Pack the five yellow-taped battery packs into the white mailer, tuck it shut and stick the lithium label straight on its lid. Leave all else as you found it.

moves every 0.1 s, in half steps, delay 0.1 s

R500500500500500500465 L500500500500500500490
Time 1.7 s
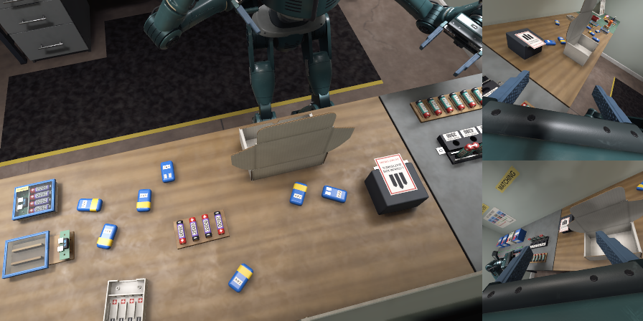C562 R521631416559544432420540456110e441665446 L637680423427539444436489576110e670713504

R482502490500504506500 L486502500502502494500
R453506471500510512500 L466506497506504486500
R427510454500516520500 L450510495511504476500
R411514446499520524500 L440512495513506472500
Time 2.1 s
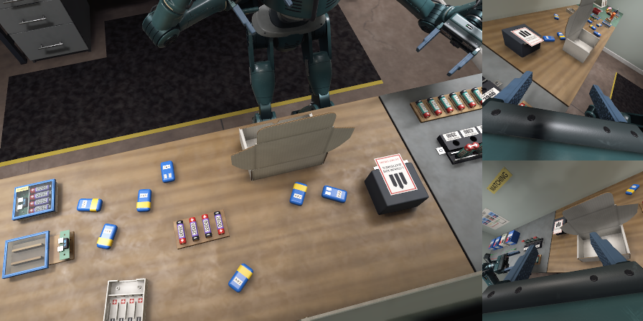C562 R515632412553547430416535460086e439665448 L633681422429546447437491577100e671712503

R407512444499522526500 L436512497515506470500
R405512444499522526500 L436512497515506470500
R403510444499522526500 L436512495515508470500
R403512442499522526500 L436512495515508470500
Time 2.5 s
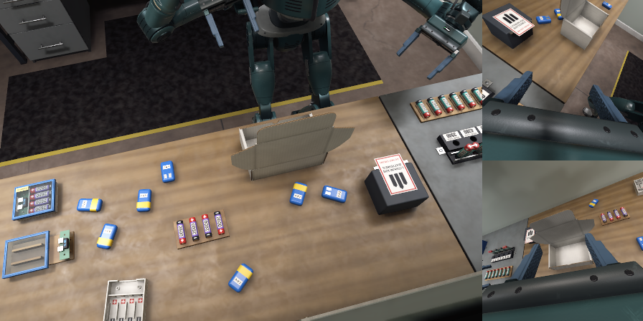C562 R495634399532555422405518473075e435665453 L619684421439566456439496579100e673703494

R411510448497520524500 L442510495513506472500
R425508456497518522500 L450508497511504476500
R451506471500512514500 L468504497506504484500
R480502488500506506500 L488502500e494488486
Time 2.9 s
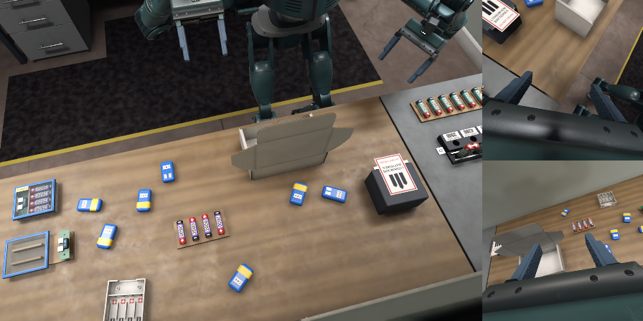C562 R478636389512557419401501487075e432665456 L607685420451580465442500582100e668697480

Le504494502
hold
hold
R500500500 L498500498 B504500497
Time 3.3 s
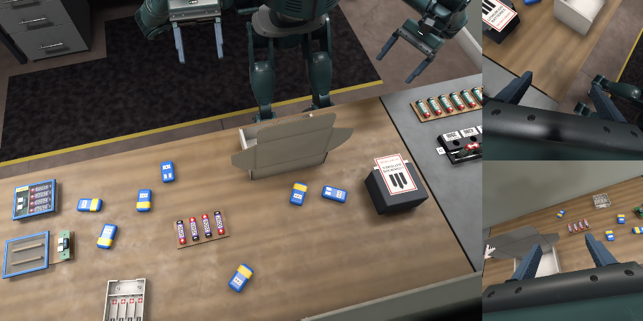C562 R476636388510557419401500488075e432665456 L607686420452581466443500582100e668695478

B516501488
B531503476
B545503465
B554503458
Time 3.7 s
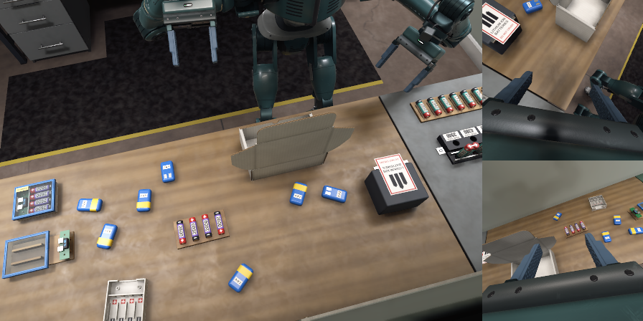C562 R472636383506557418400500493075e432665454 L604685409450581468447501585100e668695468

B558503455
B558503455
B552503460
B542503467
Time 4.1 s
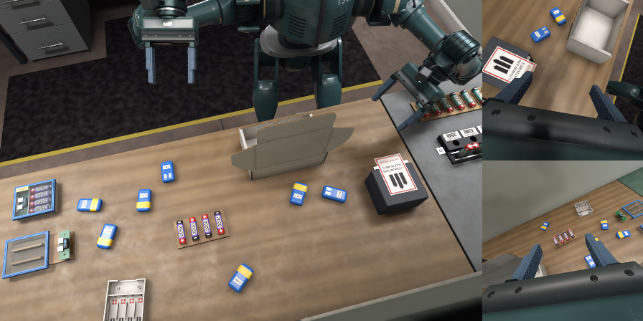C562 R459636370495557418400500506075e428665446 L593686378446581475459500591100e664695429

B528502477
B513501489
hold
hold
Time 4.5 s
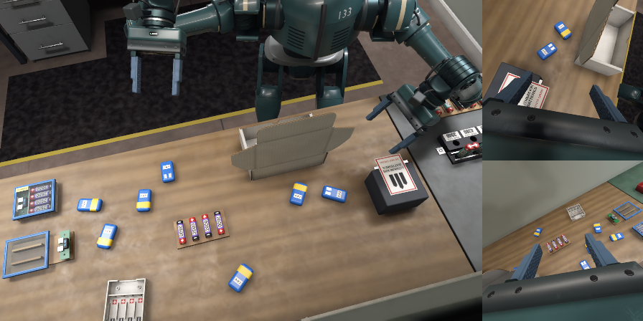C562 R453637365490558419401500512075e426665442 L587686366445581479464500593100e660695408

hold
hold
hold
hold
L489506474500508498500
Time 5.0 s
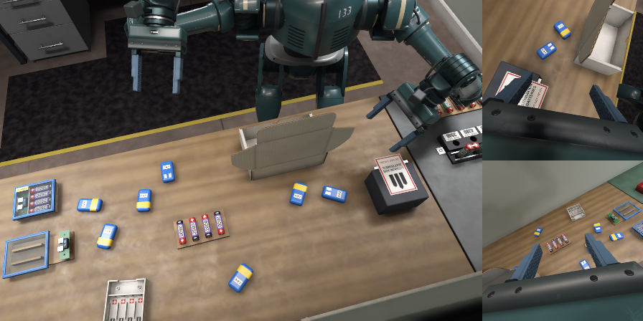C562 R453636366490557419401500512075e426665443 L587686367445581478464500593100e660695409

L477514445500518498500
L468522429500526498500
L462530427500528496500
L450536431498528496500
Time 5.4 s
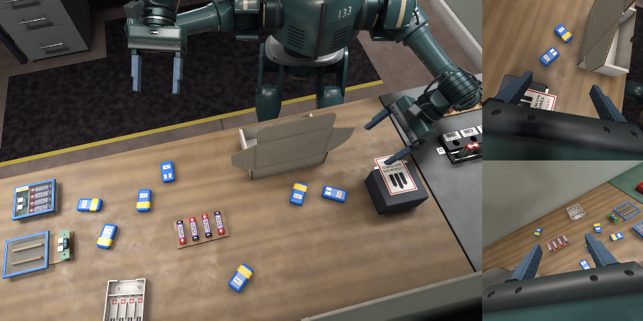C562 R453636366490557419401500512075e426665443 L583688357444581485475500597100e654694404

L439542441498528496500
L429542454498530496500
L421540468498530496500
L414538478498528496500
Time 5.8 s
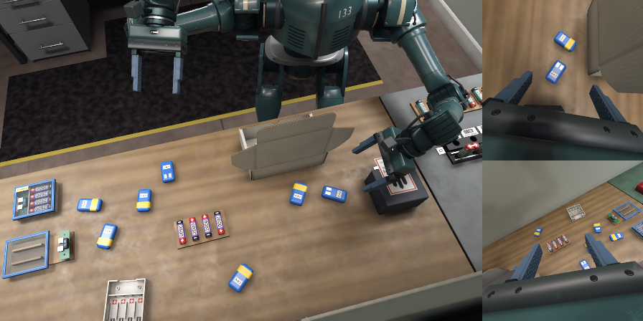C562 R453636366490557419401500512075e426665443 L571697344444583498497500600100e640692395

L412538486498528498500
L410534494500528498500
L412532498500528496500
L422526502498524496500
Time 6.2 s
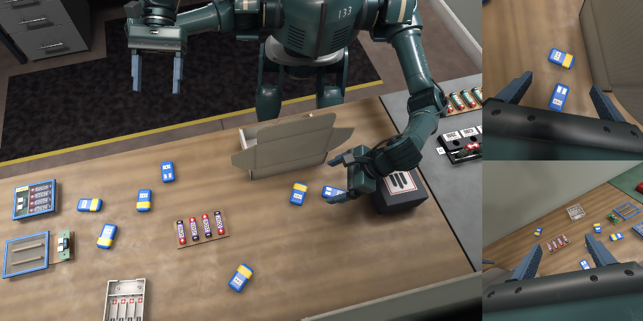C562 R453636366490557419401500512075e426665442 L552705341447584510518500598100e623690390

L438520503498520498500
L466512501
L488504500500504500500
L500500500500500500500
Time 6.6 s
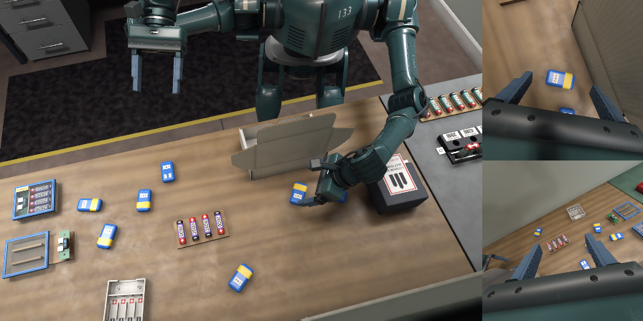C562 R453636366490557419401500512075e426665443 L539709341451585517533500594100e609686388

hold
hold
L496522502
L492544504
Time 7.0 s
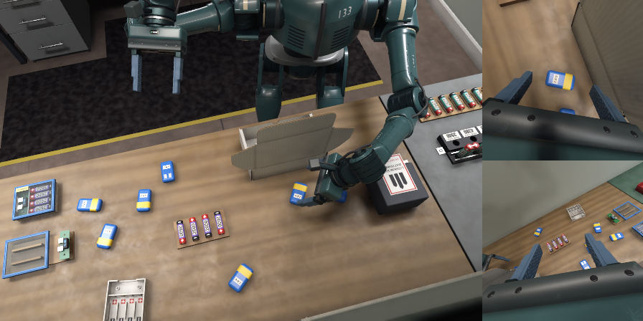C562 R453636366490557419401500512075e426665443 L539709341451585517533500594100e609686388

L490556504
L488556504e490534510
L490550506
L492540504500500500463
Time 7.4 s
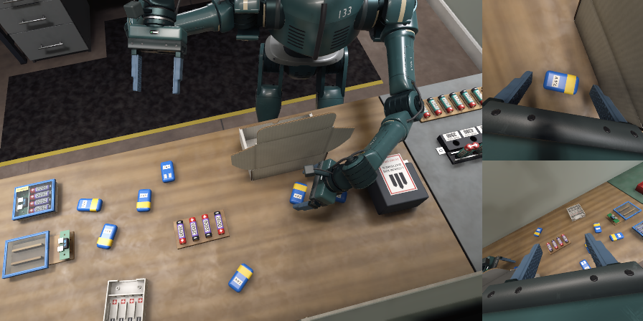C562 R453636366490557419401500512075e426665443 L537720342451585517533500594100e608692390

L498524500
L500512500
hold
hold
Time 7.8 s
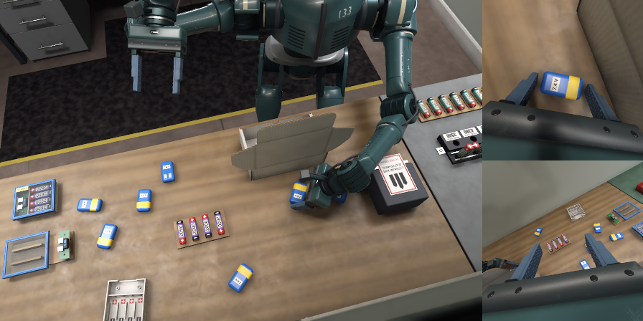C562 R453636366490557419401500512075e426665443 L536726342451585517533500594077e608695391

hold
L502470500
L504438498500500500493
L512410496500496500500
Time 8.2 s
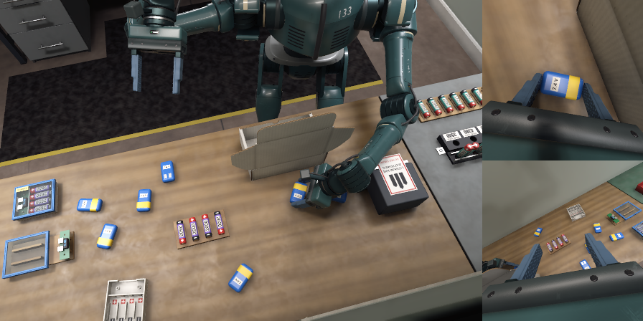C562 R453636366490557419401500512075e426665443 L536724342451585517533500594070e608694391

L522402499500490500500
L540408499500478500504
L558424501500468500500
L570438504500462502500
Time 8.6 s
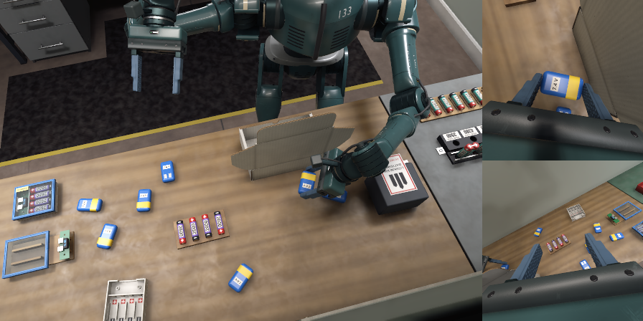C562 R453636366490557419401500512075e426665443 L541705342450586513525500597070e613686388

L574446510502462502500
L574450514502462500500e562508511
L574450518502462500500e558506513
L575454524500462500500e574492518
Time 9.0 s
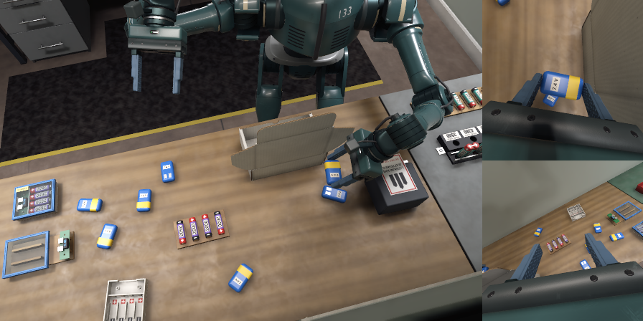C562 R453636366490557419401500512075e426665443 L557692344448585498496500600070e628687390

L575456528500462500500e584478522
L571456536502462500500e579478526
L567458542502462500500e577472530
L563462549502462500500e569476532
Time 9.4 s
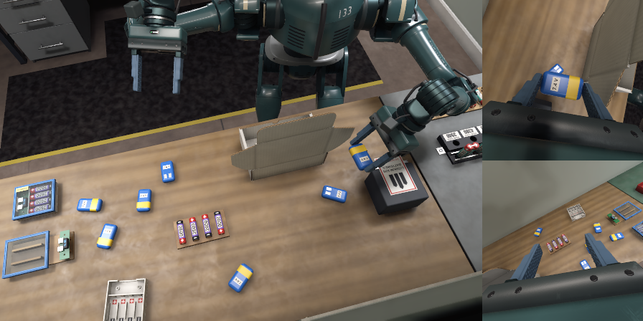C562 R453636366490557419401500512075e426665443 L572682350450585483468500595070e644684395

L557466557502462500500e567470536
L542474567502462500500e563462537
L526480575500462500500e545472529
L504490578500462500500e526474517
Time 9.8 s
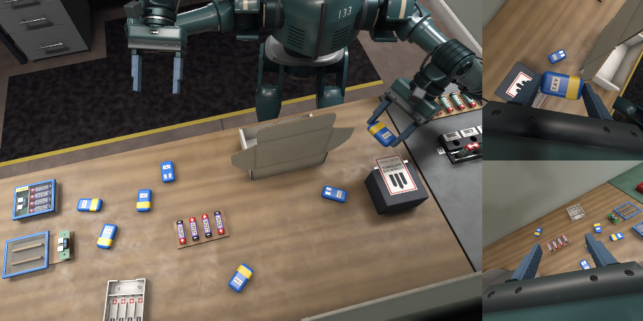C562 R453636366490557419401500512075e426665443 L584675362457585469442500582070e659677403

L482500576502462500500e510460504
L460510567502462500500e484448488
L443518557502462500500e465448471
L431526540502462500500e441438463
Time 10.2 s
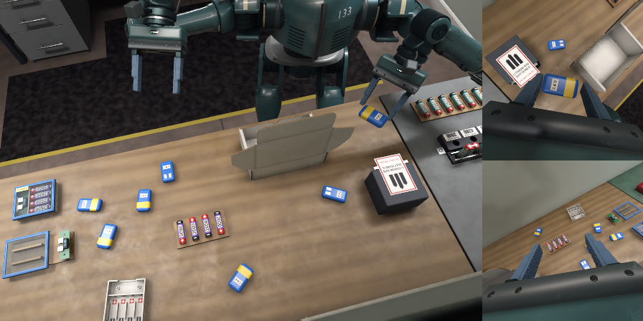C562 R453636366490557419401500512075e426665442 L581675378468585458421500562064e661669404

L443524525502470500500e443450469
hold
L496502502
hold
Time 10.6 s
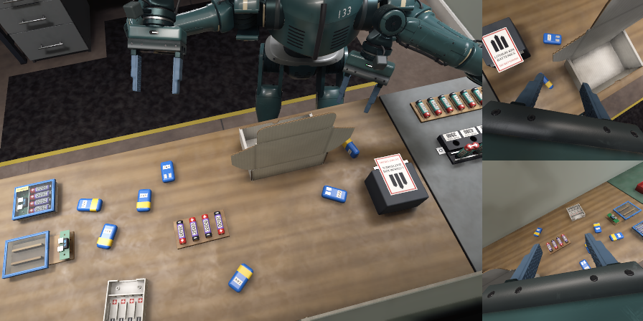C562 R453637366490557419401500512075e426665442 L570679384477585453411500545064e652660398

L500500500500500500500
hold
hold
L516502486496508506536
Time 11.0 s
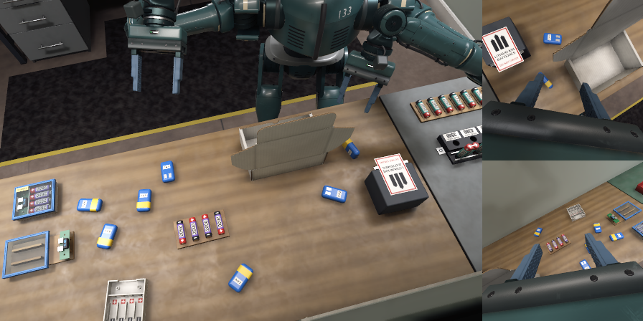C562 R453636366490557419401500512075e426665442 L570679384477585453411500545064e652660398

L531504473490516512500
L541514465486522516500
L541524463482524520500
L539536465482526520500
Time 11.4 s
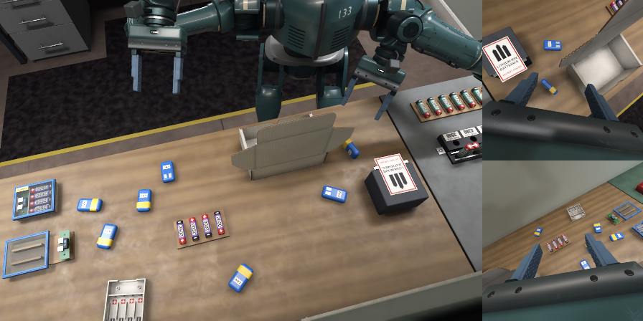C562 R453636366490557419401500512075e426665442 L576680379466580451416497553087e663667405

L537542471482526520500
L531550479482526520500
L524554489482524520500
L516558500482524518500
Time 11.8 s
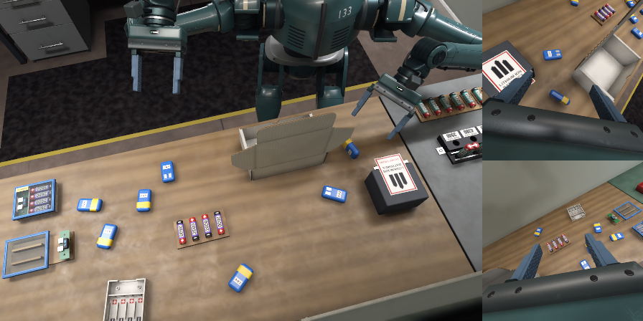C562 R453636366490557419401500512075e426665443 L584689373446567449428495569100e679677426

L510560510482526518500
L503558522482526520500
L499554532484524520500
L493544536484522518500
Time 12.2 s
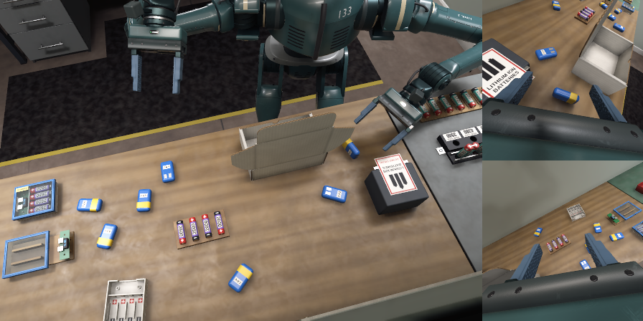C562 R453636366490557419401500512075e426665443 L586702375429553453443497582100e687678443

L491534532486518514500
L494518518492510508500
L498506506
hold
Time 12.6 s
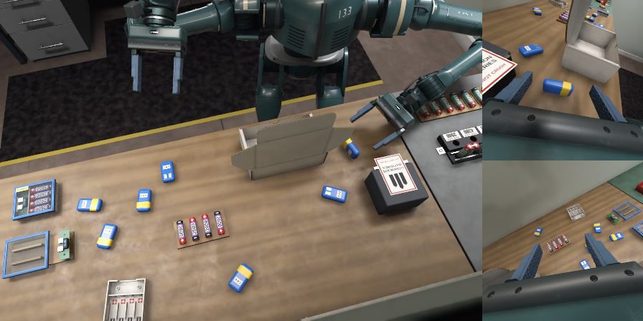C562 R453636366490557419401500512075e426665443 L585710381419541458454500589100e688676449

hold
L490518496
L478536489
L472548485
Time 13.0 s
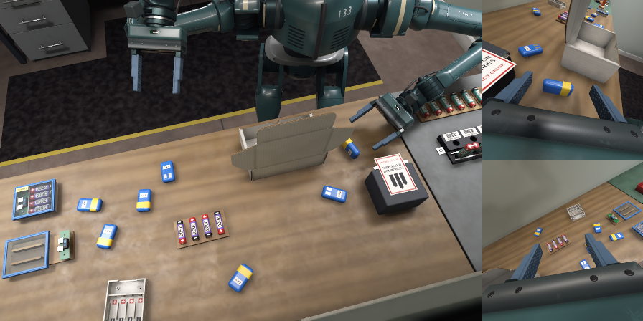C562 R453636366490557419401500512075e426665442 L584711381419541458454500589100e688678448

L472548483
L474542487
L480534492
L488520494
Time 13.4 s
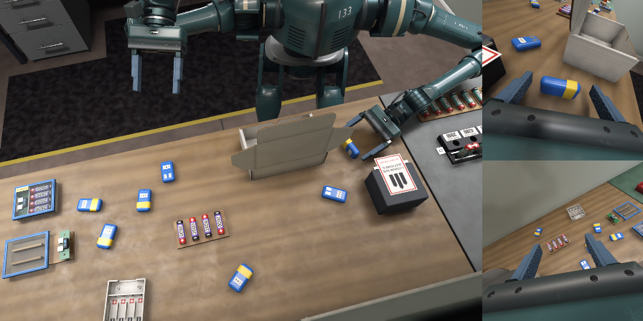C562 R453636366490557419401500512075e426665442 L578721378419541458454500589100e685687441

hold
hold
L502500500500500500460
hold
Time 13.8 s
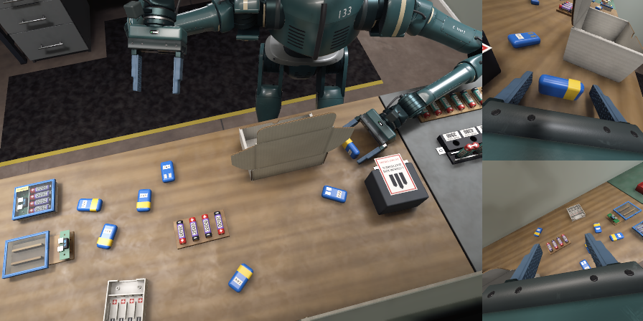C562 R453636366490557419401500512075e426665442 L577724377419541458454500589100e683689440

hold
hold
hold
L500502500
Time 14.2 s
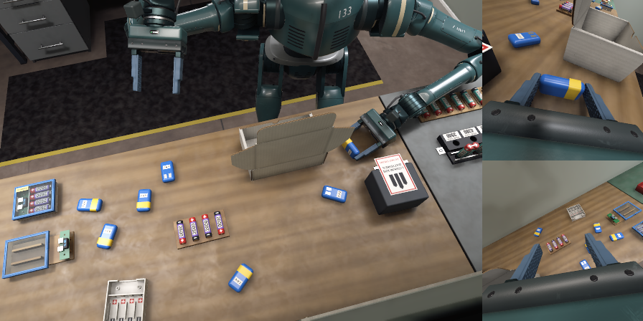C562 R453636366490557419401500512075e426665442 L577724377419541458454500589070e684689440

hold
hold
L504474502
L510446502
L518422492502496498500e512458508
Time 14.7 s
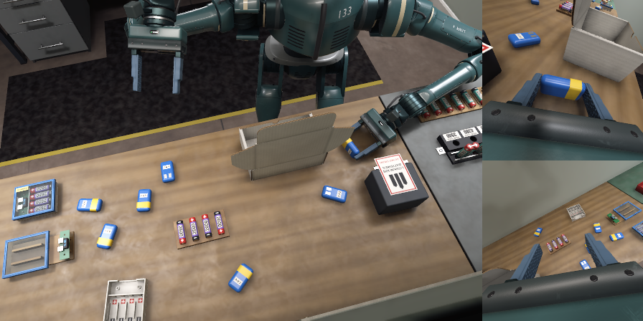C562 R453636366490557419401500512075e426665443 L577722377419541458454500589070e684688440

L523414479506490496500e508460502
L525414461512480494500e502470490
L527422447516472492500e495486476
L525422445518470492500e487492462
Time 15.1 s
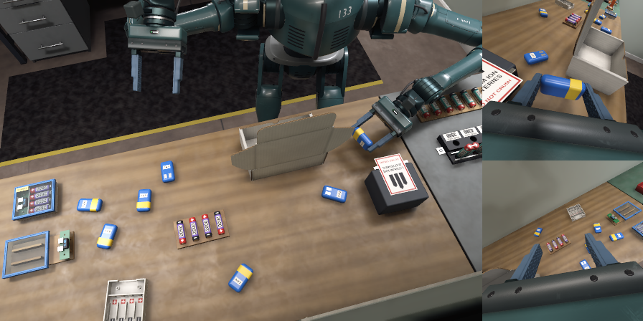C562 R453636366490557419401500512075e426665443 L582705373424545454447497585070e686680441

L521420450518470490500
L515414462516470490500
L507412474516470490500
L490416496518468490500
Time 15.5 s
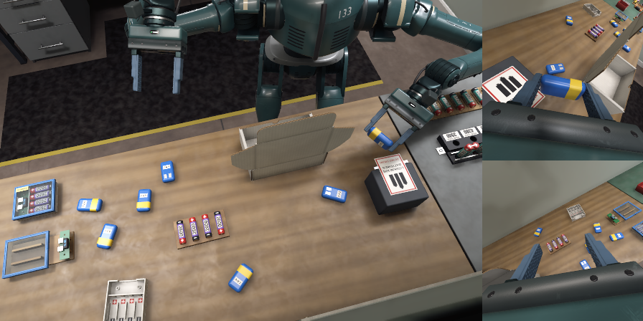C562 R453636366490557419401500512075e426665442 L587687363438556445429490570070e682678430

L474426517518468490500
L455448537518470490500
L443474549518470490500
L433498554518470490500e410444422
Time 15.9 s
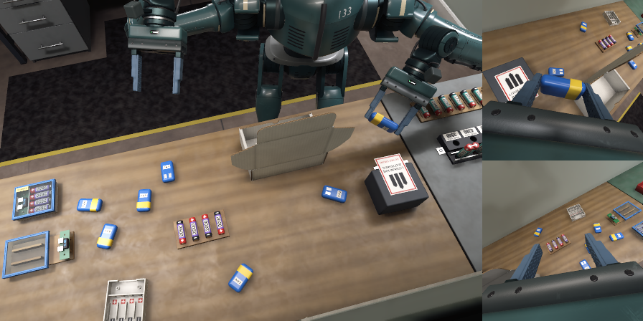C562 R453636366490557419401500512075e426665442 L582672365455567441415487550070e670671413

L427514552518468490500
L427530546518468490500
L425542540518470490500e393448452
L425552532518470492500e399438470
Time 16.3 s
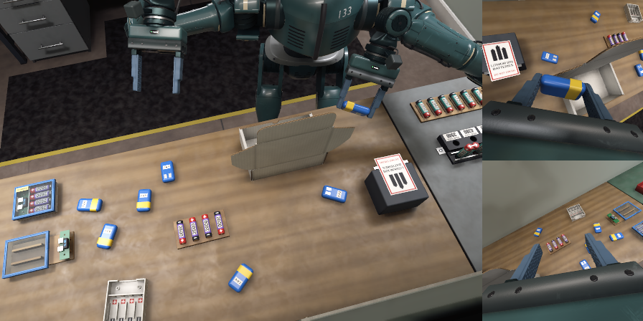C562 R453636366490557419401500512075e426665442 L566674376474578443405488527070e649660397

L427556524518470492500e400444480
L430562516518470492500e400458486
L432566506518468492500e398480488
L438570499518468492500
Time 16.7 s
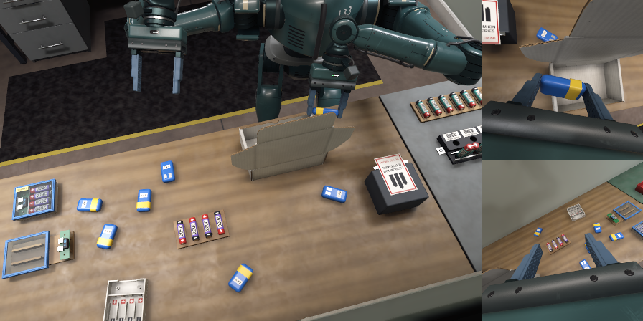C562 R453636366490557419401500512075e426665442 L550686381491586450400492504070e627649391

L442570491518472492500
L456560487514476494500
L468548487510482496500
L484526492506490498500
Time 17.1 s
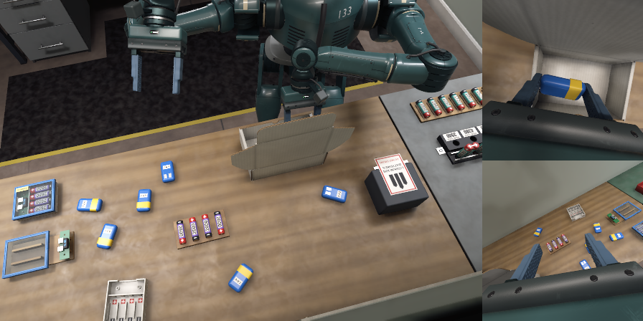C562 R453636366490557419401500512075e426665442 L538700380506592461402499482070e608652389

hold
hold
hold
L500520496
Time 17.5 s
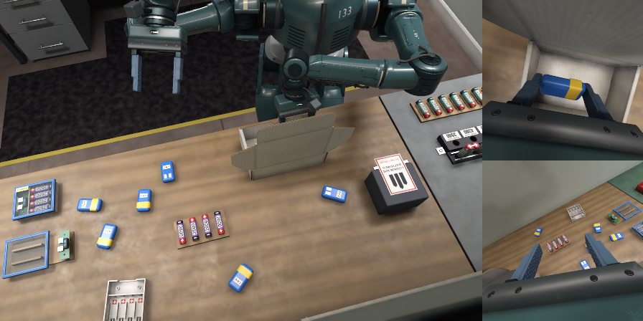C562 R453636366490557419401500512075e426665442 L536704379509593464403500477070e605654389

L500544490
L500556488
L500558488
L500554492
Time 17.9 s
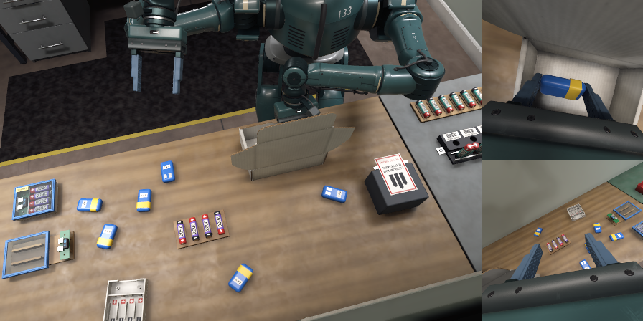C562 R453636366490557419401500512075e426665442 L536711377509593464403500477070e606658388

L500548496
L500542498
L500534500
L500522502
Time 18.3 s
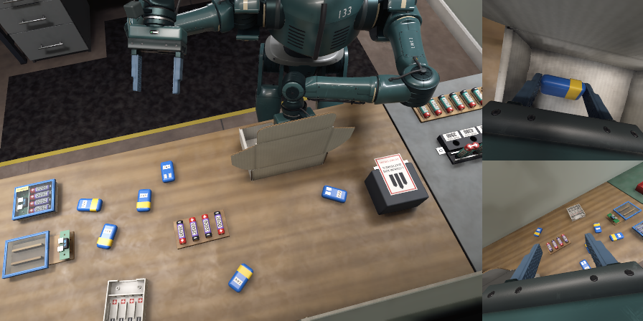C562 R453636366490557419401500512075e426665442 L536722376509593464403500477070e605664387

L500512500500500500511
L500512500
L500510498
hold
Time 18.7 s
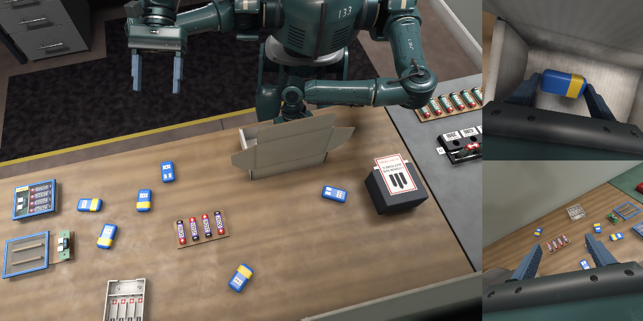C562 R453636366490557419401500512075e426665443 L536726376509593464403500477081e605666387

hold
L500500500
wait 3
L500470504
L498436506
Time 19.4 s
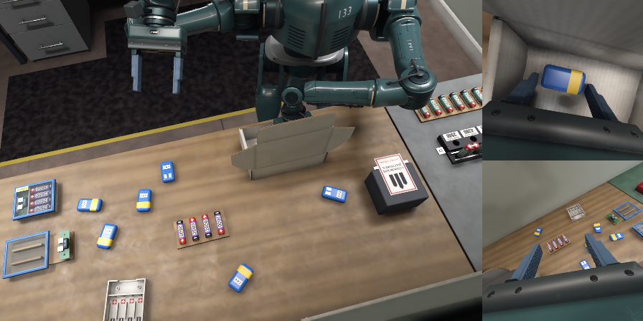C562 R453636366490557419401500512075e426665442 L536726375509593464403500477081e605666387

L496410512
L500402518500502500489
L512402520498510500500
L530412521496518502500e540436511
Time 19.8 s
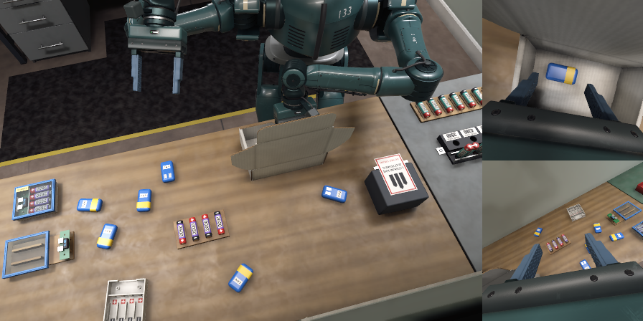C562 R453636366490557419401500512075e426665442 L536709378508593464402500478080e605657388

L558434519494526502500e578436514
L582456516492532502500e606462514
L596472508492536502500
L598480500492536502500
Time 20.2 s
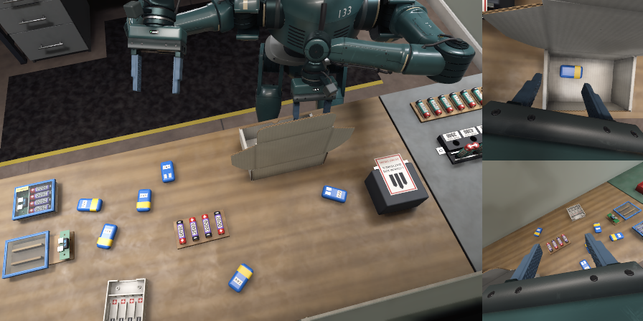C562 R453636366490557419401500512075e426665443 L547694382500591458400498496070e620646391

L598486492492536502500
L596488484492536504500
L595488478492536504500
L595488470492536502500
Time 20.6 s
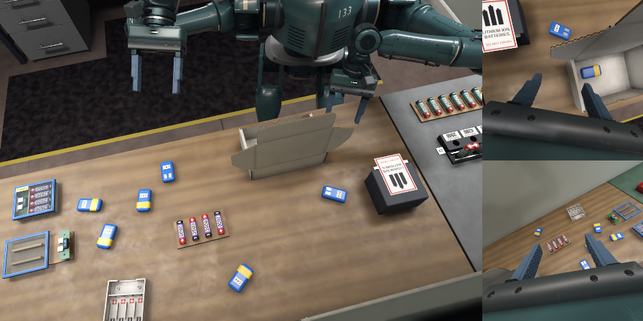C562 R453636366491557419401500512075e426665443 L568690381486588454403497524070e650650399

L593488464492536502500
L591488458492536502500
L589488452490536502500
L585488450490534502500
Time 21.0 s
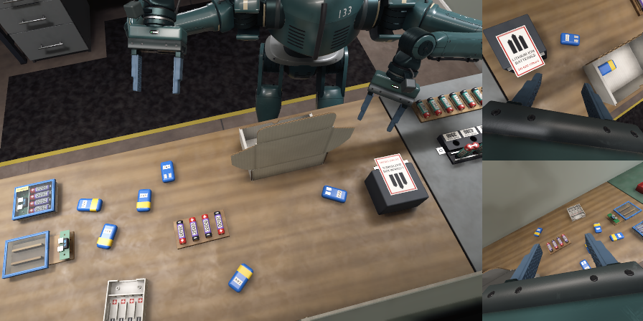C562 R453636366490557419401500512075e426665443 L588687374472584454413497549070e674660418

L575490454492530502500
L561492461492526502500
L535496477494516502500
L512498492498506500500
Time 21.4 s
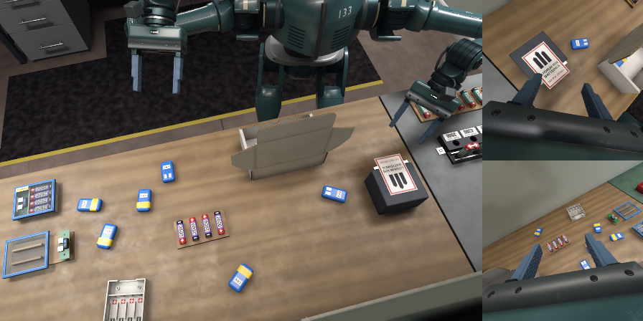C562 R453636366490557419401500512075e426665443 L604685365460581457426499567070e683665431

hold
hold
hold
hold
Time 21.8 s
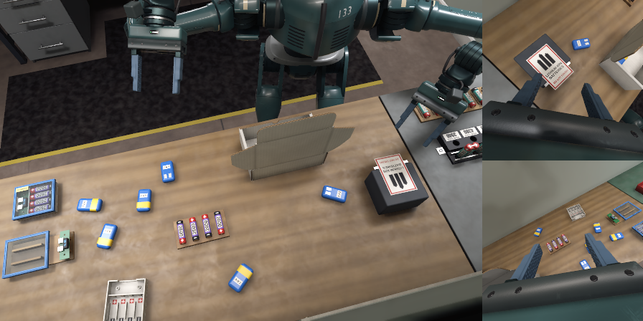C562 R453636366490557419401500512075e426665443 L606685364459581457428500569070e683665432

B499497504
B499493512
B498487521
B497482529
B496477536
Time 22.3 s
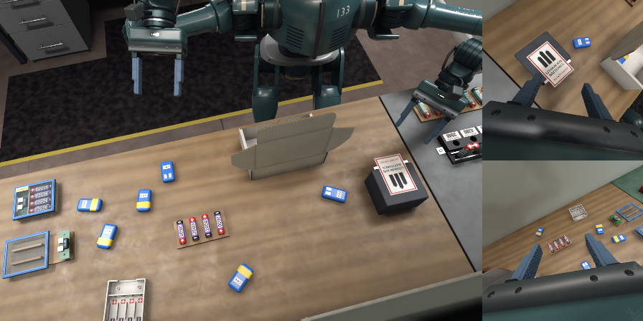C562 R454636363493557418400500509075e425665439 L607685366461581456425500567070e682665437

B496473542
B496469548
B495466553
B495464556
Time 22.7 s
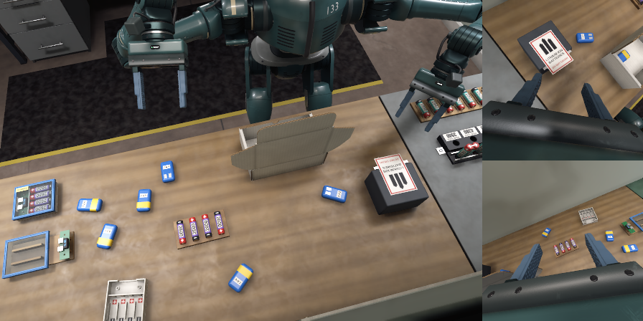C562 R458636354503557418400500496075e420665425 L610685375466581452418500557070e675665455

B495463558
B495463558
B495464558
B495465556
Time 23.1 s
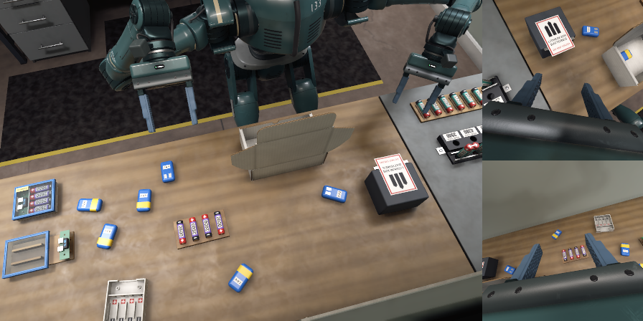C562 R466636341517557420402500479075e415665406 L611685389475581447409500542070e662665478

B495466553
B496469548
B496473543
B496477537
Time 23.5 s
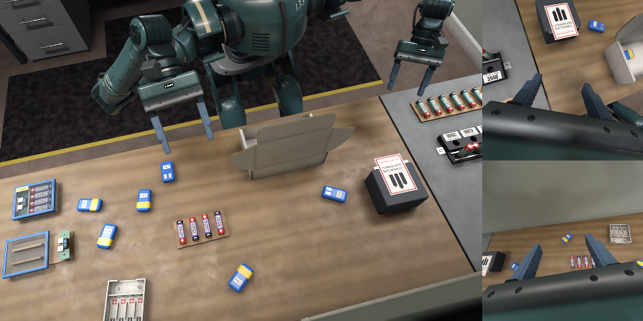C562 R474636331530557424407500464075e415665387 L610685401484581443404500527070e646665498

B497482529
B498486521
B499492513
hold
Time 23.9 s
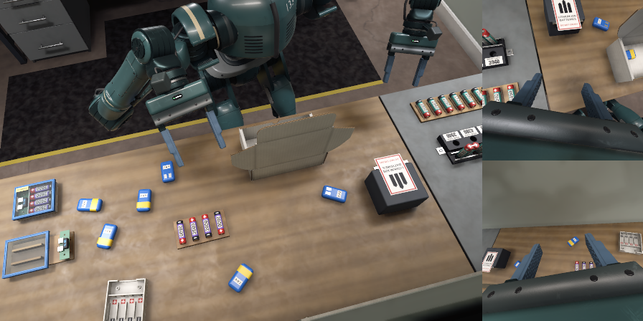C562 R480636326536557427410500456075e416665376 L609685408489581442402500518070e636665508

hold
hold
hold
R500504498500502500495
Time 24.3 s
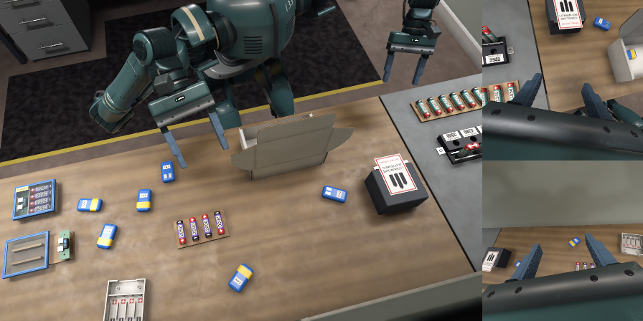C562 R481636326537557427411500455075e416665375 L609685409490581442402500517070e635665509

R508524484504512500500
R515550466510522500500
R519568454512530498500
R521574450512534498500
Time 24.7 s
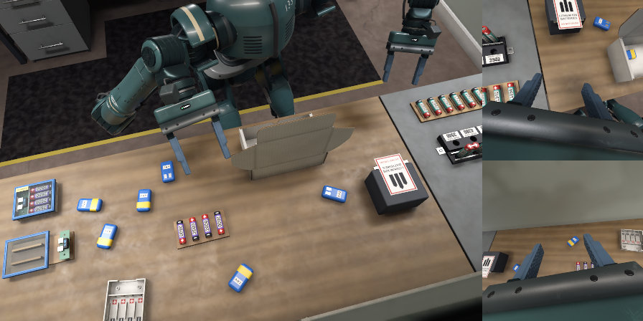C562 R483642322531560426407501462070e418666373 L609685409490581442402500517070e635665509

R521576450514534498500
R521578448514534500500
R519578448514536500500
R519578450514536498500
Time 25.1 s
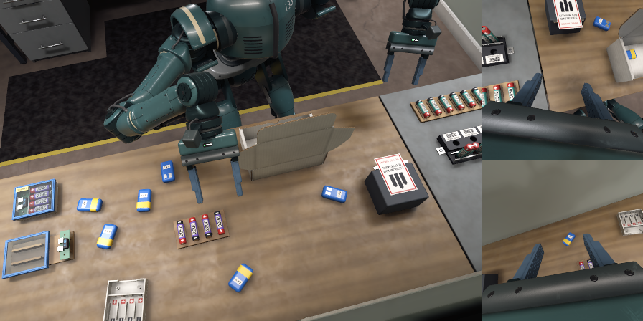C562 R487658311513567427401505487070e425670369 L609685409490581442402500517070e635665509

R519576452512536498500
R519578452512534500500
R517578452514534500500e548504485
R515580454514536498500e552500485
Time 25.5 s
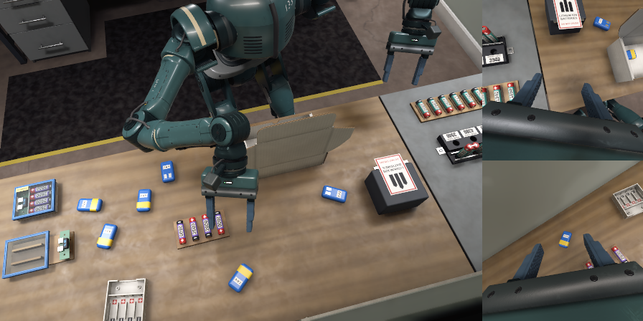C562 R492675301495574433401506514070e436674365 L609685409490581442402500517070e635665509

R515578456512536498500e556504487
R515582458512534498500e556500489
R509582462514534498500e556500493
R505582468512532498500
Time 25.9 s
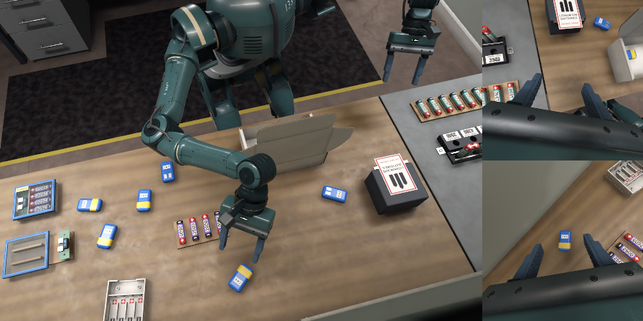C562 R495692291479581445408503540070e449674362 L609685409490581442401500517070e635665509

R503570478510528498500
R500552486508520498500
R498528494504510500500
hold
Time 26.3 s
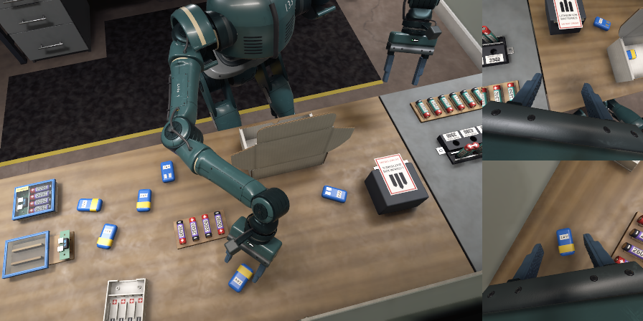C562 R496707286470585457419500558070e460676361 L609685409490581442402500517070e635665509

hold
hold
hold
hold
R498524498
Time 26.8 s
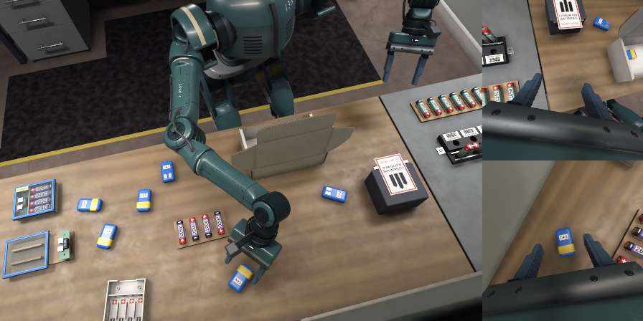C562 R496708286469585458419500559070e461676361 L609685409490581442402500517070e635665509

R496548496
R492560492
R492558492
R494552494
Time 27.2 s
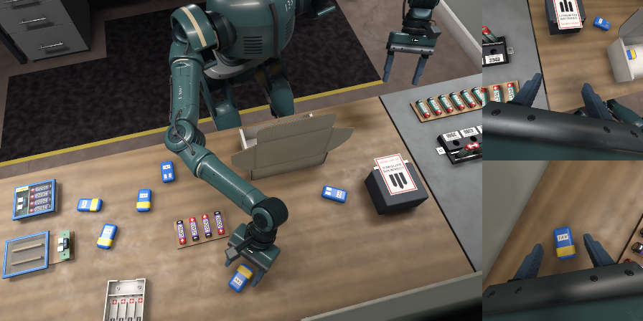C562 R495716285469585458419500559070e460680362 L609685409490581442402500517070e635665509

R496544494500500500460
R498526496
R500510500
hold
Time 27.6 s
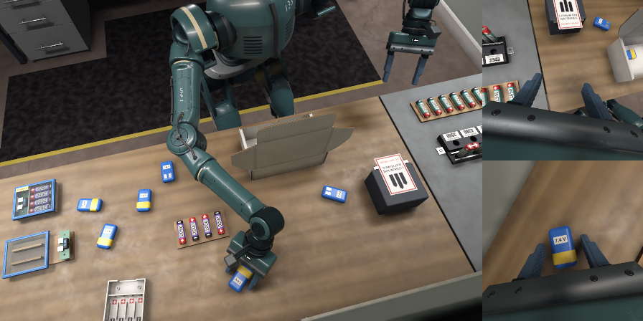C562 R494726283469585458419500559056e461683362 L609685409490581442402500517070e635665509

hold
hold
R502472502
R502442502
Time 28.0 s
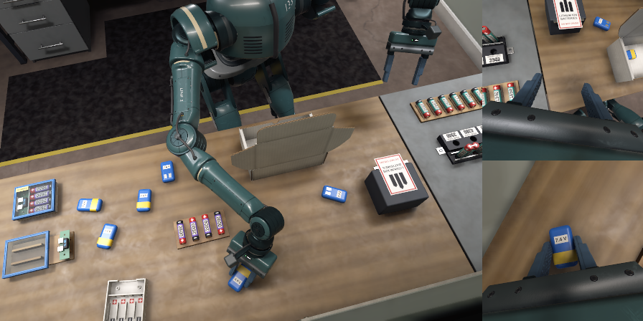C562 R494726283469585458419500559039e460684362 L609685409490581442402500517070e635665509

R506410504500496500500
R506400508500490500500
R508406512498480500500
R510424518498470500500
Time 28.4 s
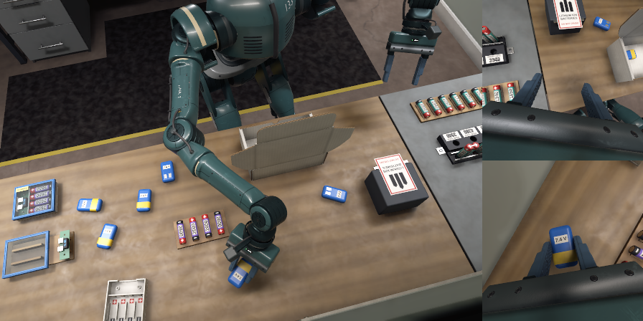C562 R495709285470585457417500556039e459677361 L609685409490581442402500517070e635665509

R513436524498464500500
R515440530496462500500
R517442536496462500500
R517446540498462500500
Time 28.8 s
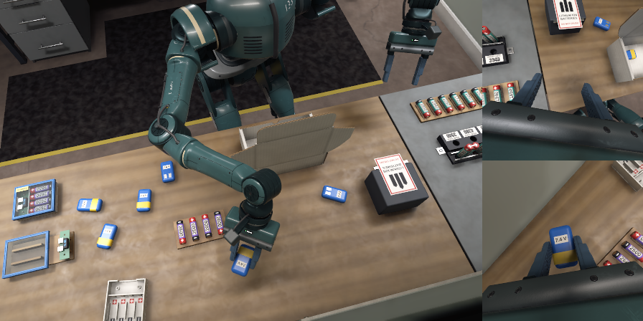C562 R497694290482584449406501534039e450673362 L609685409490581442402500517070e635665509

R519448542498462500500
R521448542498462500500
R521450544498462500500
R521452546498464500500
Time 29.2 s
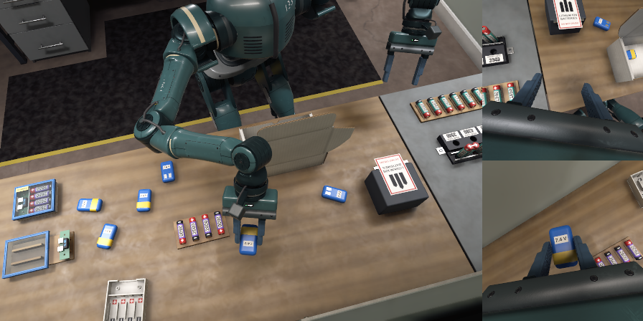C562 R501683299497583444400501506039e443670363 L609685409490581442402500517070e635665509

R521450546498464500500
R521452546498462500500
R517458542498466500500
R513464534498472500500
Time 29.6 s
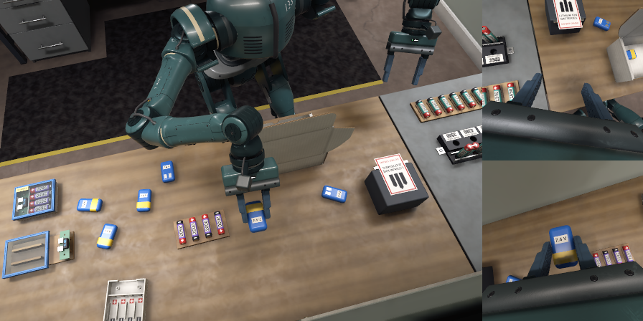C562 R505672309513582444402500478039e439667364 L609685409490581442402500517070e635665509

R508478520498484500500
hold
hold
hold
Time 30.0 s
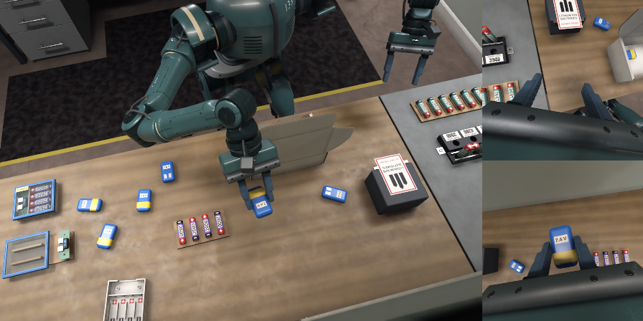C562 R507668314520581445406500466039e437666365 L609685409490581442402500517070e635665509

B499500499
B492497490
B479493474
B465489457
R494496504 B454486444
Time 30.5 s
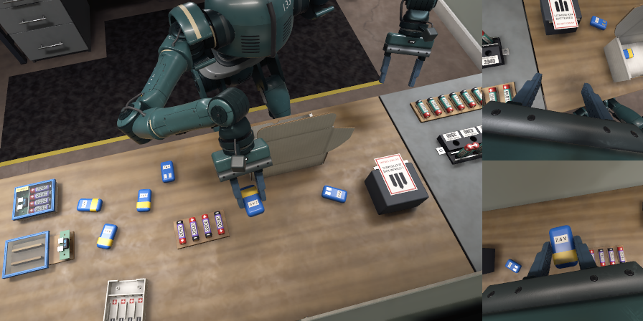C562 R499668316518581444405499469039e431666369 L604686408488581443402500521070e633665507

B449484437
B448484436
B454485443
B464488456
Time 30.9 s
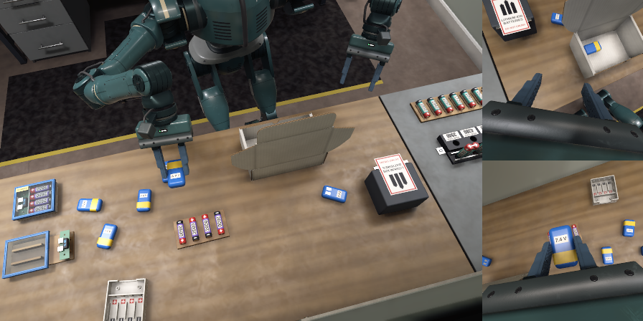C562 R454668335508581442401500486039e397666399 L574685406478581446407500538070e621665498

B478493473
B492498490
hold
hold
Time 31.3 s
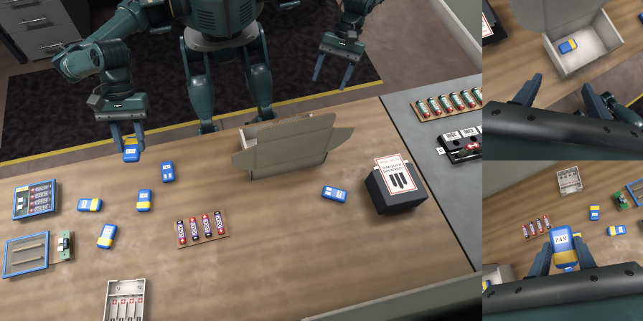C562 R433667349503581441400500495039e381666417 L559685408473581448411500546070e614665495

hold
hold
hold
hold
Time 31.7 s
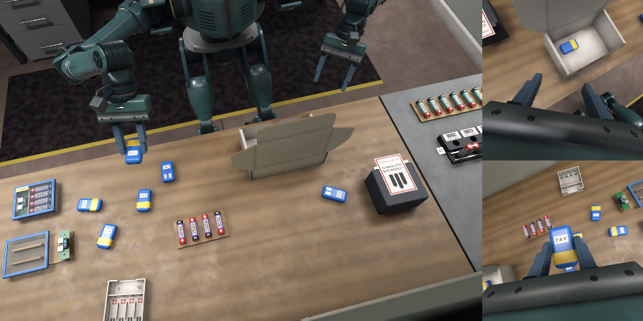C562 R434668347503581441400500495039e382666416 L560685408473581448411500546070e614665495

R532508513500498500500
R565518524502496500500
R589526532502496500500
R595528534502494500500
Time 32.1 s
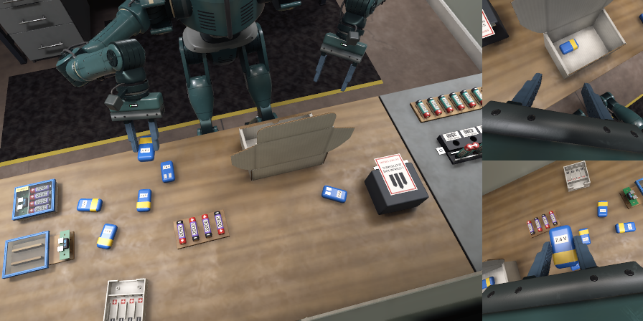C562 R443670351504581442400500493039e385667415 L559685408473581448411500546070e614665495

R597530536504494500500
R599528536504494500500e549488477
R601530534502494500500e555486477
R599528534502494500500e561494477
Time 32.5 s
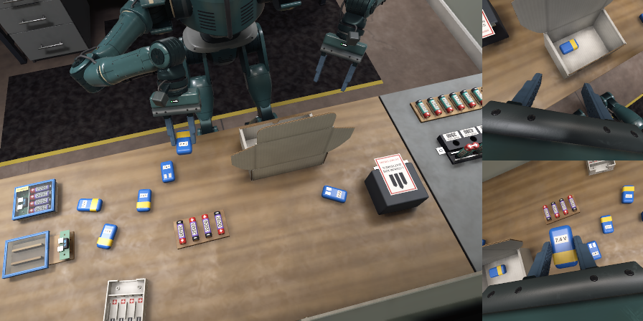C562 R464677359506582444401500489039e395667410 L559685408473581448411500546070e614665495

R599532532504494500500
R599530530502494500500
R599532530502494500500
R601534528502494500500
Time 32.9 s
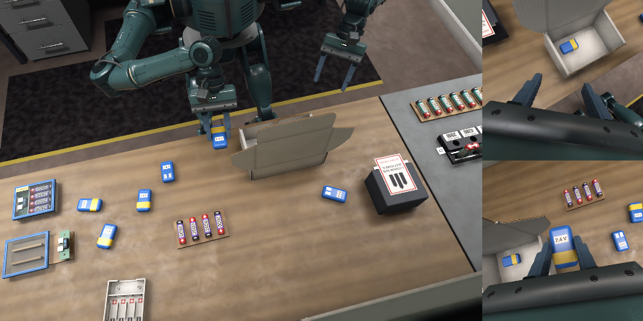C562 R485683366508583445401499485039e410667405 L559685408473581448411500546070e614665495

R599538524502494500500
R598542522502494498500
R592550514502494498500
R584556508502494500500
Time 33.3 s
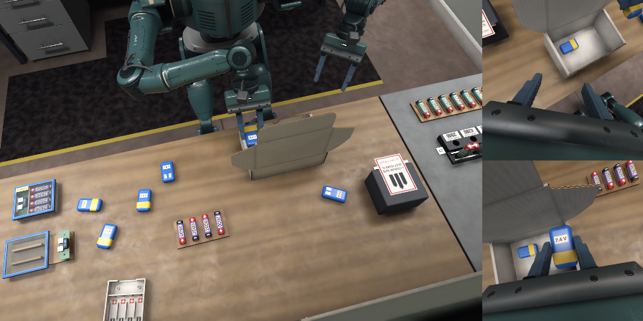C562 R506692371510584447402500481039e427669403 L559685408473581448411500546070e614665495

R562556499502494500500
R538548493
R516528492500498500500
R504508498500498500500
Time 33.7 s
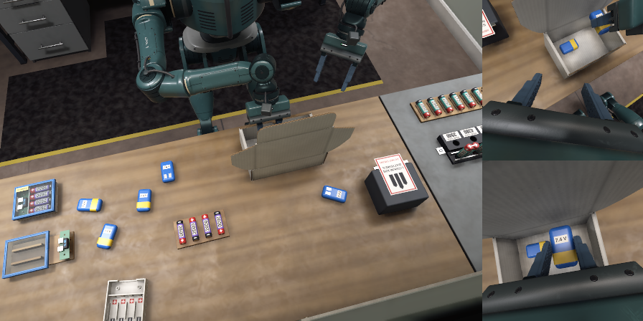C562 R518703371511585449402500478039e438674404 L559685408473581448411500546070e614665495

hold
hold
R502520496
R502542492
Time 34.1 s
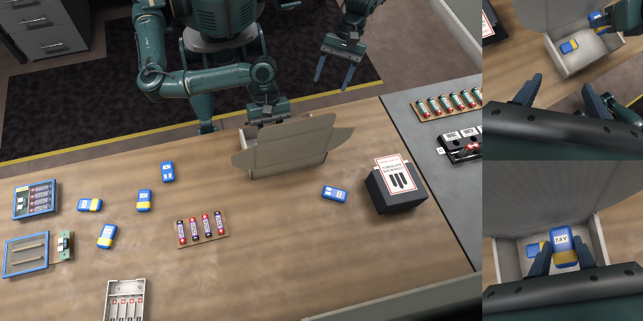C562 R518704371512585449403500477039e438674404 L559685408473581448411500546070e614665495

R502558490
R502560492
R502556494
R502548496
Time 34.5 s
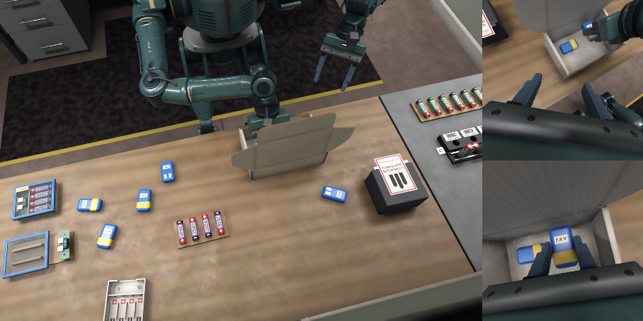C562 R519716369512585449403500477039e438680405 L559685408473581448411500546070e614665495

R500542498
R500536500
R500524500
R500510500500500500512
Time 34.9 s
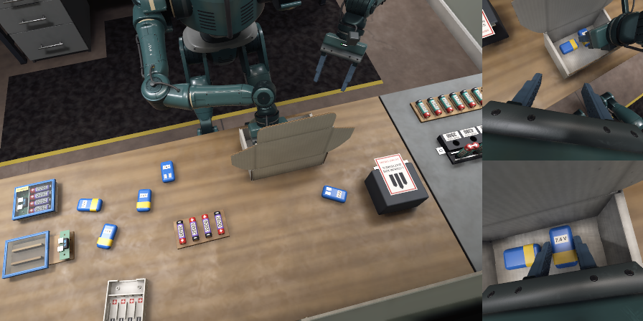C562 R519725369512585449403500477039e438684406 L559685408473581448411500546070e614665495

R500504500
hold
hold
R500500502
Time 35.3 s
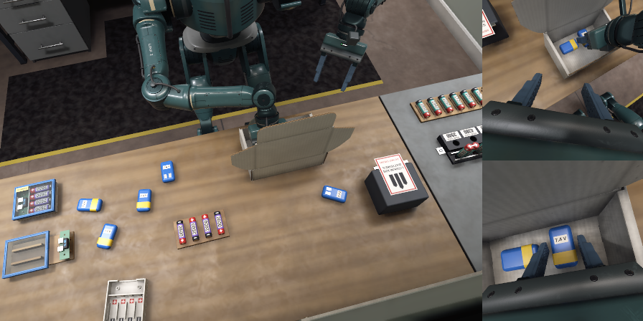C562 R519725369512585449403500477051e438685406 L559685408473581448411500546070e614665495

hold
hold
hold
R498466502
R498430506
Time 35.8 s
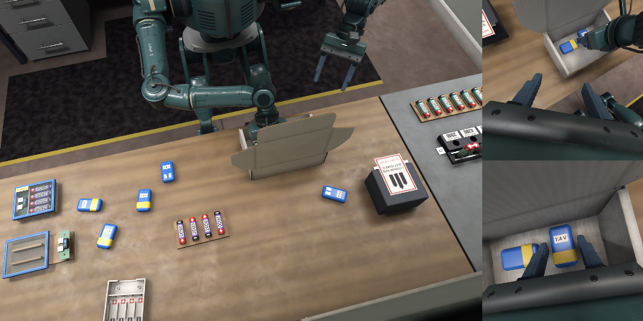C562 R519725369512585449403500477051e438685406 L559685408473581448411500546070e614665495

R498404514
R494398520500500500520
R474400515500504500500
R448414507500506500500
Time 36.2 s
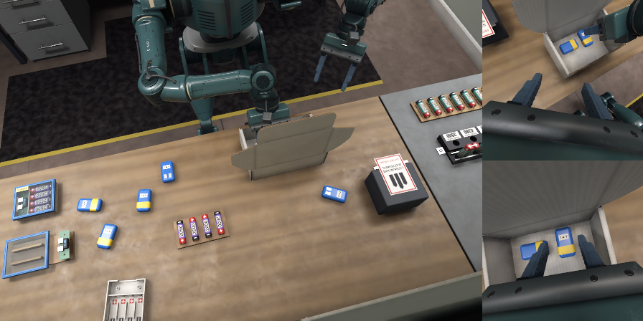C562 R518707371512585449403500477056e438676405 L559685408473581448411500546070e614665495

R420444490498508500500
R401470476498510500500
R393488466498510500500
R393494460498510500500
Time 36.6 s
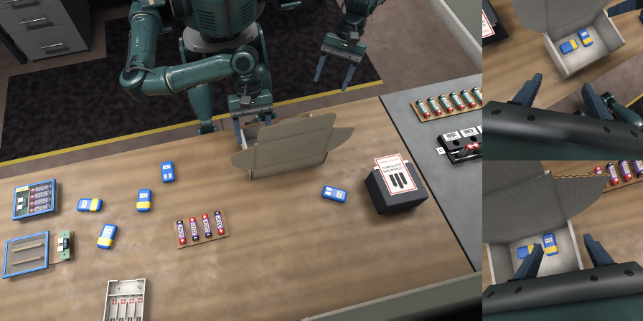C562 R503694370509584447401500483071e425671403 L559685408473581448411500546070e614665495

R395498456500510500500
R397498454500510500500
R395500454498508502500
R395502452498508502500
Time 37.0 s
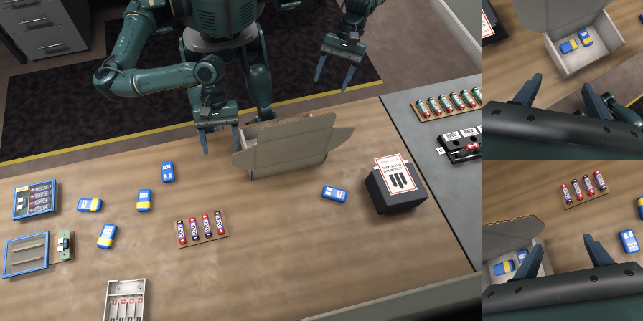C562 R480693360506584446400500490071e407672406 L559685408473581448411500546070e614665495

R399502450498510500500
R399502448498510500500
R399504448498510500500
R399504448498510500500
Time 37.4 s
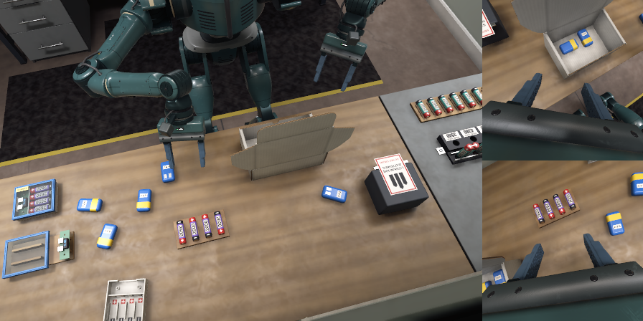C562 R458694349502583445400500497071e393673411 L559685408473581448411500546070e614665495

R399506448498510500500
R399506446498510502500
R401510446498510502500
R403512446496510500500
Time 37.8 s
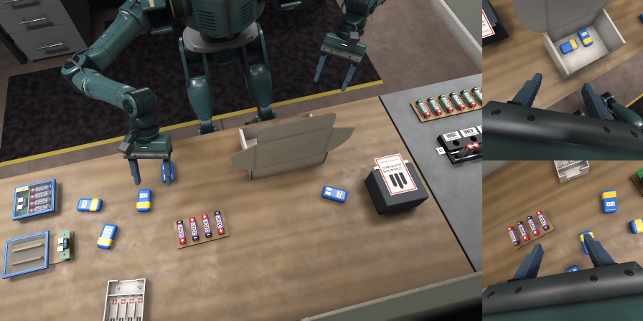C562 R437695337498583444400500504071e384674415 L559685408473581448411500546070e614665495

R403516446496510500500
R403520444498508500500
R407530444498508500500
R415540448498510500500
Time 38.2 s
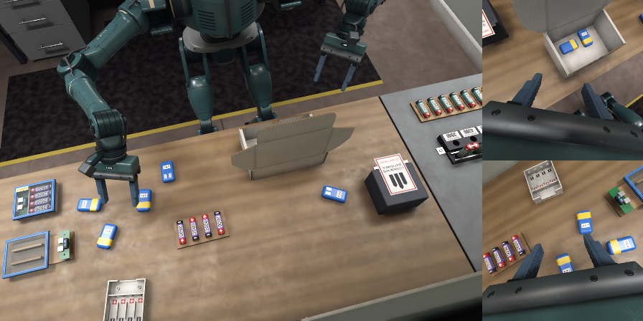C562 R416698325494582443401500511071e380674418 L559685408473581448411500546070e614665495

R435546456498508500500
R459544469498506502500
R482528484498504502500
hold
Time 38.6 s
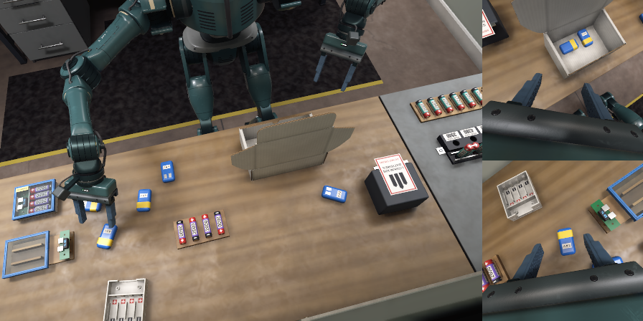C562 R401707315491581443401500516071e382677417 L559685408473581448411500546070e614665495

R500500500
hold
R500504500
R502524496
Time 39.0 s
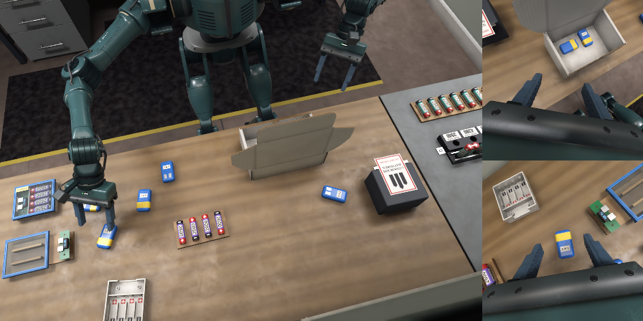C562 R401708315490581442401500517071e382677417 L559685408473581448411500546070e614665495

R502544494
R500556492
R500558492
R500552490
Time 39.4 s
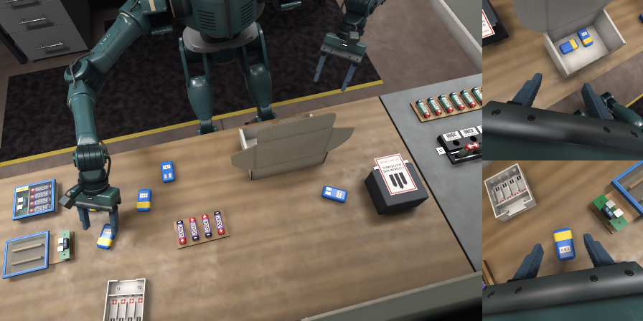C562 R401716314490581442401500517071e383680417 L559685408473581448411500546070e614665495

R500542492500500500460
R498526496
R498512498
R500502500
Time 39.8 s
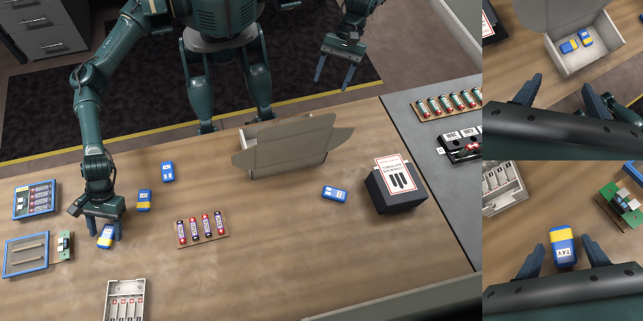C562 R401726312490581442401500517060e385684416 L559685408473581448411500546070e614665495

hold
hold
hold
hold
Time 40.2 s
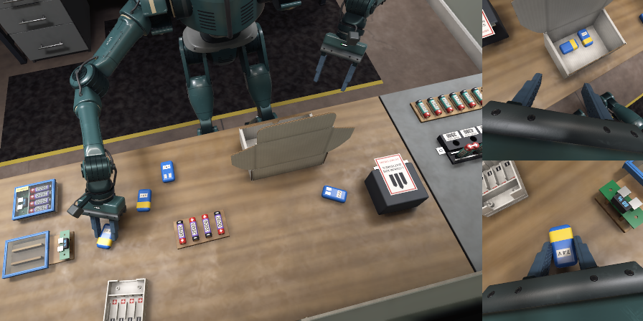C562 R401726312490581442401500517039e385684416 L559685408473581448411500546070e614665495

hold
R500470502
R504440506
R514416512
R527416523
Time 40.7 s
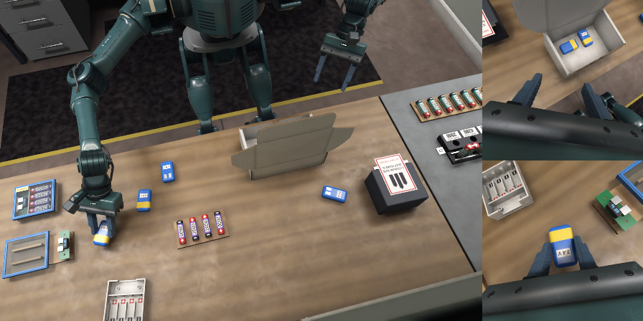C562 R401718313490581442401500517039e384682416 L559685408473581448411500546070e614665495

R555440539
R581474554500498500500
R593492558500496500500
R595494560500492498500e496498502
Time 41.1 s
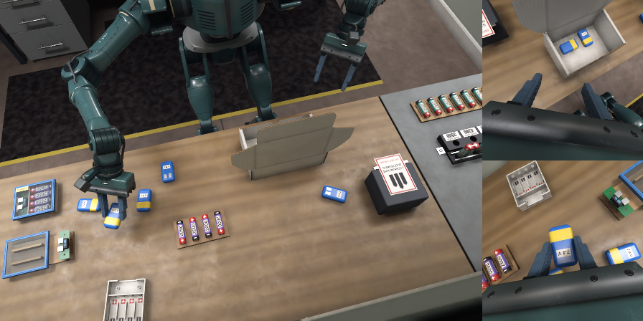C562 R414707322490581442401500516039e382678418 L559685408473581448411500546070e614665495

R597494562500488500500e500498500
R597492562502486500500e508500494
R597492560502484500500e514502490
R599490560500482500500e516498488
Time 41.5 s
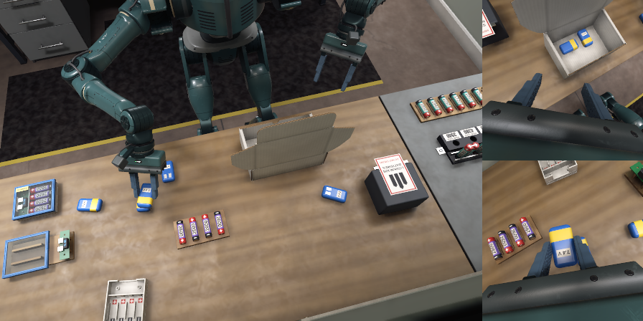C562 R435705336495581441400500508039e382678417 L559685408473581448411500546070e614665495

R599488562500480498500
R597490560502482498500
R597490560502482500500
R599490558500482500500
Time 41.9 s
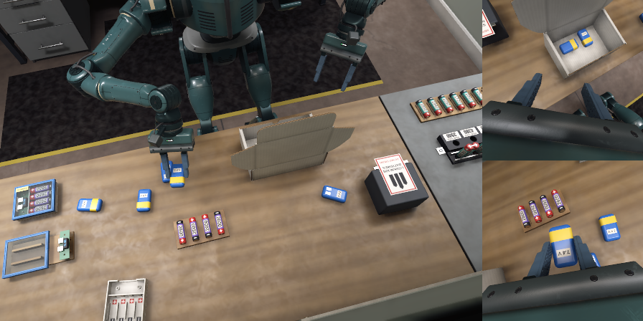C562 R455703349504581441400500494039e386678414 L559685408473581448411500546070e614665495

R599488556500482500500
R599488554500484500500
R601490552500486500500
R603492548500490500500
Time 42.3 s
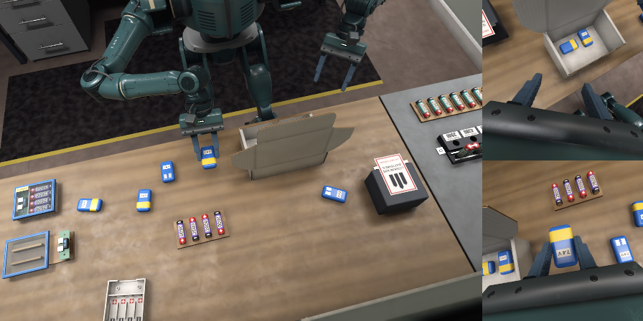C562 R476701362511581442402500482039e397678409 L559685408473581448411500546070e614665495

R605496540500494500500
R607500532500496498500
R610506523
R608510515
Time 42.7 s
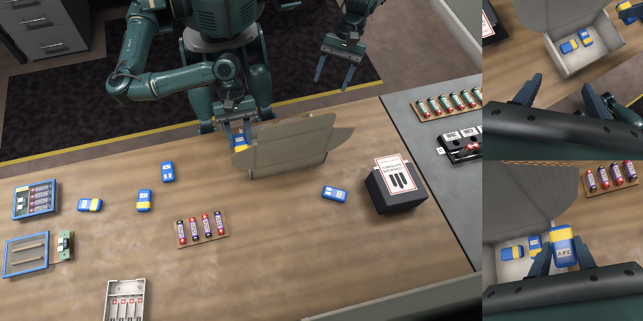C562 R499700370513581443403500477039e416677404 L559685408473581448411500546070e614665495

R596514506
R578516502
R546510499
R516504498
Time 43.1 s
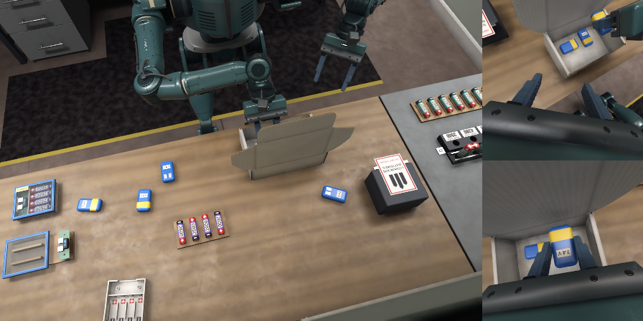C562 R518703372513581443403500477039e435677404 L559685408473581448411500546070e614665495

R500500498500500500500
hold
R500502500
R500520494
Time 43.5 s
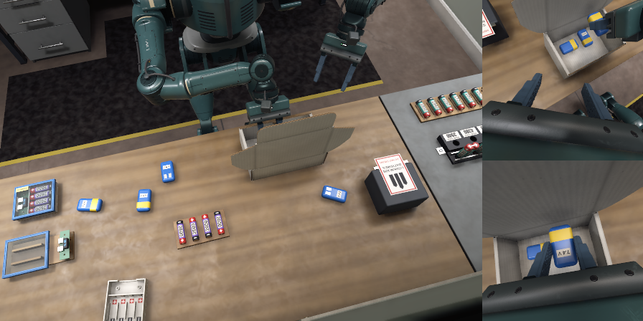C562 R518704372513581443403500477039e437677405 L559685408473581448411500546070e614665495

R500544490
R500556488
R502556490
R502548494
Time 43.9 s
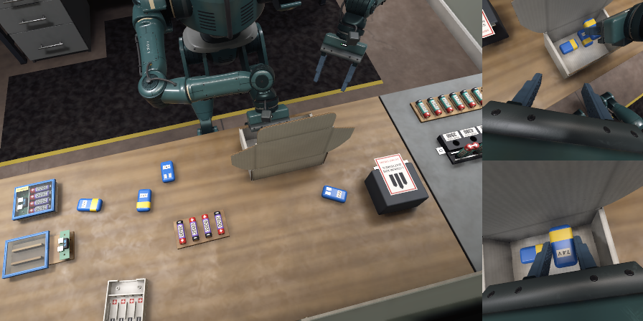C562 R519713370513581443403500477039e437681405 L559685408473581448411500546070e614665495

R500540498
R498526500
R500514500500500500512
hold
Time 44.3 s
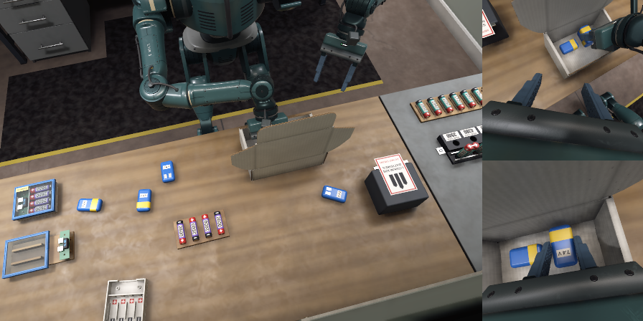C562 R519720369514581443403500477039e437685406 L559685408473581448411500546070e614665495

R500504500
hold
hold
hold
R500466504
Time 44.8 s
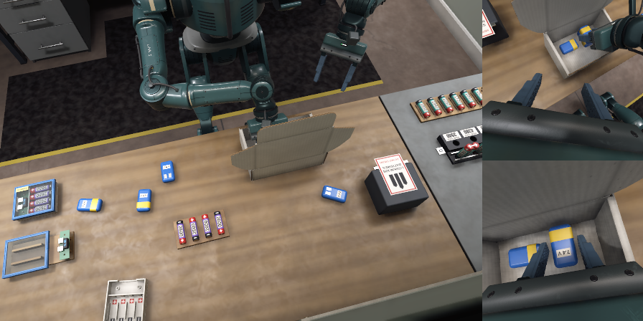C562 R519721369513581443403500477051e437685406 L559685408473581448411500546070e614665495

R498430510500500500540
R492406518500500500540
R477406521500500500540
R444426511500502500540
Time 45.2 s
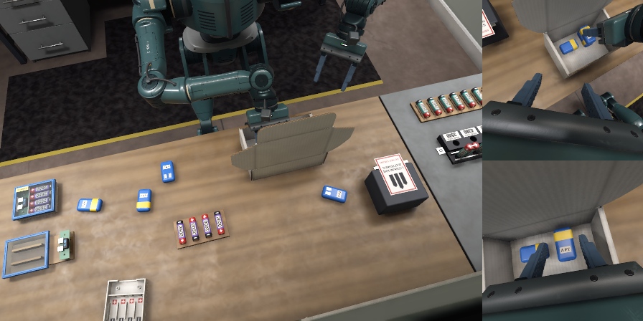C562 R518709371513581443403500477060e437679405 L559685408473581448411500546070e614665495

R412456496500504500500
R394478484500506500500
R388488479500506500500
R388496477500506502500
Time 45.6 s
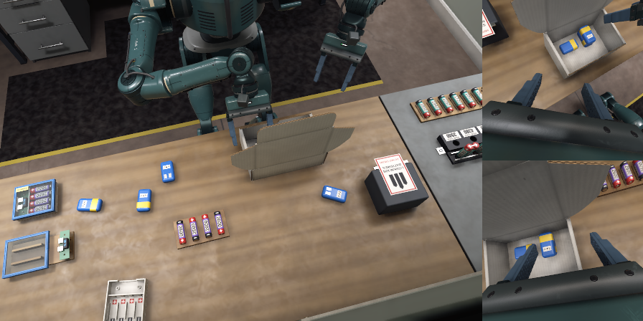C562 R502697371512581442402501480096e423675404 L559685408473581448411500546070e614665495

R389498475502508502500
R391500475502508500500
R391502475500508500500
R391502475500506500500
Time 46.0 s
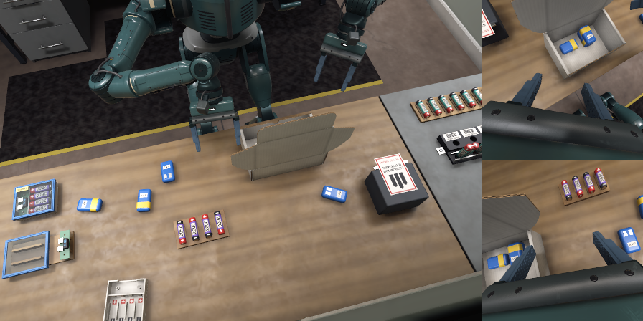C562 R478696366509581442401500485100e402676407 L559685408473581448411500546070e614665495

R391502473500506500500e417498542
R391504473500508500500e421494546
R391504473500508502500
R391504473500508502500
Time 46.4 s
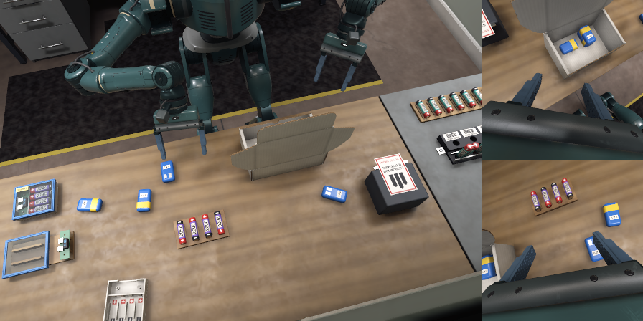C562 R454697360506581441401501490100e383676416 L559685408473581448411500546070e614665495

R391504473500508500500
R389506473500508500500
R391506473500506500500
R391508473500506500500
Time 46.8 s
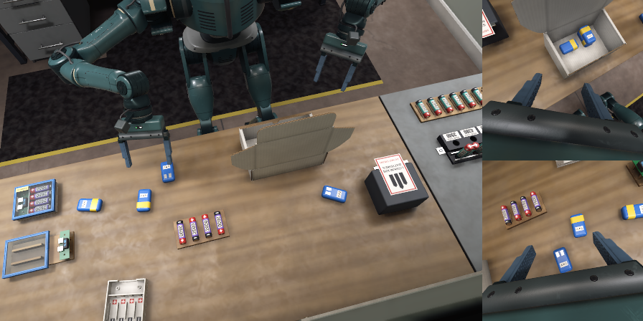C562 R431698354503581441400500495100e370676427 L559685408473581448411500546070e614665495

R391508473500508500500
R391510473500508500500
R393514472500508500500
R395520472500508500500
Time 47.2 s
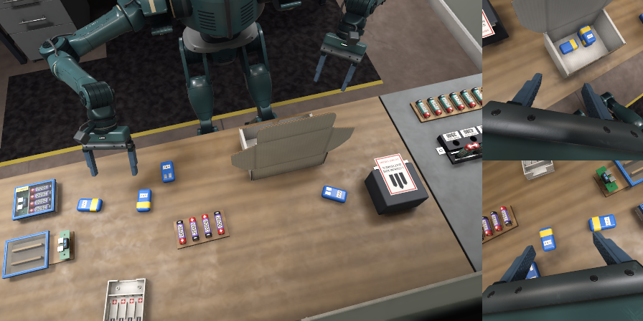C562 R407700348500581441400500500100e362675437 L559685408473581448411500546070e614665495

R399526472500506502500
R417532474498506502500
R442536481498506500500
R468524489
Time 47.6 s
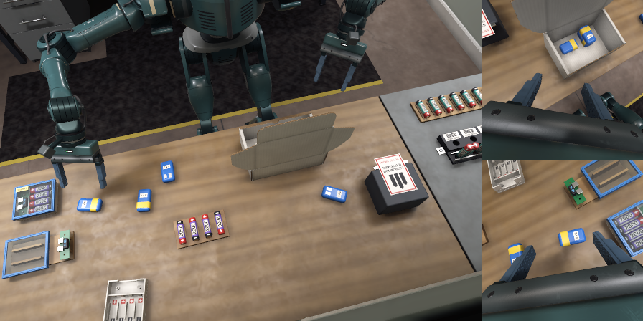C562 R387705341497581441400500505100e359675442 L559685408473581448411500546070e614665495

hold
hold
hold
hold
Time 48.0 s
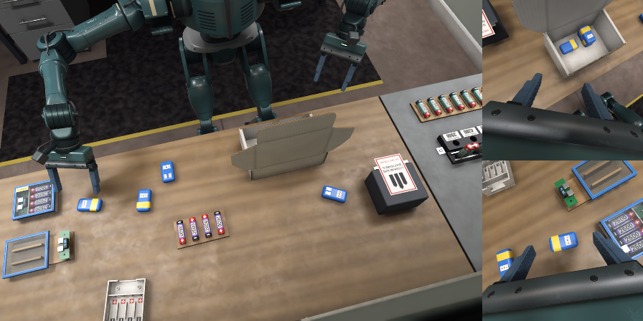C562 R383708340496581441400500507100e358676442 L559685408473581448411500546070e614665495

hold
R502500498
R504500498
hold
hold
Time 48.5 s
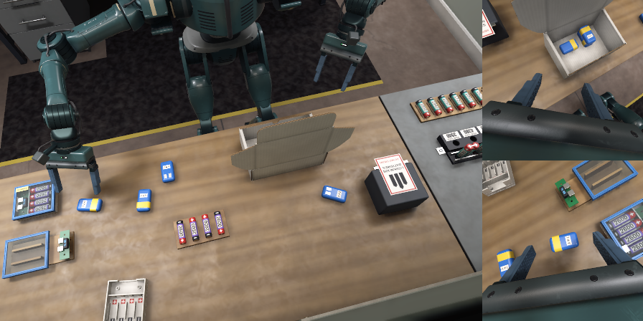C562 R383709340496581441400500507100e359676442 L559685408473581448411500546070e614665495

hold
R502522494500498500500
R502546488500496500500e504504492
R502560484500494500500
R502558484500496500500
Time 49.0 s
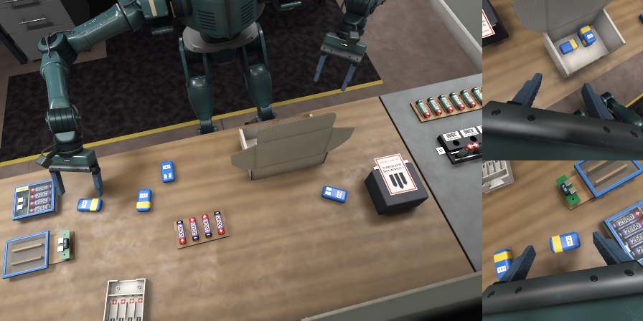C562 R384713338497581441400500505100e359676441 L559685408473581448411500546070e614665495

R500554488
R500544490500498500461
R500528496
R500512500
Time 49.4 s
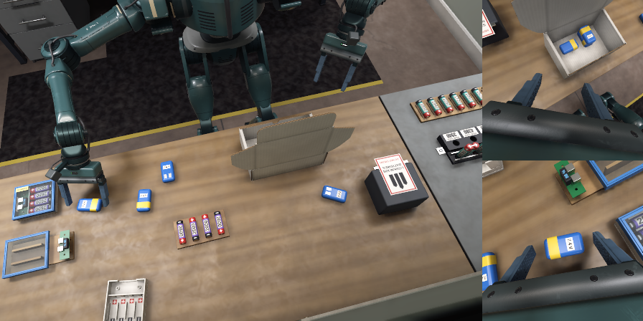C562 R384725335499581441400500503098e361679439 L559685408473581448411500546070e614665495

R500502500
hold
hold
hold
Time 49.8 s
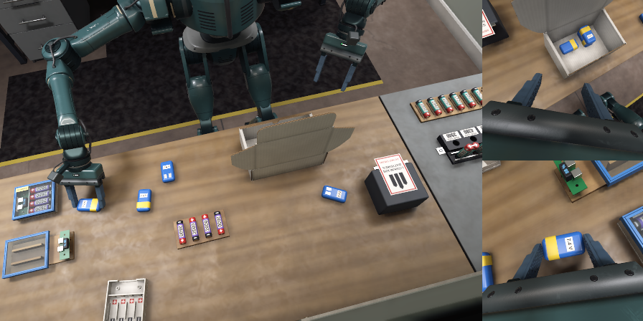C562 R384726335499581441400500503070e361680439 L559685408473581448411500546070e614665495

hold
R500472502
R502442506
R506414510
R516406512
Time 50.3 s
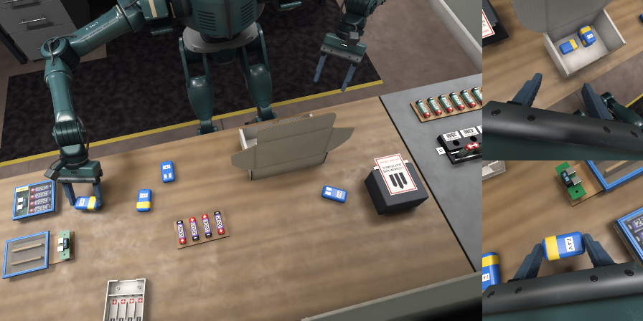C562 R384720336499581441400500503070e360678440 L559685408473581448411500546070e614665495

R544420517
R577446524500498500500
R597468528500496500500
R601480528500496500500
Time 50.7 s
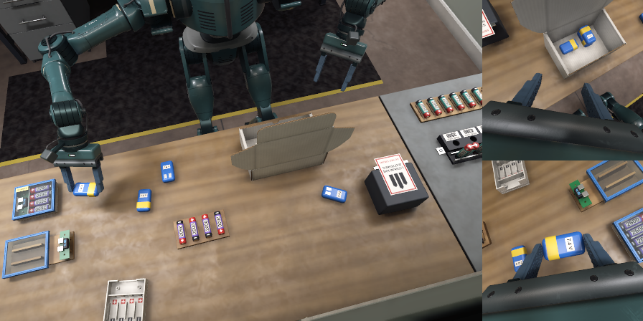C562 R393704340499581441400500502070e361675438 L559685408473581448411500546070e614665495

R603486528500496500500e521498470
R605490528500494500500e525498467
R605492528502494500500e531500461
R605494526502494500500
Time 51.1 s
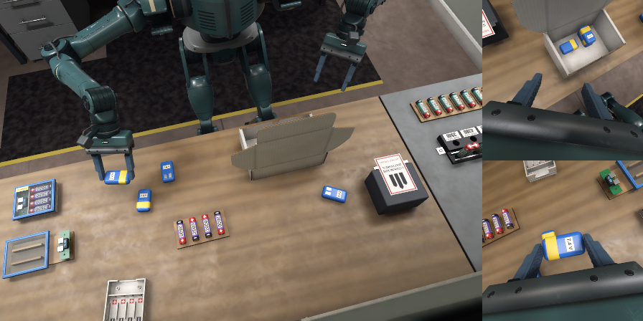C562 R415700346501581441400500499070e365675433 L559685408473581448411500546070e614665495

R605492526500494500500
R605494526500494500500
R605496526500494500500
R605496526500494498500
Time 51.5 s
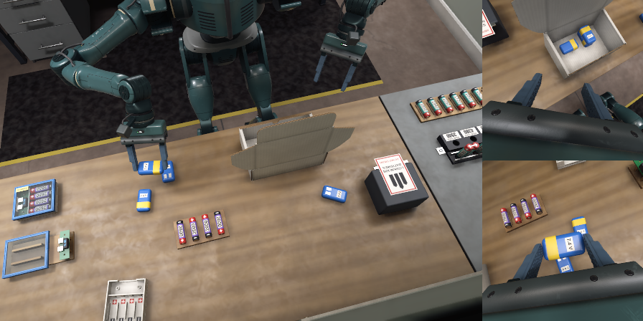C562 R438699353503581441400500495070e374676423 L559685408473581448411500546070e614666495

R605496528500494498500
R605496526500494500500
R605496526500496500500
R605496526500496500500
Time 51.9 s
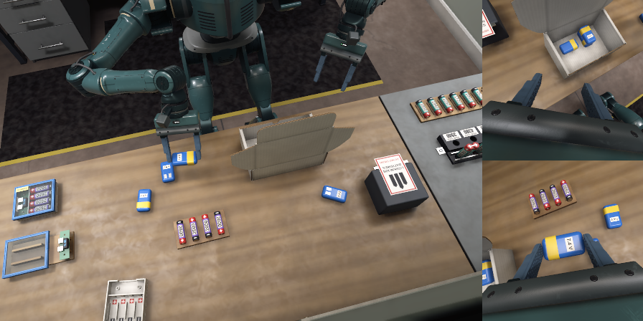C562 R460698359506581441400500490070e389677413 L559685408473581448411500546070e614666495

R605498526500494500500
R605498526500494500500
R605498526500494500500
R605498524500494500500
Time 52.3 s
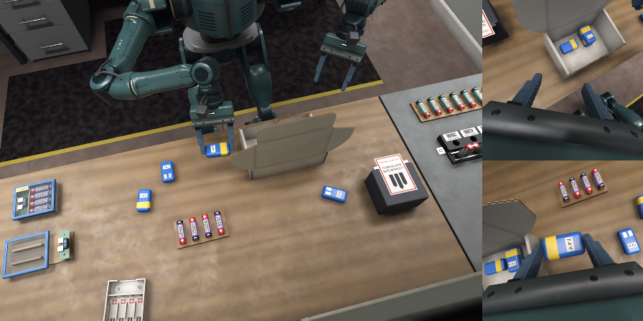C562 R483698365508581442401500487070e407677406 L559685408473581448411500546070e614666495

R605498524500494498500
R605500524500494498500
R605502524500494500500
R605504524498494500500
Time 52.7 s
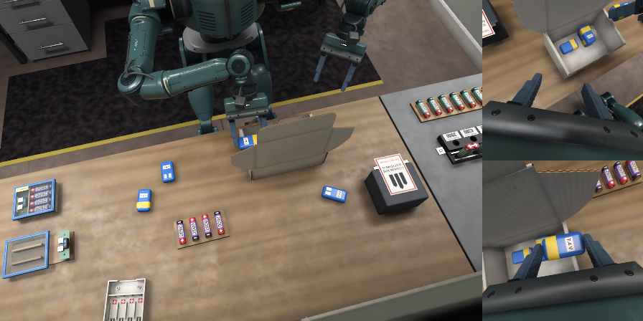C562 R506697371510581442401500483070e428675403 L559685408473581448411500546070e614666495

R606508522498494498500
R602514518500494498500
R586524510
R566528504500496500500
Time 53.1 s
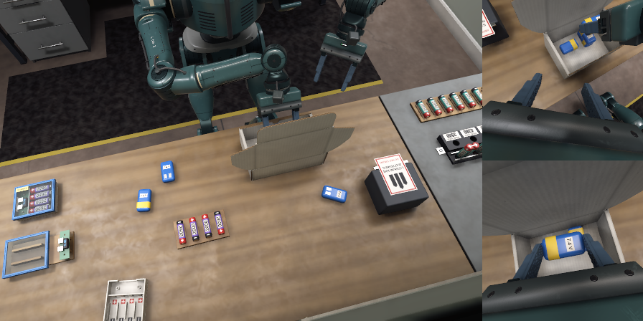C562 R528699375512581443402500479070e448674407 L559685408473581448411500546070e614666495

R536520499
hold
hold
hold
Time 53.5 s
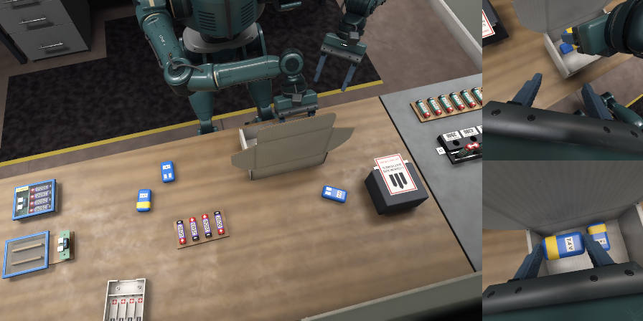C562 R537703376513581443403500477070e456674410 L559685408473581448411500546070e614666495

hold
hold
R498500500
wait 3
R502522494
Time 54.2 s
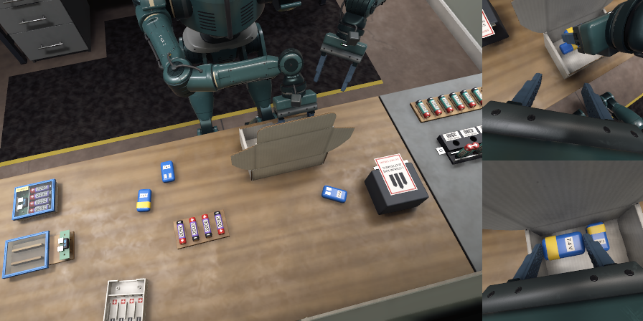C562 R537704376513581443403500477070e455674409 L559685408473581448411500546070e614666495

R504542490
R504554488
R504552490
R502548494
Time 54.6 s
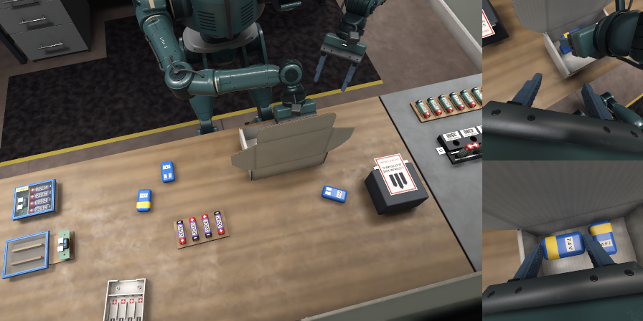C562 R538712374513581443403500477070e456678410 L559685408473581448411500546070e614666495

R502540498
R500526498
R500512500500500500511
R500504500
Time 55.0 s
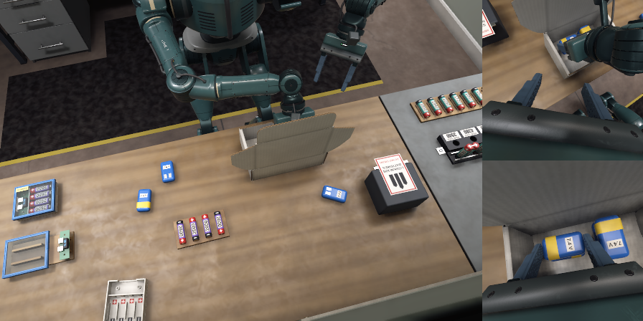C562 R538720373514581443403500477071e456682410 L559685408473581448411500546070e614666495

hold
hold
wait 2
R500468504
R498436510500500500490
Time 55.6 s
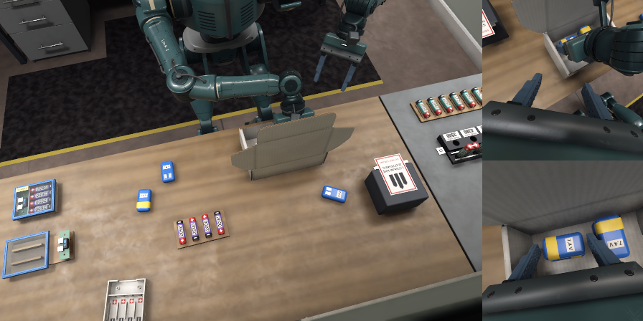C562 R538720373513581443403500477081e456682410 L559685408473581448411500546070e614666495

R494412518
R482408520
R452424509
R420450494500502500500
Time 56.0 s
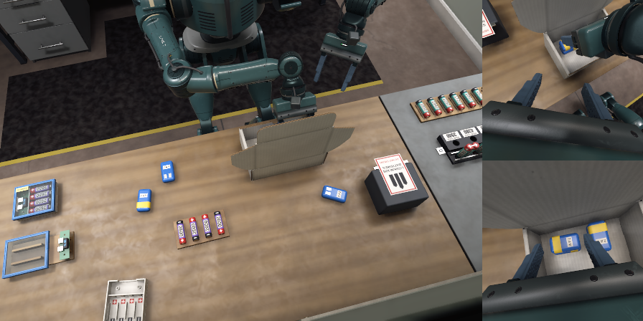C562 R536703376514581443403500477071e455674409 L559685408473581448411500546070e614666495

R402474482500504500500
R397488476500506500500
R395496474
R395498472500504500500
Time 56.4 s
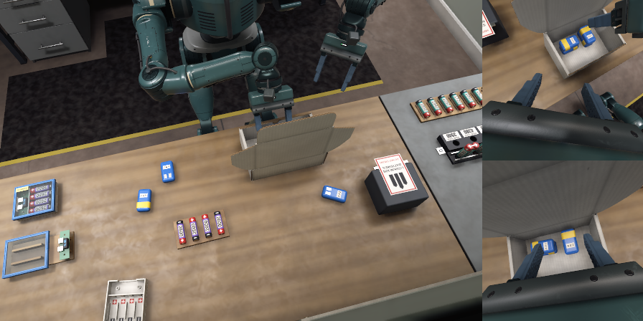C562 R517696373513581442402500479071e438673404 L559685408473581448411500546070e614666495

R397502472500506502500
R397504470500506502500
R397502470500506500500
R397504470
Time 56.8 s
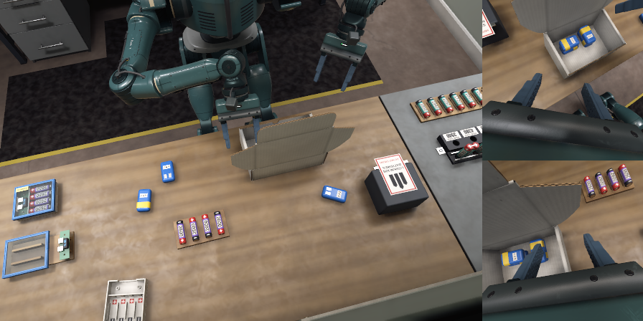C562 R495696367510580442401500483071e417674404 L559685408473581448411500546070e614666495

R399506470500504500500
R399504468500506500500
R399504468502506500500
R397508468502506502500
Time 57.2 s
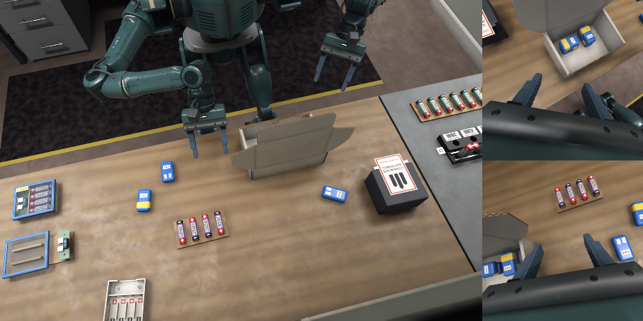C562 R473697360509580441401501486071e398676409 L559685408473581448411500546070e614666495

R397508468
R397510468498504500500
R399510468498506500500
R401514468500506500500
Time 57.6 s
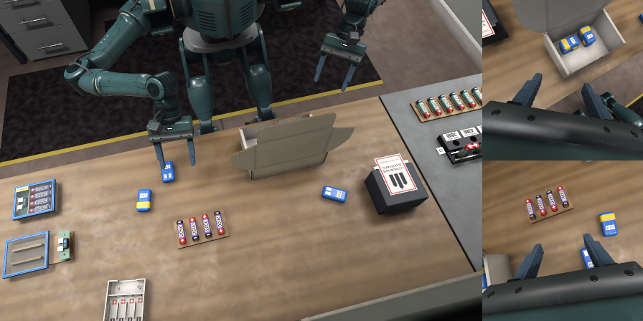C562 R451699353506581441401500489071e383677417 L559685408473581448411500546070e614666495

R401522466500504500500
R407528466500504500500
R429532472500504500500e471498527
R452534481500504500500
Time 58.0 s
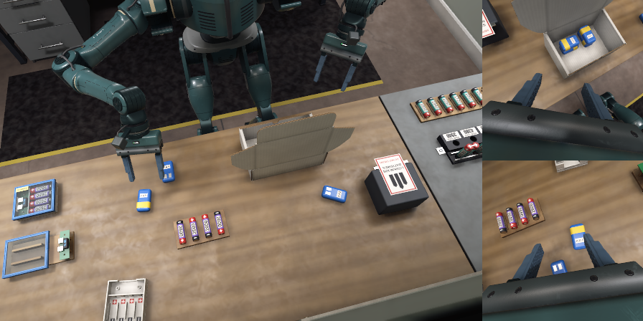C562 R430703345505581441400500493071e372678425 L559685408473581448411500546070e614666495

R476522489
hold
hold
hold
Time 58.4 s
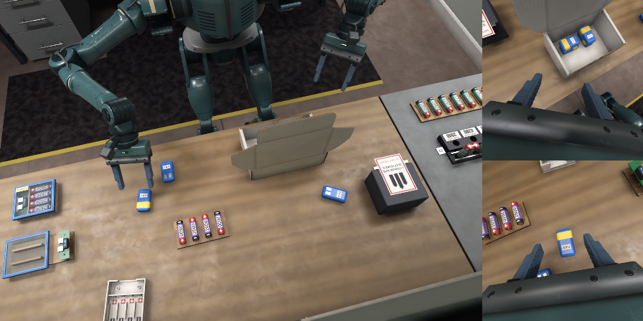C562 R424708342504581441400500494071e370678428 L559685408473581448411500546070e614666495

hold
hold
R502498500
hold
R502500500
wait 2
R500524494
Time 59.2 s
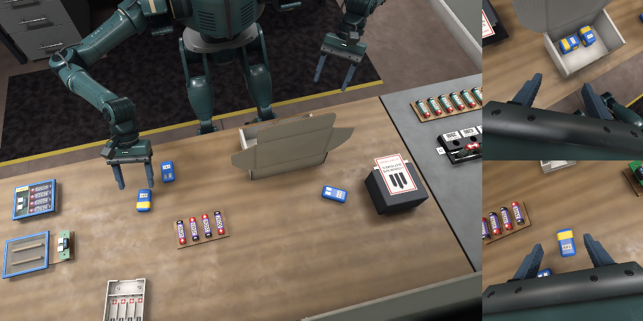C562 R424708342504581441400500495071e370678427 L559685408473581448411500546070e614666495

R500548490
R500562488
R500562488
R500556488
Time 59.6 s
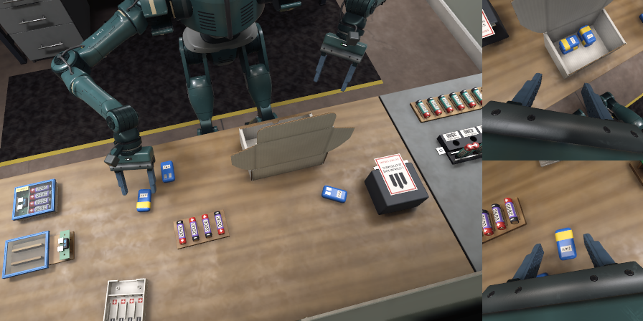C562 R424716340504581441400501495071e370681427 L559685408473581448411500546070e614666495

R498544490500500502460
R500526494
R500512500
hold
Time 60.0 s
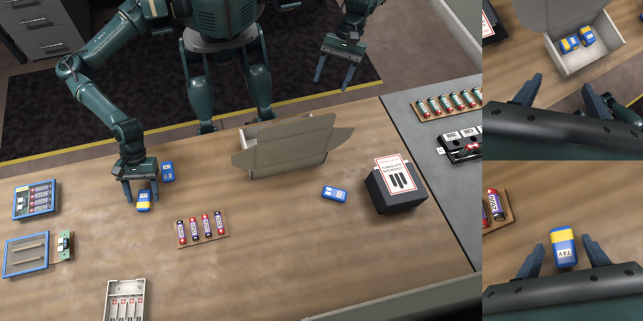C562 R424725338503581441400500495061e372684427 L559685408473581448411500546070e614666495

R500500500
hold
hold
R500500500
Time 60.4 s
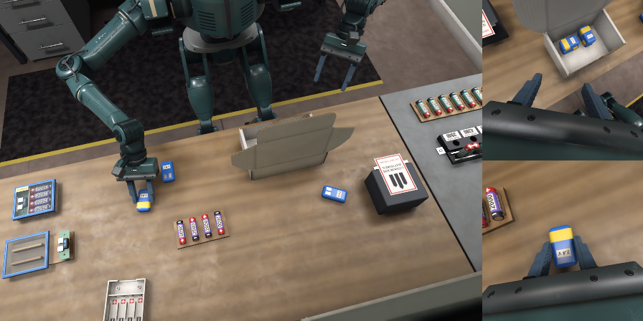C562 R424726338503581441400500494039e372685427 L559685408473581448411500546070e614666495

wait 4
R498500500
hold
hold
hold
R500474502
R500446506
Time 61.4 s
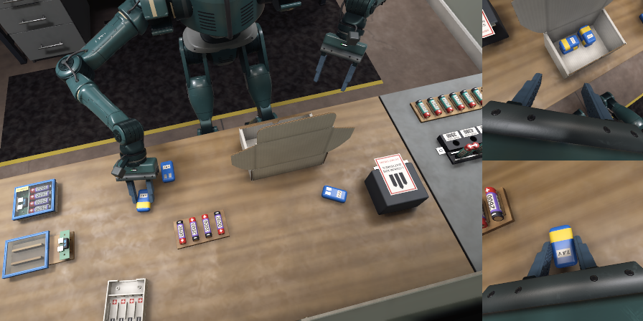C562 R424726338503581441400500494039e372685427 L559685408473581448411500546070e614666495

R504418508
R512404514
R535414527500498498500
R561434539500496498500
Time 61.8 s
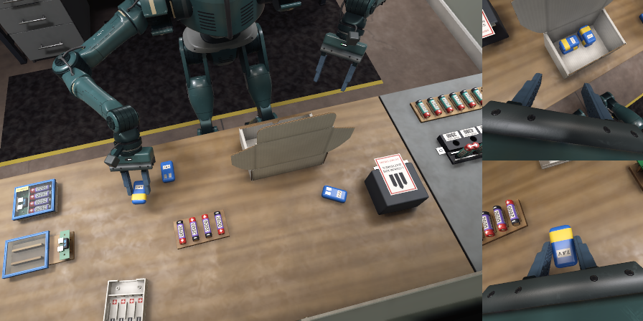C562 R425710340503581441400500495039e371680426 L559685408473581448411500546070e614666495

R581456546500494500500
R589470546e535488469
R593478546500496500500e539490467
R595484546500494500500e549496463
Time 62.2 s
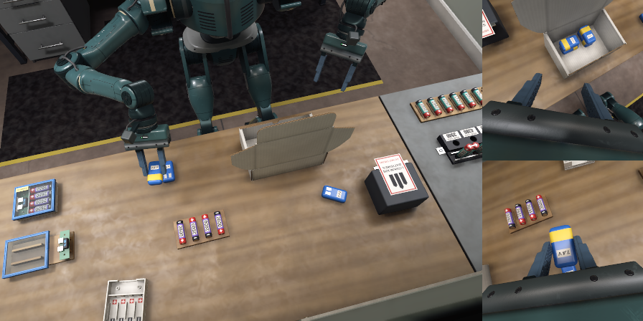C562 R440700350505581441400500491039e376677421 L559685408473581448411500546070e614665495

R595488544500494500500e555496461
R597486542500494500500
R597486538
R599486536500496500500
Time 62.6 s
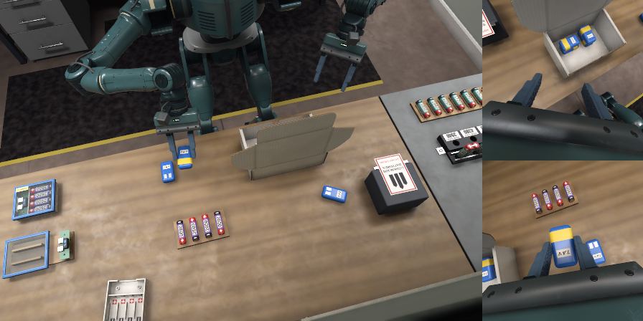C562 R460696360507580441401500487039e388676413 L559685408473581448411500546070e614666495

R599490534500494500500
R601490532500494498500
R603492530500494498500
R603494526500494500500
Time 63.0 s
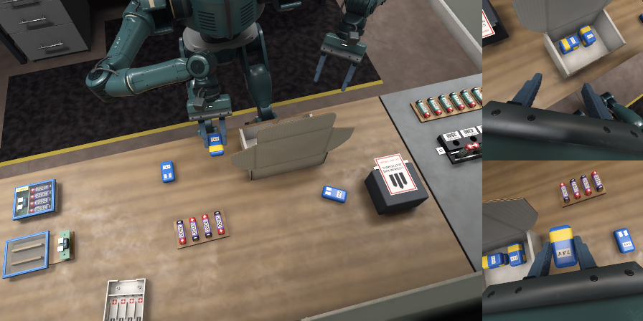C562 R482694368510580441401500484039e405674406 L559685408473581448411500546070e614666495

R602498522500496500500
R604504518500496500500
R600520510500494500500
R592534502500494498500
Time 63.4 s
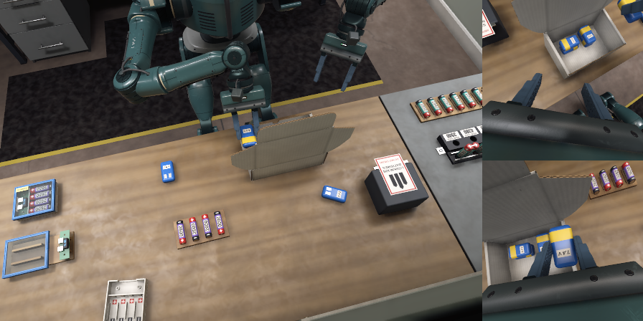C562 R504694373511581442402500481039e426673403 L559685408473581448411500546070e614666495

R564544493500496498500
R536544489498496500500
R514528490
hold
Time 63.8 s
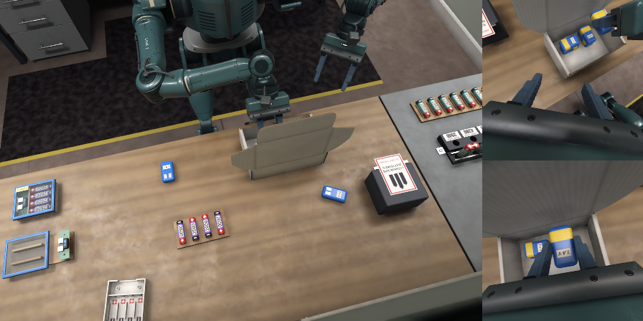C562 R518702372513581442403500478039e438675404 L559685408473581448411500546070e614666495

hold
hold
R500524492
R500548484
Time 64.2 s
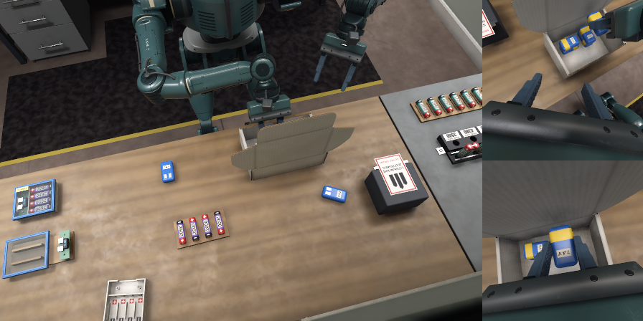C562 R519703372514580442403500477039e438676404 L559685408473581448411500546070e614666495

R500556486
R500548492
R500530496
R500514498500500500512
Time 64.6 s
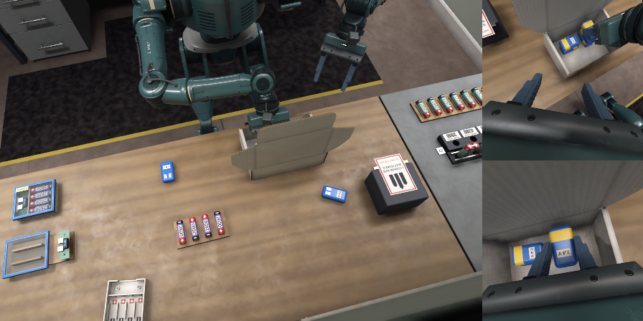C562 R519714369513580442403500477039e437681405 L559685408473581448411500546070e614666495

R500504500
hold
hold
hold
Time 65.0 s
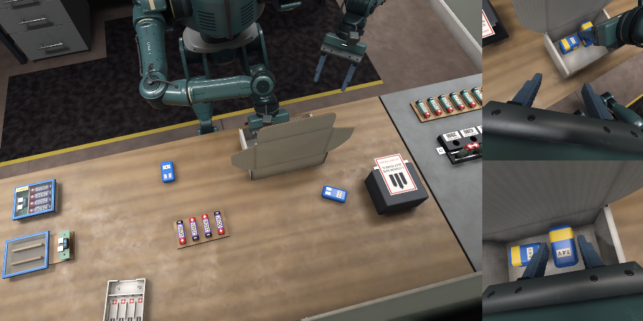C562 R519715369513580442403500477051e437682405 L559685408473581448411500546070e614666495

hold
R498470506
R496438514500500500488
R489416526500494500500
R479412532502486500500
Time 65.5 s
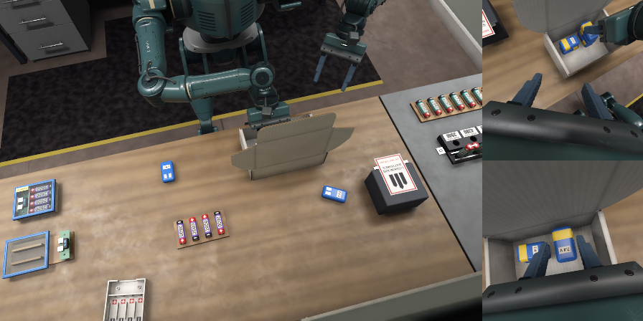C562 R519707371514580442403500477043e437679405 L559685408473581448411500546070e614666495

R453422527502476500500
R428440516500468500500
R410458504500464500500
R404468496500464500500
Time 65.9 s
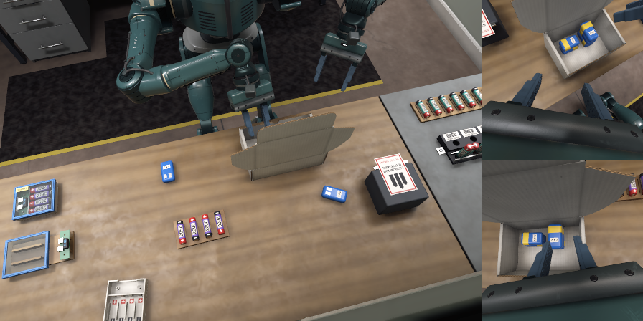C562 R507692376525580446409500458039e425673403 L559685408473581448411500546070e614666495

R402478492502464500500
R400482490502464500500
R400484490500464500500
R402488490500464500500
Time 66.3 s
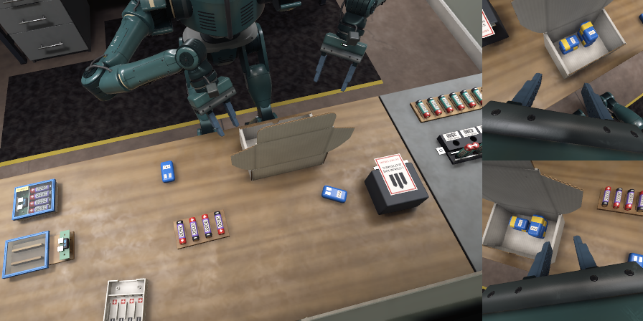C562 R486687374538581455423500436039e400674408 L559685408473581448411500546070e614666495

R412492490500468500500
R428496490500474500500
R460498495
R488500498
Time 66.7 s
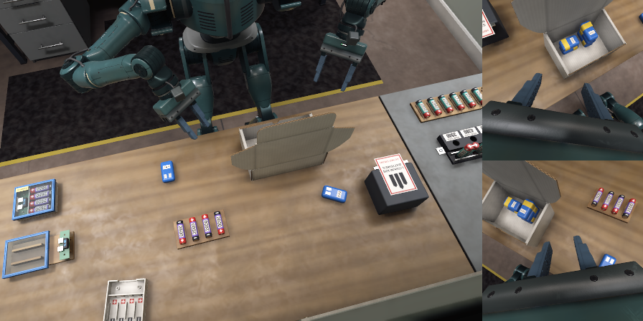C562 R469685372547580464439500421039e382676417 L559685408473581448411500546070e614666495

R500500500
hold
B500501500
R500500500500498500500 B498505500
B494512500
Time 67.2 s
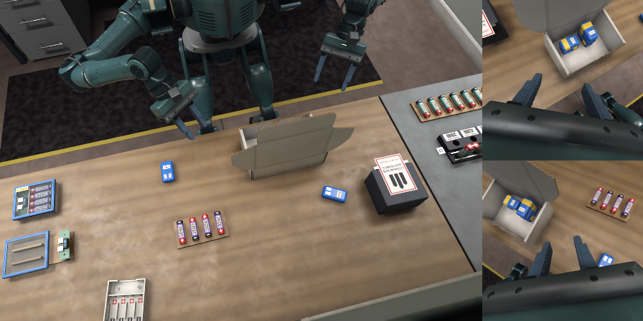C562 R468685372547581464439500421039e381676418 L559685408473581448411500546070e614666495

B490521501
B487527501
B486529501
B486527500
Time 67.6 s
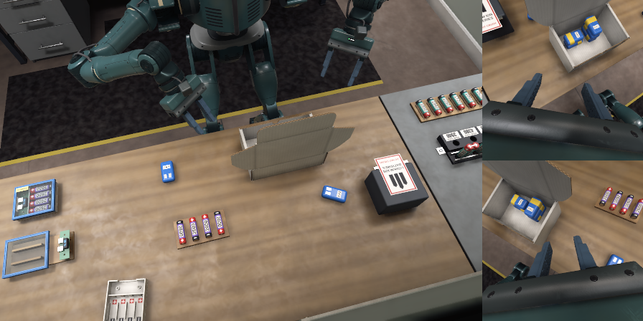C562 R475685377547581464440500420039e388676423 L566685413473581448411500546070e621666501

B488522500
B492515500
hold
hold
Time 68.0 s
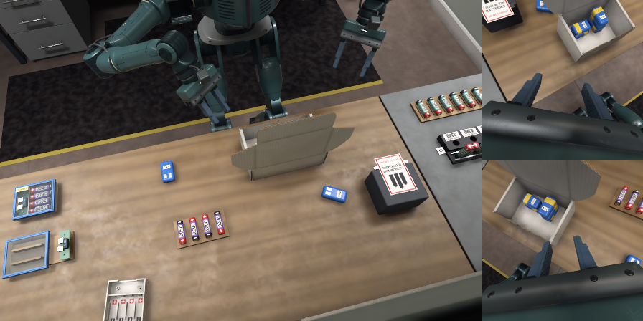C562 R484685385547581464440500420039e396676430 L575685421473581447411500546070e629666508

R498500498
hold
hold
hold
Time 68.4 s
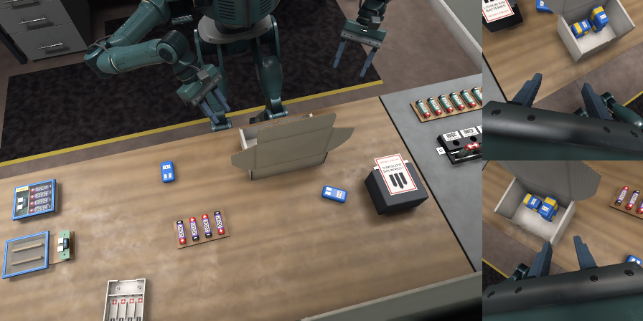C562 R484685384547581464440500420039e396676430 L575685421473581448411500546070e629666508

hold
R500492480500490498500 L499490470498510502468
R501482460498480496500 L497482436498520502500
R503476442498474494500 L496476412496526504500
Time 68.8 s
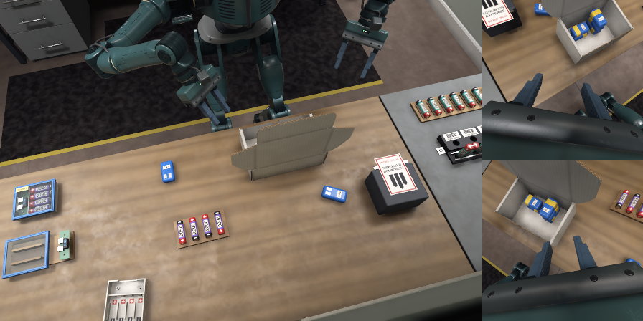C562 R484684382550580467444500417039e397676430 L575684417470580448413500550063e629666506

R503472436498470494500 L496472404496530504500
R503470436498468494500 L496470402494530504500
R502470434496468494500 L496470400494530504500
R502470434496468494500 L496470400494530504500
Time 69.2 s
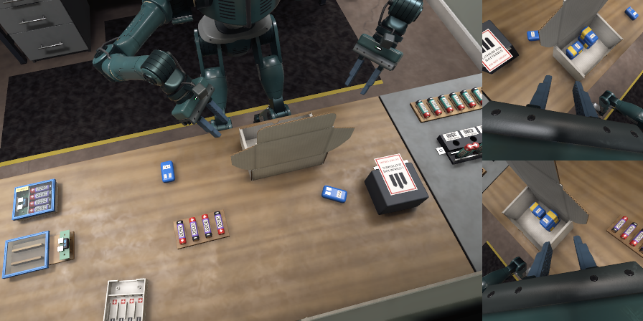C562 R485678368559578478464502407039e404675425 L574678396457578454426499568038e624665488

R501472436496470494500 L498470402494530504500
R499476444498474496500 L500474414494526502500
R499480456498480496500 L500476432496522502500
R501488476498488498500 L499486462
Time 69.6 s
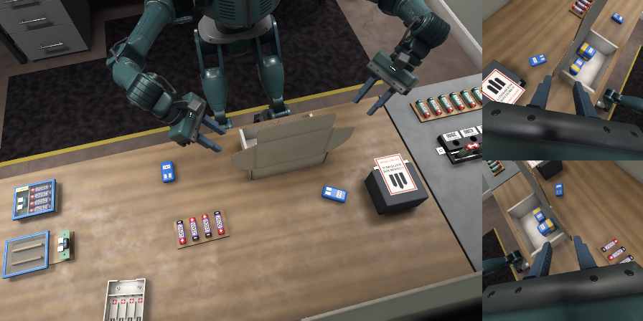C562 R485672356566575491485501401039e417669419 L574672377445575463443499582038e611662468

L500496486498502500500
hold
hold
hold
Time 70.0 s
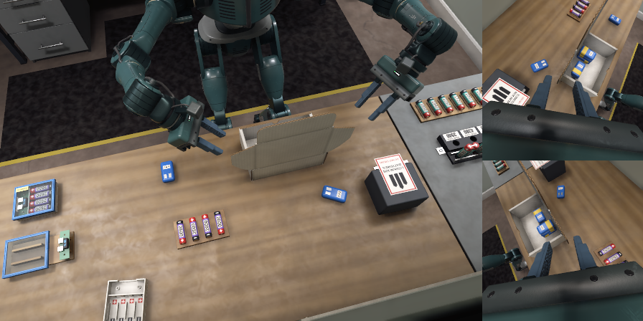C562 R485671354566575492488500401039e421666418 L574671374444574464446500584038e605660463

hold
R498500500
hold
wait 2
R500506500 L500504500
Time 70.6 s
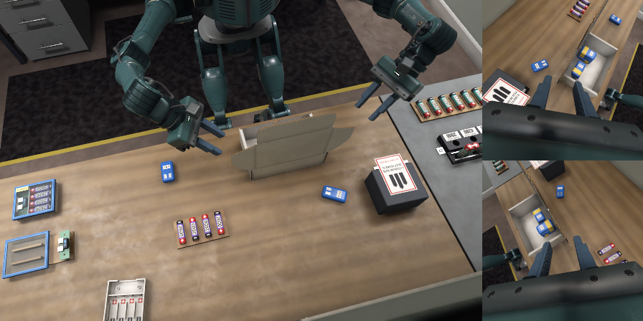C562 R485671354566575492488500401039e421666418 L574671374444574464445500584038e605660463

R500518500e500518500 L500518500e500512502
R500536500e500536500 L500534500e500530502
R500548498e500546500 L502546500e500544500
R500546498e500546500 L500546500e500546500
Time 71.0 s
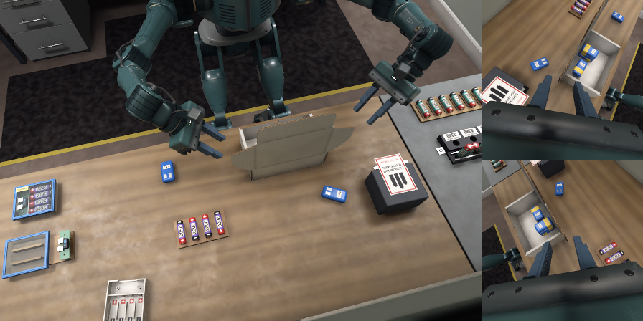C562 R485677354566575492488500401039e421670418 L574676374444574463445500584038e606663463

R500540500e500542500 L500540502e498542498
R500526502e500530500 L500526500e498530498
L500510500
R500500500
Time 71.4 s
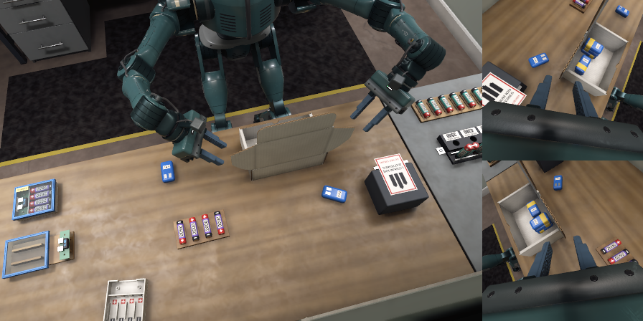C562 R485684354566574492488500401039e421679418 L574684374444574464445500584038e605672463

hold
hold
hold
R516518498498500500490 L486518496500500500490
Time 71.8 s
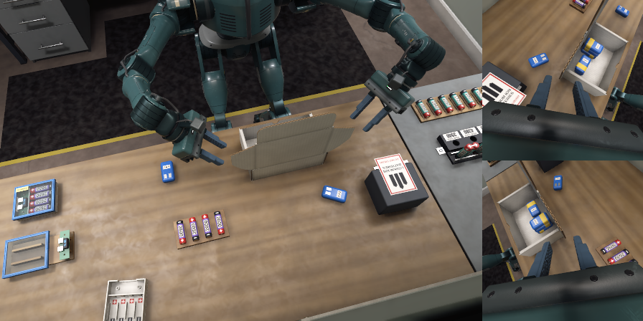C562 R485684354566575492488500401039e421679418 L574684374444574464445500584038e606672463

R530536497 L474536489
R540548495 L468546483
R540546495 L466544481
R536542497 L468540481
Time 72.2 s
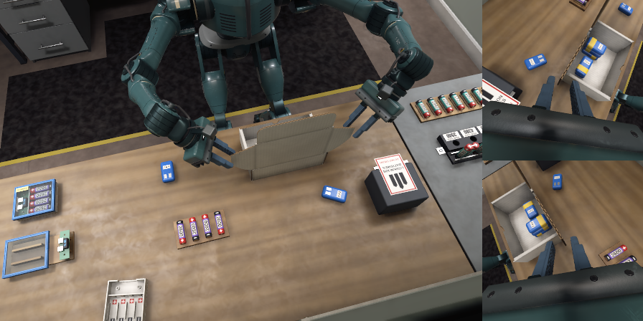C562 R492691353566574492488500401029e423682418 L568691371444574464445500584028e605675462

R530534499500500498486 L474534485498502500486
R520520506 L482518500
R508508516 L488506514
R501502522496500500500 L490500520496500498500
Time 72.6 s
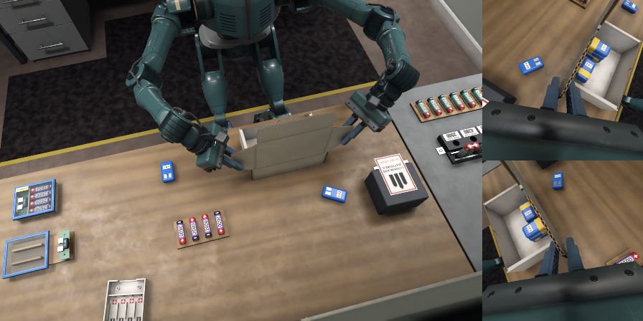C562 R497697354567574492488500401015e425686417 L563696370444574463446500584014e603678460

R501500522492500500500 L490502518494500498500
R502498514 L492500512
hold
R500500500
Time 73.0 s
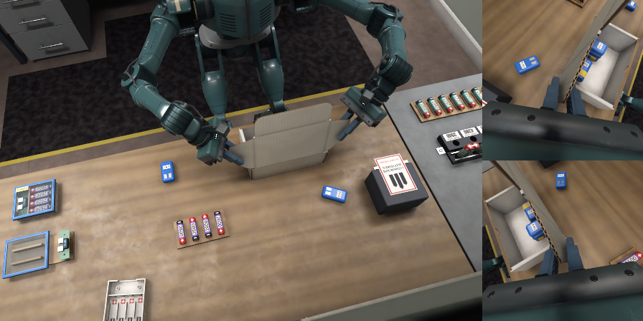C562 R497697357567573489488496401015e420689419 L562697373445574461446503584014e607680463

R500500500500498500485 L500500500500500500486
hold
hold
hold
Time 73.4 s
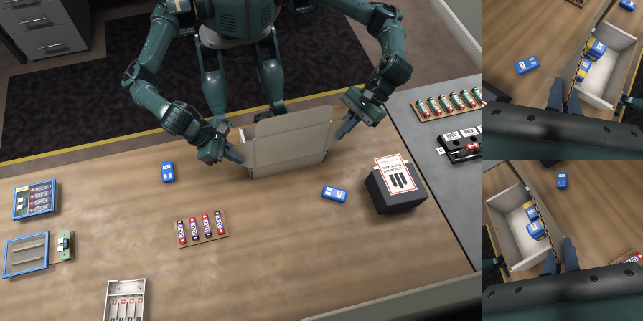C562 R497697357567573490489496401004e420689419 L562696373445574461446504584004e607680463

hold
hold
R498502498500504500500 L502502500500498500500
R498502502500512500500 L500502502500488502500
R500502504502522498500 L498502506500478502500
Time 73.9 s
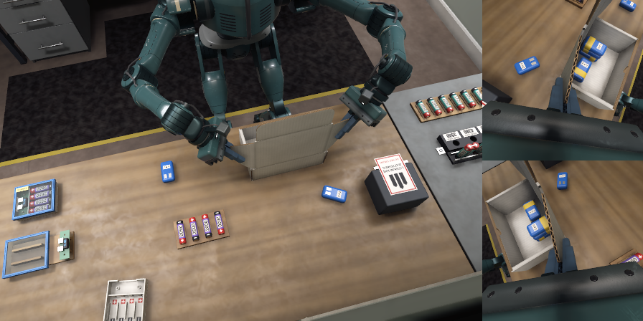C562 R498697358567573489488496401003e420689419 L561696373445574461445504583003e607679463

R500502506502532498500 L496502508500470502500
R502502508502538498500 L494502508500464502500
R502502510500540498500 L492504510498460502500
R504502510500540498500 L490504510498460502500
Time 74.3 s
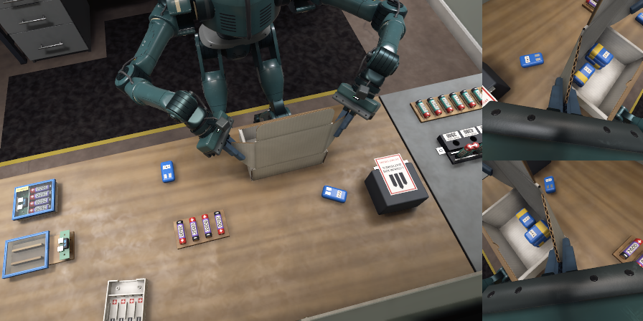C562 R498697359564572473465496406003e415690421 L560696374455573448427504568003e611679468

R504502510500540498500 L490504508498462502500
R506502510500540498500 L490504508498464502500
R506504510498540498500 L488506508496462502500
R506504512496540496500 L488506508494462502500e500486502
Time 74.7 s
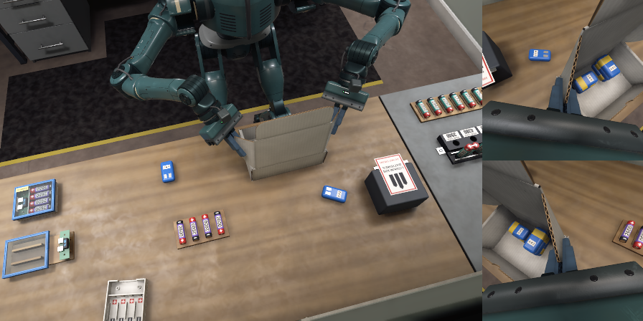C562 R499697362555570454439496421003e410691422 L558697376472571435410505544003e614677472

R508506512496538496500 L486508508492464502500e496484498
R508506512496538496500 L486508510492464504500e492492492
R508506512494538494500 L486508510492464504500
R508508512492536494500 L486510508490466504500
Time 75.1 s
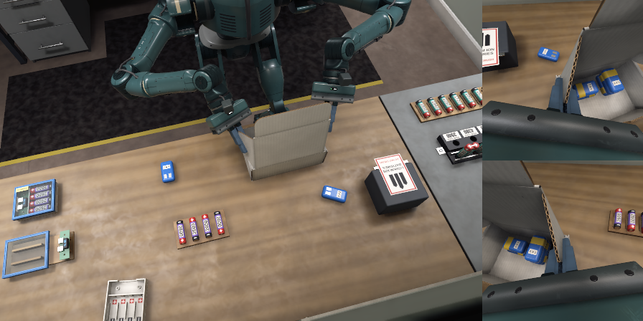C562 R501698364542564436419495442003e411692422 L556697377491565425401505516003e613674471

R510508510490534492500 L486510508488466504500
R510510510490534490500 L484512508486466504500
R508512512486532490500 L486516508482470504500
R508514512480528490500 L486518508478474503500
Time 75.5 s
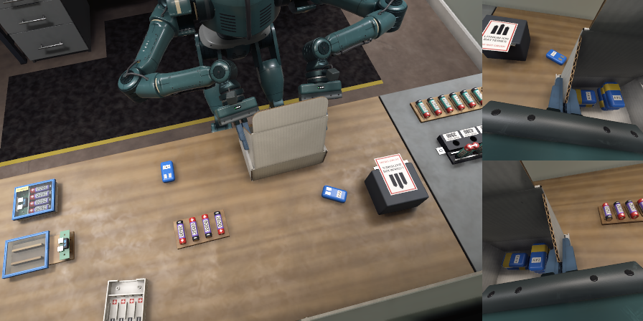C562 R502699367528555421406498465003e416694421 L553698379511555417401503489003e610676467

R506518512476520489500 L488520510472480501500
R506518512472514489500e498494500 L490522510472486501500
R506516510476508493500e492426492 L492520508476494499500
R506512508484502496500 L494518506484498500500e496502496
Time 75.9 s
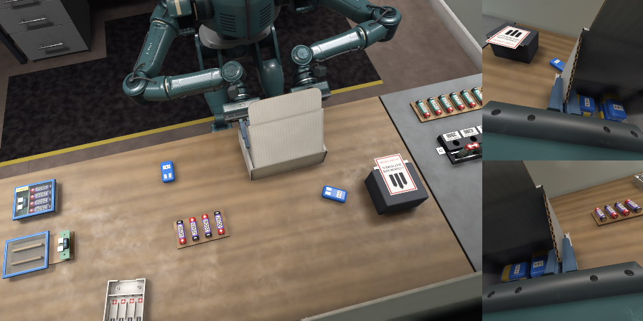C562 R503702369520534408402502480003e418698421 L552701381523535409403499475003e607681463

R502510504492500500500 L494514504492500500500
Re504428496
hold
hold
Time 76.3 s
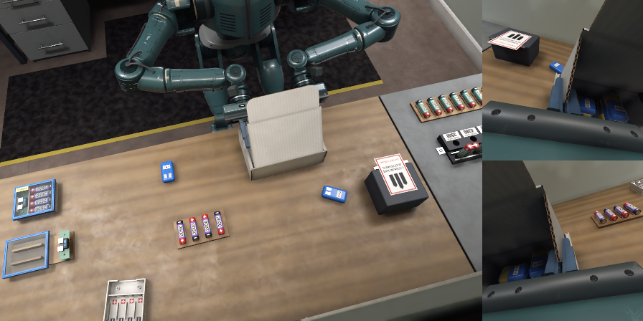C562 R503703370520528406402503480003e417682420 L552702381525528407404498474003e606681463

R502504500e504474500 L496508500504502500512e502478500
Re502470500
hold
hold
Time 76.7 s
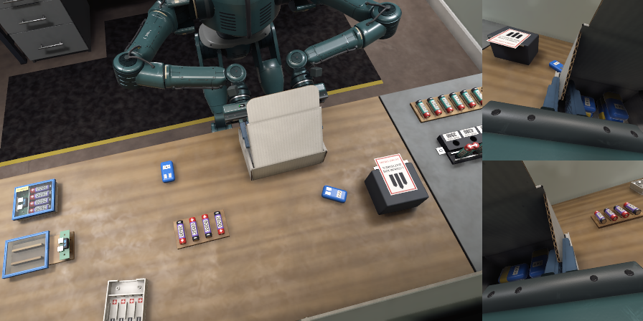C562 R503703370520528406402503480003e417677420 L551703381524529407403499474015e606677462

L500500502
L495494522
L489484548500500500540
L484468566500504498540e512476512
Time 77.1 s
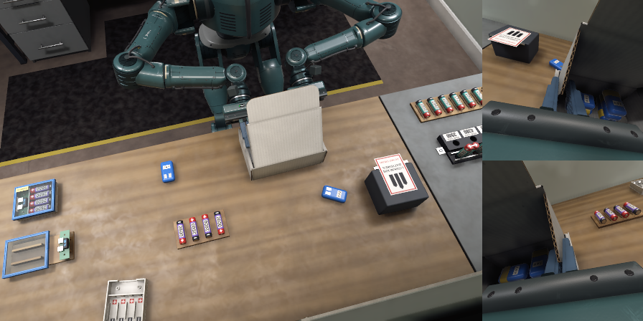C562 R503703370520528406402503480003e417676420 L550702385524529407403499475015e606678463

L482456574504508496540
L491444554508516492540
L499434526512526486536
L504426508514532484500
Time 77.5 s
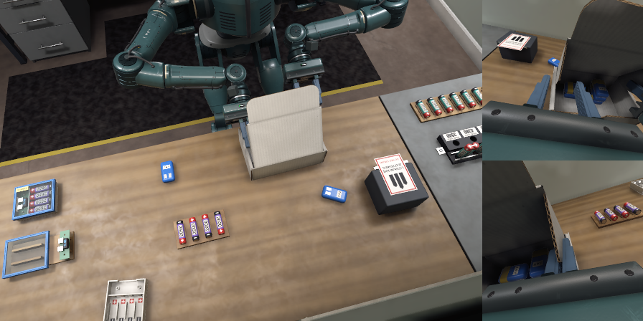C562 R503703370520529406402503480003e417676419 L547692397516532407401504484048e609671467

L504426504514534484500
L506426502514532484500e529458555
L506426502514532486500e519460548
L504426500512532486500e513468538
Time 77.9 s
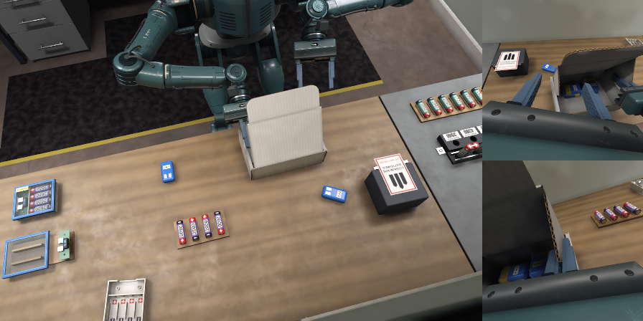C562 R503703370520528406402503480003e417676419 L548676398498541409402516509070e616662479

L506428498512532484500e505470528
L506426494514532484500
L504428492514532484500
L500432484514534484500
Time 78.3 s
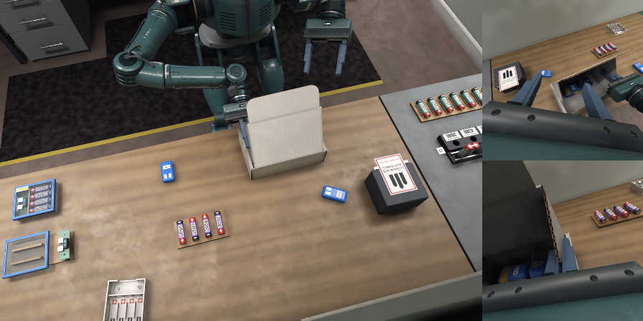C562 R503703370520528406402503480003e417676419 L549660398482552416409524534070e618655485

L497434476512534484500
L485450464512532484500
L475468453512532482500
L465494445514532482500
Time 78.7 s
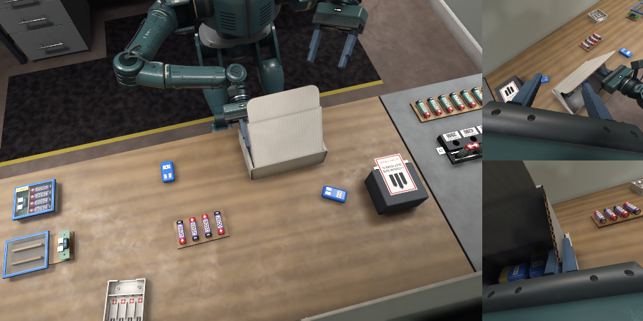C562 R503703370520528406402503480003e417676419 L547647392470563428424529558070e612650479

L461514445514532484500
L457530449512532484500
L455538455512532484500
L453544459512532484500
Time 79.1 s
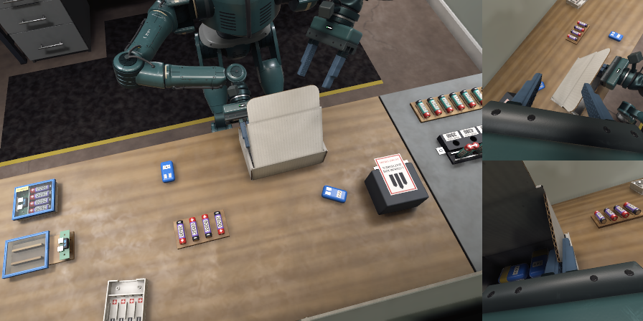C562 R503703370520528406402503480003e417676419 L538651381462574444444530577070e599648466

L451548465512532484500
L451550473512532484500
L450550483512530484500
L458548505508522488500
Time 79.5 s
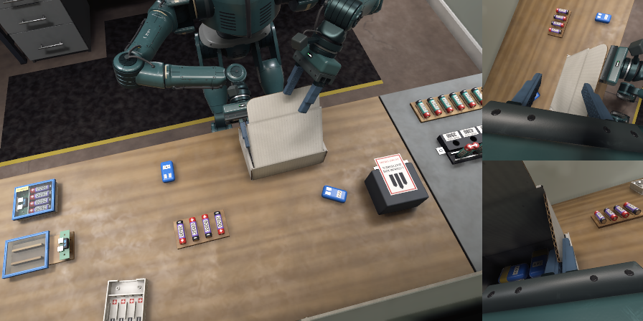C562 R503703370520528406402503480003e417676419 L527661374459583462468526591070e584650455

L471544531504512494500
L487548542
L491558540
L495566526
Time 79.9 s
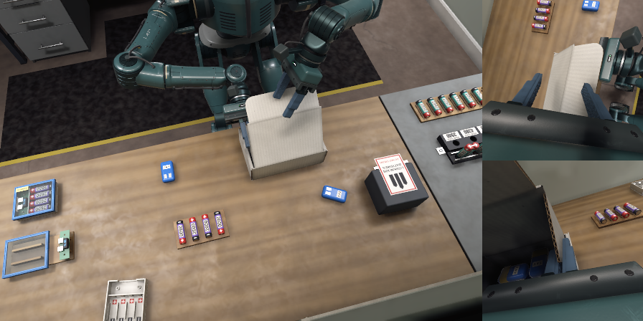C562 R503703370520527406402503480003e417676419 L522671380460586467476525594069e583653453

L502570512502500500489
L508564502508502502500
L512556494516500502500
L512548488526500505500
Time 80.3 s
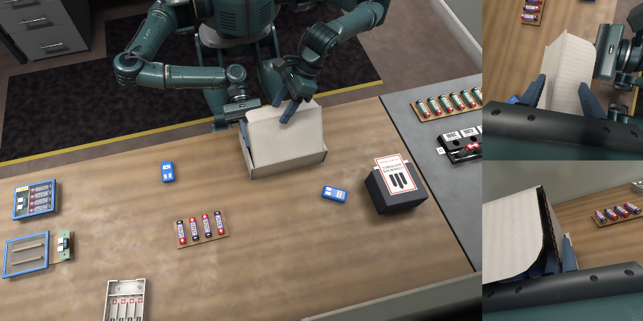C562 R503703370520528406402503480003e417676419 L522683382458586470476521595058e590660454

L506540488532500507500
R500502496 L502532490530500505500
R500502496502500502512 L500522492524500505500
L500520496516498502500
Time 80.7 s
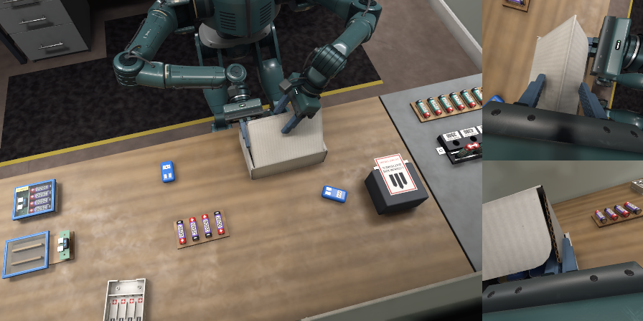C562 R503703370520529406402503480003e417676419 L523689380454588488476500597060e584663450

hold
L500512496
R500500500
R498494518
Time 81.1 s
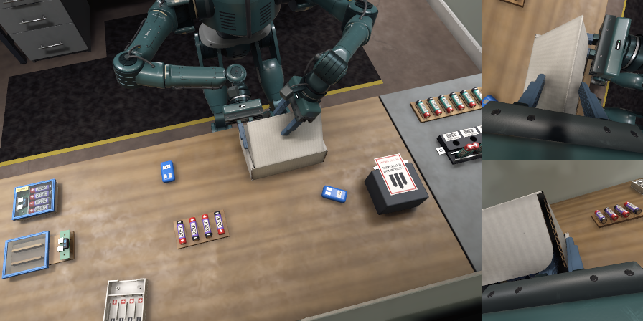C562 R503704370520529406402502480015e417676419 L523690380453588492476496597059e581664448

R493488540
R487480564
R480474578
R459470561
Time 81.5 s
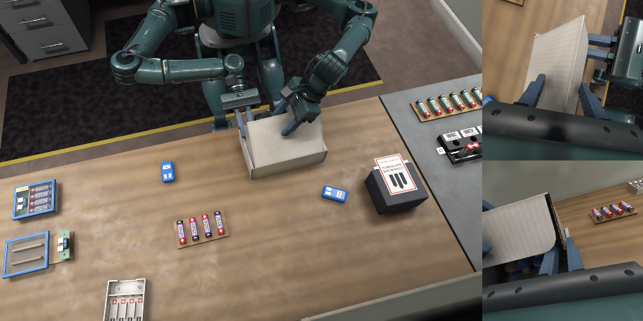C562 R501700380520529407402502480015e416675420 L523691380453588493476495597059e581664448

R433470530
R430476506e429488536
R446484499e445490533
R470490495e465492521
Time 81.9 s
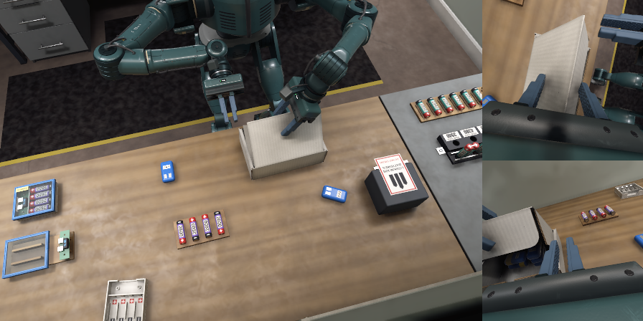C562 R488695386520529406402502480015e404673425 L523691380454588493476495597059e581664448

R488498498
hold
hold
R470496489508496504536 L500512502490500498500
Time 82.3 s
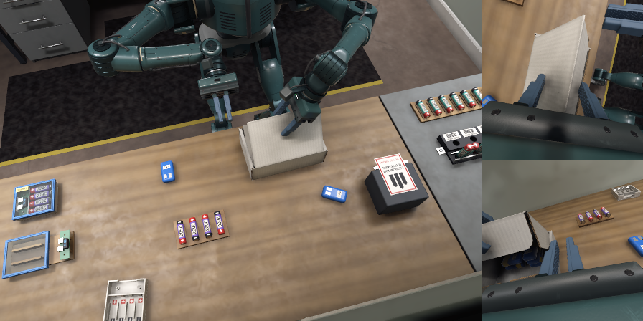C562 R486694386520529406402502480015e400672428 L523691380453588493476495597059e581664448

R436490485518490506500 L500518508480500496500
R412484492524484509500 L500522512474500493500
R406482504528482511500 L500522512474500493497
R404482516528482511500 L500524512472500493500
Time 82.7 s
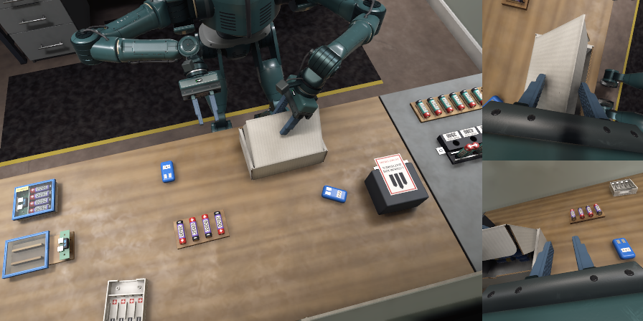C562 R472692384525543413404499472039e386672439 L522694382456588480476511597059e588666451

R403482526528482511500 L500528514470500493497
R405484536528482513500 L500528514472500493500
R407486542528480513500 L500526512478500493497
R409488548530480513500e472532567 L500524510486500496500
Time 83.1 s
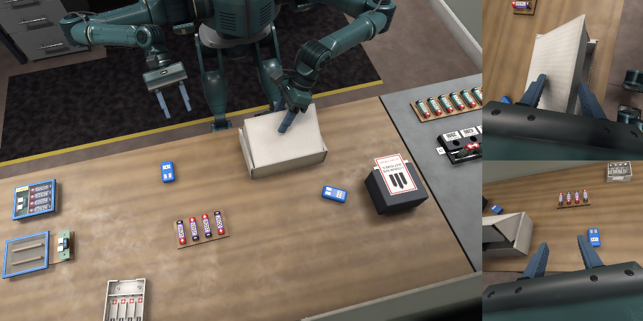C562 R451688390531561427409498459051e371675461 L522698385461583461477532592056e596667456

R413488552528482511500 L500522512494500498497
R423492550526484511500 L500520512504500500500
R437494543522486511500 L498518512512498502496
R465500525514492506500 L496518518518498502500
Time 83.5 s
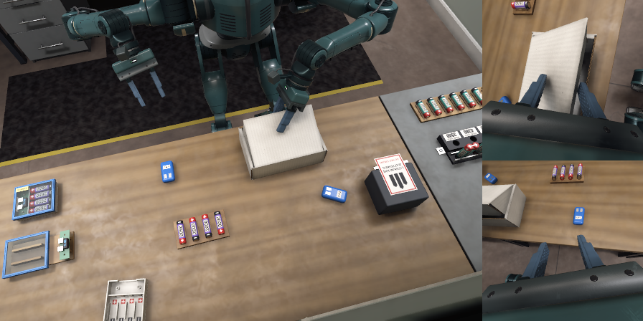C562 R433685400534576444415500448051e366681474 L521702387462582458478536591054e599669458

R488502508 L493516526520500502513
L493518526518500504500
L493520522514500504525
L496522518
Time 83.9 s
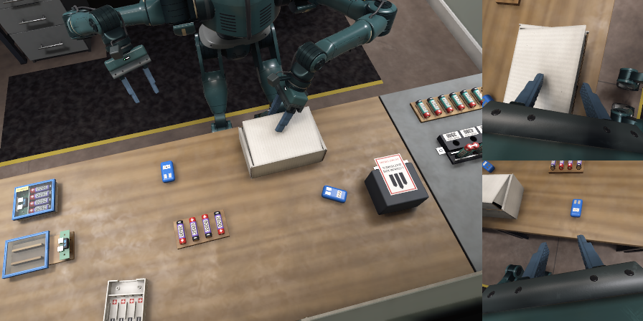C562 R430685402534578448416500446051e365682476 L520705391460585467477525594069e599671457

L496524514504500500515
L498526508
L500524502
L500522500
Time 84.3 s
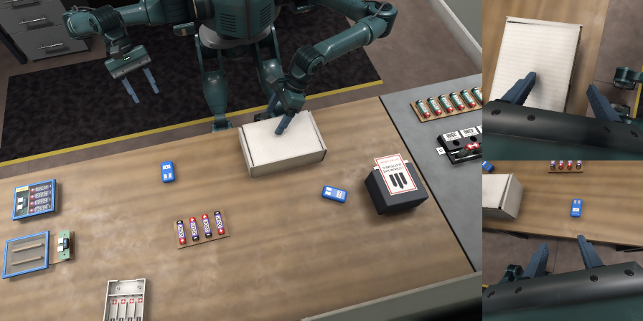C562 R430685402534579448416500446051e365681475 L520710394459586469477523594089e599673458

L500518500
L500512500
L500506500
L500484500
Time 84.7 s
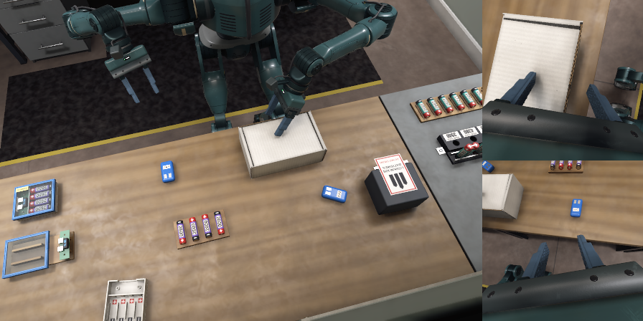C562 R430685402534579448416500446051e365681475 L520711394459586468477524594089e600674458

L500458500
L500440498
L500446498
L500468498
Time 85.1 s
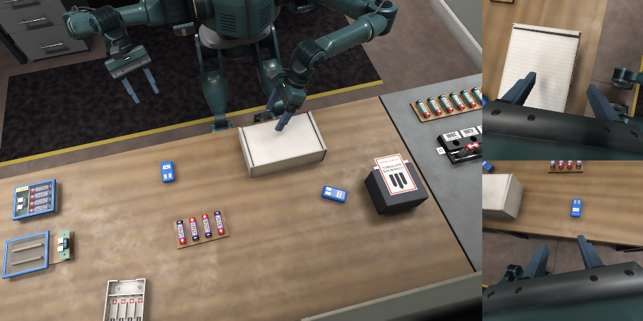C562 R430685402534579448416500446051e365681475 L520703394459586469477523595089e599671458

L500488500
hold
hold
L534496489494498498486
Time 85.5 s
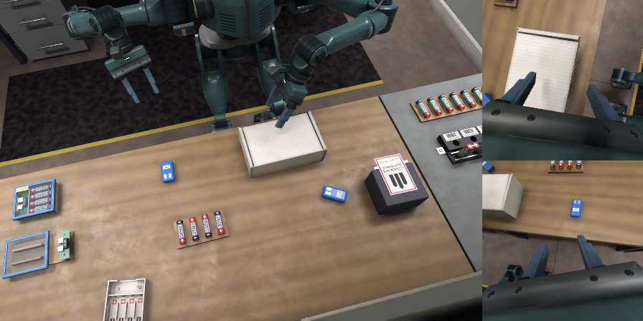C562 R430685402534579448416500446051e365681475 L520700394459586470477522595089e598669457

L569490476490498496500
R502500500 L595486470484498494500e541498535
L603488468480498490500e545498541
L607488468476498487500e545504543
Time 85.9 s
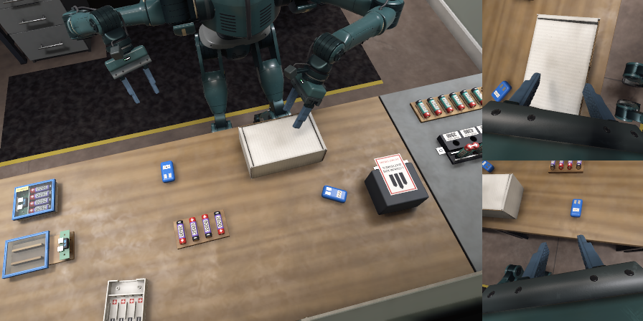C562 R430685402534579448416500446051e365681475 L535698389463585461476532592075e604669462

L607490468476498489500e543506545
L607492468476498489500e539512543
L609492469478498489500e535514541
L607494470478498489500
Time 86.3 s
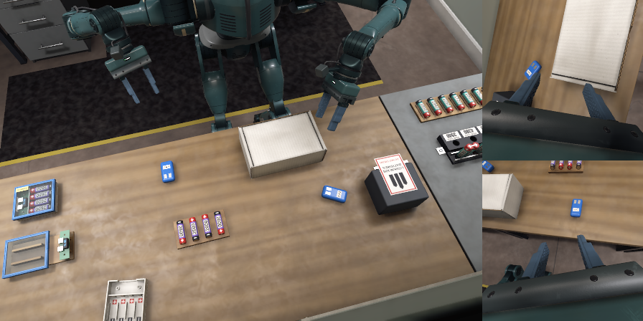C562 R430685402534579448416500446051e365682475 L558696383471579447479549584075e613670472

L607492468476498489500
L607494466476498487500
L607496466478498487500
L605500462478498489500
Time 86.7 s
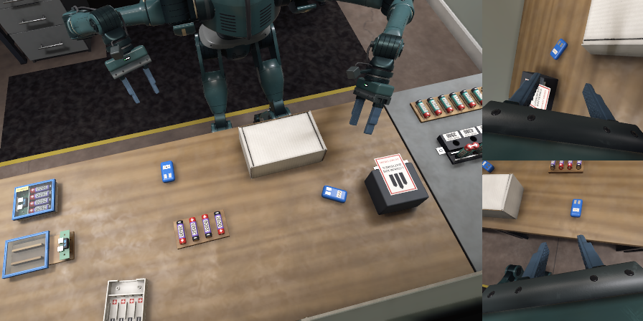C562 R430685402534579448416500446051e365681475 L581695376478572434483564575075e619674479

L599504458478498489500
L577516458480498492500
L551524463486498494500
L525520479
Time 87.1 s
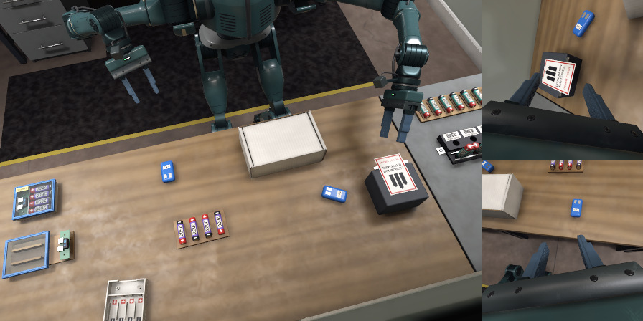C562 R430685402534579448416500446051e365681475 L600697368483562424487575565075e621678482

L508508492
hold
hold
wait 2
L498510486
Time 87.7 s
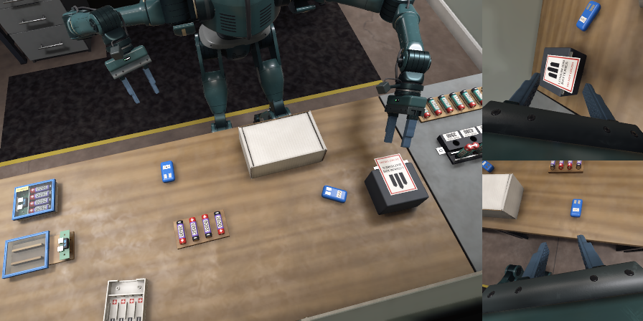C562 R430685402534579448416500446051e365681475 L602698366484562423487576563075e620680481

L497518472498498500500
L495526464
L495526466
L495522470
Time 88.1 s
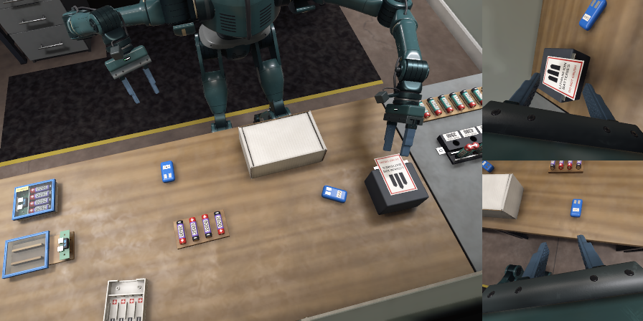C562 R430685402534579448416500446051e365681475 L602703360485561422486577563075e618681477

L495518476
L496510486
hold
L502500500
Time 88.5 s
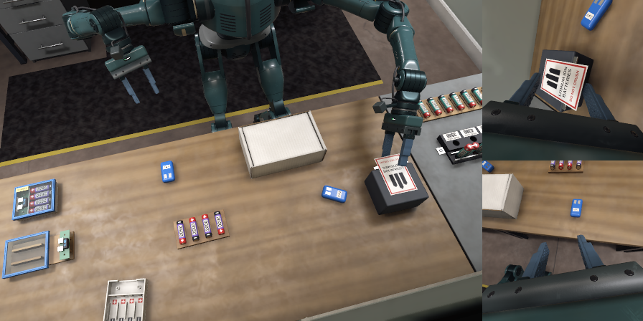C562 R430685402534579448416500446051e365681475 L601706356485561422486577563075e615682473

L502500500500500500460
L500500500500500500460
L500500500500500500460
L500500500500500500460
L502498496500500500460
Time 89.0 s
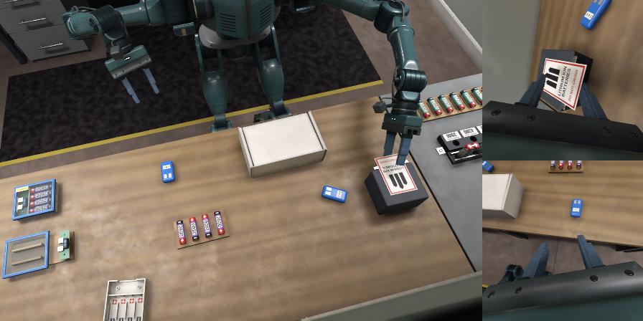C562 R430685402534579448416500446051e365681475 L601706356485561423486576563053e615683473

L502502492498500498460
L498502496498500500467
L500498500500500500500
hold
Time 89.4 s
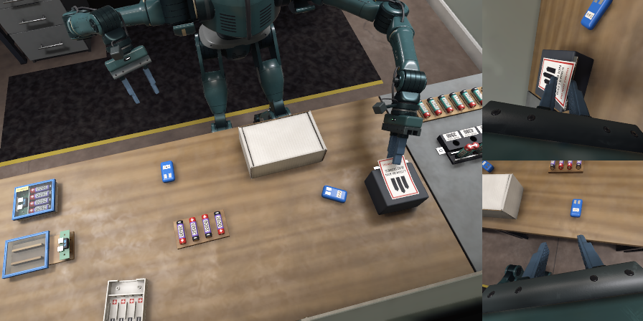C562 R430685402534579448416500446051e365681475 L601706356485561422487577563016e615683472

L500500500
hold
hold
hold
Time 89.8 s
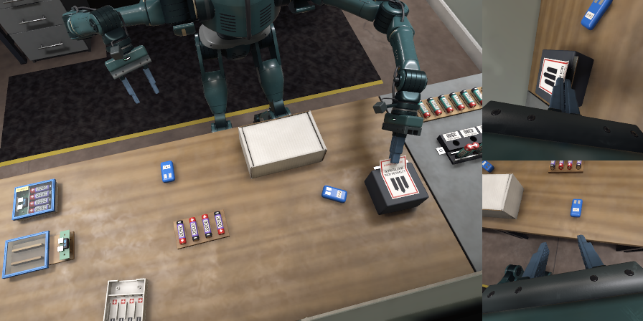C562 R430685402534579448416500446051e365681475 L601706356485561422487576563000e615682472

hold
L500476502e500482502
L502450504
L502428508
L500422510
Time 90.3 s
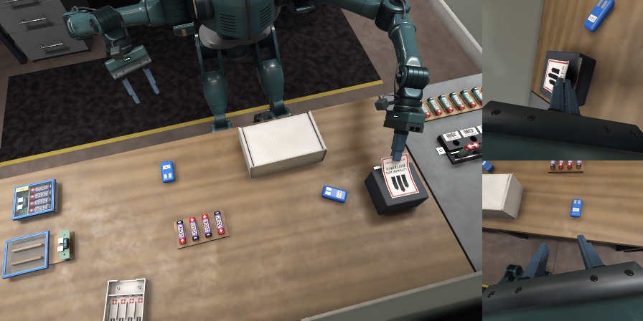C562 R430685402534579448416500446051e365682475 L601701356485561422487577563000e615679473

L488416512
L472420517
L439440525
L409464528500498500500
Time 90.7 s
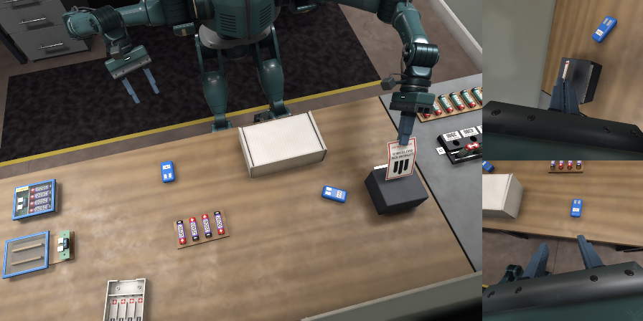C562 R430685402534579448416500446051e365682475 L598684359485561423487576563000e614672473

L395484530
L391490531
L391496533498500500500
L391500533
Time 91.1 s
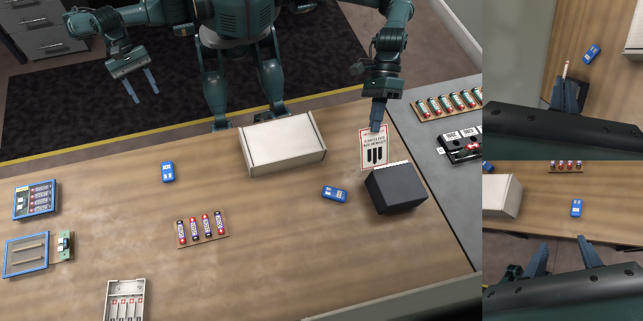C562 R430685402534579448416500446051e365682475 L577678365486561422486577563000e614668473

L393502534e480478484
L393502534
L395504536500498500500
L395510536
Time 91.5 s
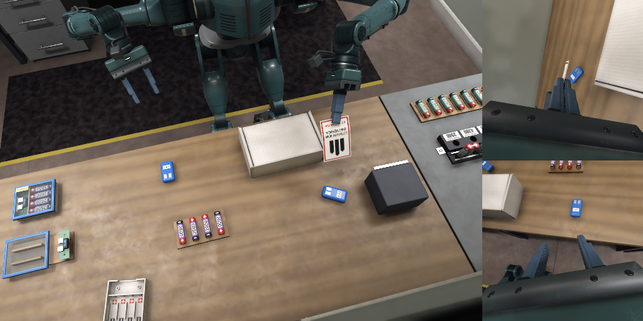C562 R430685402534579448416500446051e365682475 L554678372486560421486577562000e610664470

L397516534
L401524532
L423536526
L450542517
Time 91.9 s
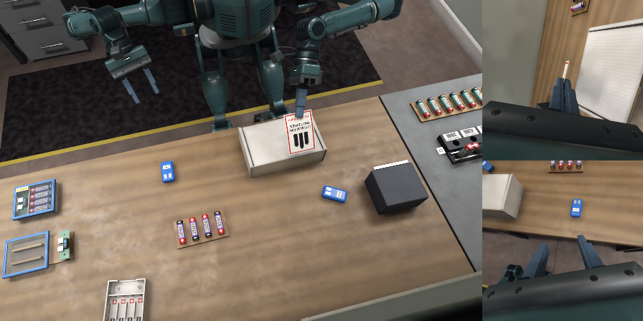C562 R430685402534579448416500446051e365682475 L532681379487560421486578561000e601661462

L476530509500500500500
hold
hold
hold
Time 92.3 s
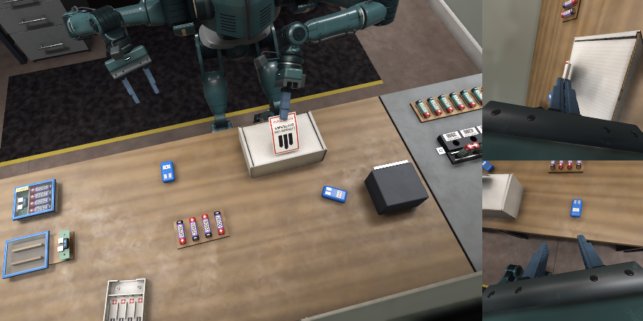C562 R430685402534579448416500446051e365682475 L525687382488560421485578561000e598663459

R532502487500494500460 L502516504498498500500e504500502
R567504476500490502460 L502530510
R591508468500484502460 L500538518
R599510466500480502461e532462427 L495536526500500502500
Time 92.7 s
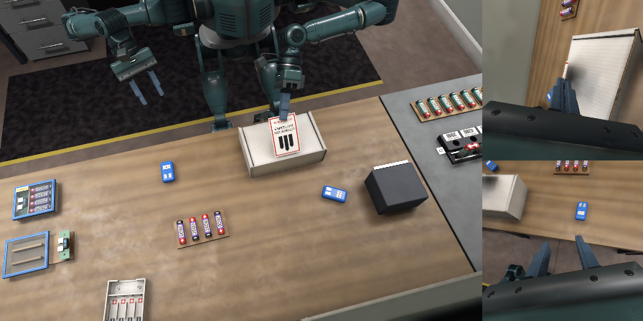C562 R437686399535579449418500443039e367679470 L525690383488559420485578560000e599663459

R601512466502478500500 L493536528
R603510466500478500500 L495540522
R603514468500476500500 L496540516
R603514468500476502500 L498538512
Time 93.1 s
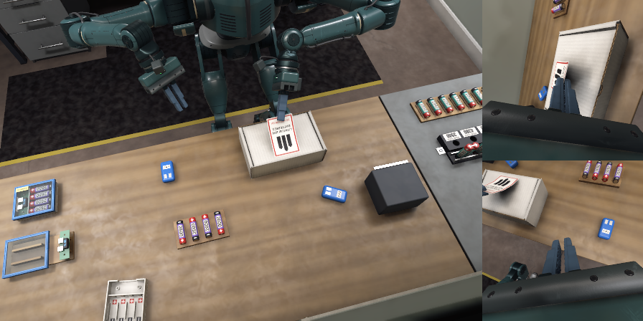C562 R458688392542580456428500431003e375671454 L524698388488559420484578560000e600667460

R603516468500478500500 L500524506
R601516470500478500500e566478436
R599516470500478500500 L500500500
R601516468500478500500
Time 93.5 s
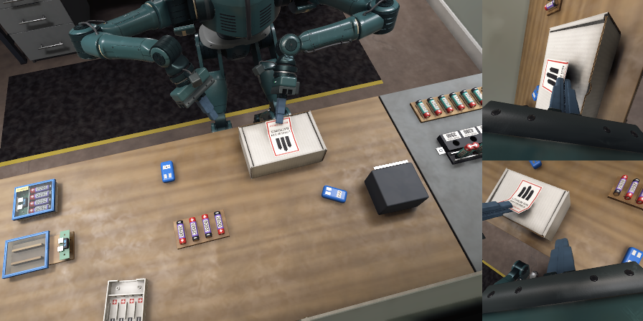C562 R481692386548580465441500419000e389666438 L524704389488559420484578560000e601670459

R601520468500478502500
R599518468500478502500 L500500500
R599520468500476500500
R599522468500476500500
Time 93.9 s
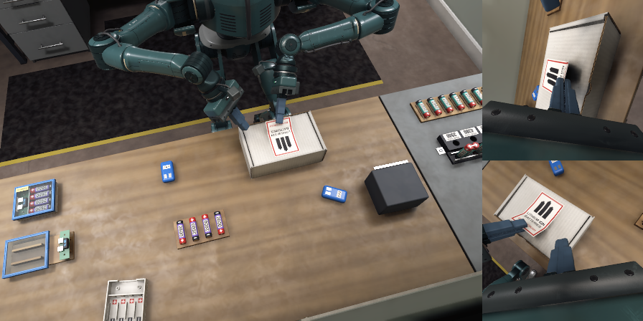C562 R502695380552581474455500411000e407665426 L524703389488559420484578560000e601670459

R597526468500478500500
R593530468500480500500
R575536472500484500500
R552540479498490500500
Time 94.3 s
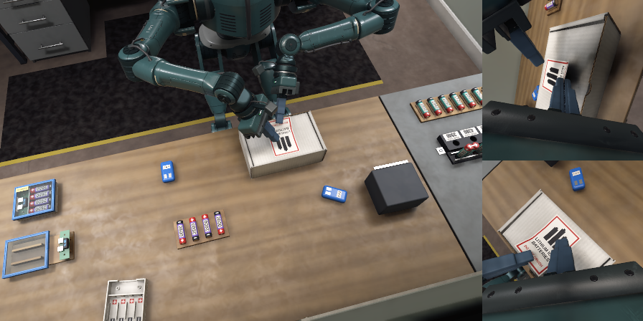C562 R523701373555582484471500404000e428669418 L524703389488559420484578560000e601670459

R526542489498496500500
R508542494
R500526498
R498524498
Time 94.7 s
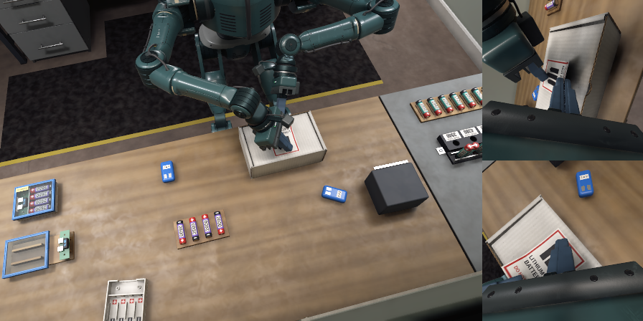C562 R531708371556581486476500403000e435673416 L524703389488559420484579560000e601670459

hold
hold
L500500500502500500518
hold
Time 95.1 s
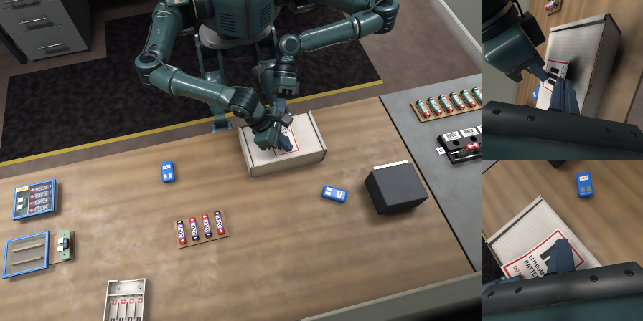C562 R531708371557581485475499403000e435673416 L524703389488559420484579560000e601670459

hold
L500502500
L500500502
L504488516
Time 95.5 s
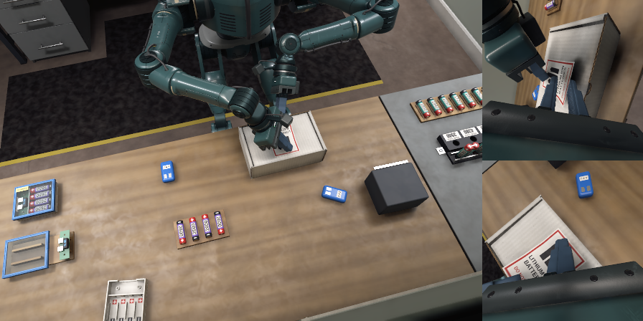C562 R531708371557581485475499403000e435673416 L524703389488559420485578560018e600670459

L507472532500500500540
L511460544500500500540
R498520498 L517456550500500500540e521470529
R498502500 L539456547500500500534e539472547
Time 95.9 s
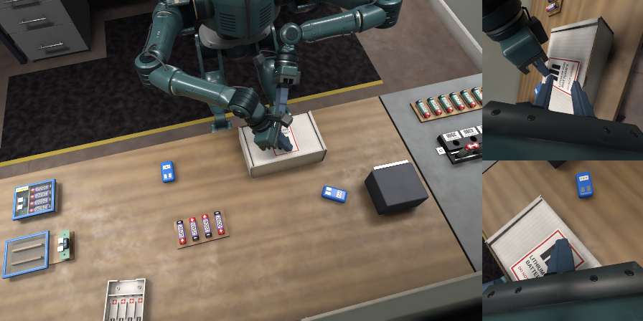C562 R531708371557581485475499403000e435673416 L525698396488559420485578560036e603667462

R496486508e500480502 L565460540
R489482536 L583460536
R485488562500500500500 L589460534
R489514548 L591462532
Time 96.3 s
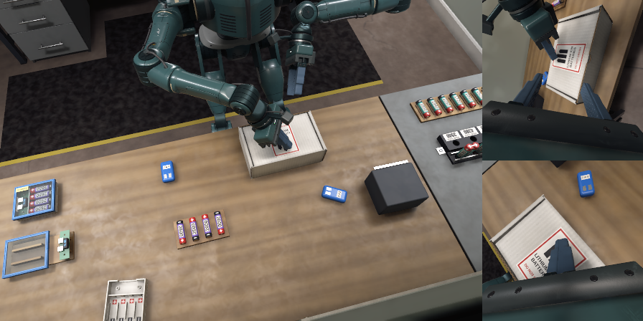C562 R530706374556582486475500403000e433670417 L537689406488559420485579560070e614663475

R496530516 L591464530
R500526500 L591464530
R500510500 L585464528
R500498500 L570472522
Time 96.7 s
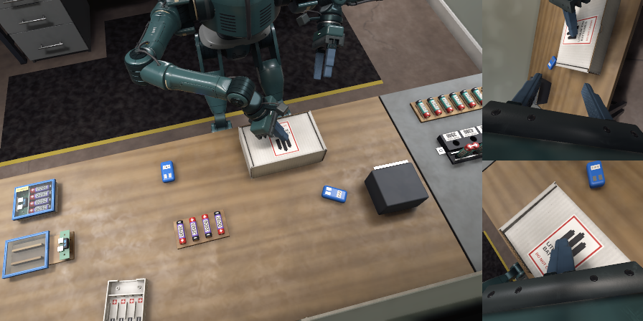C562 R528709380556581485475499403000e428671418 L557680413488559420485579560070e625667495

R498482508 L552480515
R491480536 L528488509
R485492560
R489518546
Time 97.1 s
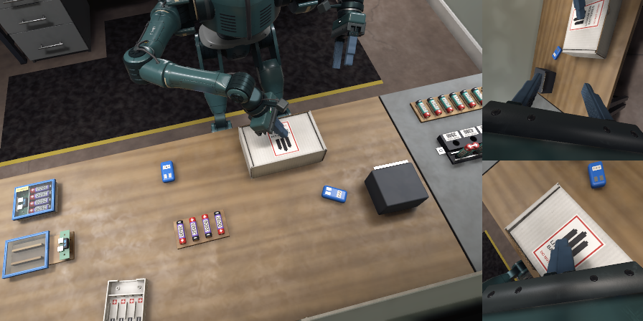C562 R528706383556582486475500403000e427669418 L568676417488559420485578560070e628670506

R496530516
R500524502 L500502498
R500510500
R502496500
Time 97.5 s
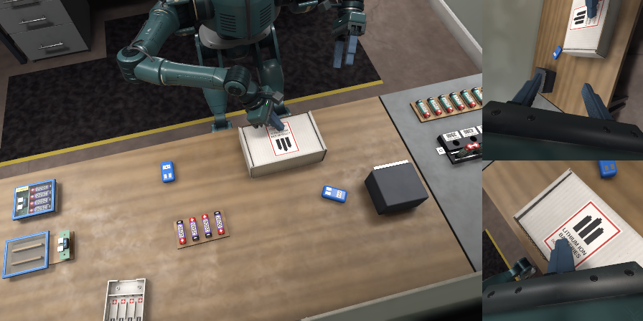C562 R526709389556581485475499403000e423670419 L568676417488559420485579560070e628670506

R506482502
R526478505
R540492509
R532520507
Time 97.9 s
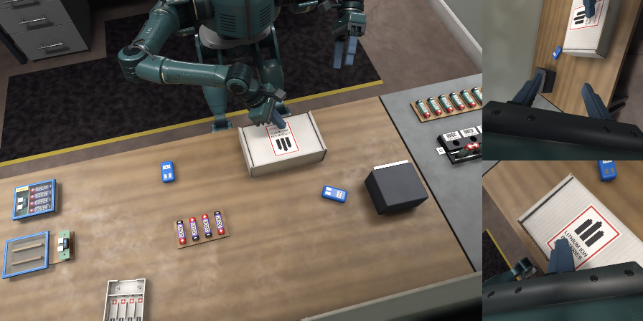C562 R528707390556582486475500403000e425669419 L568676417488559420485578560070e628670506

R512536502
R500508498
R500482492
R509478464
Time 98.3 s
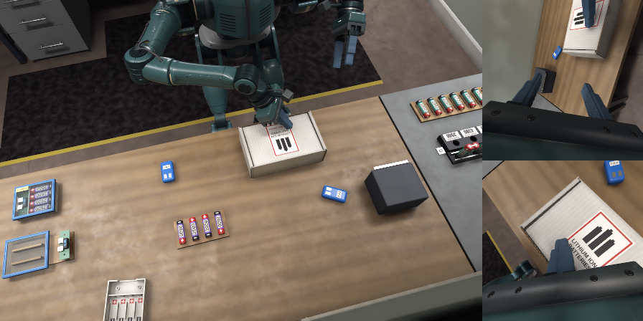C562 R532709391556582486475500403000e429670418 L568676417488559420485579560070e628670506

R515490440
R511520452e526512495
R504534482e504514498
R500506498
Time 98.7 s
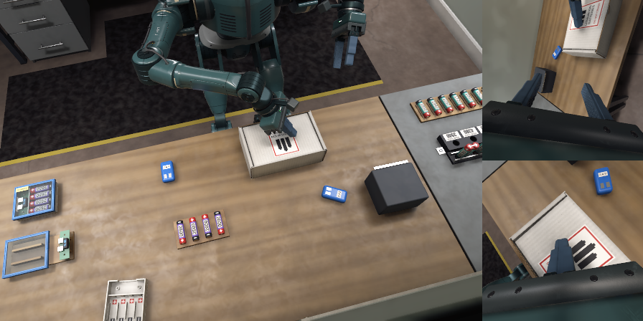C562 R535708382556582486476500403000e434670417 L568676417488559420485578560070e628670506

R500484492
R507480464
R513488440
R511518454
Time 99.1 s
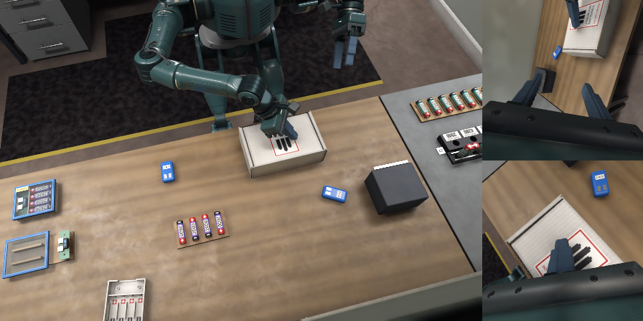C562 R535706378556582486475500403000e436670417 L568676417488559420485578560070e628670506

R504534482
R496508498
R486484498
R450482487
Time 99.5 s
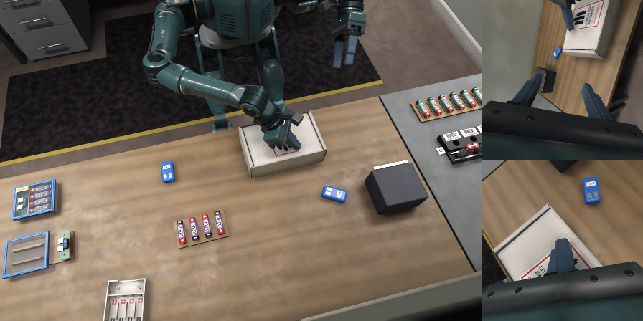C562 R537708372556581486476500403000e440672416 L568676417488559420485579560070e628670506

R418490482
R436520487
R478534495
R500510502
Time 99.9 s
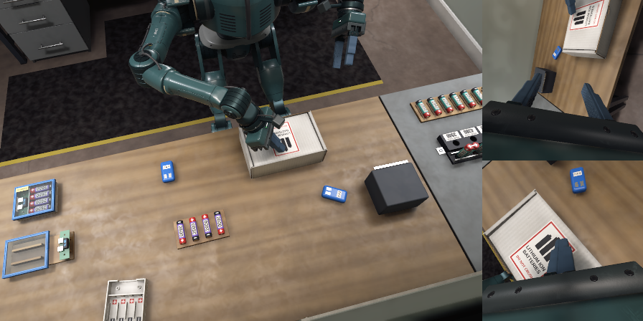C562 R524708369556582486475500403000e431673417 L568676417488559420485578560070e628670506

R500486510
R493482538e476480507
R487490562e456484511
R489520546e466500507
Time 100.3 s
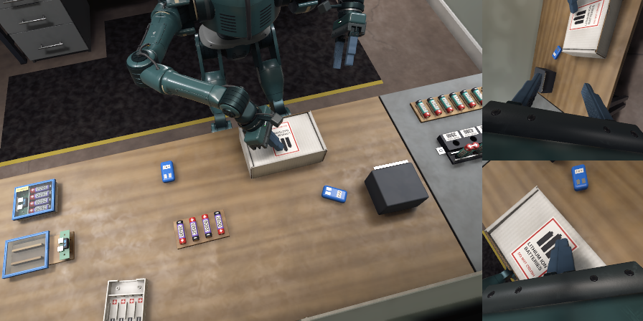C562 R524706372556582486475500403000e428672418 L568676417488559420485578560070e628670506

R498536516
R502510504
R500484510
R493480536
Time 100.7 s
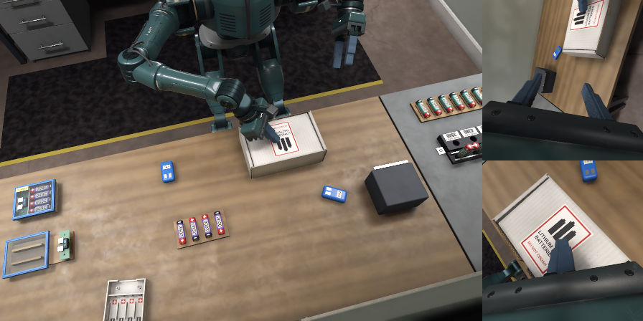C562 R522709379556581485475499403000e423671418 L568676417488559420485578560070e628670506

R487492560
R489520546
R496536516
R500508500
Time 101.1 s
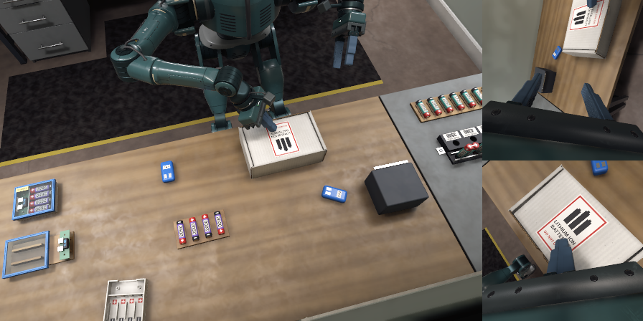C562 R520708388556582485475500403000e418670420 L568676417488559420485578560070e628670506

R496474498502500502540
R480446498500500500540
R456430501500498500540
R432440504500498500540
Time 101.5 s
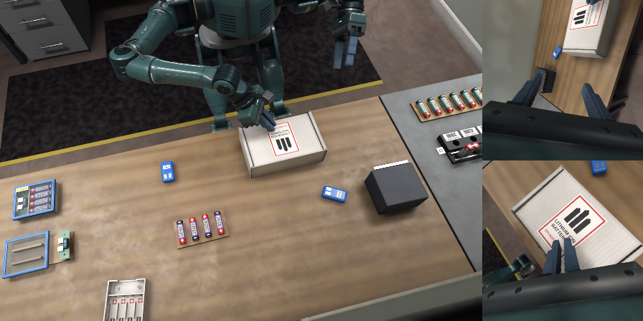C562 R518704387556582486475500403012e417669421 L568676417488559420485578560070e628670506

R420454502500500500540e437486531
R416462502500500500540
R418466504
R434472502
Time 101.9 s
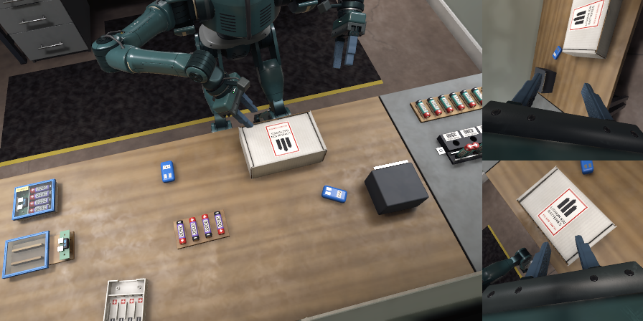C562 R502693388556582486476500403048e405666427 L568676417488559420485578560070e628670506

R454480501
R476490501
hold
hold
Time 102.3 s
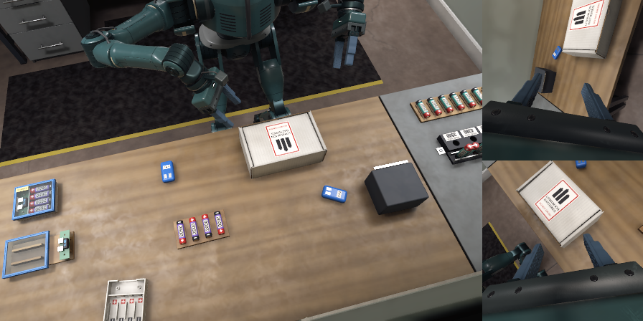C562 R492688388556582486476500403070e398666431 L568676417488559420485578560070e628670506

hold
hold
hold
hold
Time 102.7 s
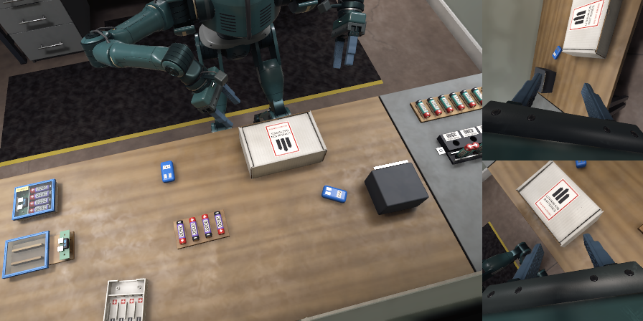C562 R492688388556582486476500403070e398666431 L568676417488559420485578560070e628670506

hold
hold
hold
hold
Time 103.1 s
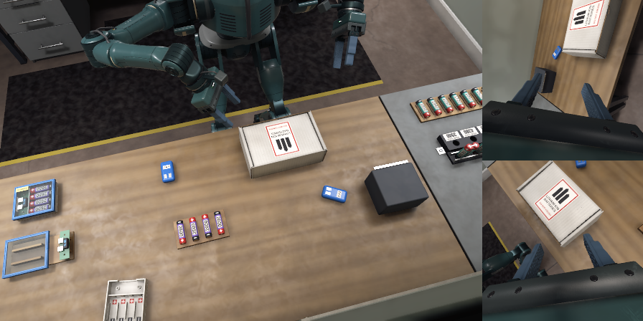C562 R492688388556582486476500403070e398666431 L568676417488559420485578560070e628670506

done
